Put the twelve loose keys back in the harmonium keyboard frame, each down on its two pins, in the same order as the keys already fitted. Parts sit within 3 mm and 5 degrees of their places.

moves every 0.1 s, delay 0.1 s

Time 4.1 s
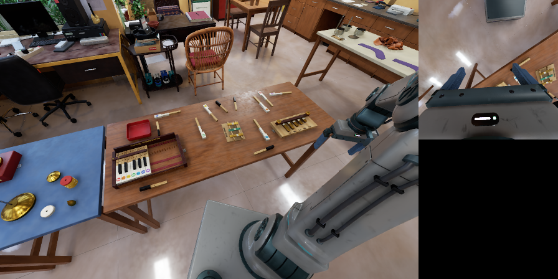C553 R618623335500600500403500524110e564521281

hold
R500497500
R500490500e500491500
R500482500e500482500
R500478500e500476501
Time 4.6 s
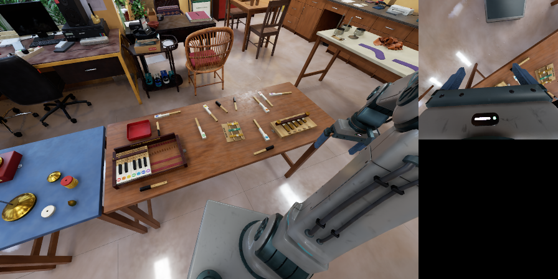C553 R618622335500600500403500524110e564521281

R500481500e501478501
R500487500e501485501
hold
hold
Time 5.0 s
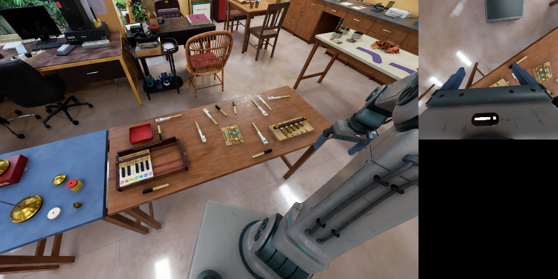C552 R618624335500600500403500524110e564521281

hold
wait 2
R500500500 B500500499
B500500492
B500500479
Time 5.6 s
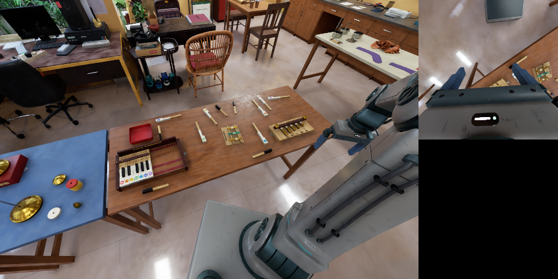C553 R618623335500600500403500524110e564521281

B500500462
R501500499 B500500447
B500500436
R501500499 B500500428
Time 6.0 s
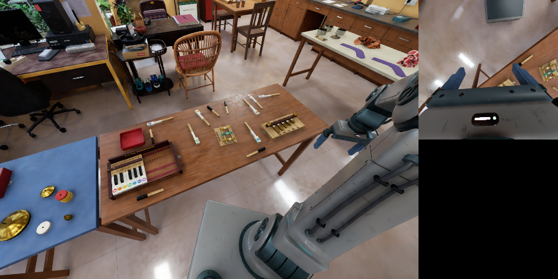C553 R618623335500600500403500524110e565521281

B500500423
B500500420
B500500421
B500500426
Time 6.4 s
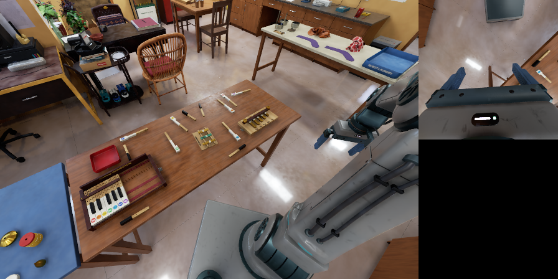C553 R618623335500600500403500524110e565521280

B500500435
B500500447
B500500461
B500500476
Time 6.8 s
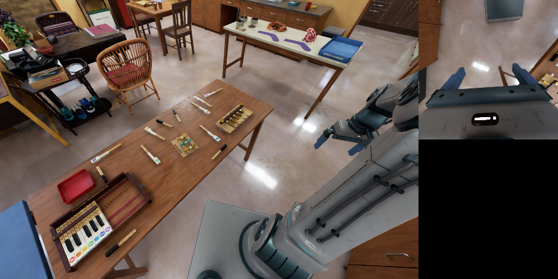C553 R618623335500600500403500524110e565521281

R499500501 B501500492
B506500507
R499500501 B515500520
B525501533
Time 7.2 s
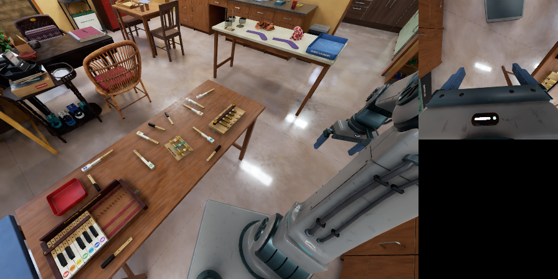C552 R618623335500600500403500524110e564521283

R499500503 B535501545
R499500502 B543502555
B551503563
B557504572
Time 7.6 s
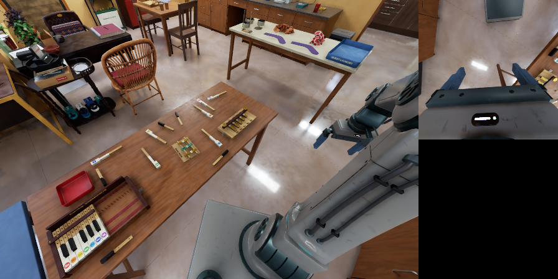C552 R618623335500600500403500524110e564521285

R499500501 B562504577
B565505581
R499500501 B567505584
B568506585
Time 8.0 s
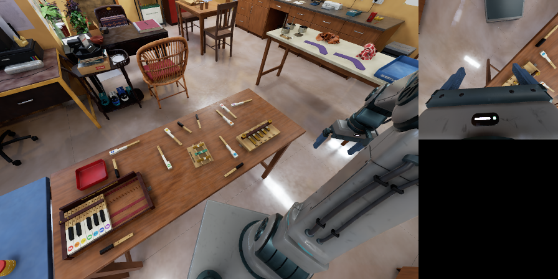C552 R618623335500600500403500524110e564521285

B567506582
B564505579
B560505573
B554504566
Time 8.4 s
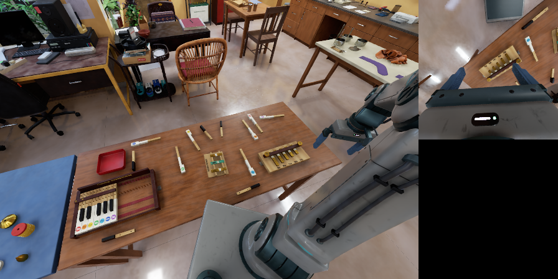C553 R618624335500600500403500524110e564521284

B548503559
R500500499 B540503547
B532502538
B522502526
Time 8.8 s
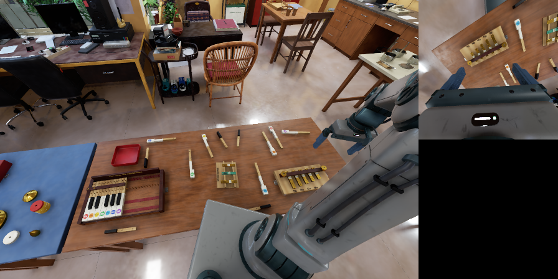C553 R618624335500600500403500524110e564521283

R500499498 B512501512
R501499497 B508501504
B516501501
B530501501
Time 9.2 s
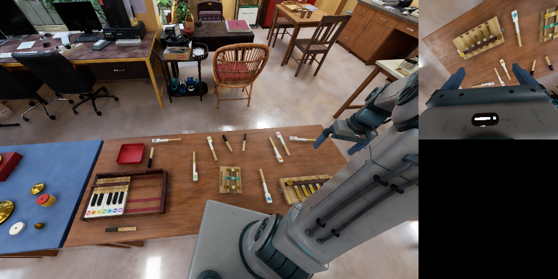C552 R618623335500600500403500524110e565521283

B538501499
B533501496
hold
hold
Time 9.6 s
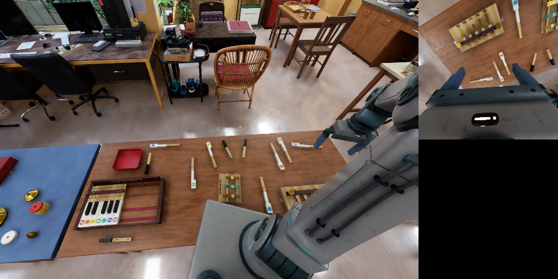C553 R618624335500600500403500524110e564521280

hold
hold
hold
hold
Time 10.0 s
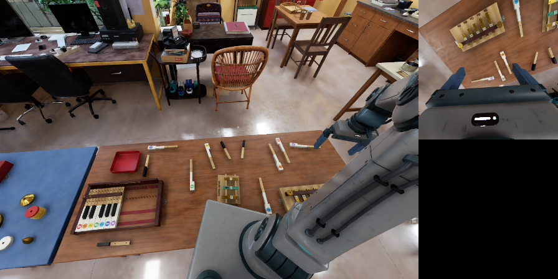C553 R618623335500600500403500524110e564521281

hold
hold
hold
hold
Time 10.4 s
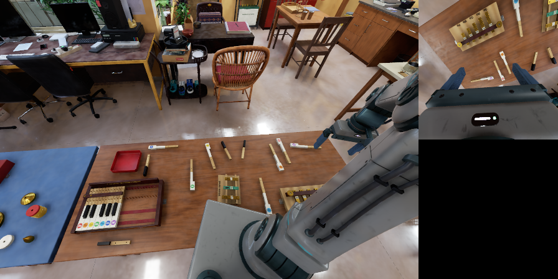C553 R618623335500600500403500524110e564521281

hold
R500505503500500500460 B500500500
R499512508500499500460
R499524516500497500460
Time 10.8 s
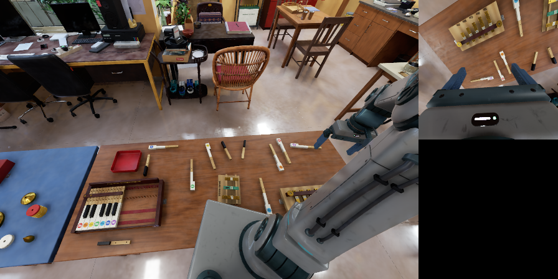C552 R618625336500600500403500524074e565521283

R498535524500495500460
R498546530500493500500
R497552535500491500500
R497555536500489500500
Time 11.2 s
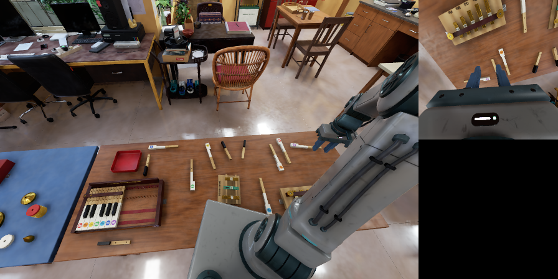C553 R617642348500600500401500515034e573528296

R497555537500489500500
R498555535501489500500
R498554533501490499500
R498550528501491499500
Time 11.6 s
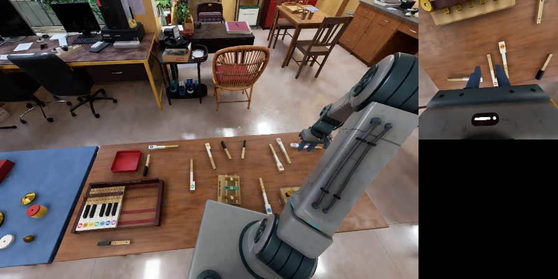C553 R616665362500600500400500500034e582542313

R498544523500492500500
R499537515500495500500
R500530510501497500500
R499520505
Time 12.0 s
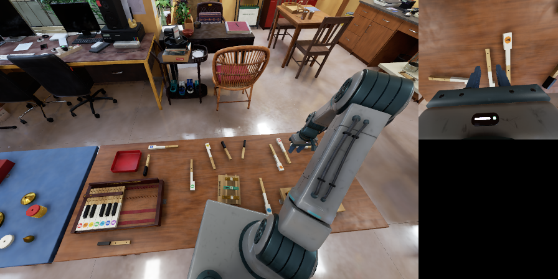C553 R615681369500600500400500492034e587553322

R500512502
R500505500
R500502500
hold
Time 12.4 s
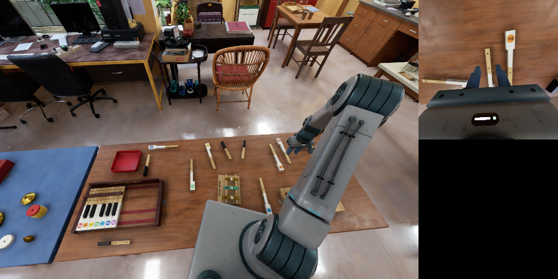C553 R615684369500600500400500491034e588555324

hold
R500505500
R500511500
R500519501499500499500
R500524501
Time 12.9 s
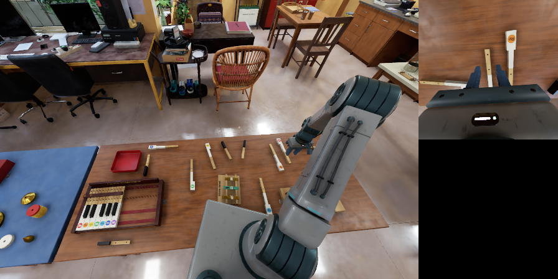C552 R615688370500600500400500491034e588558326

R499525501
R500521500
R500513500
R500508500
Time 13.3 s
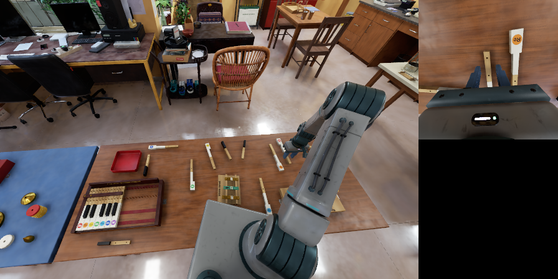C553 R615696370500600499400500491034e590564329

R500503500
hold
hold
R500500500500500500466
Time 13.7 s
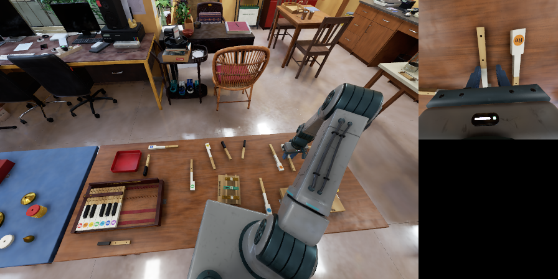C553 R615697370500600499400500491034e590565329

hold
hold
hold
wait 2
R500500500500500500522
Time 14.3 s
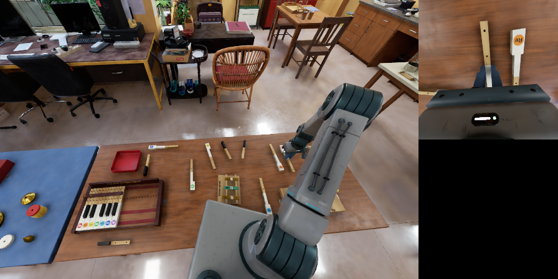C553 R615697370500600499400500491012e590565329

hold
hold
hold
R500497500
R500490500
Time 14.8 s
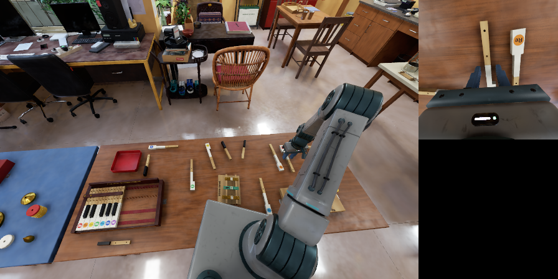C553 R615697370500600499400500491034e590564329

R500478500
R500464500
R500456499
R500455499501500501500
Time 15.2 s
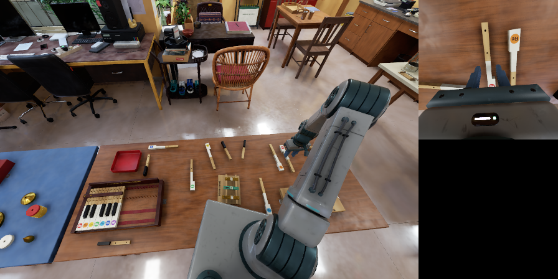C553 R615687370501600500400501491034e587556325

R500473499
R500500500
R500519500
R500519501
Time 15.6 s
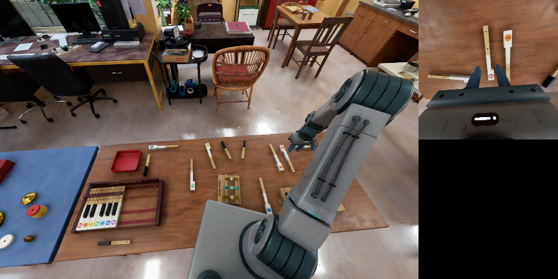C552 R615680370500600500400500491034e587553323

R500510500
hold
R500501500
hold
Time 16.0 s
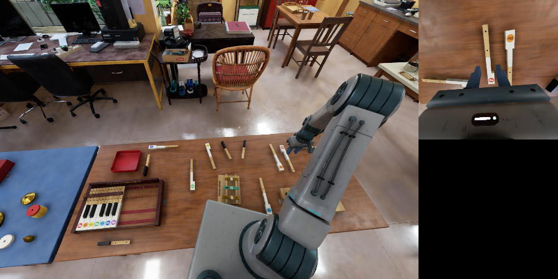C553 R615684370500600500400500491034e588555324

hold
R501503493
R502507485
R503514473500501500500
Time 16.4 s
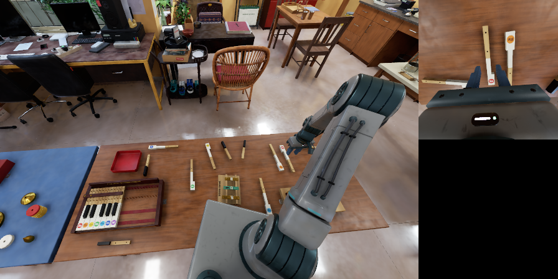C553 R616685367500600500400500492034e589555323

R502519467
R501524472
R501525484499500499500
R501520494
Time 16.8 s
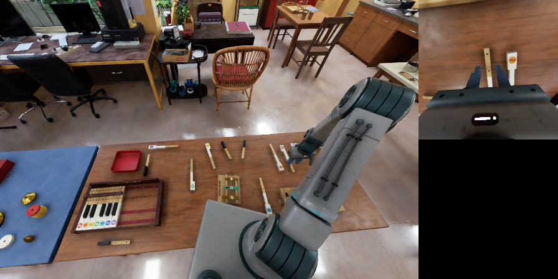C552 R616694357500600500400500492034e592558322

R500513498
R500505499
R500502500
hold
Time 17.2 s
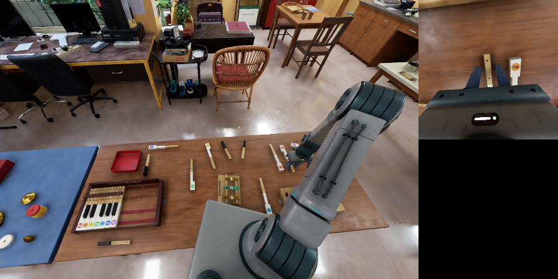C553 R616697356501600500400500492034e593560324

R500500500500500500466
hold
R500500500
hold
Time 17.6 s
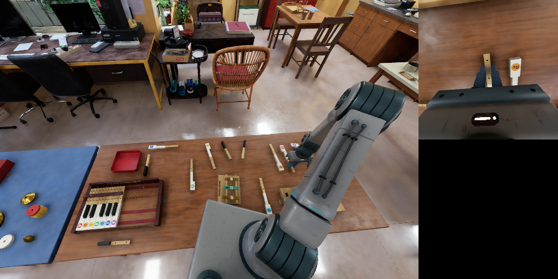C553 R616697356501600500400500492012e593560324

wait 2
R500493500
R500484500
R498468500
R493456499
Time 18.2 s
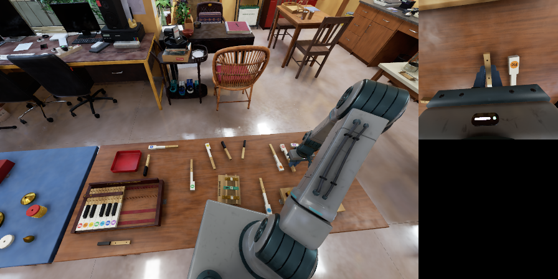C553 R616691356501600500400501492012e591555321

R477451499500496501500
R459456498500492501500
R444471497500486500500
R437485496500481500500
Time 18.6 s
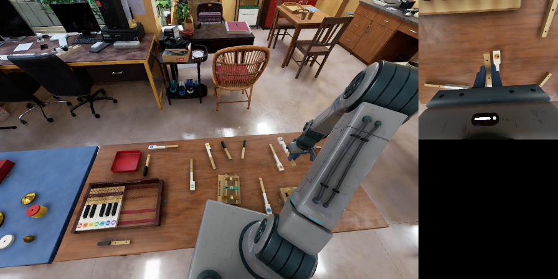C552 R602674355500600500402500482012e580541314

R435495497500476500500
R435498497499473501500
R436500497499471500500
R436500496500470500500
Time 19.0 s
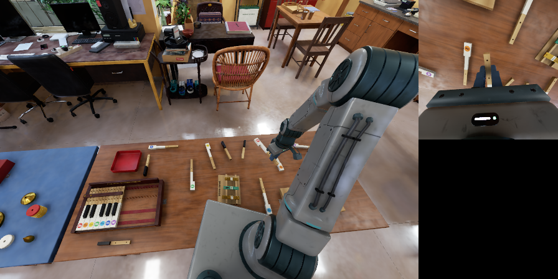C553 R576673354500600499415500448012e567536314

R436500496500470500500
R436500494500470501500
R436500494500471501500
R436500493500471501500
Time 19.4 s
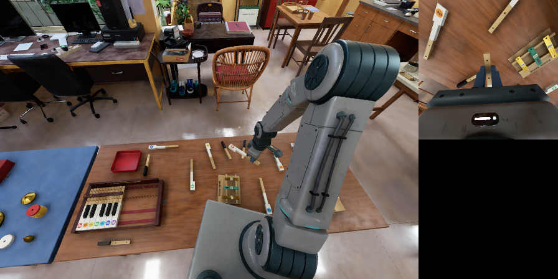C553 R550673352500600500443500418012e555535315

R436500491500470500500
R437500490500470500500
R437500489500471500500
R437500489500471501500
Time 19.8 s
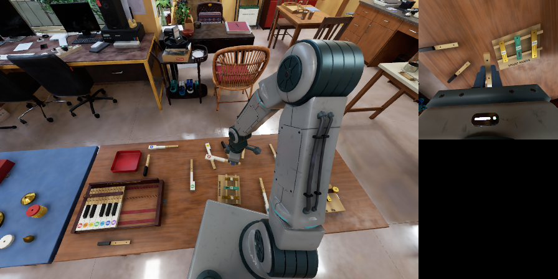C553 R525673348501600500481500402012e542534315

R437500488500470501500
R437499487500470500500
R438500486500471500500
R437500486499471500500e469508501
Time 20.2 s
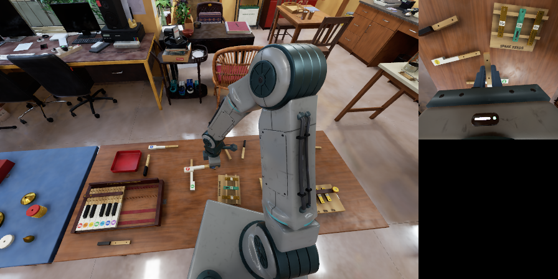C552 R499673343501600500523500403012e530536316

R438500486499471501500
R438500485500471501500
R438500484500471501500
R438500483500470500500
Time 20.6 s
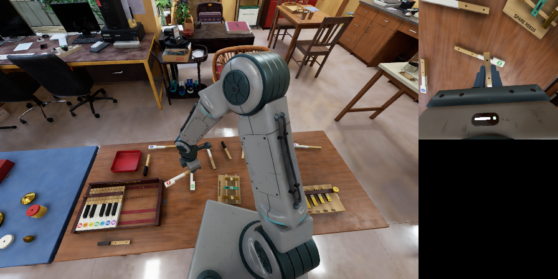C553 R474673337500600500560500420012e518541317

R438499484500470500500
R438499483500471500500
R439500483500471501500
R439500483500470501500
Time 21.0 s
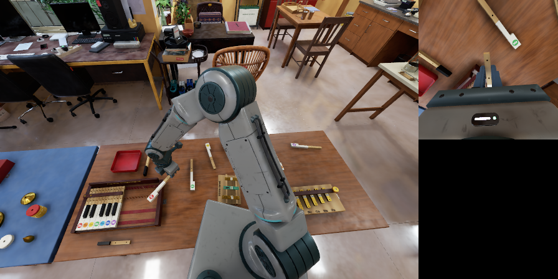C553 R449673330501600500587499451012e506548319

R439500484500471501500
R438500483500472500500
R438500483500474500500
R439500483500478501500
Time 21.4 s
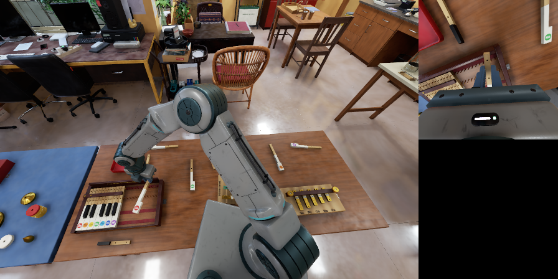C553 R424673323501600500599499489012e493560320

R444501485500484501500
R451503487500489501500
R461505489500494500500
R470506491500497500500
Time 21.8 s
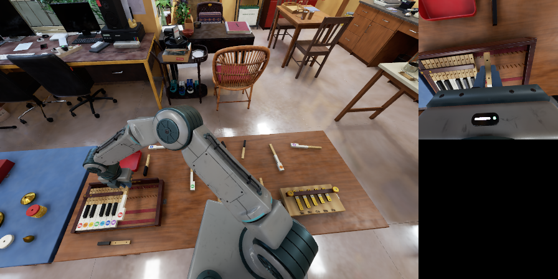C553 R404674318501600500600499506012e481572316

R481506495
R490506497500499501500
R496504499
hold
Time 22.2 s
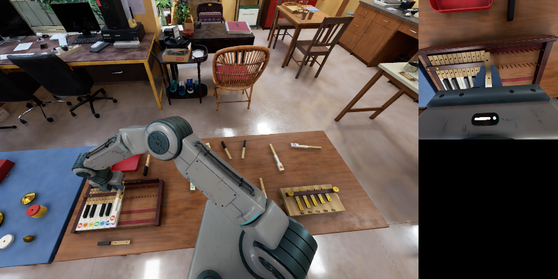C553 R398676316500600500600500508012e476576315

hold
hold
R502503498
R503507496
R503512496
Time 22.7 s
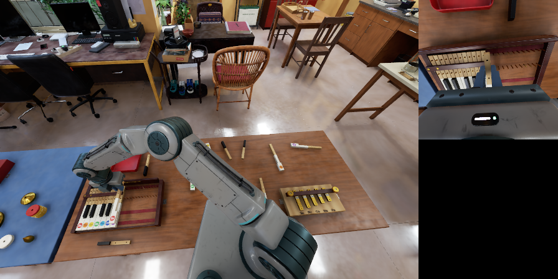C553 R399677316500600500600500508012e476577315

R501514499
R500513500
R500508500501499500500
hold
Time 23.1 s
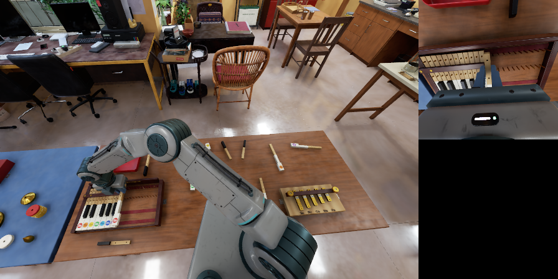C553 R399682315500600500600500508012e475579315

hold
hold
hold
R500501500
R500503500499500500500
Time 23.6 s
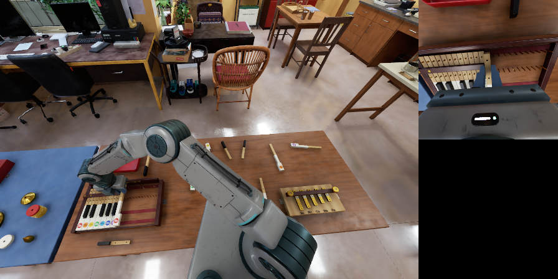C553 R399682315500600500600500509012e475579314

R500505500
R501505500
R501505500
R500504500
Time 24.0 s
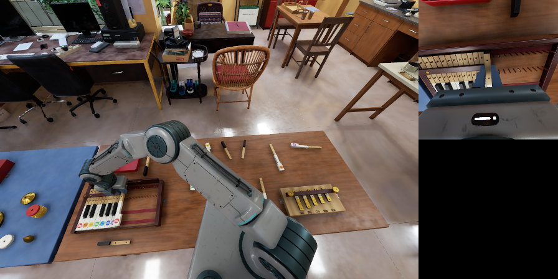C553 R399684315500600500600500509012e475580315

R500503500
R500502500
hold
hold
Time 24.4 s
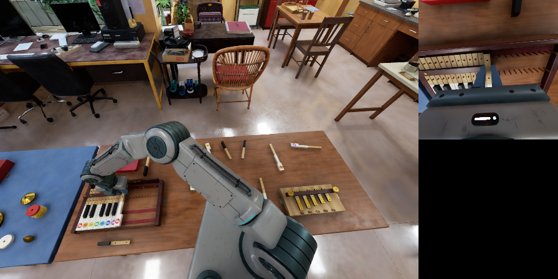C553 R399686315500600500600500509012e474581315

R500500500500500501510
R500500500500500501505
hold
hold
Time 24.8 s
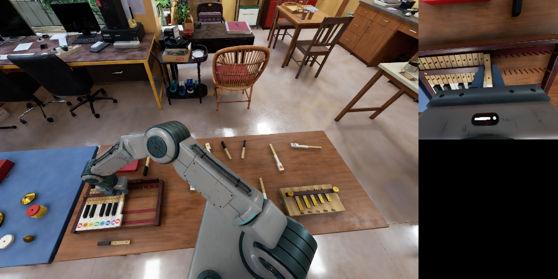C553 R399686315499600500600501509017e475581315

R501499500
R501495500
R501491500
R502492500
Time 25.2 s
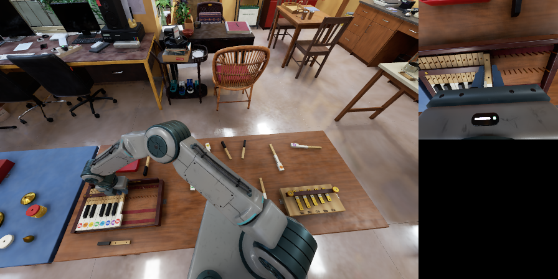C553 R399684315499600500600501509017e475580315

R504496500
hold
hold
hold
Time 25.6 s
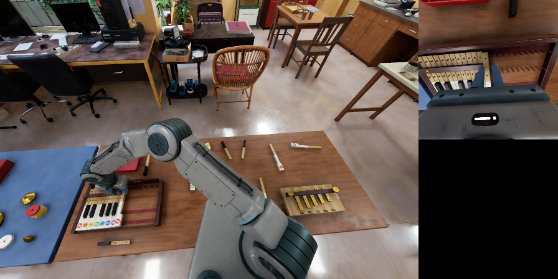C553 R400683315499600500600501509017e476578315

R500500500500500500483
hold
hold
hold
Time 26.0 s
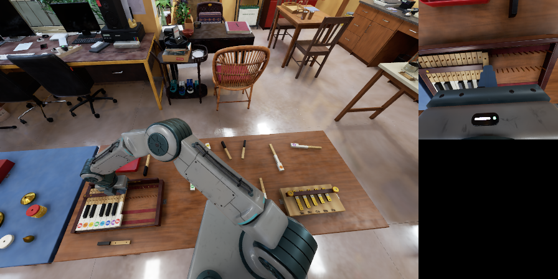C553 R400683315499600500600501509000e476579315

R500502500
R500506500
R501512500
R501516500
R501516500
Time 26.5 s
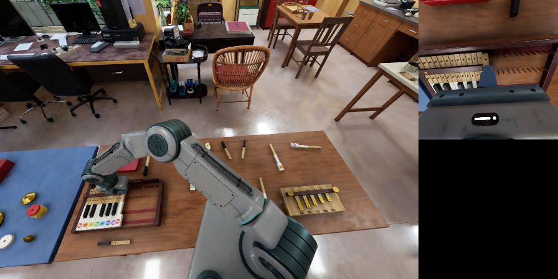C552 R400686315499600500600501509000e475580316

R500513500500500499500
hold
R501504500
hold
R501503500
R501497500
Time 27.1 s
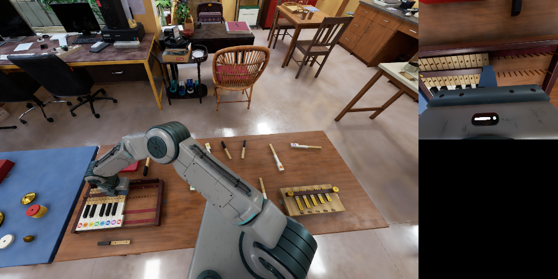C552 R400688315499600500600501509000e474582315

R503488501
R512474504500501500500
R526465509500503500534
R544471516500509500500
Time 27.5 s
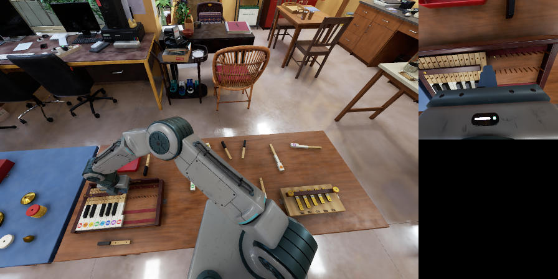C552 R405680317500600500600500507002e480574317

R557482521500515500500
R564493523500521500500
R564497522499526500500
R563500521499530499500
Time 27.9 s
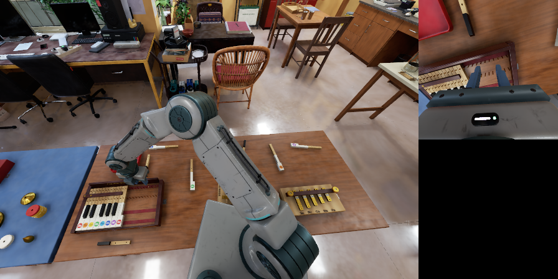C553 R429675325499600500598501480034e495558320

R562500522500532499500
R562500522500532499500
R562499522500532500500
R562500522500532500500
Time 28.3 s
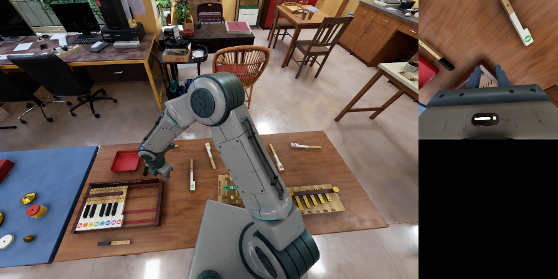C553 R454675334499600500580501439034e508548320

R562500522500532500500
R562500522499531499500
R562500522499531499500
R562500522500532500500
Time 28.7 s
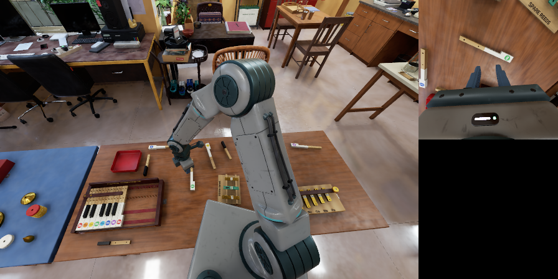C553 R479675343500600500546500411034e520542320

R562500521500532500500
R562500521500532499500
R562500522500531499500
R561500522500531500500
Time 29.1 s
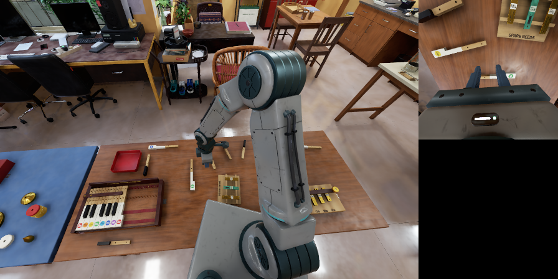C553 R503675352500600500502500400034e532539320

R562500522500532500500
R562500522500532500500
R561500522500532499500
R562500521500532499500
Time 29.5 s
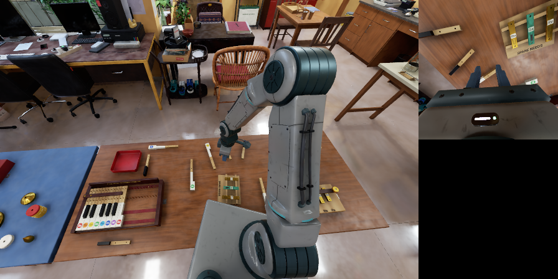C553 R528675361499600500459500409034e545539321

R562500521500531500500
R562500521500531500500
R562499522500532500500
R561499522500532499500
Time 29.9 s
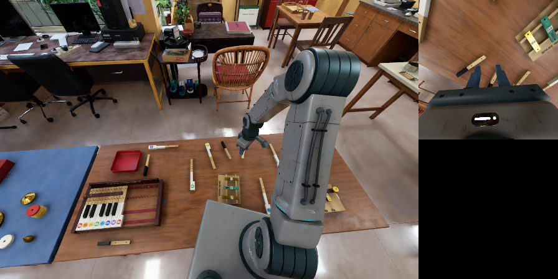C553 R553675369500600500423499436034e556542323

R561500522500531500500
R562501522500529500500
R563502522500527500500
R559504521500521499500
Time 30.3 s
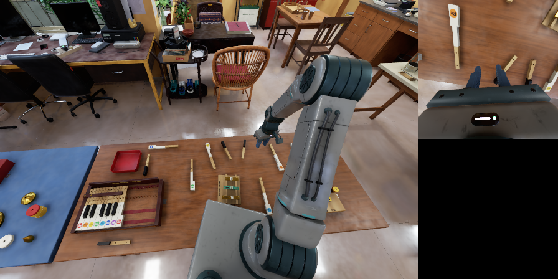C553 R578675378499600499404499472034e567547326

R552508518500514499500
R540514514500508500500
R529517510501504500500
R516516506
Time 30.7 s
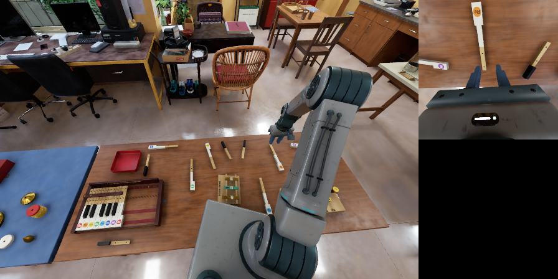C553 R595680384499600499401499487034e576555330

R507512502
R501507500
hold
hold
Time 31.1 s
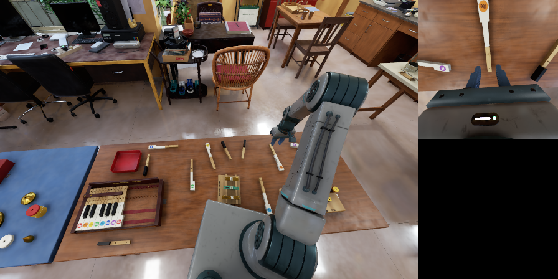C553 R597684385500600500401500487034e577558331

hold
R499505501
R499511501
R499520501
R499525501
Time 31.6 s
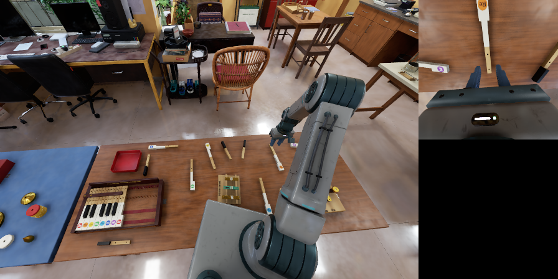C553 R597688385500600500401500487034e578561333

R499526501500499499500
R499521501
R500514500
R500509499
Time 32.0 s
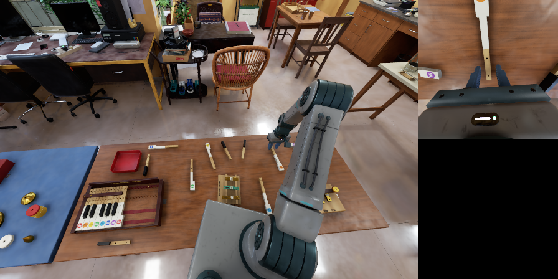C553 R597696385500600500401500486034e578567337

hold
R500502500
hold
R500500500500500500466
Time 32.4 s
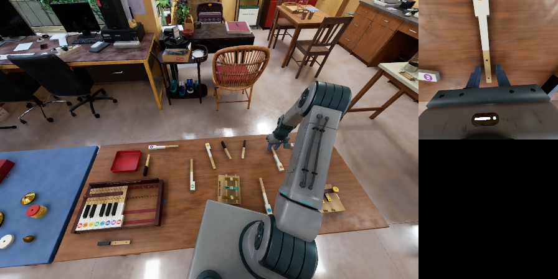C553 R597698385500600500401500486034e578568337

hold
hold
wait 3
R500493500
R500484500
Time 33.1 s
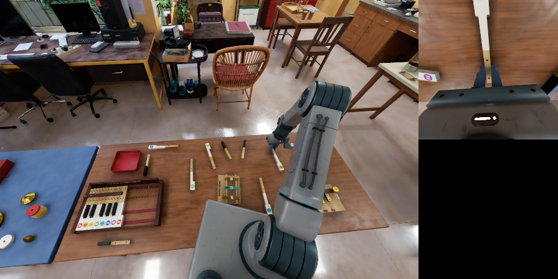C553 R596697385500600500401500486012e578567337

R499468499
R494457497
R480451493
R462455487
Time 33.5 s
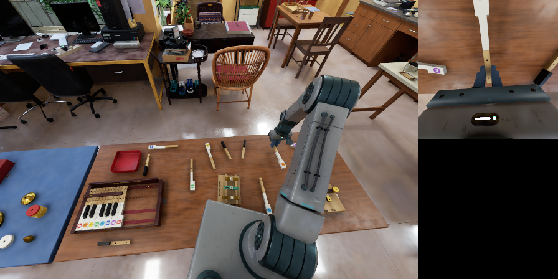C553 R595684385501600500401501486012e574555331

R447469481499501500500
R439484478
R436495477
R435499477500500501500
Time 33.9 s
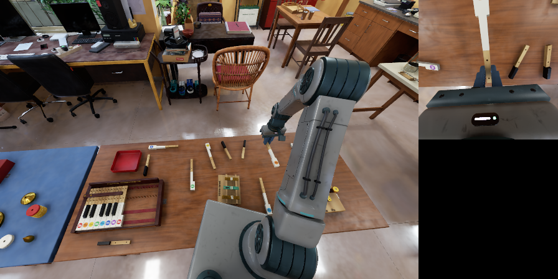C553 R574673377501600500401501486012e560544325

R434500476
R434500476
R434500476
R435500477500501500500
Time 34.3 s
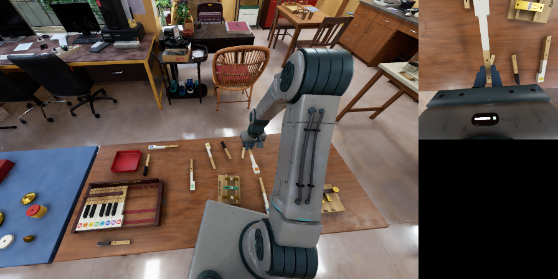C553 R547673367500600500401500487012e545539321

R435500477
R435499477
R435500476
R435500476e458499485
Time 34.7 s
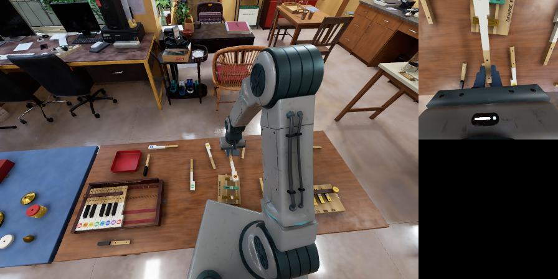C553 R521673358501600500401501488012e529537316

R434500476499501501500e458501484
R434500476e460502483
R435500476e462504483
R435500476500500500500e464505482
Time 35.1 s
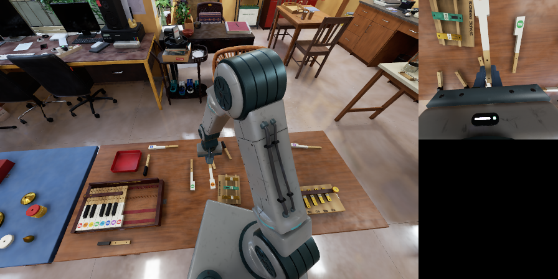C553 R495673348500600499401500489012e512538309

R435499476e465506481
R435499477
R435500477
R435500476500501501500
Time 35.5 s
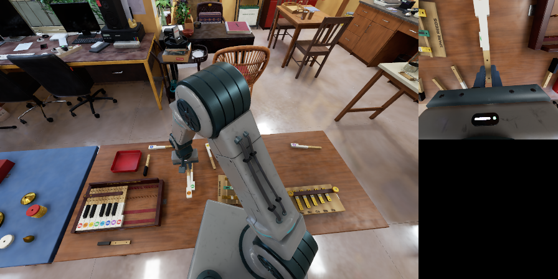C553 R469673339501600499401501489012e497541302

R434500476
R435499476
R435500476
R435500476
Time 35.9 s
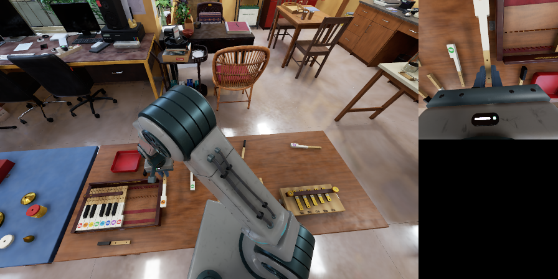C553 R442673329500600500401500490012e484547294

R436501477
R439502478
R446505480
R455509483
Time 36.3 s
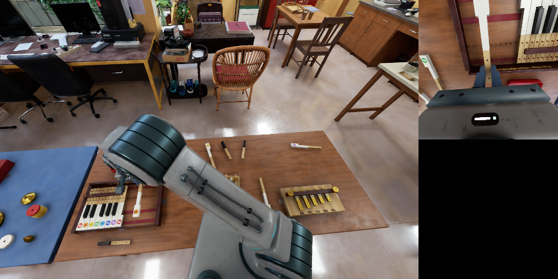C553 R417674320500600500401500490012e473557288

R470516489
R484521494
R494519498500501500500
R499512499
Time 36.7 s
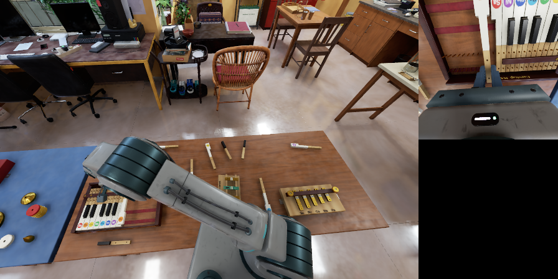C553 R406681316500600500401500490012e467566287

R500505500
hold
hold
hold
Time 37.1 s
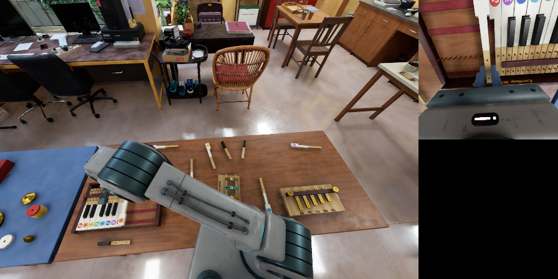C553 R406683316500600500400500491012e466567287

R501501501
R502503501
R503504501
R502503501
R501502501
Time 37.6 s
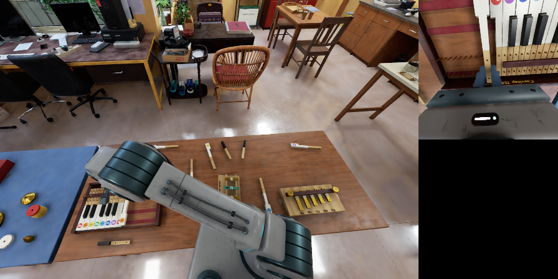C553 R406684316500600500400500491012e466568288

R500503500
R500505500
R500506500
R500506500
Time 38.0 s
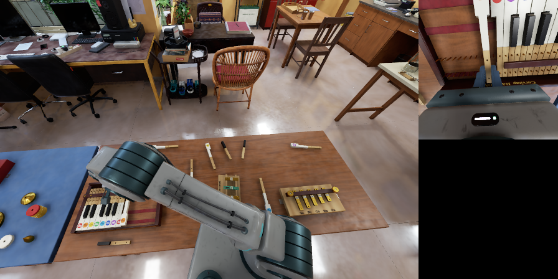C553 R406686317500600500400500491012e465569288

R501506500
R501506500
R501506500
R501506500500501500500
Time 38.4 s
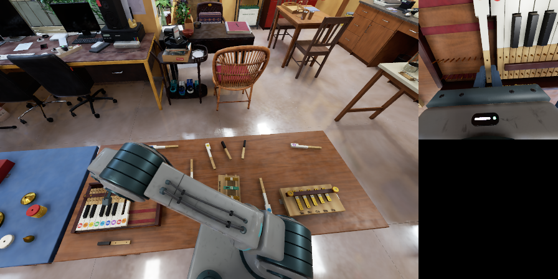C553 R406688317500600500400500491012e465570288

R501506500500502500500
R500506500
R500505500
R500502500
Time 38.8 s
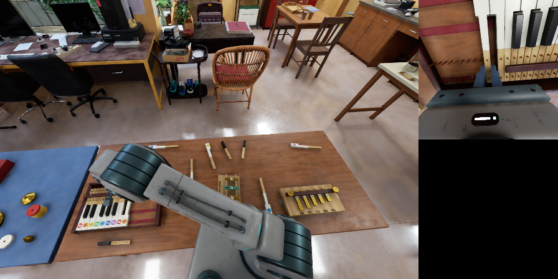C553 R406690317500600500400500493012e464572289

R500500500
hold
hold
R501500500500500500510
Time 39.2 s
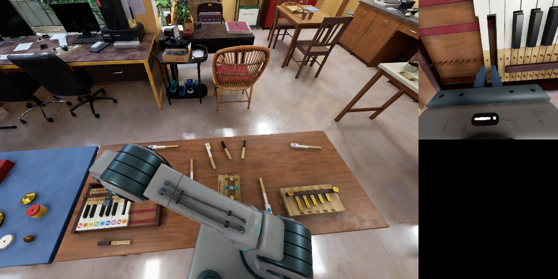C553 R406690317500600500400500493012e464572288

R501500500500500500505
hold
hold
R500496500
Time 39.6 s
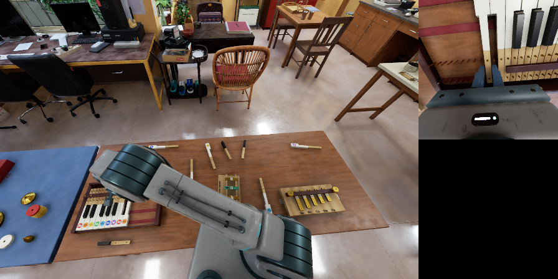C553 R407690317500600500400500493017e464572288

R500489500
R504479502
R514467506
R529464513500499500517
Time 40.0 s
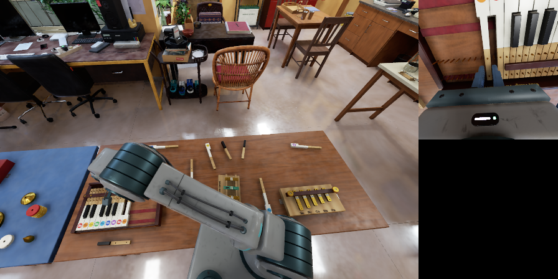C553 R408685317500600500400500492017e467566288

R548472521500498500500
R561486527500496500500
R566495530500496500500
R566498530500496500500
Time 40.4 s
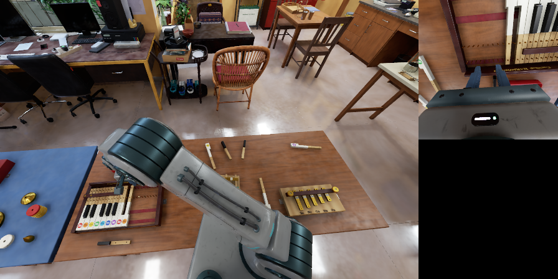C553 R427675326500600500401500489034e480552294

R566500529500496500500
R566500529500495499500
R567500530500495499500
R566500530500496500500
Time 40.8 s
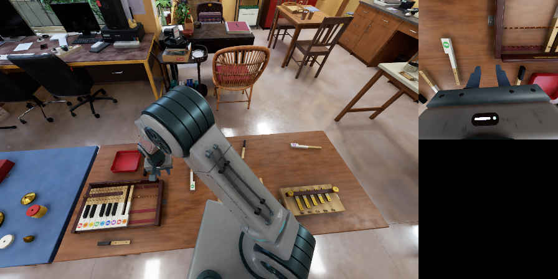C553 R453675338500600500402500482034e494545303

R567500530500496500500
R566500530500496500500
R566500529500496499500
R563502528500496499500
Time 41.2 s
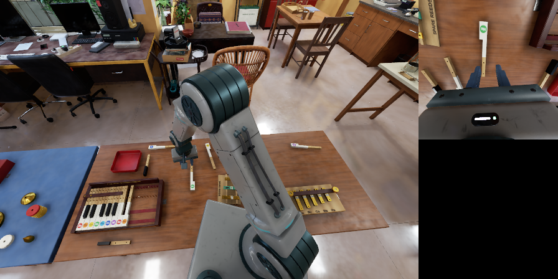C553 R480675350499600500403499477034e509541313

R558506525500497499500
R548511521500497500500
R536516516
R523517511
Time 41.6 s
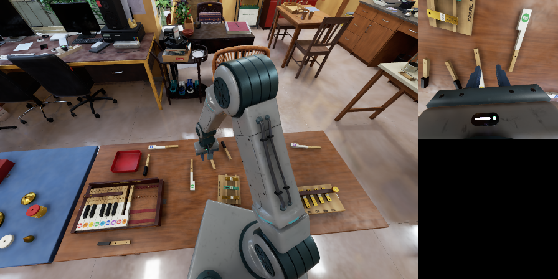C553 R502678359499600500404499472034e521543321

R512515505
R504510502
R501505500
hold
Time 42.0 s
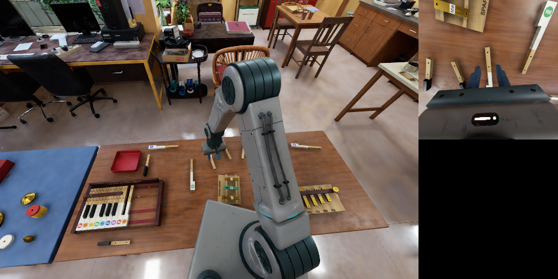C553 R507684361499600500404499472034e522546325

hold
R500504500
R500511499
R499520499
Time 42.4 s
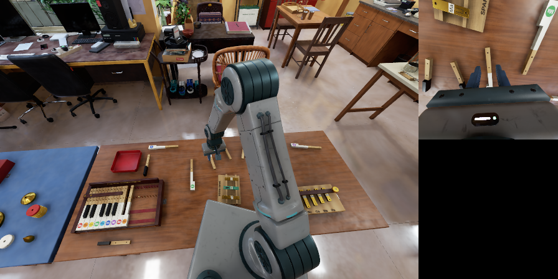C552 R506686361499600500404499472034e521548326

R499526499500500499500
R500526499
R500522499
R500514500
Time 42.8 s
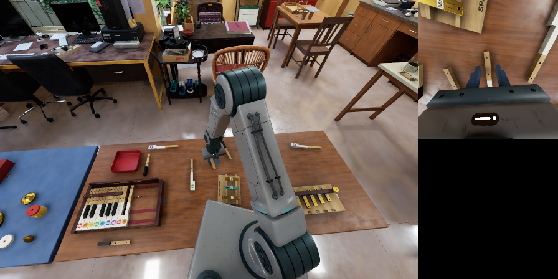C553 R506695361500600500404500472034e518555331

R500509500
hold
hold
hold
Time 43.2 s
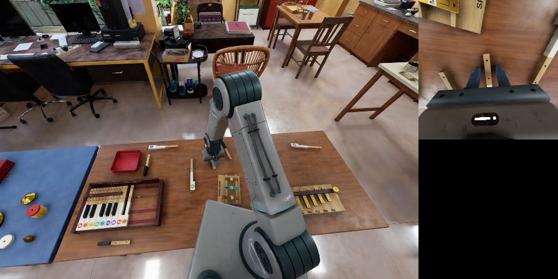C553 R506698361500600500404500472034e518557332

R501500500500500500466
hold
hold
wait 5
R500493500
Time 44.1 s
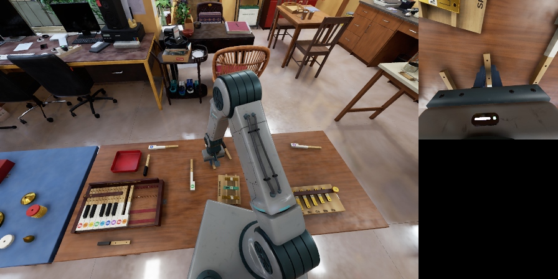C553 R506698361500600500404500472012e518557332

R499484500
R498469499
R495457497500498500500
R483453492500488500500
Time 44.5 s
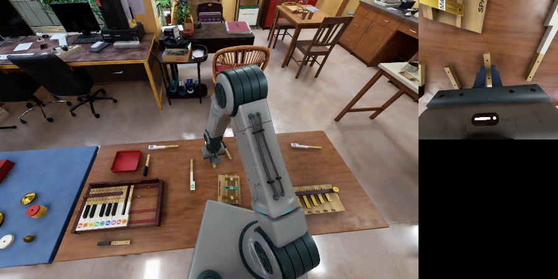C553 R505687360500600500404500471012e520548326

R470457485500476500500
R460470481499464500500
R456483479499457500500
R454493479499453500500
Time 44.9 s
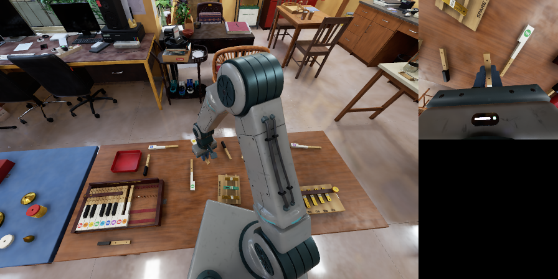C552 R491674354500600500426500433012e518540317

R453497478500453500500e483502494
R453499477500453500500
R453501477500453500500
R453501478500453500500
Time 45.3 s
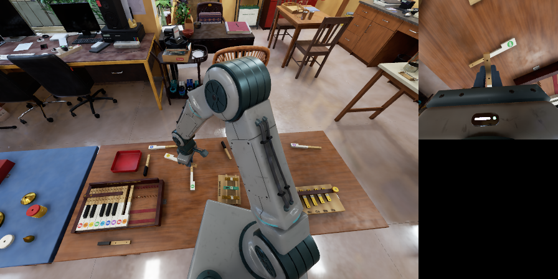C552 R472673345501600500483500401012e512542315

R453500478500453501500
R453500478500454501500
R454500478499454500500
R453500478499453500500
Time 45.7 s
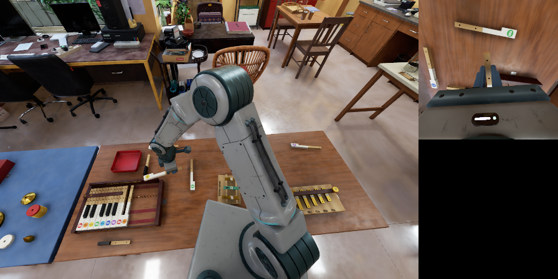C553 R453673336501600500547500412012e505547316

R453500478500453500500
R453500478500453501500
R454500478500454500500
R454501478499455500500
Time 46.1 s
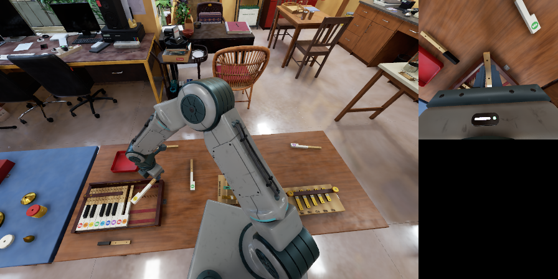C553 R434673327501600500591499459012e498554319

R454503478500458500500
R457506479500467501500
R462510481500478501500
R474516487500489501500
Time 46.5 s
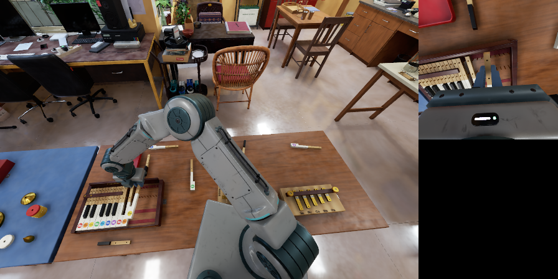C553 R417676319501600500600499505012e488565319

R486521493
R495519498
R499513500500500500500
hold
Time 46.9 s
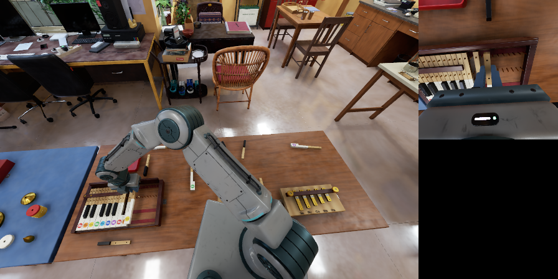C553 R413683317500600500600500509012e483571319

R501502500
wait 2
R500500499
R501502497
hold
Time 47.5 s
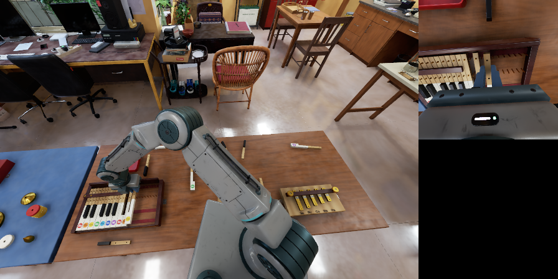C553 R413683317500600500600500509012e483571319

R501502498
R500502499
R500504500
R500505500
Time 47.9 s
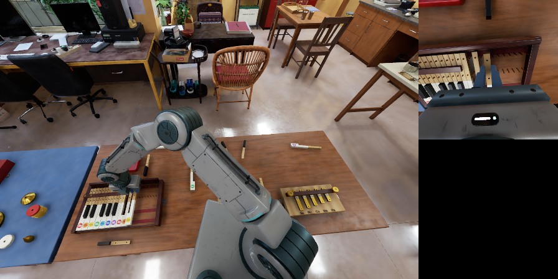C553 R413685316500600500600500509012e483572319

R500506500
R500506500
R500506500
R500506500
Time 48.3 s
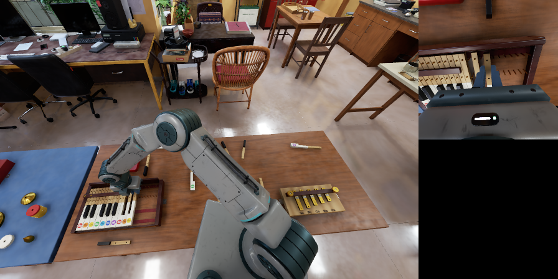C553 R413687316500600500600500509012e482573319

R501506500
R501506500500501500500
R501506500
R500506500500501500500
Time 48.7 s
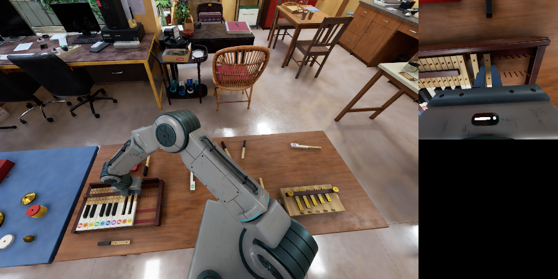C553 R413690316500600500600500508012e481575319

hold
R500501500
R500500500
hold
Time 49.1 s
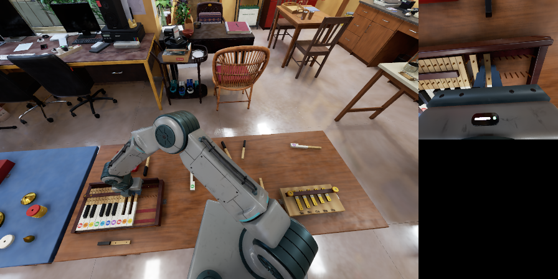C553 R413690316500600500600500508012e481575319

hold
R500500500500500500510
R500500500500500500505
hold
hold
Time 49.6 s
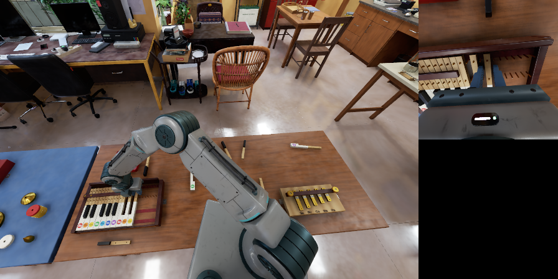C553 R413690316500600500600500508017e481575319

R501497500
R501491500
R503481502
R510469507
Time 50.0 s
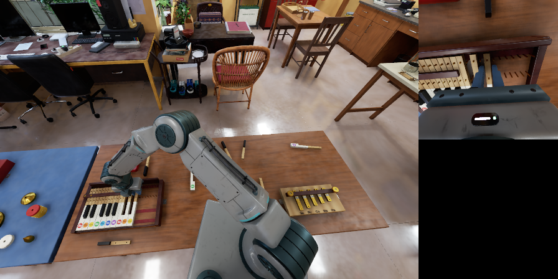C553 R413688316500600500600500508017e482573319

R522465515500500500517
R539471526
R551483534500501500500
R557493539
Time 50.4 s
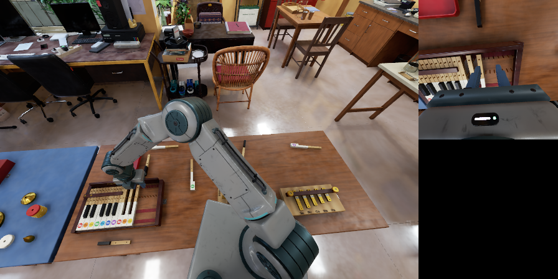C552 R424676324500600500600500508034e495561323

R558498539
R559500539
R558500539
R558500539
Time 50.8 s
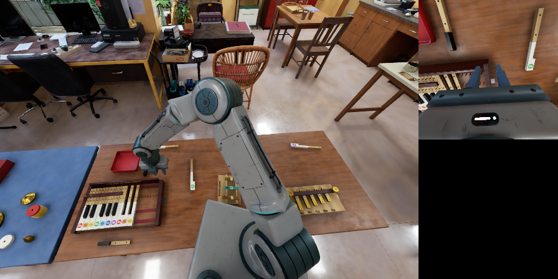C553 R448675339500600500600500507034e513555329

R555503537499501499500
R550506533
R541511528
R531515520
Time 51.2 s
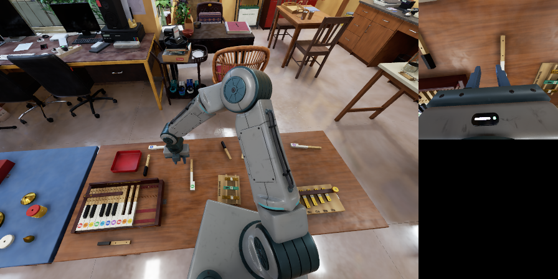C553 R469677353500600499600500506034e527555334

R521517513
R510515506
R504510503
R501505501
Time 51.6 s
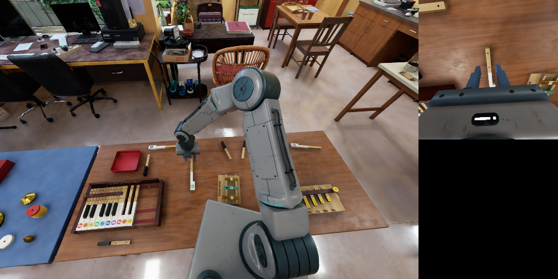C553 R476683358500600499600500506034e529558336

hold
hold
hold
R499504499
R499510498
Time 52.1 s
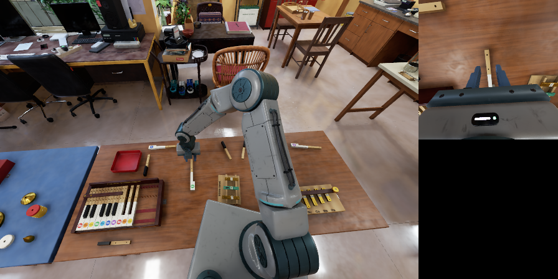C553 R476684358500600500600500506034e529559337

R499519497501500501500
R499524497
R500524497
R500520499
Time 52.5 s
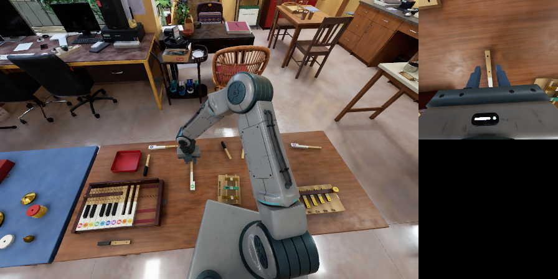C553 R476692357500600500600500506034e525563339

R500514500
R500509500
hold
R500501500
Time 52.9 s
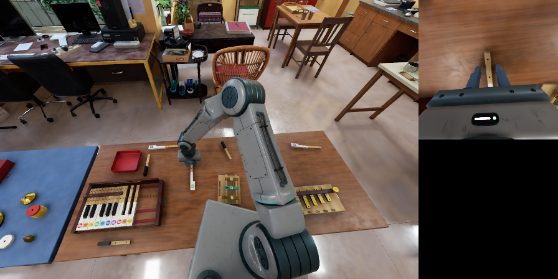C553 R476697357500600500600500506034e523566340

hold
R500500500500499500466
hold
R500500500500500500500
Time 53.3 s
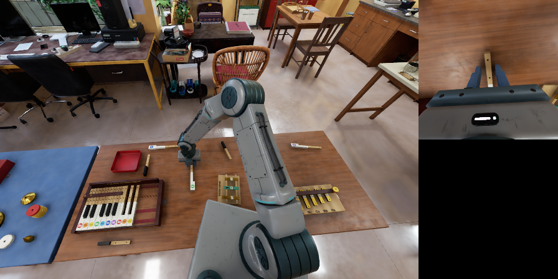C553 R476697357500600500600500507011e524566340

hold
hold
hold
R500493500
R500485500
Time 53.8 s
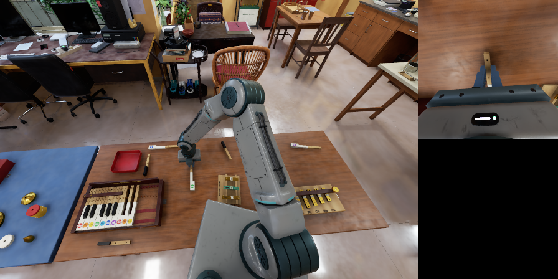C553 R476696357500600500600500506011e524566340

R499471499
R497460497
R485453489
R471455479
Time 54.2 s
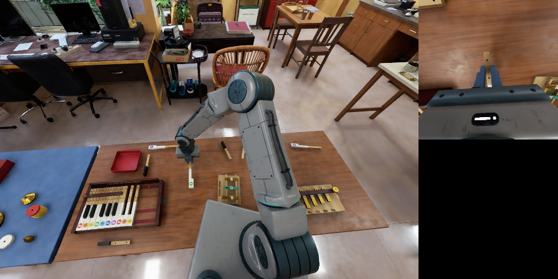C553 R473682356499600501600501506011e527557335

R456468470
R449482465500499500500
R446494463
R445498462
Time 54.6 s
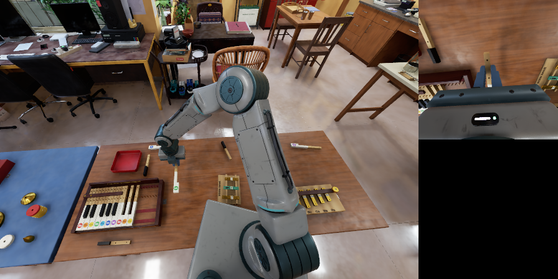C553 R454673343500600501600500507011e517553328

R445500462500499500500
R445500462
R447501463
R449503464
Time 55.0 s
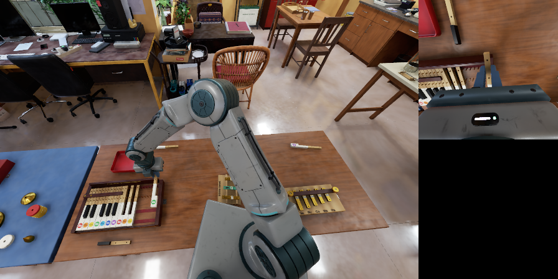C553 R432673327500600501600500508011e500558323

R455506469500499501500
R463510474
R477517484
R489521492
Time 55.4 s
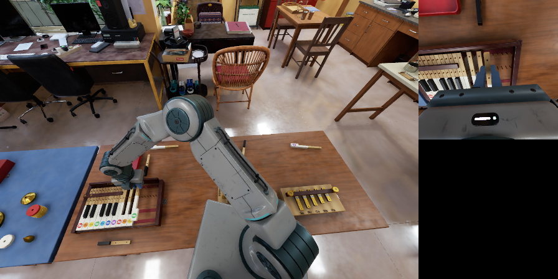C552 R417677317500600501600500509011e488565319

R497518498
R499511500
R500505500
hold
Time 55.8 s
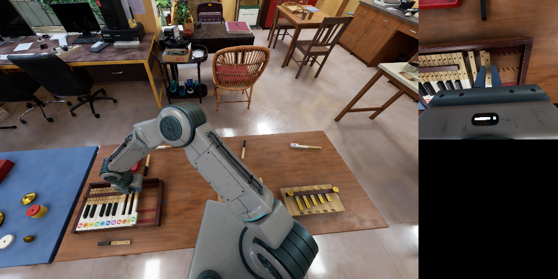C553 R416683316499600501600501509011e485568319

hold
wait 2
R501501500499500499500
R502503500
R502505500
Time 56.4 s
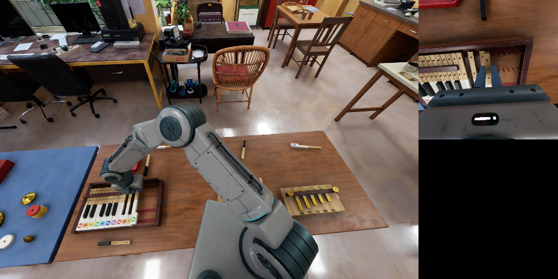C553 R416683316500600500600500509011e485569319

R501506500
R500506500
R500506500
R500506500
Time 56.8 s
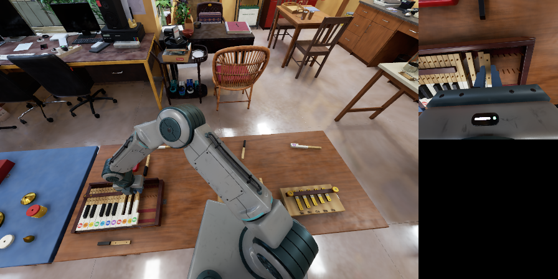C553 R417685316500600500600500509011e484571320

R500506500
R500504500
R501502500
hold
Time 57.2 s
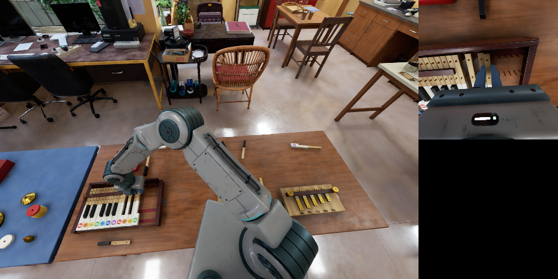C553 R417688316500600500600500509011e484572320

hold
hold
R500499500500501500500
R500499500500502500500
hold
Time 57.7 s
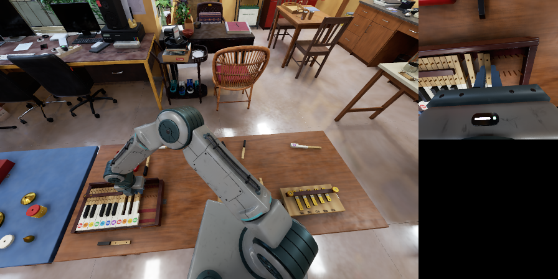C553 R417687316500600500600500508011e484571320

R501500500500501500510
R500500500500500500506
hold
R500500500
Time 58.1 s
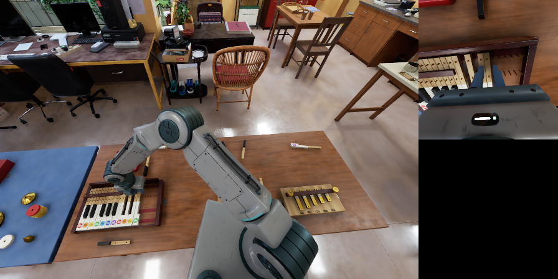C553 R417688316500600500600500507017e484571319

R501499500
R501493500500499500500
R503485501
R515475504500501500500
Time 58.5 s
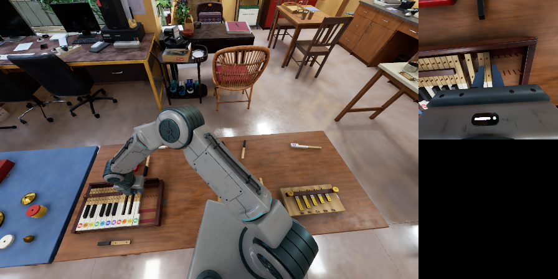C553 R417685317500600500600500508017e485570319

R530469508500505500517
R547474513500514500500
R557485516500523500500
R562495518500531500500
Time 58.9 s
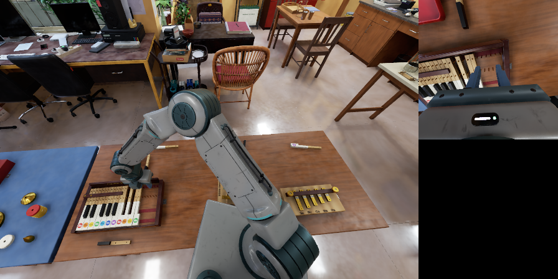C553 R433675321500600500600500491034e497556320

R560498517500536500500
R560499516500539500500
R559499516500540500500
R559500517499540499500
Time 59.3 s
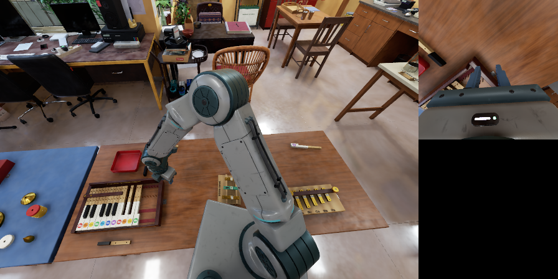C553 R458675328499600500581501442034e509545317

R559500517499540499500
R559500517500540500500
R559500516501540500500
R559500515500540500500
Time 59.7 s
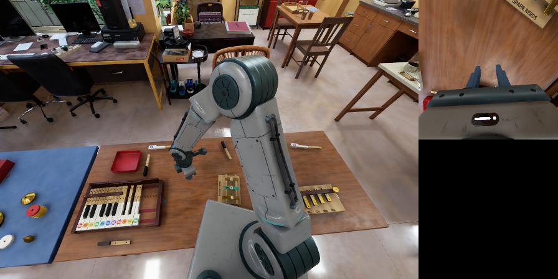C552 R481675335500600500537500407034e519539315

R559500515500540499500
R560500515500540499500
R560500513500540500500
R560499512500540500500
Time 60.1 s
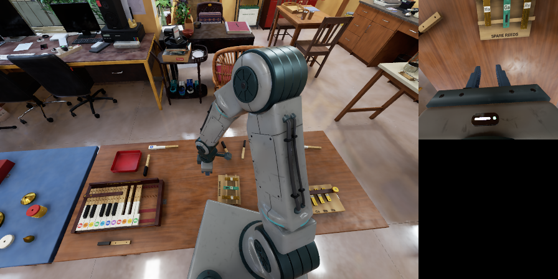C553 R505675340500600500482500402034e529536314

R561499510500540500500
R560500507500539500500
R561500505500539500500
R561500501500540499500
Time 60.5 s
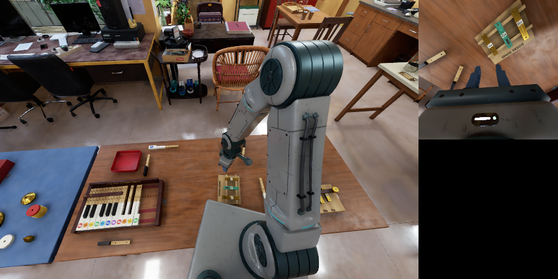C553 R530675344500600500432500426034e541534314

R561500497500540499500
R558500488500539500500
R556501479500537500500
R552504473500530500500
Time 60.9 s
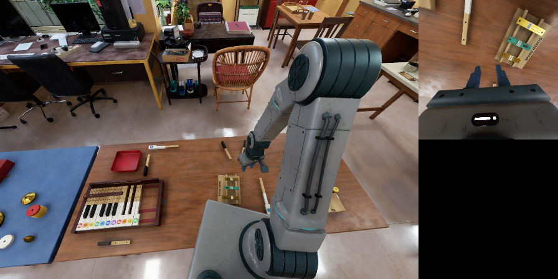C553 R553675339500600500404500473034e552533312

R545508472500522499500
R535514477500513499500
R524517484500507500500
R513517491
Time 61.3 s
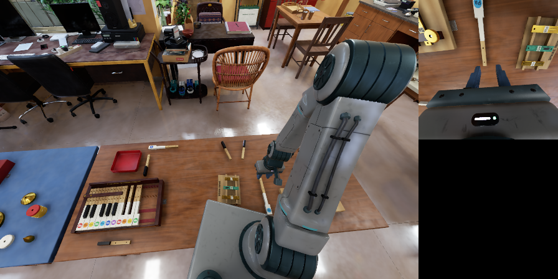C553 R568680330500600500400500495034e563535313

R506513496
R501507499
hold
hold
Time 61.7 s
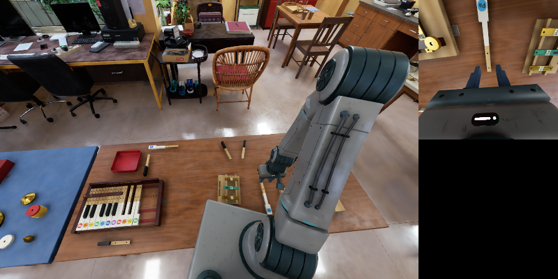C553 R570683329500600500400500495034e566538316

hold
R500505501
R500511500
R501520500
R501526500499500499500
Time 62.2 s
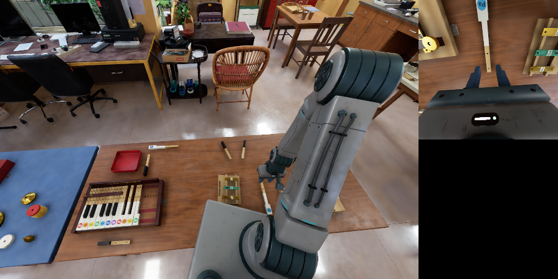C553 R569686329500600500400500495034e567541320

R500527500
R500522500
R500514500
R500509500
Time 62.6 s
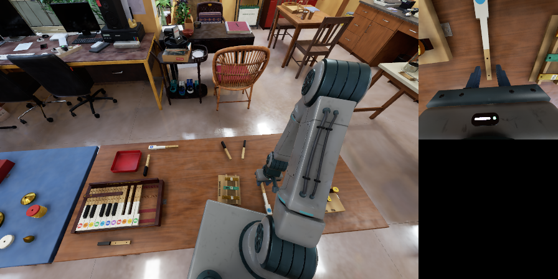C553 R570696329501600499400501495034e568550328

hold
hold
hold
R501500500500500500466
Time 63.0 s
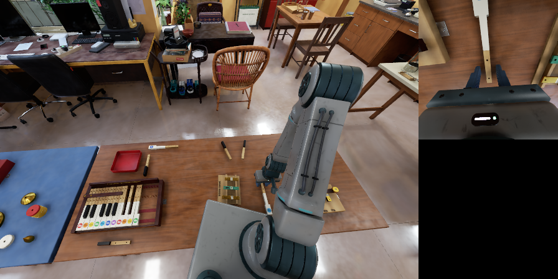C553 R570698329501600499400501495034e568551329

R500500500
hold
hold
hold
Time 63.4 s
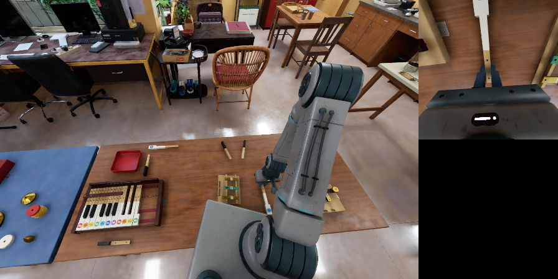C553 R570698329501600499400501495011e568551329

hold
R500493500
R500484500
R499469501
R496458504
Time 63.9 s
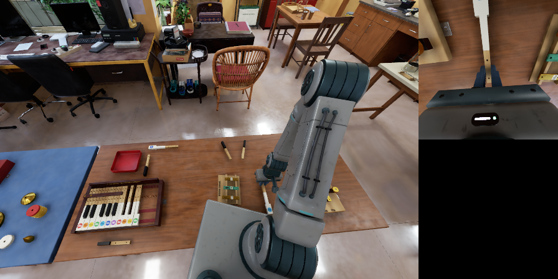C553 R569692329501600499400501495011e566545324

R484452515
R471456527500500501500
R459470538
R453484543
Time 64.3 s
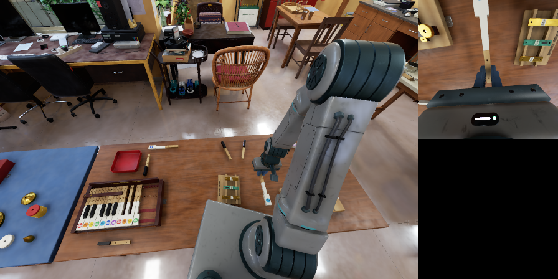C552 R560675339500600500400500495011e555533312

R445495538500499500500
R438499528
R434500514
R432500504
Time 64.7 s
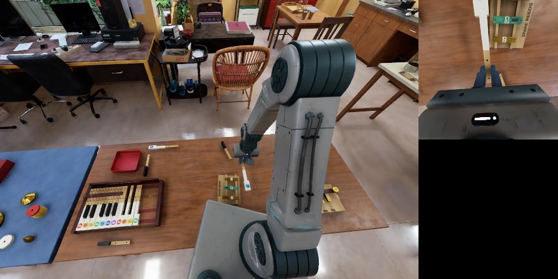C553 R536673350501600499400501495011e538535315

R432500496500499501500e455503492
R432500491e456503489
R432500486500499500500e458503486
R433499483
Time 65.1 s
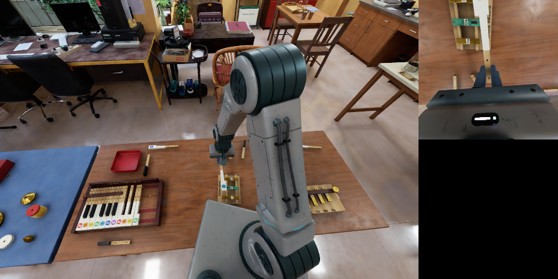C553 R509673348501600499400500494011e520536311

R434500480500499500500
R435500479
R435500478500499501500
R435499477
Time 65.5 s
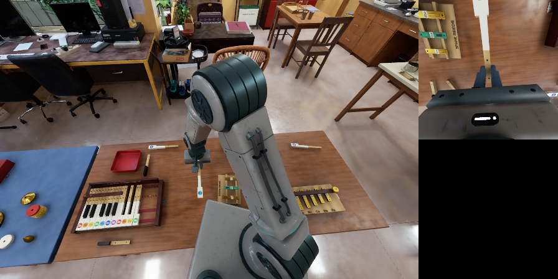C553 R482673339501600499400501493011e505538304

R435500476
R436500475500499500500
R436500475
R436499476500499501500
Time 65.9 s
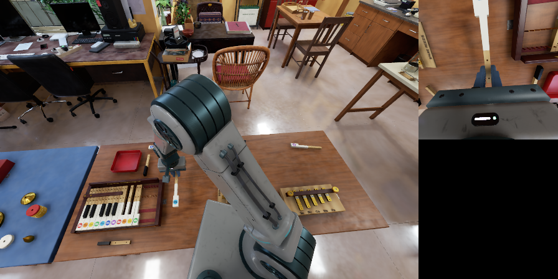C553 R456673330501600500400501492011e491542295

R437501477500499501500
R440502477
R446506479
R455509483
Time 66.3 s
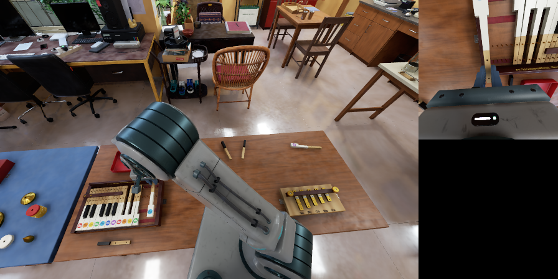C552 R432674321501600500400501491011e480549289

R471516490
R485520495
R495519498
R499513500
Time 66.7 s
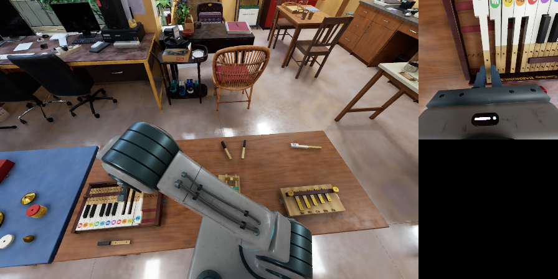C553 R423681317500600499400500491011e473557288

R501506500
R501502500
hold
hold
R501501500
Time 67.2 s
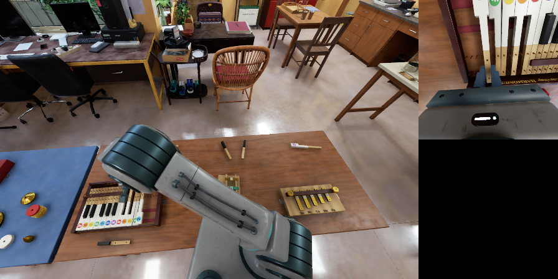C553 R423683318500600499400500491011e473558288

R501503501500499500500
R501505502
R500506501
R500506500
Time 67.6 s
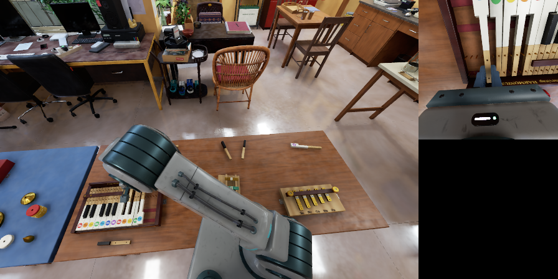C553 R424685318500600500401500490011e472559289

R500506499
R500506500
R500506500
R500506500
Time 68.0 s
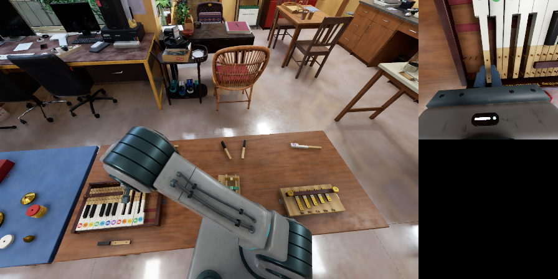C553 R423687318500600499401500490011e471560290

R500505500
R500505500500501500500
R500506500500502500500
R500506500
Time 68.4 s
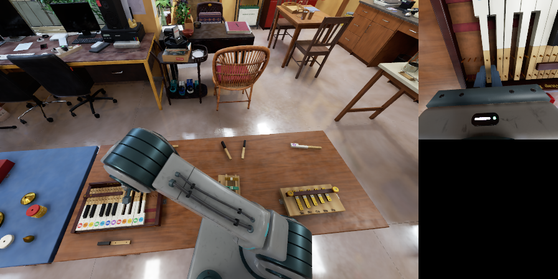C553 R423690318500600499400500491011e470562290

R500504500
R500501500
R500500500
hold
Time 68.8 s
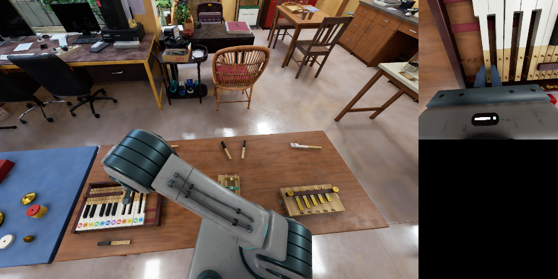C553 R423690318500600499400500492011e470562290

hold
R500500500500500500510
R500500500500500500506
hold
hold
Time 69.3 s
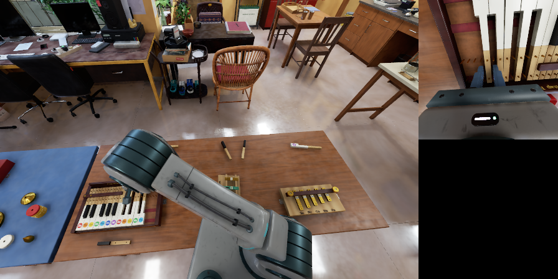C553 R423690318500600499400500492017e470562290

R501497500
R501490500
R504480501
R513468504
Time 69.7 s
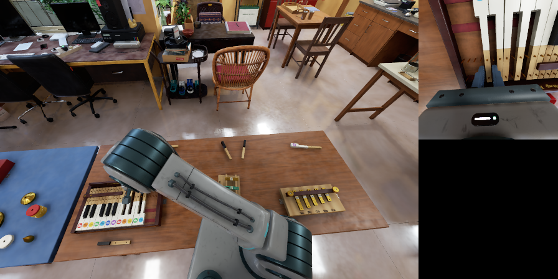C553 R424688318500600499400500492017e472560289

R528464508500499500517
R547471514500497500500
R561483518500495500500
R568493520500492500500
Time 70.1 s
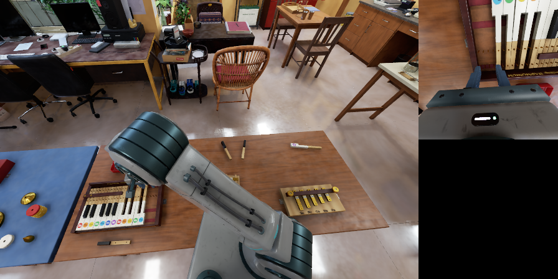C552 R437676322500600500401500489034e484547292

R569498520500490499500
R569500520500488499500
R568500520500488499500
R569500520500487500500
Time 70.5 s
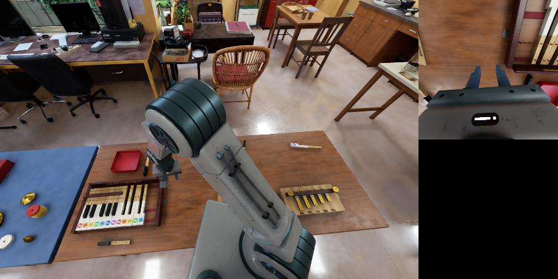C553 R464675330500600500403500475034e499539300

R568500520500487500500
R569500520500487500500
R568500520500487499500
R569500520500487499500
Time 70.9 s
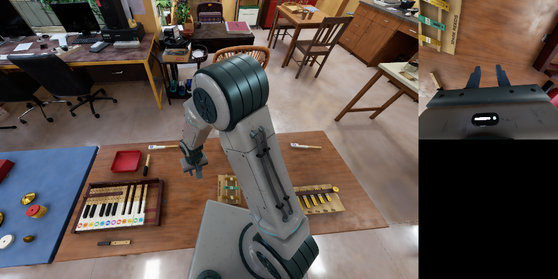C553 R492675338500600500409500458034e516536309

R568500520500487499500
R569500520500488500500
R568500520500488500500
R569500520500487500500
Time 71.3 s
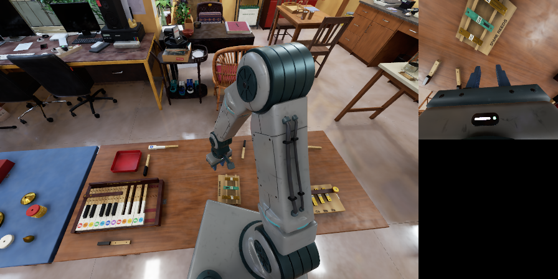C553 R519675346500600500418500442034e535535315

R569500520500487499500
R569500520500487499500
R568500519500487500500
R568500520500487500500e547508502
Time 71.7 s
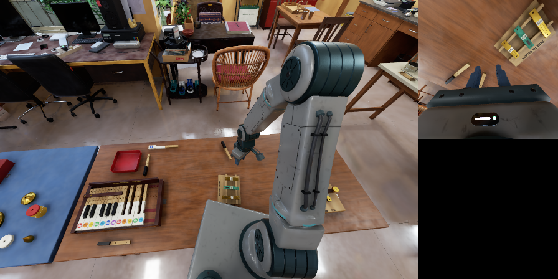C553 R547675354500600500430500428034e556537317

R569500520500487500500
R568500519500487499500
R568500519500487499500
R568500519500487500500
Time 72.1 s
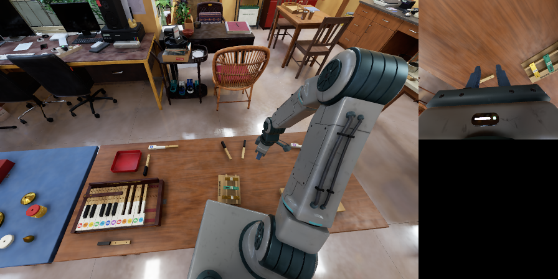C553 R574675362500600500445500417034e574541317

R568500520500487500500
R569500520500487500500
R568500520500487500500
R567500520501488500500
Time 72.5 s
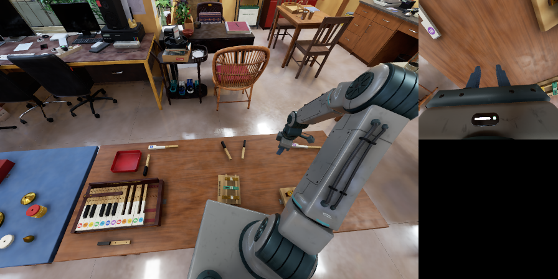C553 R601675370500600499461499408034e592550315

R568500519501488500500
R568500519500487499500
R568500520500487499500
R567501520500489500500
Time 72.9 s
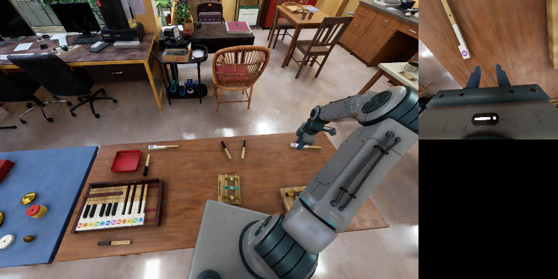C552 R629675378500600499478499403034e606563314

R565502519501492500500
R559505518501494500500
R550510515501496499500
R537515512
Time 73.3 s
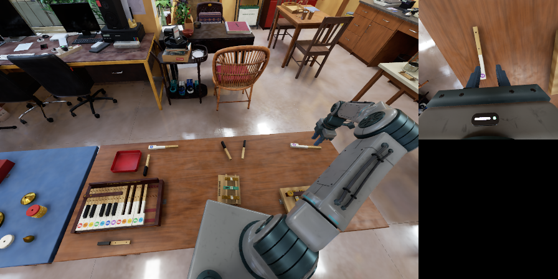C553 R654676385499600500489500401034e615582317

R525517509500499499500
R513515505
R505511502
R501505500
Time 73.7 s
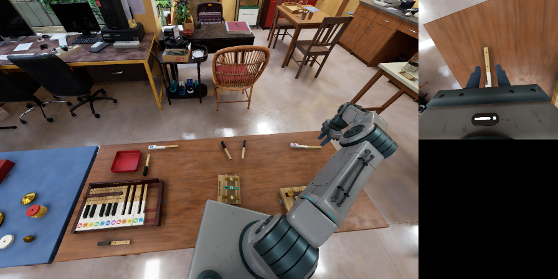C553 R663683387500600499490499400034e616593320

hold
hold
R500504501
R499510502
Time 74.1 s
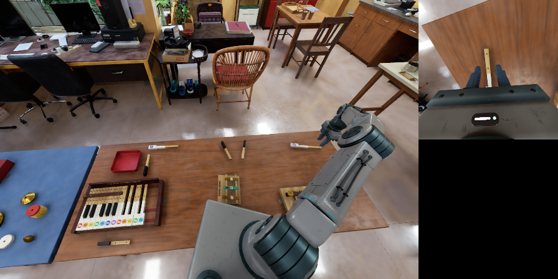C552 R663684388500600500490500400034e616593321

R499520502501500500500
R499525502
R499525501
R500520501
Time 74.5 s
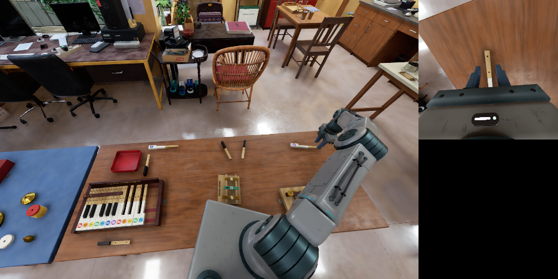C553 R663693389500600500490500400034e617599322

R500514501
R500509500
hold
hold
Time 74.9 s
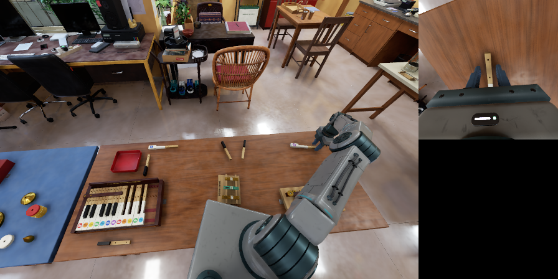C553 R663697389500600500490500400034e617603322

R500500500500500500466
R500500500
hold
hold
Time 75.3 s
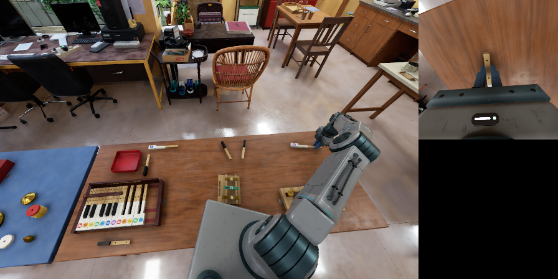C553 R663697389500600500490500400011e617603322

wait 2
R500492500
R499483500
R497466499
R492454497
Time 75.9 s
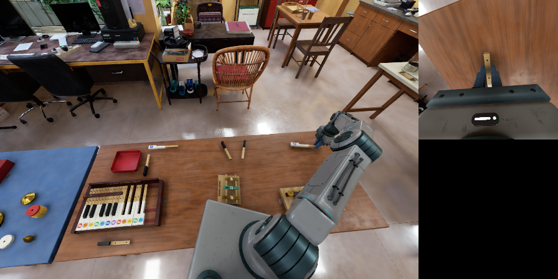C553 R663693389500600501490501400011e616597321

R476449494500498500500
R457457490500496500500
R441472487500492500500
R434486485499489501500
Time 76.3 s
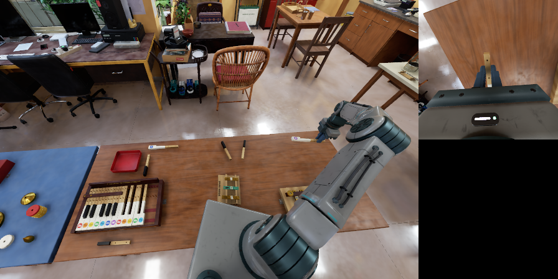C553 R651674386501600501494501400011e612573316

R431496484499486501500
R431499484499485501500
R431500484500484500500
R431501484500483500500
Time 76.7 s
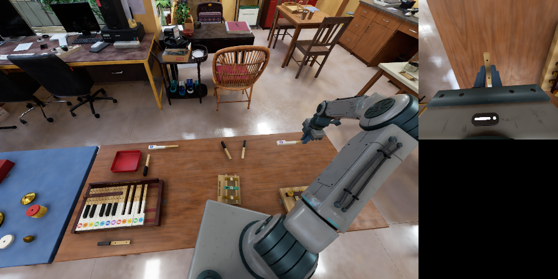C553 R624672380500600500513500401011e602557313

R431500484500483500500
R431500485499483501500
R432500485499483501500
R432500485499483500500
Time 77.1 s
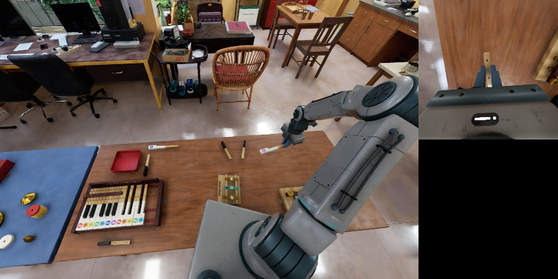C552 R596672373501600501536500407011e592548314

R431500484500483500500
R431500484500483500500
R432500484500483501500
R432499484500483501500
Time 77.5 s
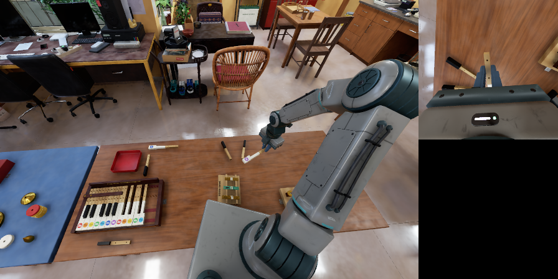C553 R568673367501600501557500418011e579542316

R432500483499483500500
R432500482499484500500
R432500481500484500500
R433500480500483500500
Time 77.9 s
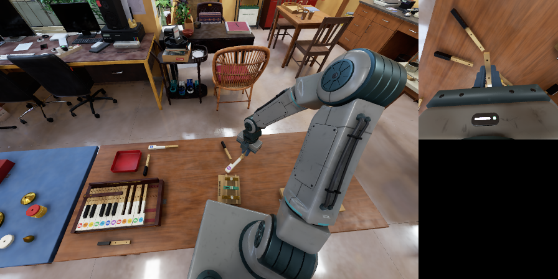C553 R541672360501600500575500434011e564540319

R433500480500483500500
R433500479500483501500
R433500478500483501500
R433500477499483500500
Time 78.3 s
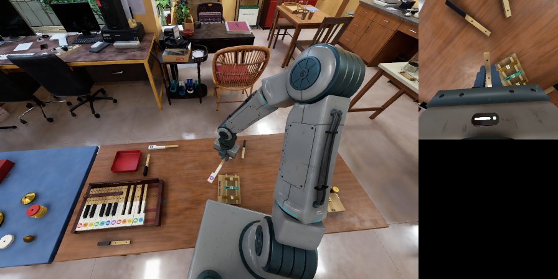C553 R514673351500600501588500453011e549539321

R433500476499483500500
R434500475500484500500
R435499473500483501500
R436499473500483500500
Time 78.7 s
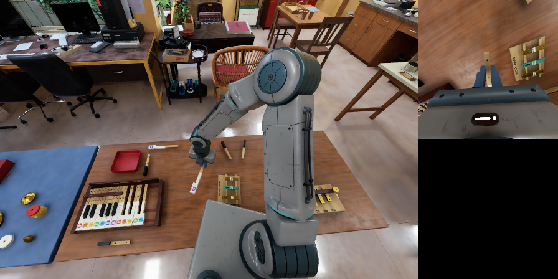C553 R487673341501600500597499475011e532542323

R436500472500484500500
R436500472500485500500
R436501471500487501500
R438502472500490501500
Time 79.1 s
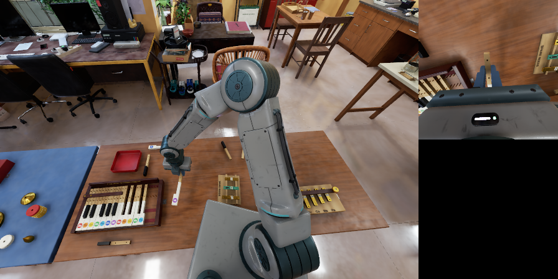C553 R461672330501600501600499497011e516548324

R443505474500493501500
R452509478500496500500
R468516485500498500500
R483522492
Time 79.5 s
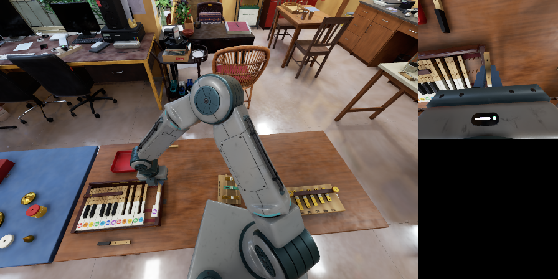C553 R440675320501600501600499506011e501556323

R493520497
R499514500
hold
hold
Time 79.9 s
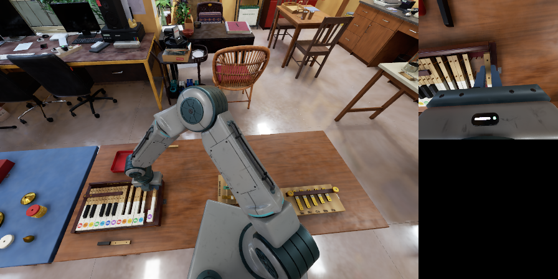C553 R437682319501600501600499506011e498560323

R500500500
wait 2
R500500499
R500501497500499501500
R499502496
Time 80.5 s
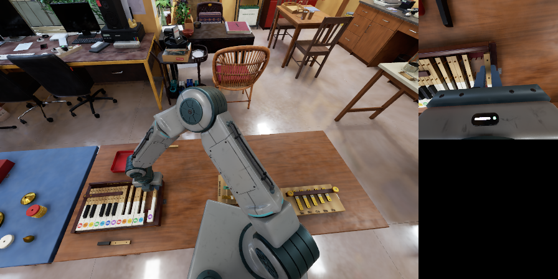C553 R437683319500600501600500507011e497560323

R500502498
R500503500
R500504500
R500505500
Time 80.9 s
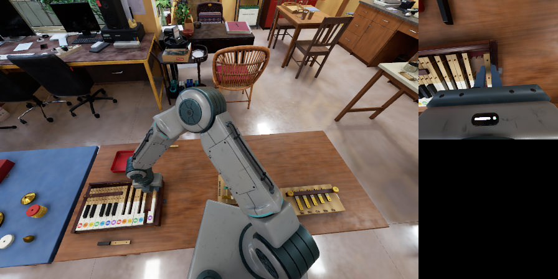C553 R437684318500600501600500507011e497561323

R500506500
R500506500
R500506500
R500506500
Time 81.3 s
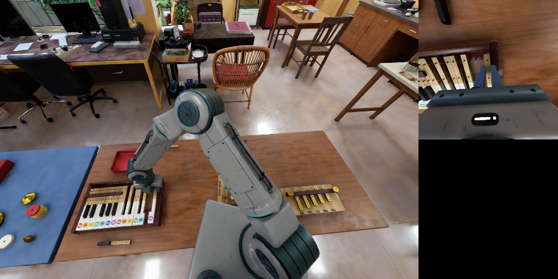C553 R437686318500600501600500507011e496562324

R500506500
hold
hold
hold
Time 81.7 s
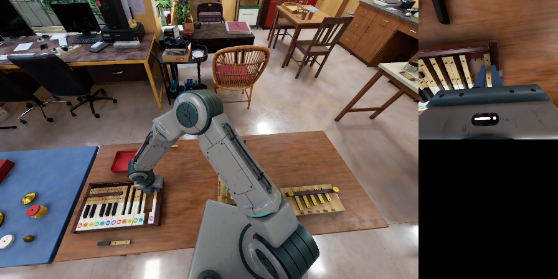C552 R437687318500600501600500507011e495563324

R500503500
R500504500
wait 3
R500501500499499500500
R500500500
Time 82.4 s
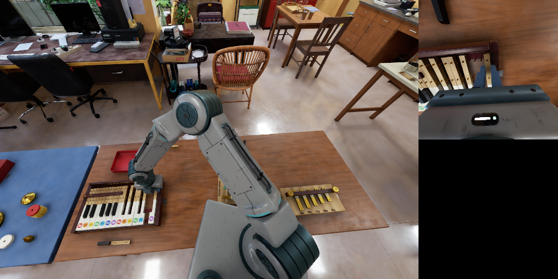C552 R437688318500600501600500507011e495563324

hold
R500500500500500500510
R500500500500500500506
hold
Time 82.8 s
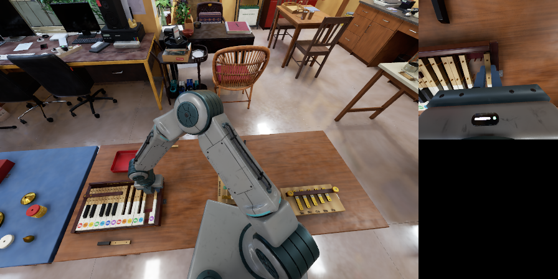C553 R437688318500600500600500508021e495563324

hold
R500499500
R500495500
R500491500
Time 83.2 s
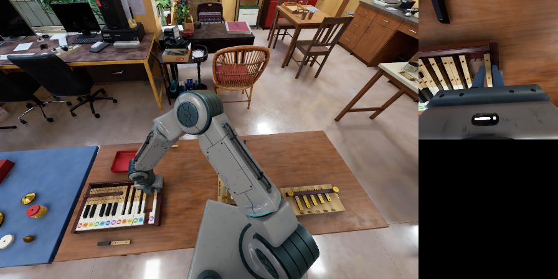C553 R437687318500600500600500508017e496563324

R500492499
hold
hold
R500500500500500500483
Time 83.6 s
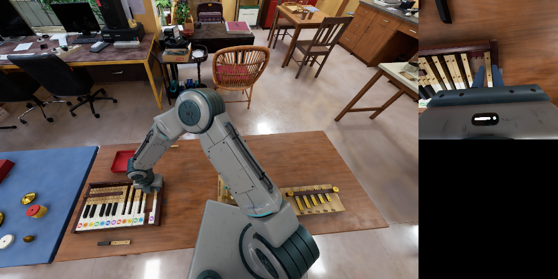C553 R437685318500600500600500508017e496562324

hold
hold
hold
R500501500
R500504500
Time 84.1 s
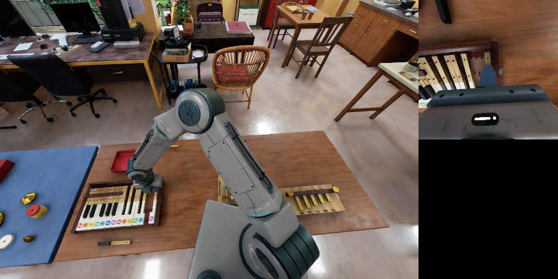C553 R436685318500600500600500508000e496562324

R500508500
R500510500
R500510500
R500508500
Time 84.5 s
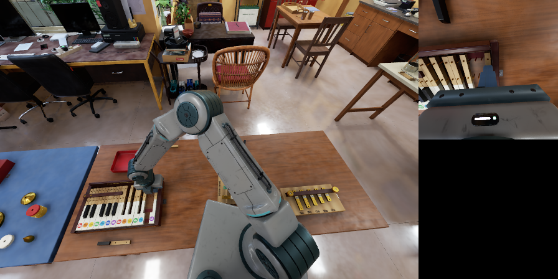C552 R436688318500600500600500508000e495564324

hold
hold
R500499500
R500491501
R501477508500502500500
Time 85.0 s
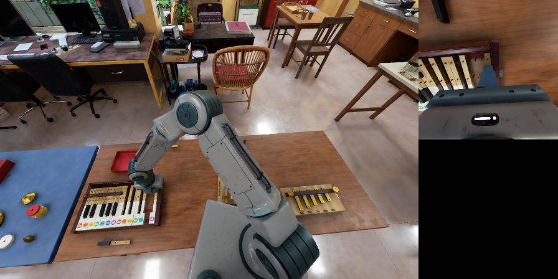C553 R437687318500600500600500508000e496563324

R503467518500507500534
R504470535501518500500
R505480547500529500500
R506490554500536500500
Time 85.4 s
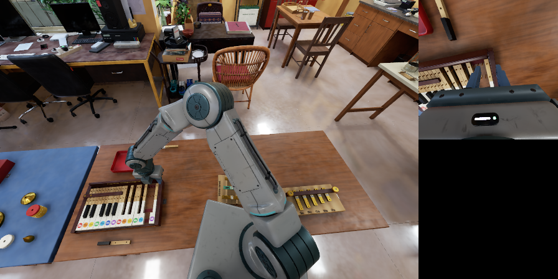C552 R438676330500600500599500486034e503558325

R507496556500538500500
R506499556500539500500
R506500556500539500500
R505500555500539500500
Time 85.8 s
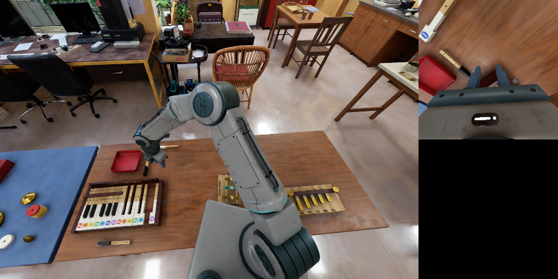C553 R440675353500600500577500437034e505562330

R506500555501538500500
R505501555501538500500
R506502553500537500500
R506506548500532500500
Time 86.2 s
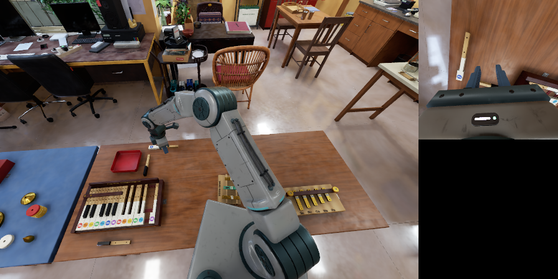C553 R442675375500600499534499406034e504570334

R505509542501526500500
R503514532501518500500
R502516523500510500500
R501515513500504500500
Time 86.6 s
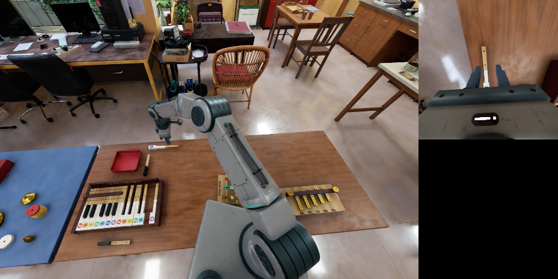C553 R444680389500600499507499400034e502580338

R501511506
R500506501
hold
hold
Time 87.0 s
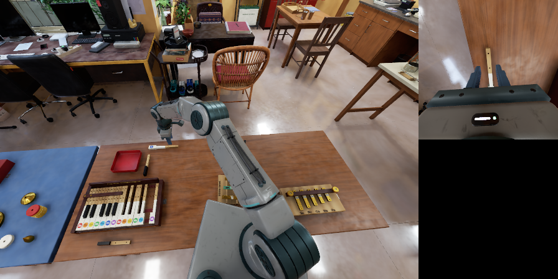C553 R444684391500600499506499400034e502583339

hold
R500505499
R500511499
R500520498
R500525499501500501500
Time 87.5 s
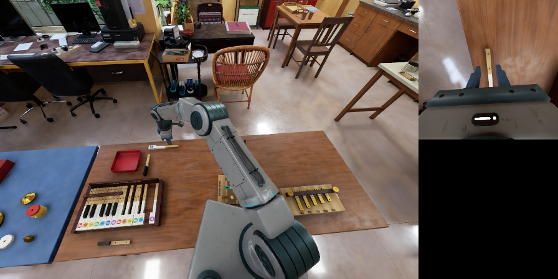C553 R444686390500600500506499400034e501586339

R500525499
R500521499
R500514500
R501510500
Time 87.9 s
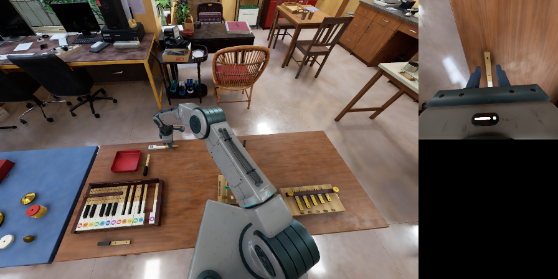C553 R444696390499600500506500400034e500591340

hold
hold
hold
R500500500500500500466
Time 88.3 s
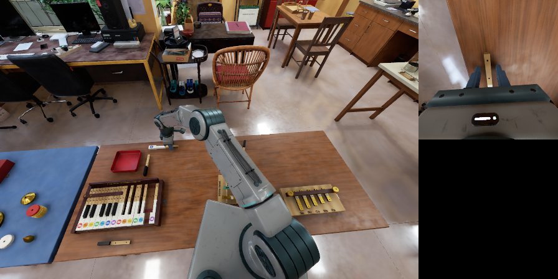C553 R444697390499600500506500400034e500591340

hold
hold
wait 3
R500493499
R500485499
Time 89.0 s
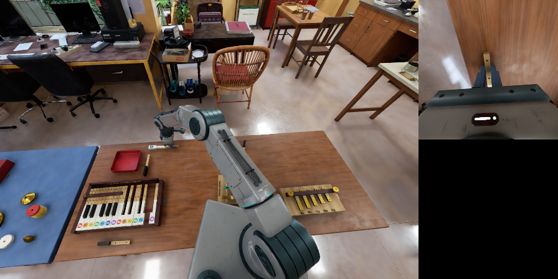C553 R444697390499600500506500400011e500591340

R500470499
R500459496500498500500
R497453484500489500500
R494456469500479500500
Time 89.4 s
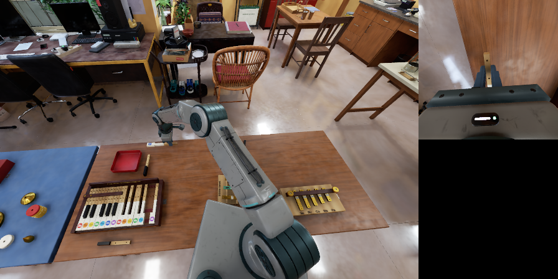C553 R444685389499600501508501400011e502580338

R491468456500470500500
R490481449500466499500
R490492446499463499500
R489497445499462499500
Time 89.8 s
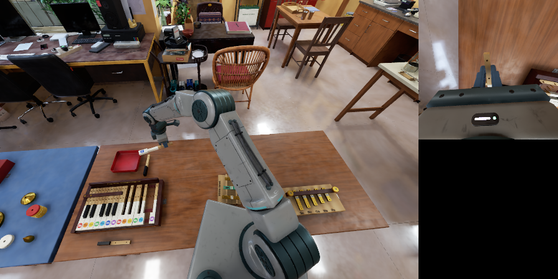C553 R440673371500600501548501412011e504566332

R489499445500462500500
R489500444500463500500
R490500444500463500500
R490500445499463500500
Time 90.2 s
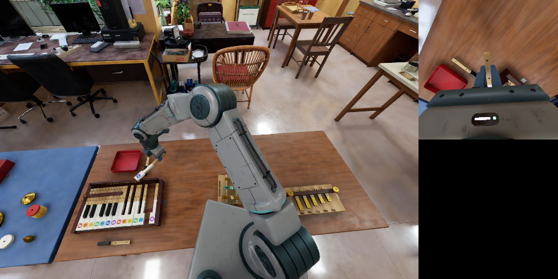C552 R436673349500600501586501449011e503560327

R490501446499464500500
R490503448500467500500e492499494
R491506453500474500500e489501493
R492510459500482500500
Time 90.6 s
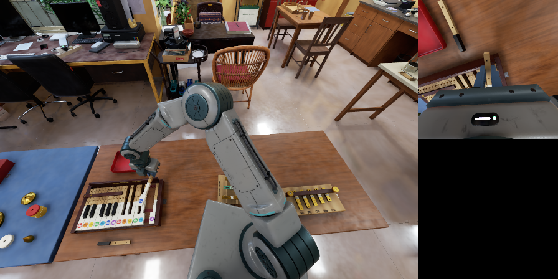C553 R432674327499600501600501495011e499559324

R495516473500490500500
R497521486
R499519496
R500513499
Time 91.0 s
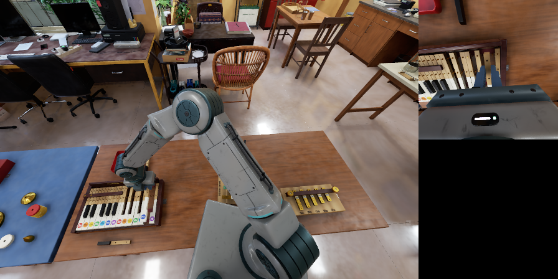C553 R430681318500600501600500508011e494562322

R500505500
hold
hold
hold
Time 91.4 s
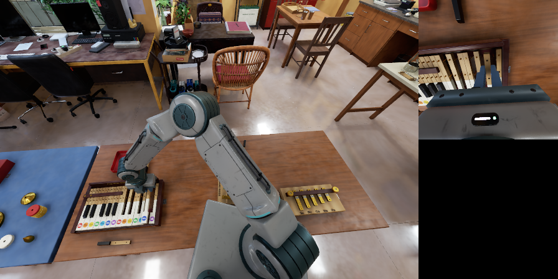C553 R430683318499600501600501508011e493563322

hold
R501501500
R501502500499500499500
R501504500499499499500
R500505500
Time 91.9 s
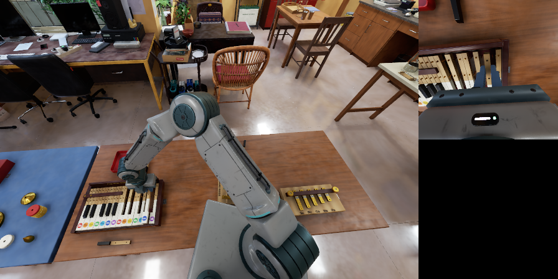C553 R430684318500600500600500508011e493564323

R501506500
R500506500
R501506500
R500506500
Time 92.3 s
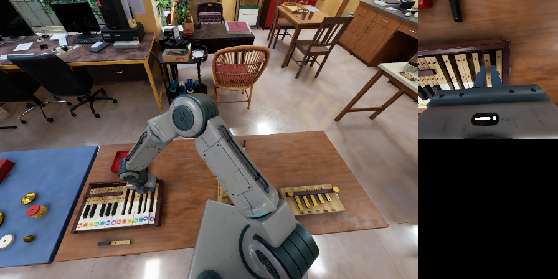C553 R430686318500600500600500509011e492565323

R500506499
R500506500
R500506500
R500506500
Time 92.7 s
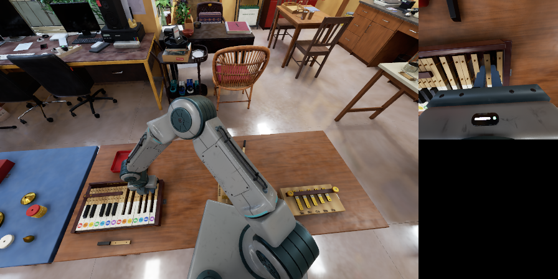C553 R430689318500600500600500508011e491567323

R500505500
R500503500
R501501500
R501500500
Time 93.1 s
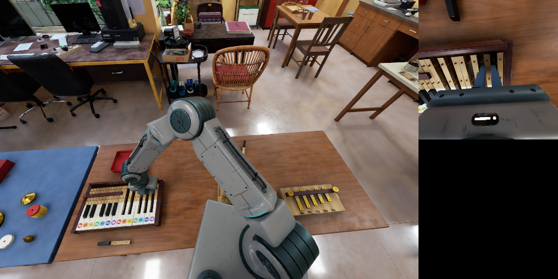C553 R430690318500600500600500509011e491568324

hold
hold
R500500500500500500510
R500500500500500500506
hold
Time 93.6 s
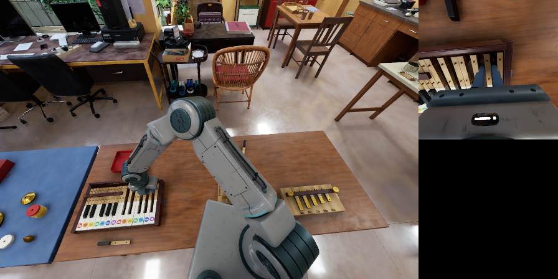C553 R430690317500600500600500508021e491567324

hold
R500497500
R500490500
R499480504
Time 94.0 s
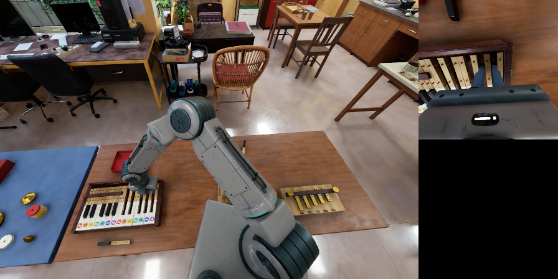C553 R430689317500600500600500508017e491567323

R495468514
R490465529500501500517
R483472548
R479486561500502499500
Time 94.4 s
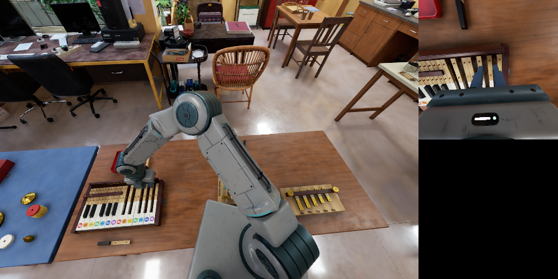C552 R427677326500600500600500508034e496564326

R476495567
R476501566500502500500
R478505560
R482511551
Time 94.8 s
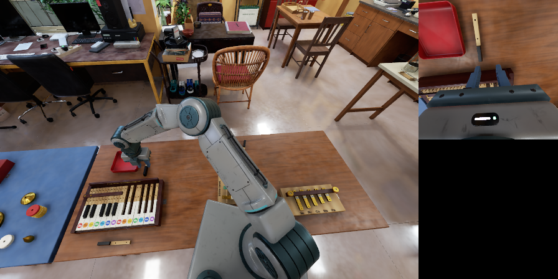C553 R418675352501600499600499505034e493579332

R486516538
R491518525
R495516513501501500500
R497511505
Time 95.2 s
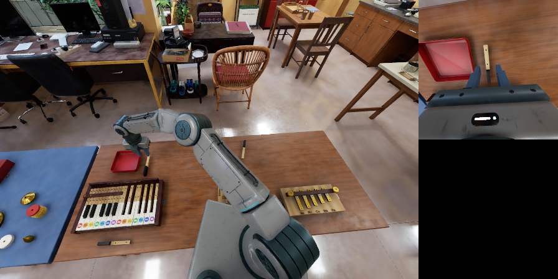C553 R413681366501600499600499505034e488592332

R499505501
hold
hold
hold
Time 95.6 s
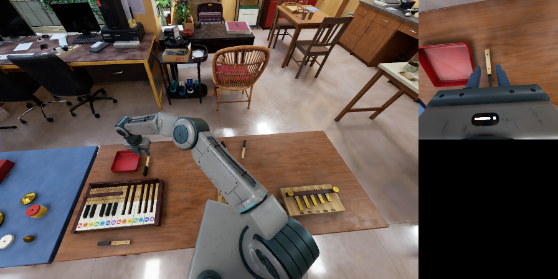C553 R412683367501600500600499504034e487593332

R500505499
R500511498
R500520497500499501500
R500524498
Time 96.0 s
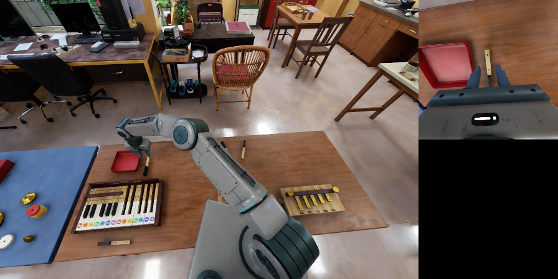C553 R412687366500600500600500505034e487595332

R500524499
R500521499
R500514499
R500509500
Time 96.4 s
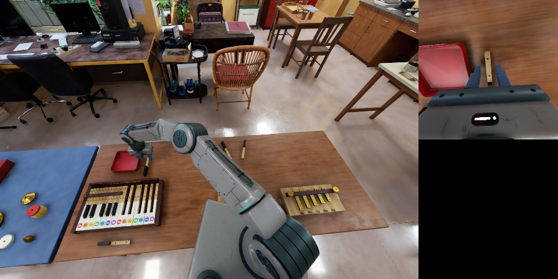C553 R412696365500600500600500505034e486601333

hold
hold
hold
R501499499500500500466
hold
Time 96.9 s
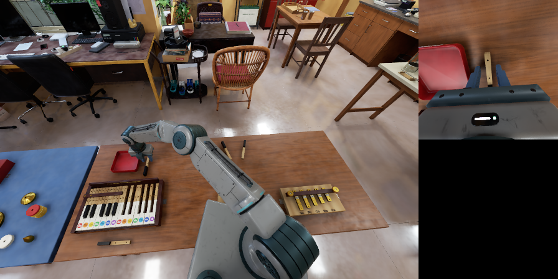C553 R412697366500600500600500505034e485601333

R500500500
hold
hold
hold
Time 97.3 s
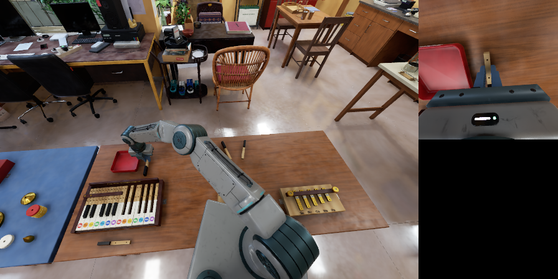C553 R412697366500600500600500505011e485601332

R500494500
R500485500
R500470500
R501458498
R499448492
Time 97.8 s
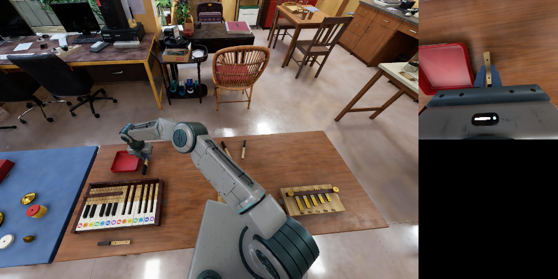C553 R412689365500600500600500505011e487594332

R497446481
R493458462e504464491
R490475446499499500500
R488490437
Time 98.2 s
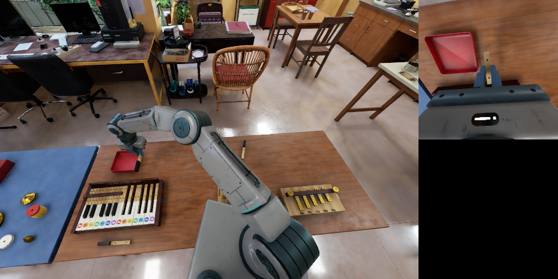C553 R410671355500600500600500505011e489579329

R487496435500498500500
R488502435
R489507439
R490514449499499500500
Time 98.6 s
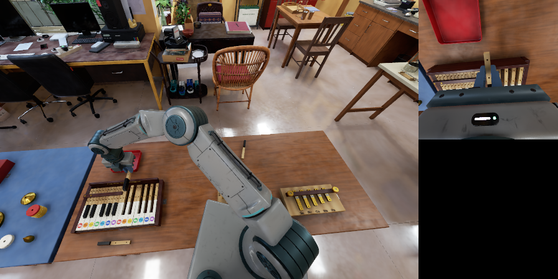C552 R405670329500600501600500507011e484572321

R492520461
R496525477
R499525490
R500520498500500500500
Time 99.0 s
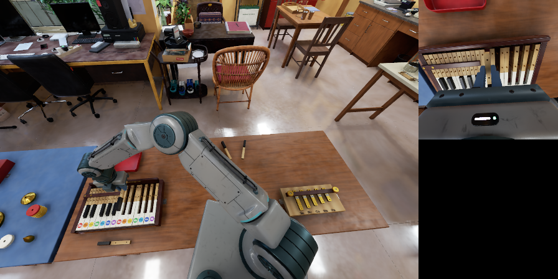C552 R403678315500600500600500508011e479576317

R500512500
R500505500
hold
hold
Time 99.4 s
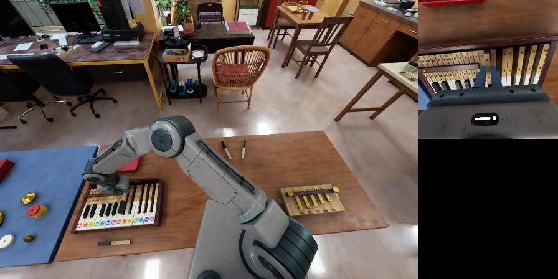C553 R402683315500600500600500508011e478578317

hold
R501501500
R501503501
R501505501
R500505501
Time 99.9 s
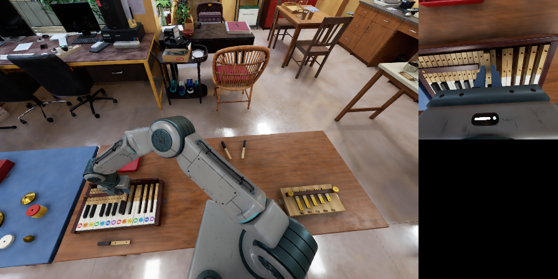C553 R403684315500600500600500508011e478578317

R500506500
R500506500
R501506500
R500506500
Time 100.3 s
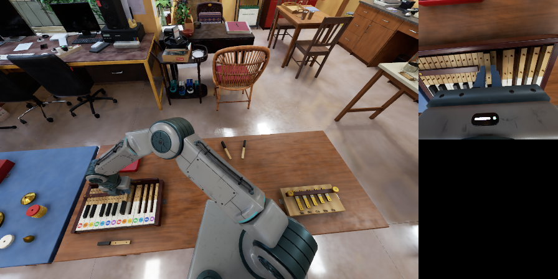C553 R403686315500600500600500508011e477580317

R500506500
hold
hold
hold
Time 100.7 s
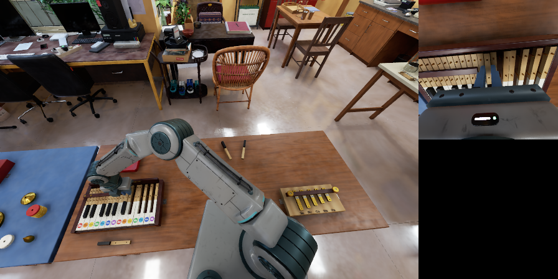C553 R403688315500600500600500508011e477581317

hold
R500500500500500500510
R500500500500500500505
R501499499
R501493499
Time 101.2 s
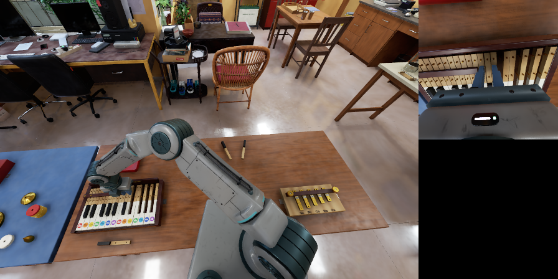C553 R403688315500600500600500508016e477581317

R500486498500501500500
R501476489500507500500
R503471476500515500518
R504474462501529500500
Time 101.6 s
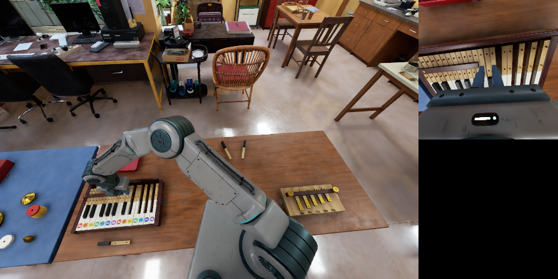C553 R403679311500600500600500498016e478574315

R504484454500542500500
R504493451500550500500
R504497451500553500500
R505499450500553500500
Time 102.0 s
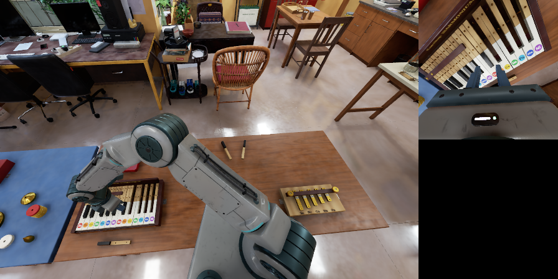C553 R405675292500600501579501439034e475563301

R505501451500552500500
R505505455500548500500
R504508460500542500500
R503512468500532500500
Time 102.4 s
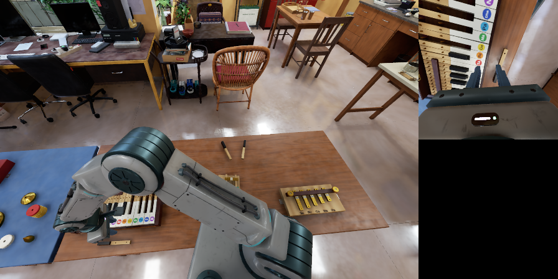C552 R407677274500600501525501403034e471559285

R503516476500522500500
R502516486500511500500
R501513493
R500507498
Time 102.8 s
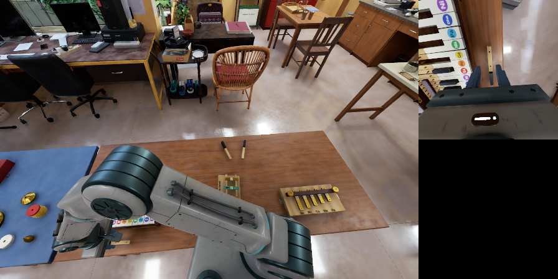C552 R407683267500600501504501400034e467561279

hold
hold
hold
R500504500499501500500
R501510499
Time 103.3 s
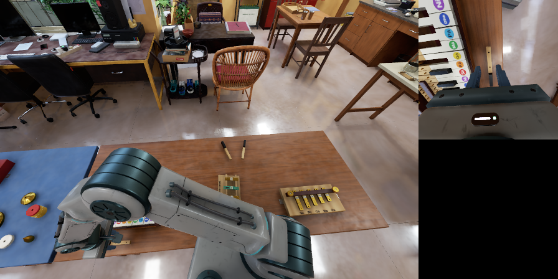C553 R407684267500600501505501400034e467562279

R502519498
R502524497500500501500
R501524498
R501520500
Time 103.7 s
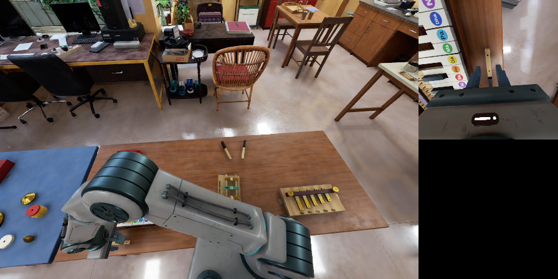C553 R408691266500600500504500400034e464567279

R500514501
R500509500
hold
hold
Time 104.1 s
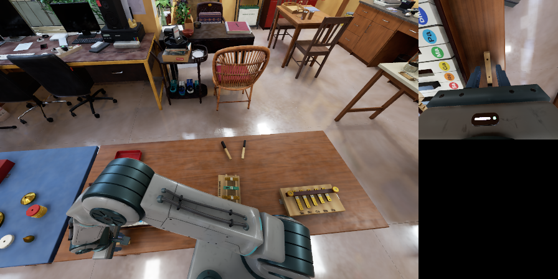C553 R408697266500600500504500400034e462570278

R501500500
R501500500500500500466
hold
hold
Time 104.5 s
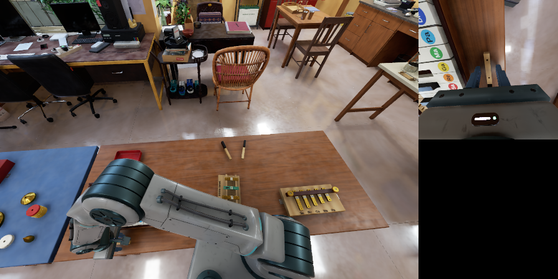C553 R408697266500600500504500400014e462570278

hold
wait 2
R500492500
R500483500
R500466500
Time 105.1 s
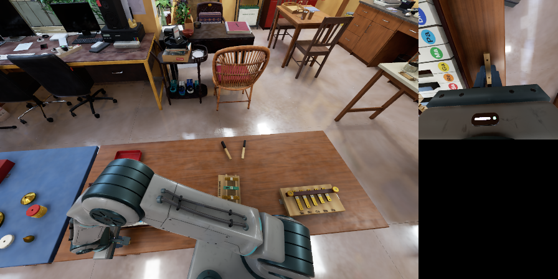C553 R408695266500600500504500400011e463568278

R501453504500497500500
R501450518500485500500
R502459533500471500500
R502474546500458499500
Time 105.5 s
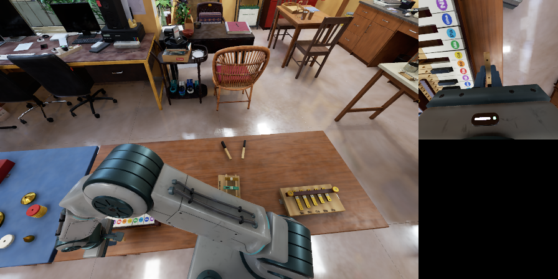C552 R408678270499600500517500401011e471557285

R502486550500451499500
R502495551500448500500
R502498552500448501500
R502501552500448500500
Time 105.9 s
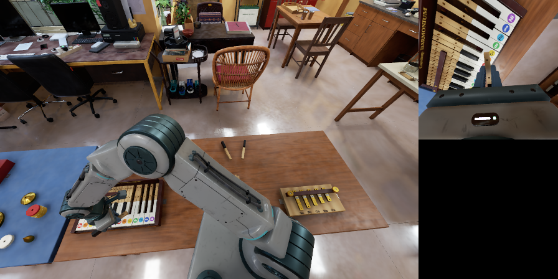C553 R409672290499600500575500434011e478560302

R502503550500450500500
R502506546500456500500
R502509541500464501500
R502516529500478501500
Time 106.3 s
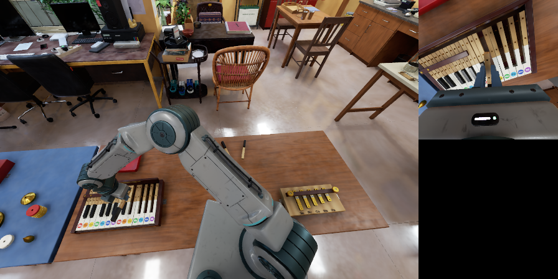C553 R409674310500600499600500492011e484568317

R501521517500490500500
R500519507
R500513502
R500506500
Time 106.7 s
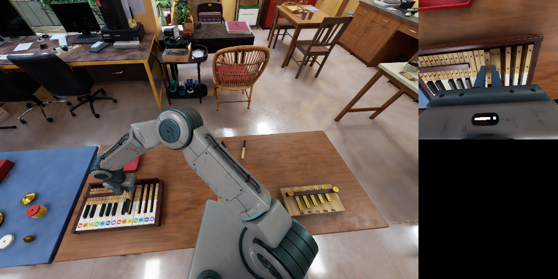C553 R410681316500600499600500507011e483573320

hold
hold
hold
R500501500501499500500
R500503499
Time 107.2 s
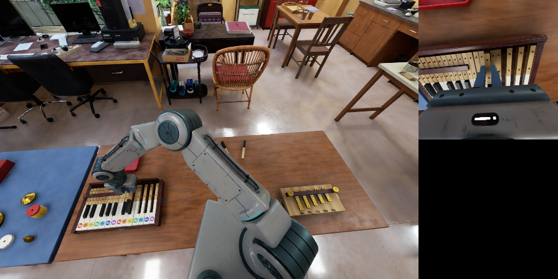C553 R410682316500600499600501507011e482573320

R501505499501499500500
R501506499
R501506500
R500506500
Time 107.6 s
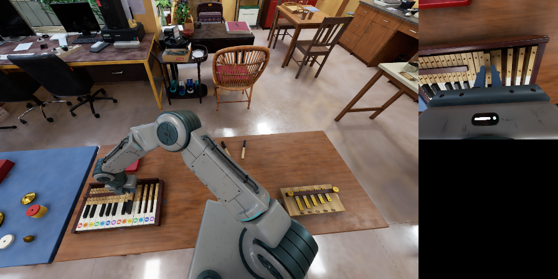C553 R410684316500600500600500508011e481574319

R500506500
R500506499
R500506500
R500504500
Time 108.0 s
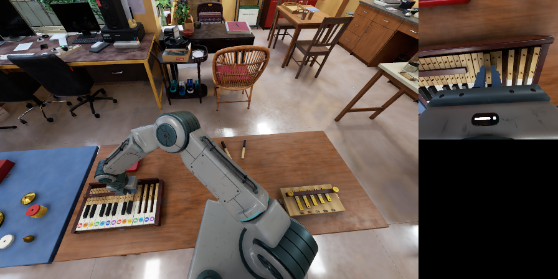C553 R410687316500600500600500508011e481576319

R500502500
hold
R500500500500501500500
hold
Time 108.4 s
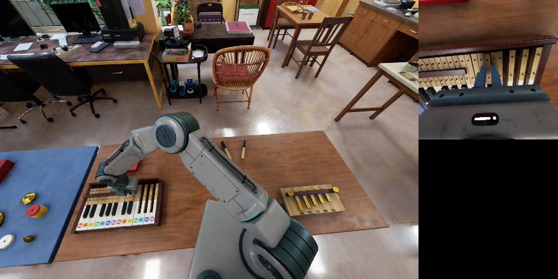C553 R410688316500600500600500508011e481576319

hold
R500500500500500500510
R500500500500500500505
hold
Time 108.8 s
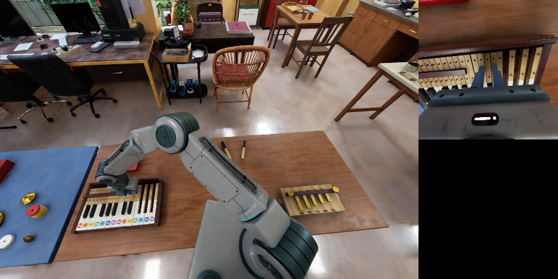C553 R410688316500600500600500507017e480577319

hold
R501498500
R501492500
R503484501
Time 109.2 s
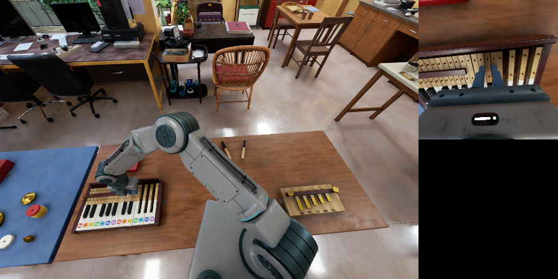C553 R410687316500600500600500507016e481576319

R514474507500502500500
R528469514500507500518
R543475522500518500500
R552485526500528500500
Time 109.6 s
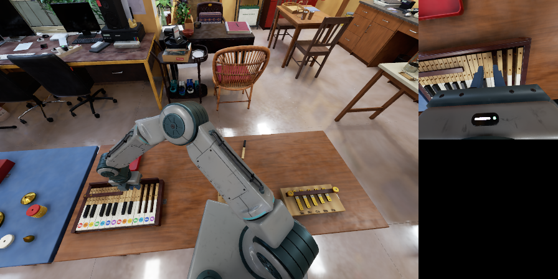C553 R419676321499600501600501496034e490565321

R556494528499536500500
R555498528499540500500
R554500528500542500500
R554500527500542500500
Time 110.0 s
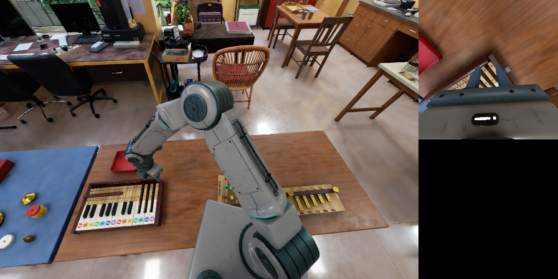C553 R441675332499600500584501445034e503554322

R554499527500542500500
R554499527500543500500
R554500527500543500500
R554500527500542500500
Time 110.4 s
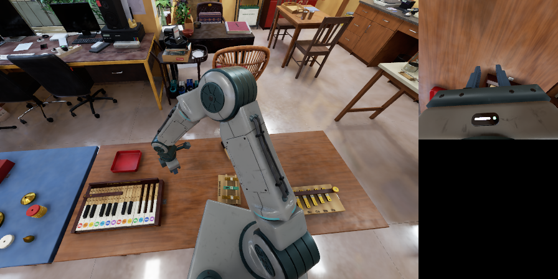C553 R463675343499600501538501408034e513546321

R554500528500542500500
R554500528500542500500
R554500527499542500500
R554500527499542500500
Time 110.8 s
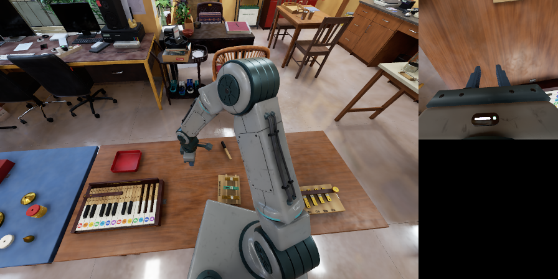C553 R485675354499600501480500402034e522543321

R554500527500542500500
R554500527500542500500
R554500527500542500500
R553501527500540500500
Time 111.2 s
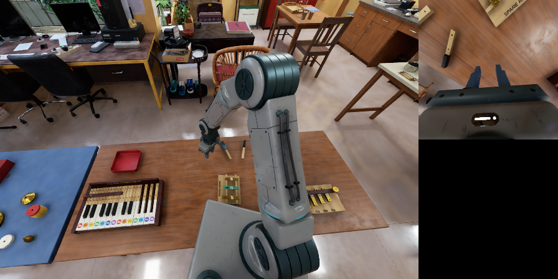C553 R507675365499600501428500430034e531542323

R550504526500534499500
R546508523500527499500
R537513519500517500500
R528517513500509500500
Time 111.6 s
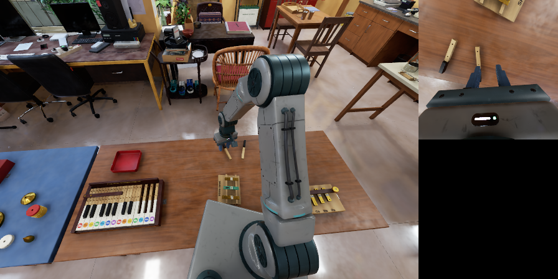C553 R525678374500600500407500463034e538546328

R516517507
R506513503
R501507501500500500500
hold
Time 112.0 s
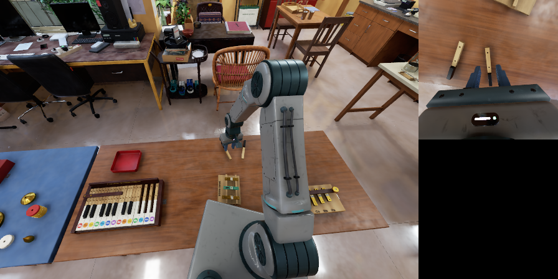C553 R529683376500600500406500466034e540550331

hold
hold
R499505500
R500511500
R500519499
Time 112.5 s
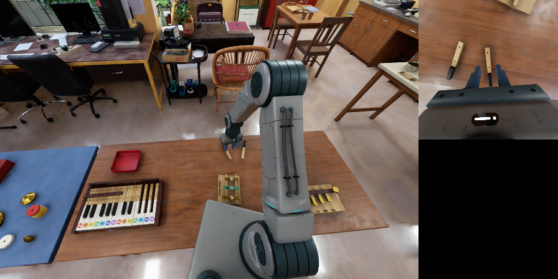C552 R529685376500600500406500466034e539551333

R500524499
R500525499
R500521500
R500514500
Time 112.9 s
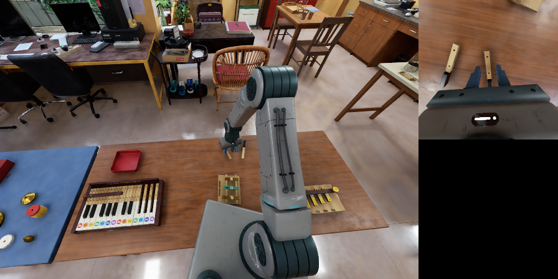C553 R529694376500600500406500466034e538557337

R500509500
hold
R500501500
hold
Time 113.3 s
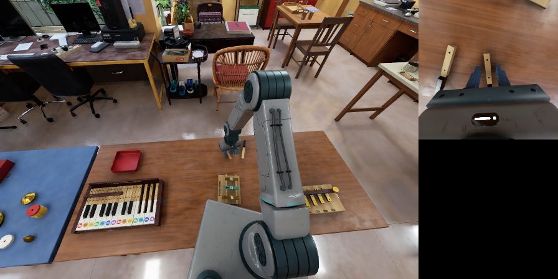C553 R529697376500600500406500466034e538559339

R500500499500500500466
hold
hold
hold
hold
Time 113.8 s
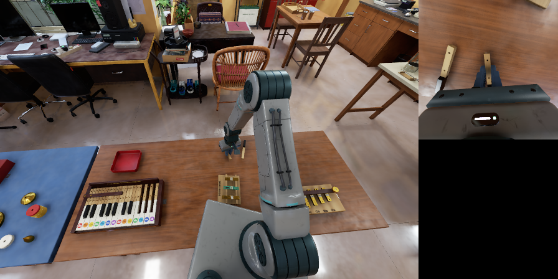C553 R529697376500600500406500466011e538559339

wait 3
R500493500
R500484500
R498468499500499500500
R495456497500497500500
R482451490500490500500
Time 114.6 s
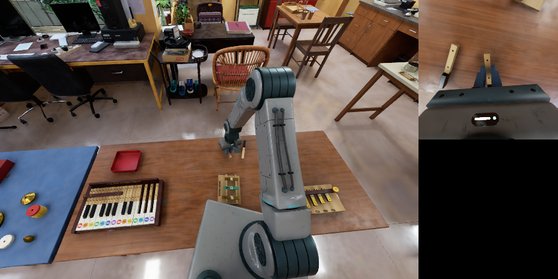C553 R528689376500600500406500465011e539551332

R468456482500481500500
R456470476500470500500
R452484474499463500500
R450495474499459500500
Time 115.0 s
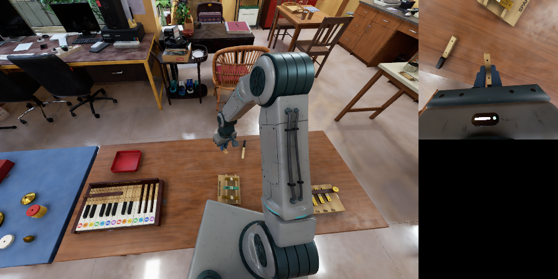C552 R515673369500600501421500438011e535541323

R450499473500458500500
R450500473500458500500
R450500473500458500500
R450500473500458500500
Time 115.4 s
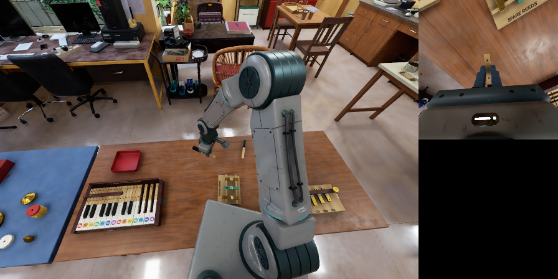C552 R495672358500600500469500405011e527541321

R450500472500458500500
R450500472500459500500
R450500473500459500500
R450500473500458501500
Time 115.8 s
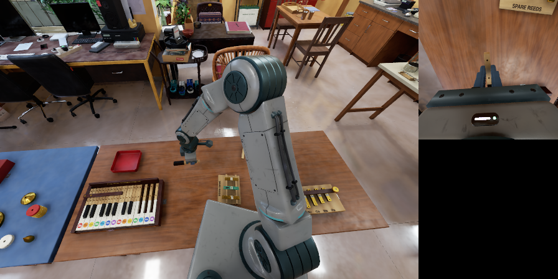C553 R475673347500600500527500404011e519543320

R450500473500458501500
R451500473500458500500
R450500473500458500500
R450500473500458500500
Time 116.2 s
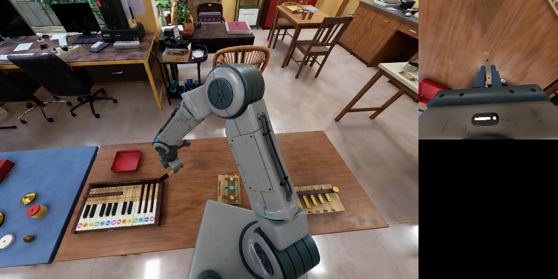C553 R455673336500600500576500435011e510549322

R450500473500459500500
R451501473500461500500
R451502473500464501500
R454505475500473501500
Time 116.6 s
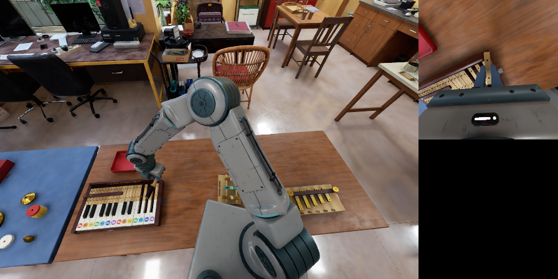C553 R435673325500600500599500486011e500557323

R460510478500483500500
R473517485500492500500
R485521492
R495518498500499501500
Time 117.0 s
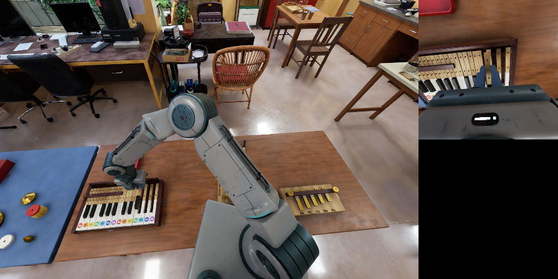C552 R421678317500600500600500508011e490566322

R499513499
R500506499
hold
hold
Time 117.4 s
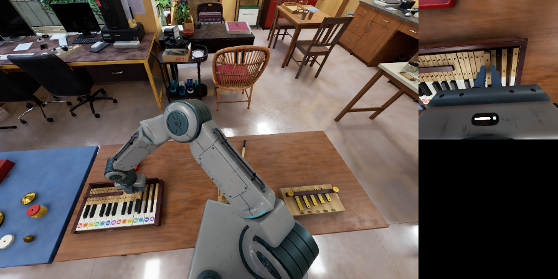C553 R420682317499600500600501509011e488568322

hold
R501501500
R501503501500501499500
R501505501
R501505500
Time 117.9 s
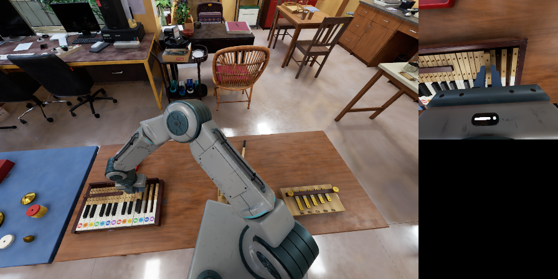C553 R420683317500600500600500508011e488569322

R500505500
R500505500
R500506501
R501506500
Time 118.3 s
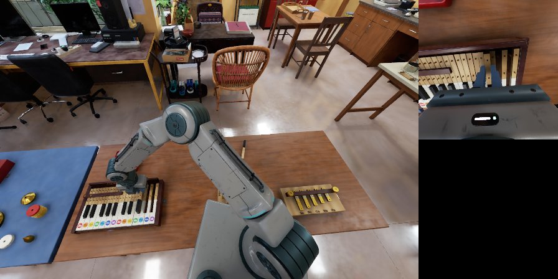C553 R420685317500600500600500508011e487570322

R501506500
R500504500
R500502500
hold
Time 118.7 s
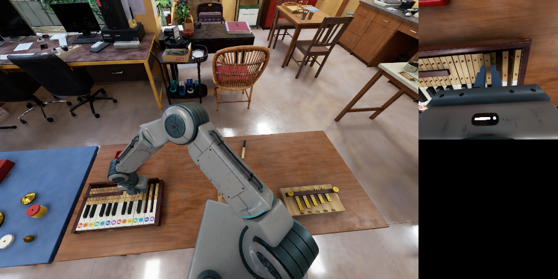C553 R420687317500600500600500508011e487571322

hold
R500500500500500500510
R500500500500500500505
hold
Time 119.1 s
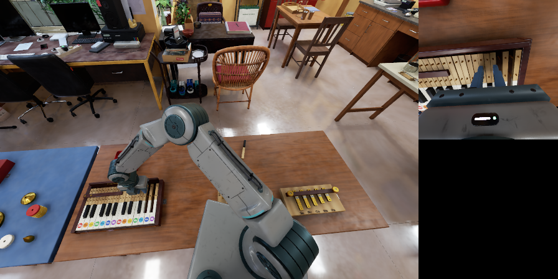C553 R420688317500600500600500508016e487572322

hold
R501496500
R501490500
R506481502500501500500
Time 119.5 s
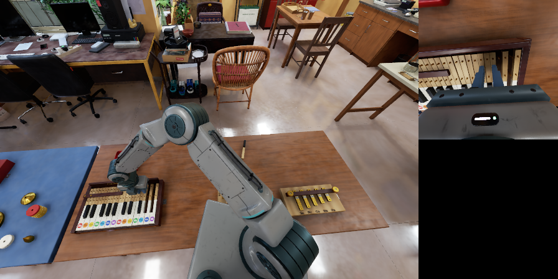C553 R420686317500600500600500508016e487570322

R516473508500503500500
R531471515500509500518
R545478521500519500500
R552488524500529500500
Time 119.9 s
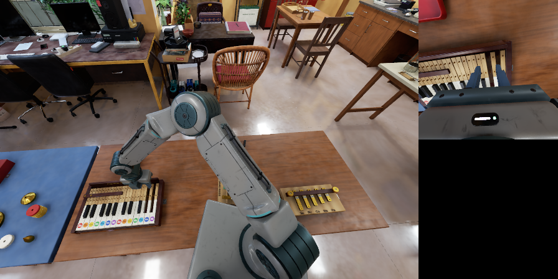C553 R431676322500600500600500495034e497559323

R553496524500537500500
R552499523500542500500
R551499523500544500500
R550499524500544500500
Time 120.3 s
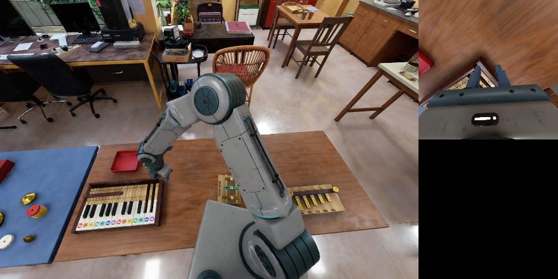C553 R452675332500600500582500443034e509549322

R550500524500543500500
R550500523500543500500
R551500523500543499500
R551499523500543499500
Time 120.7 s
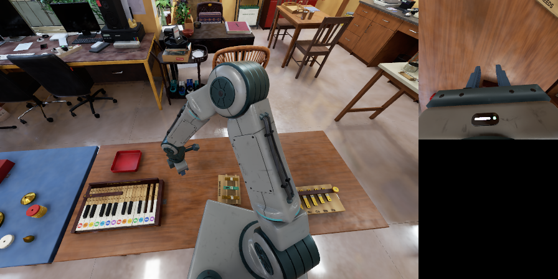C553 R472675341500600500535500406034e517543320

R550500524500543500500
R550500523500544500500
R550500523500544500500
R550500523500543500500
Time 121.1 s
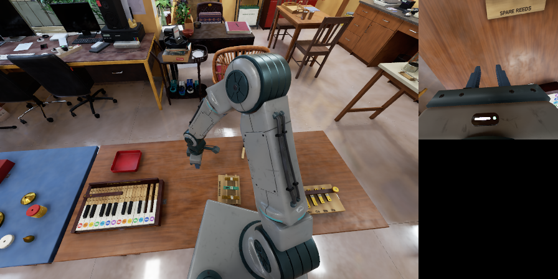C553 R492675350500600500474500403034e525541319

R551500523500543500500
R551499523500543500500
R550499523500543499500
R550500524501543499500
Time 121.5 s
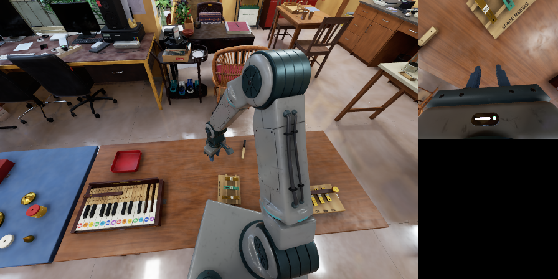C553 R513675360500600500423500436034e533540321

R550500523501543500500
R550500523500543500500
R550500523500542500500
R549503522500537500500
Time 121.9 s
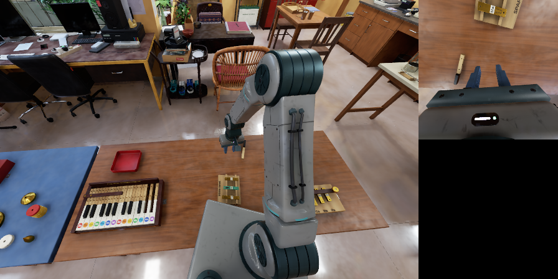C553 R533675369500600500400500491034e539541323

R546507521500529500500
R540511518500520500500
R530516514500511500500
R520517509501505500500
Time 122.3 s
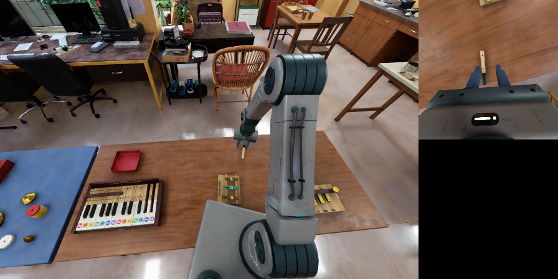C553 R549679376500600500402500522034e546546329

R510515505
R504509502500501499500
hold
hold
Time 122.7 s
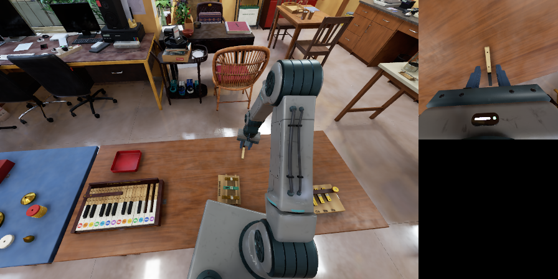C553 R552683378501600500403501524034e548550332

hold
R500505499
R500512499
R500521498500499501500
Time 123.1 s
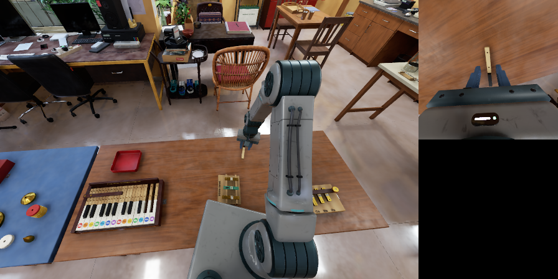C552 R552685378501600500403501524034e548551333

R501525498
R501525499
R500521500
R499515500
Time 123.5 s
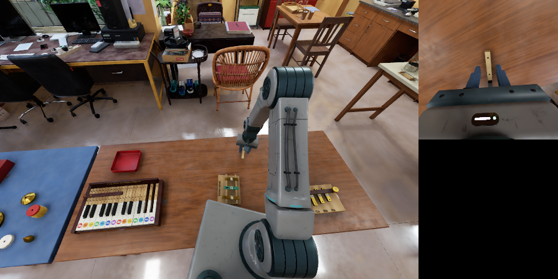C553 R552695377500600500403500523034e549558338

R500509500
hold
R500501500
hold
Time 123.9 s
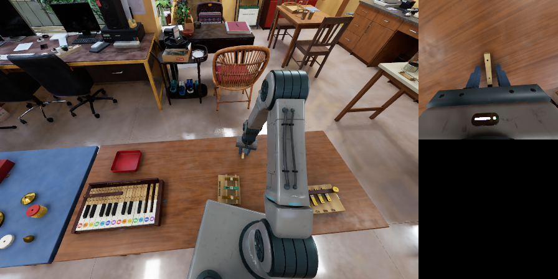C553 R552697377500600500403500523034e549559339

R500500499500500500466
hold
hold
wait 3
R500493500
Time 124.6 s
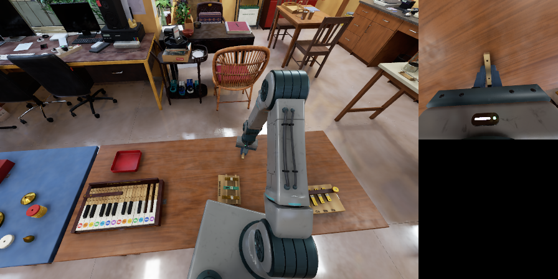C553 R552697377500600500403500523011e549559339

R500483500
R498466499
R493454497500497500500
R478451490500489500500
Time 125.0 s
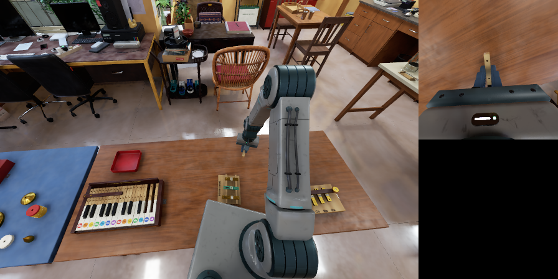C553 R551686377500600500402500522011e548551332

R463458482500478500500
R453473477500467500500
R450486476500460500500
R449496476499456500500
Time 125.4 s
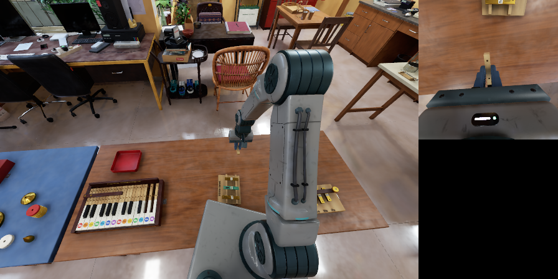C552 R534673369500600501402500481011e542540322

R448499476499455500500
R448500475500454500500
R448500475500454500500
R449500475500455500500
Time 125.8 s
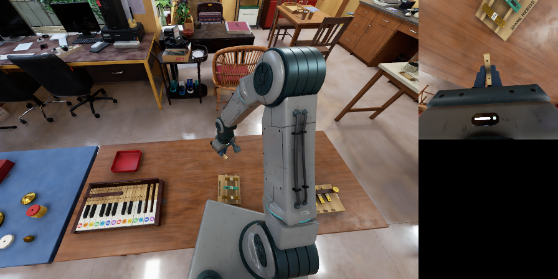C553 R513673359500600500433500426011e535538320

R449500476500455500500
R449500476500455500500
R449500475500455500500
R449500475500455501500
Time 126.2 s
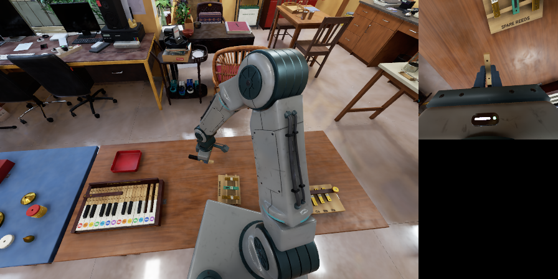C553 R492673349500600500490500401011e527539318

R449500475500454501500
R449500476500454500500
R448500476500455500500
R448500475500455500500
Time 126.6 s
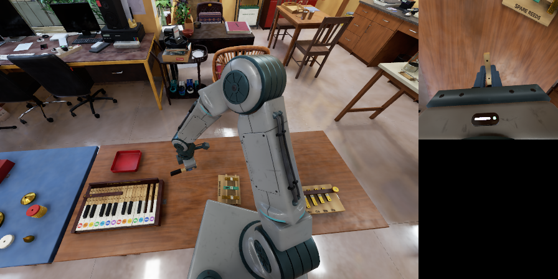C553 R472673339500600500552500414011e519543320

R449500476500455500500
R449500476500455500500
R449500476500455500500
R448501475500457501500
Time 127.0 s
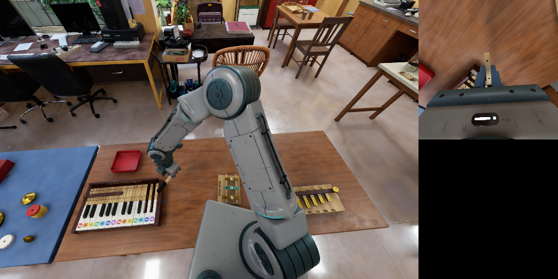C553 R451673329500600500592500462011e510549322

R449502475500461501500
R451505476500470500500
R456509479500480500500
R469516485500490500500
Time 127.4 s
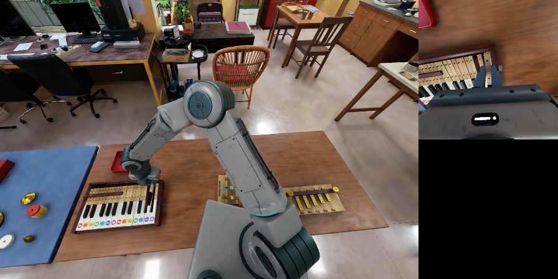C553 R431675320500600500600500505011e499559323

R483521491
R494519497
R499513499500500501500
R500506500
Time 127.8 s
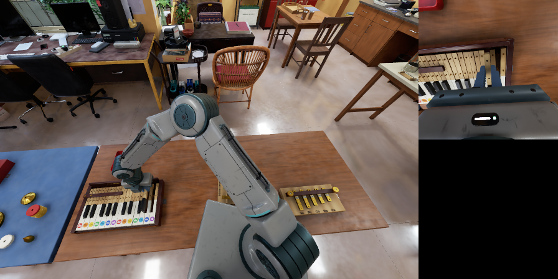C553 R427682317500600500600500508011e493565324

hold
hold
hold
R501501500
R501502501
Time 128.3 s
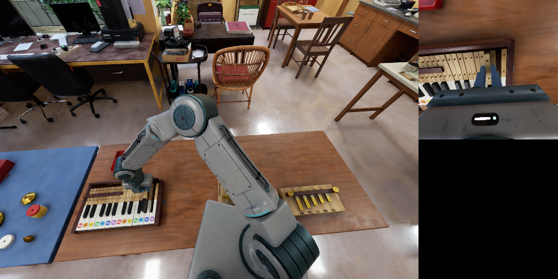C553 R427683317499600500600501508011e493565324

R500504501500500499500
R500505501
R500506500
R500506500
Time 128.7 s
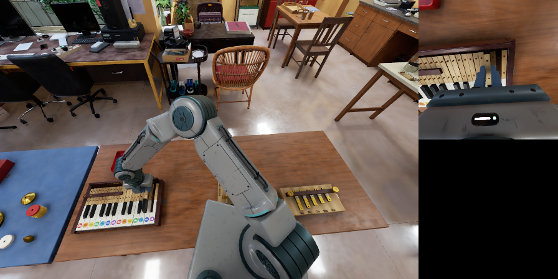C553 R427685318500600500600500508011e492567324

R500506500
R500506500
R500505500
hold
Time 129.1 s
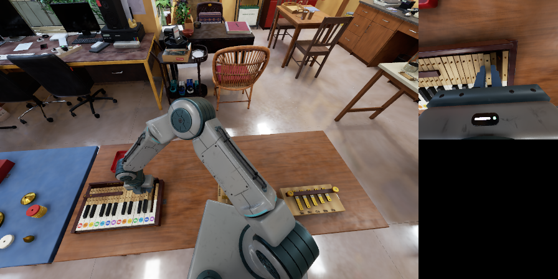C553 R427687318500600500600500508011e491568324

R501501500
hold
hold
R500500500500501500510
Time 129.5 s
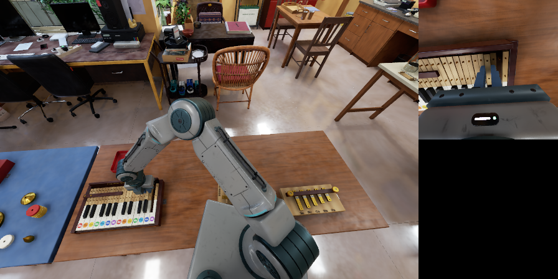C553 R427688318500600500600500508011e491568324

R500500500500501500505
hold
hold
hold
R500495500
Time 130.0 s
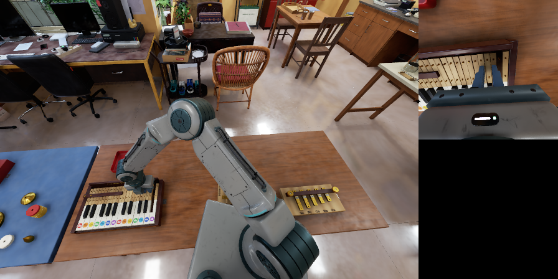C553 R427688318500600500600500507016e491569324

R500488500
R502475499
R506461497500500500534
R512455494
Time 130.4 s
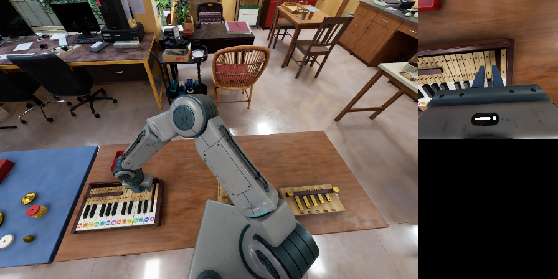C553 R428679317500600500600500507021e494562323

R520459490
R521471489
R517482492
R509492496
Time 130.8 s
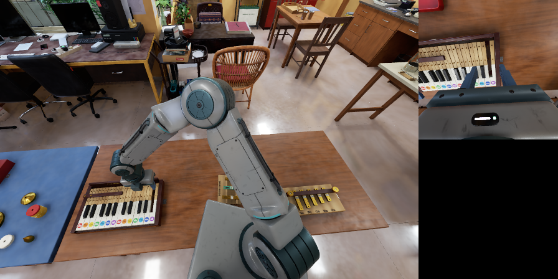C552 R435666314500600500600500507050e503551319

hold
R501500499
hold
hold
B499500501
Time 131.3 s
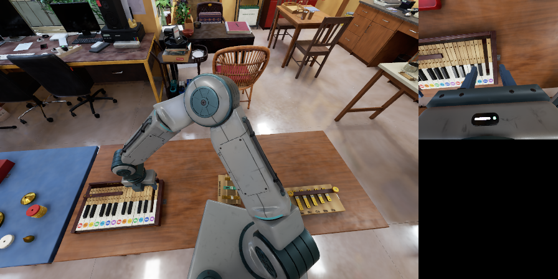C553 R436665313500600500600500507050e503550319

B493500504
B481500511
B467499519
R499499498 B454499528
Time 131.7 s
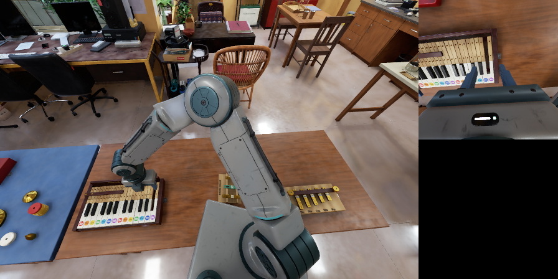C553 R436665313500600500600500507050e502550316

R499499498 B445498533
B438498535
B433498538
R500500499 B431498538
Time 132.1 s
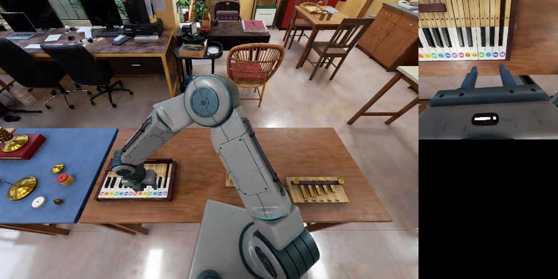C553 R436665313500600500600500507050e502550315

B432497539
B437498537
B443498532
B452499525
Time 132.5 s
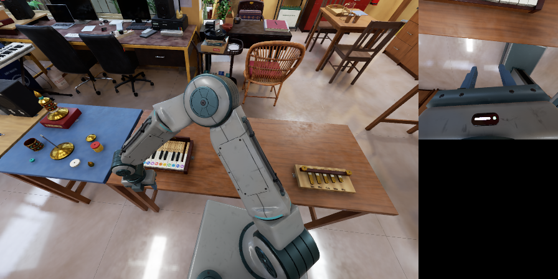C552 R436665313500600500600500507050e502550316

B464499521
B477499512
R501500502 B490500505
hold
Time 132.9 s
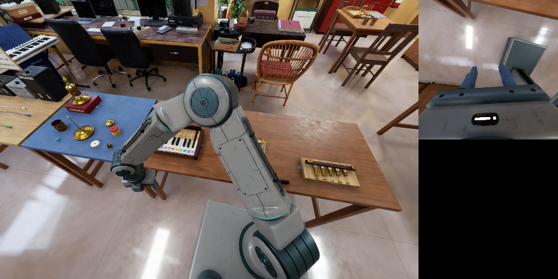C552 R436665313500600500600500507050e503550319

R501500502
hold
hold
hold
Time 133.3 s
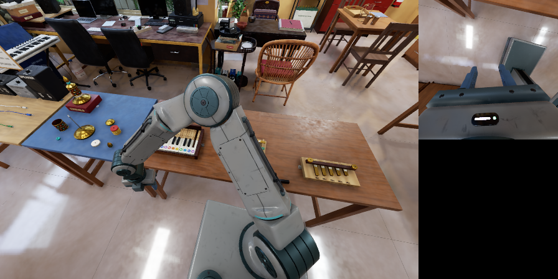C553 R436665313500600500600500507050e503550319

hold
R507500502500500500484
R516501506500501500500
R532503512500504500500
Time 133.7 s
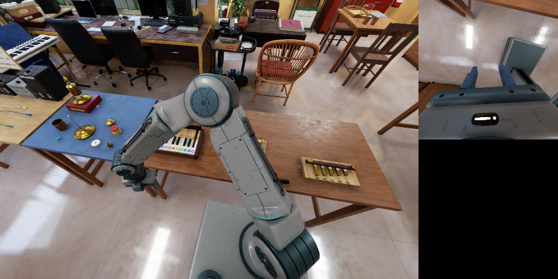C553 R437665314500600500600500507034e505550319

R545505517500508500500
R556505521500514500500
R561506522500520500500
R563506523500524500500
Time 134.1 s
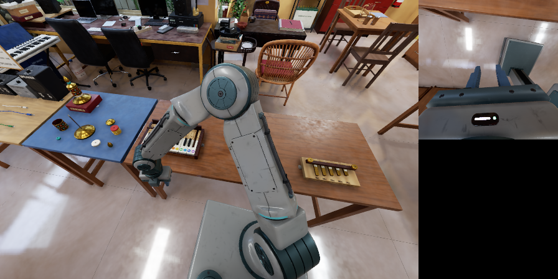C553 R456667321500600500600500493034e517543319

R564506523500526500500
R564506523500526500500
R564506523500526500500
R564506523500526499500
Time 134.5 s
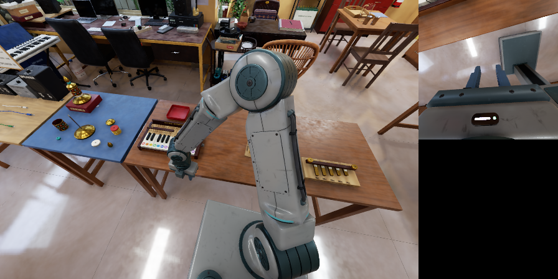C553 R481670330499600500591501459034e530537317

R565506522500526499500
R565506520500526500500
R565506518500526500500
R566505515500526499500
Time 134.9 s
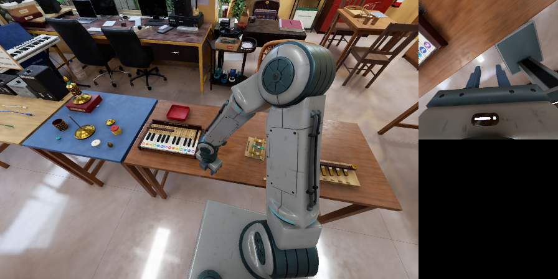C553 R507672338499600500570500429034e543535316

R566504513500526499500
R567504510500526500500
R567504507500526500500
R568503502500526500500
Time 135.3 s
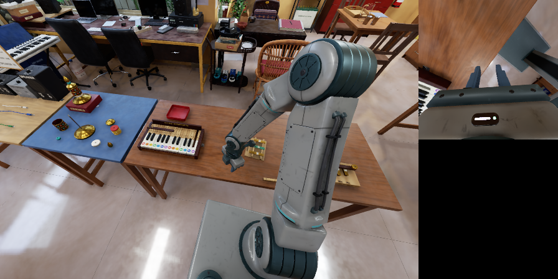C553 R534674343499600500540500408034e557535315

R567502497500526499500
R567501492500526499500
R565501488500525499500
R561504487500520500500
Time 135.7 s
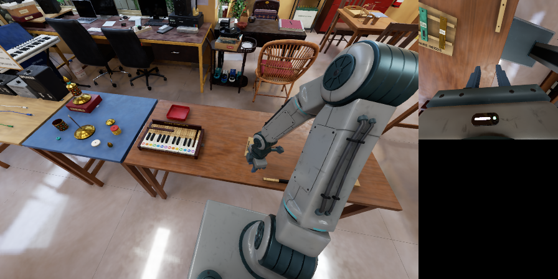C553 R561675342500600500504500400034e571535310

R554508487500514500500
R542514490500508500500
R530518493500505499500
R516516497
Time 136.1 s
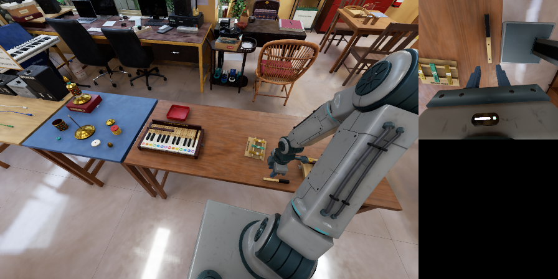C552 R580679337499600500486500401034e581538309

R506512499
R501506500
hold
R500500500
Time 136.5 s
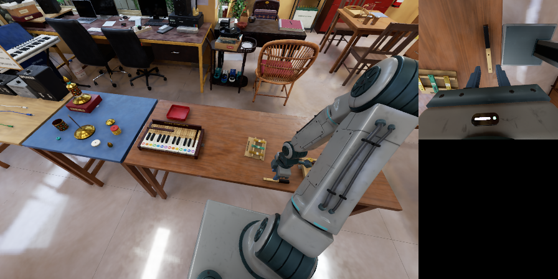C553 R583683336500600500484500401034e582540311

R500500500
hold
R500503500
R498507499
R497514499500499500500
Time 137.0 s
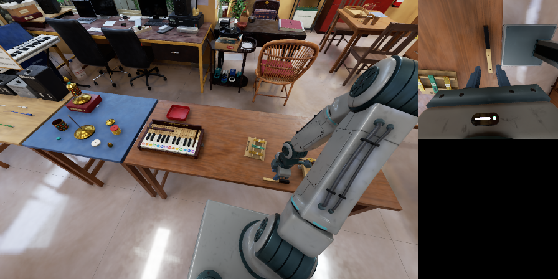C552 R583684337500600500485500401034e582541313

R496522498
R497525499500499500500
R498523500500499500500
R499517500
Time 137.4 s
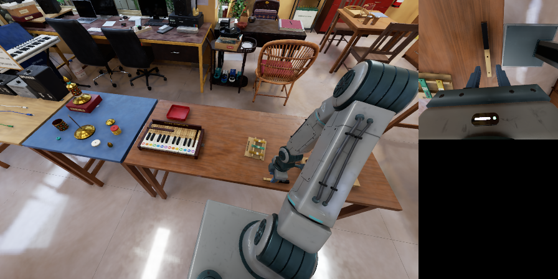C553 R582693336500600500486500401034e580548322

R500511500
R500506500
hold
hold
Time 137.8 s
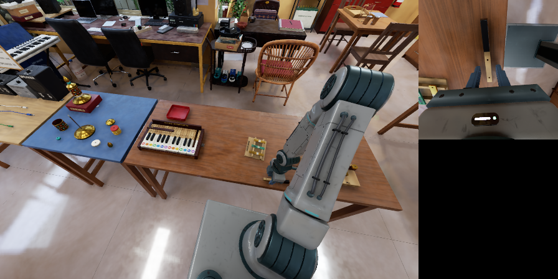C553 R582697336500600500486500401034e579551325

hold
R500500500500500500466
hold
hold
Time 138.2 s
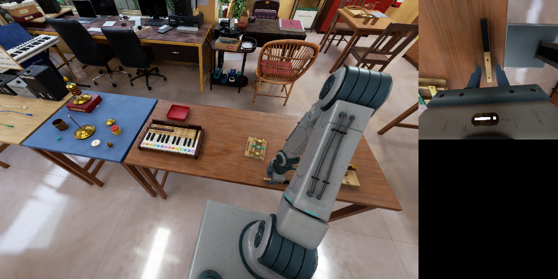C553 R582697336500600500486500401011e579551325

hold
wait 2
R500493500
R500483500
R498467501
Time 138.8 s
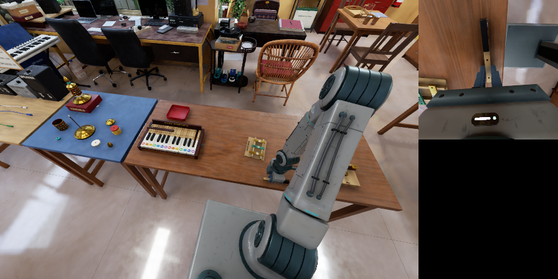C553 R582695336500600500486500401011e579548322

R494455504500502500500
R480452514500507500500
R465457524500513501500
R452472534500520501500
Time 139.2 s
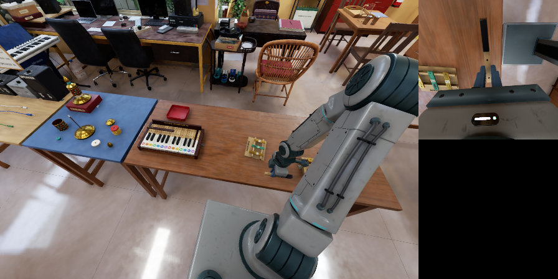C552 R577678340500600500480500402011e576536309

R448486537500525501500
R446496539500527500500
R446499539500528500500
R446500539500528500500
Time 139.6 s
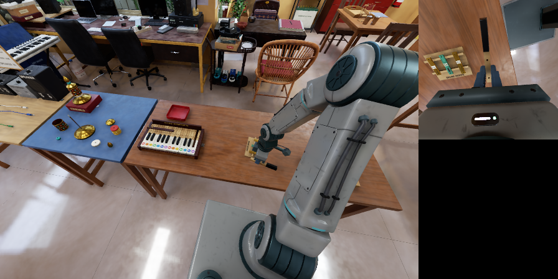C553 R556673354500600500448500415011e561536316

R446500538501528501500
R446500539501528501500
R447500538500528500500
R446500539500528500500
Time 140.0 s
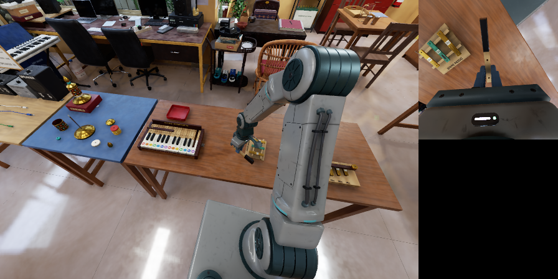C552 R535673370499600500419500441011e545541324

R446500539500528500500
R447499538501528500500
R447500538501527500500
R447500538501527500500
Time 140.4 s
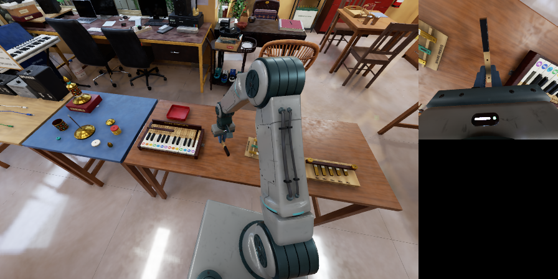C553 R513673385500600500403500477011e529550330

R448500537500526501500
R453501534500522501500
R459502530501517500500
R466504524501511500500
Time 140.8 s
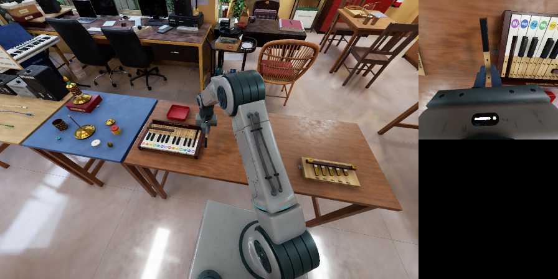C553 R493673400499600499400499510011e516562335

R473505519501506500500
R483506512
R491505507
R497503503
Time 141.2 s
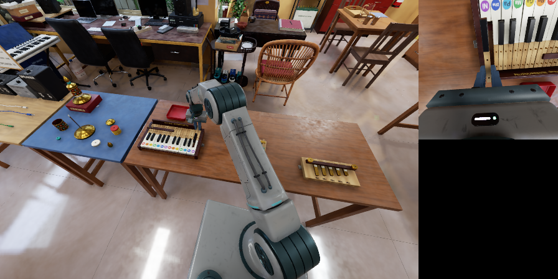C553 R483675407500600500402500518011e512570338

hold
hold
hold
R500500500
R498502499
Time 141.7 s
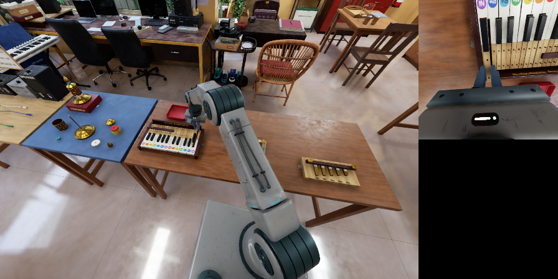C553 R483676407500600500402500518011e511570338

R496506498499500500500
R495511498
R497515499
R499515500
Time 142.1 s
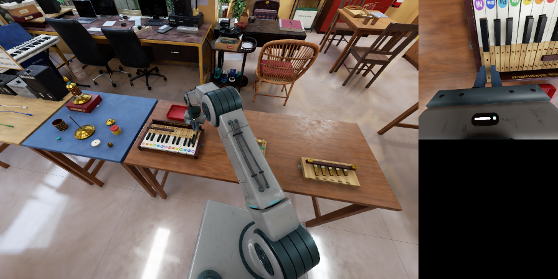C553 R481680407500600500402500518011e510573339

R500511500
R500506500
R501502500
hold
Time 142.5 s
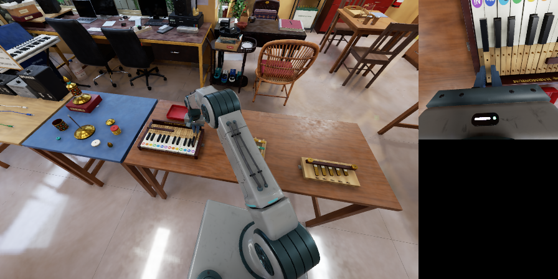C553 R481683407500600500402500518011e510575340

hold
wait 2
R500501500
R500503500
R500505500
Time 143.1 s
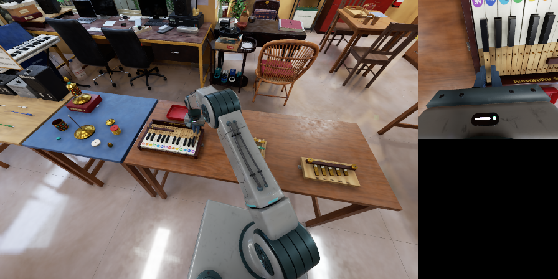C553 R481683407500600500402500518011e510575340

R500506500
R500506500
R500506500
R500505500
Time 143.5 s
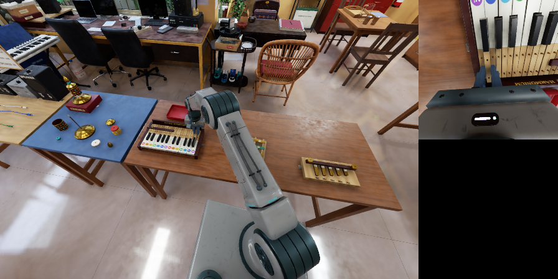C553 R481686407500600500402500518011e510577341

R500506500
R500505500
hold
hold
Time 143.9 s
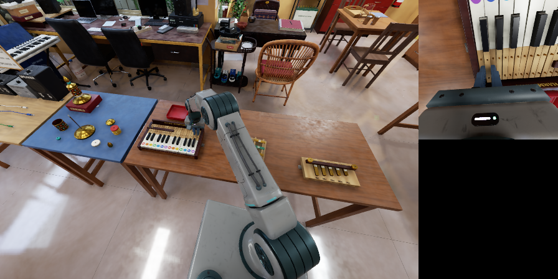C553 R481688407500600500402500518011e510578341

hold
R500500499500500500510
R500500499500500500505
hold
R500500500
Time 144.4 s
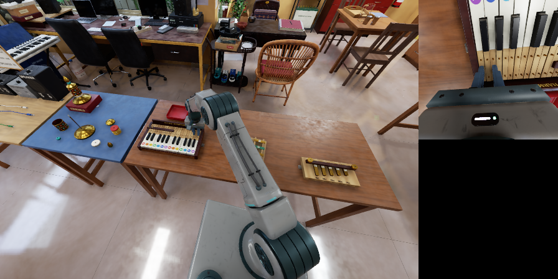C553 R481688407500600500402500518016e509578341

R500498500
R501493500
R501484500
R502471499
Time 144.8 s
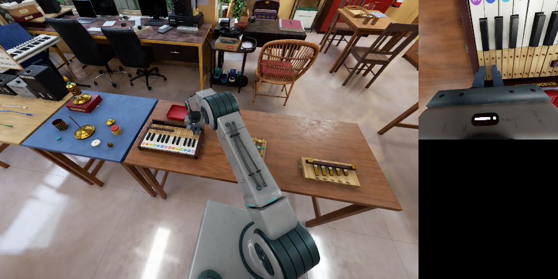C553 R481685407500600500402500518016e510576340

R503459495500500500534
R507453485
R510454476
R512463472
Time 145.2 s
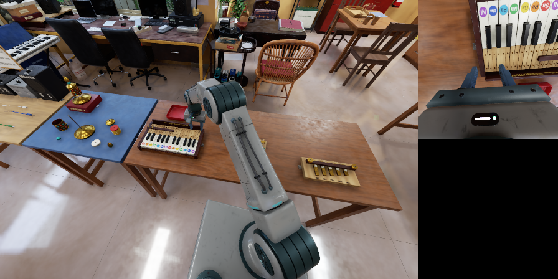C553 R484668402500600500402500518050e513562333

R511475474
R509486481
R505493488
R502497495
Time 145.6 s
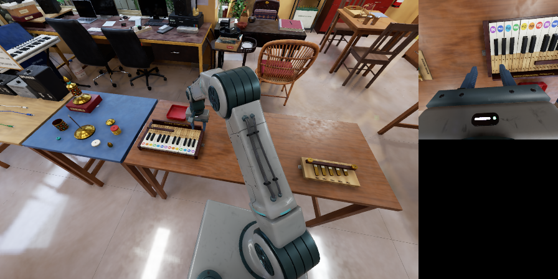C552 R487661393500600500402500518050e515552327

hold
hold
hold
hold
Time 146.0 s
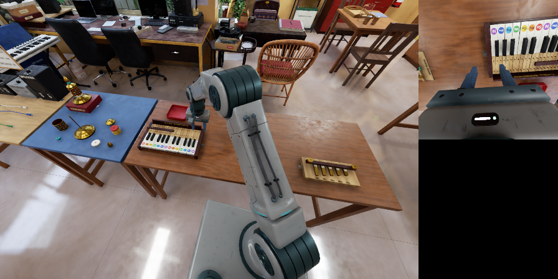C553 R487660393500600500402500518050e515551327

hold
hold
hold
hold
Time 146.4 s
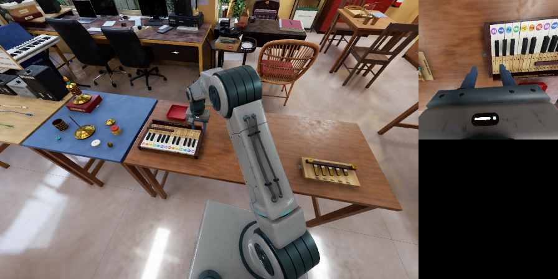C553 R487660393500600500402500518050e515551327

done
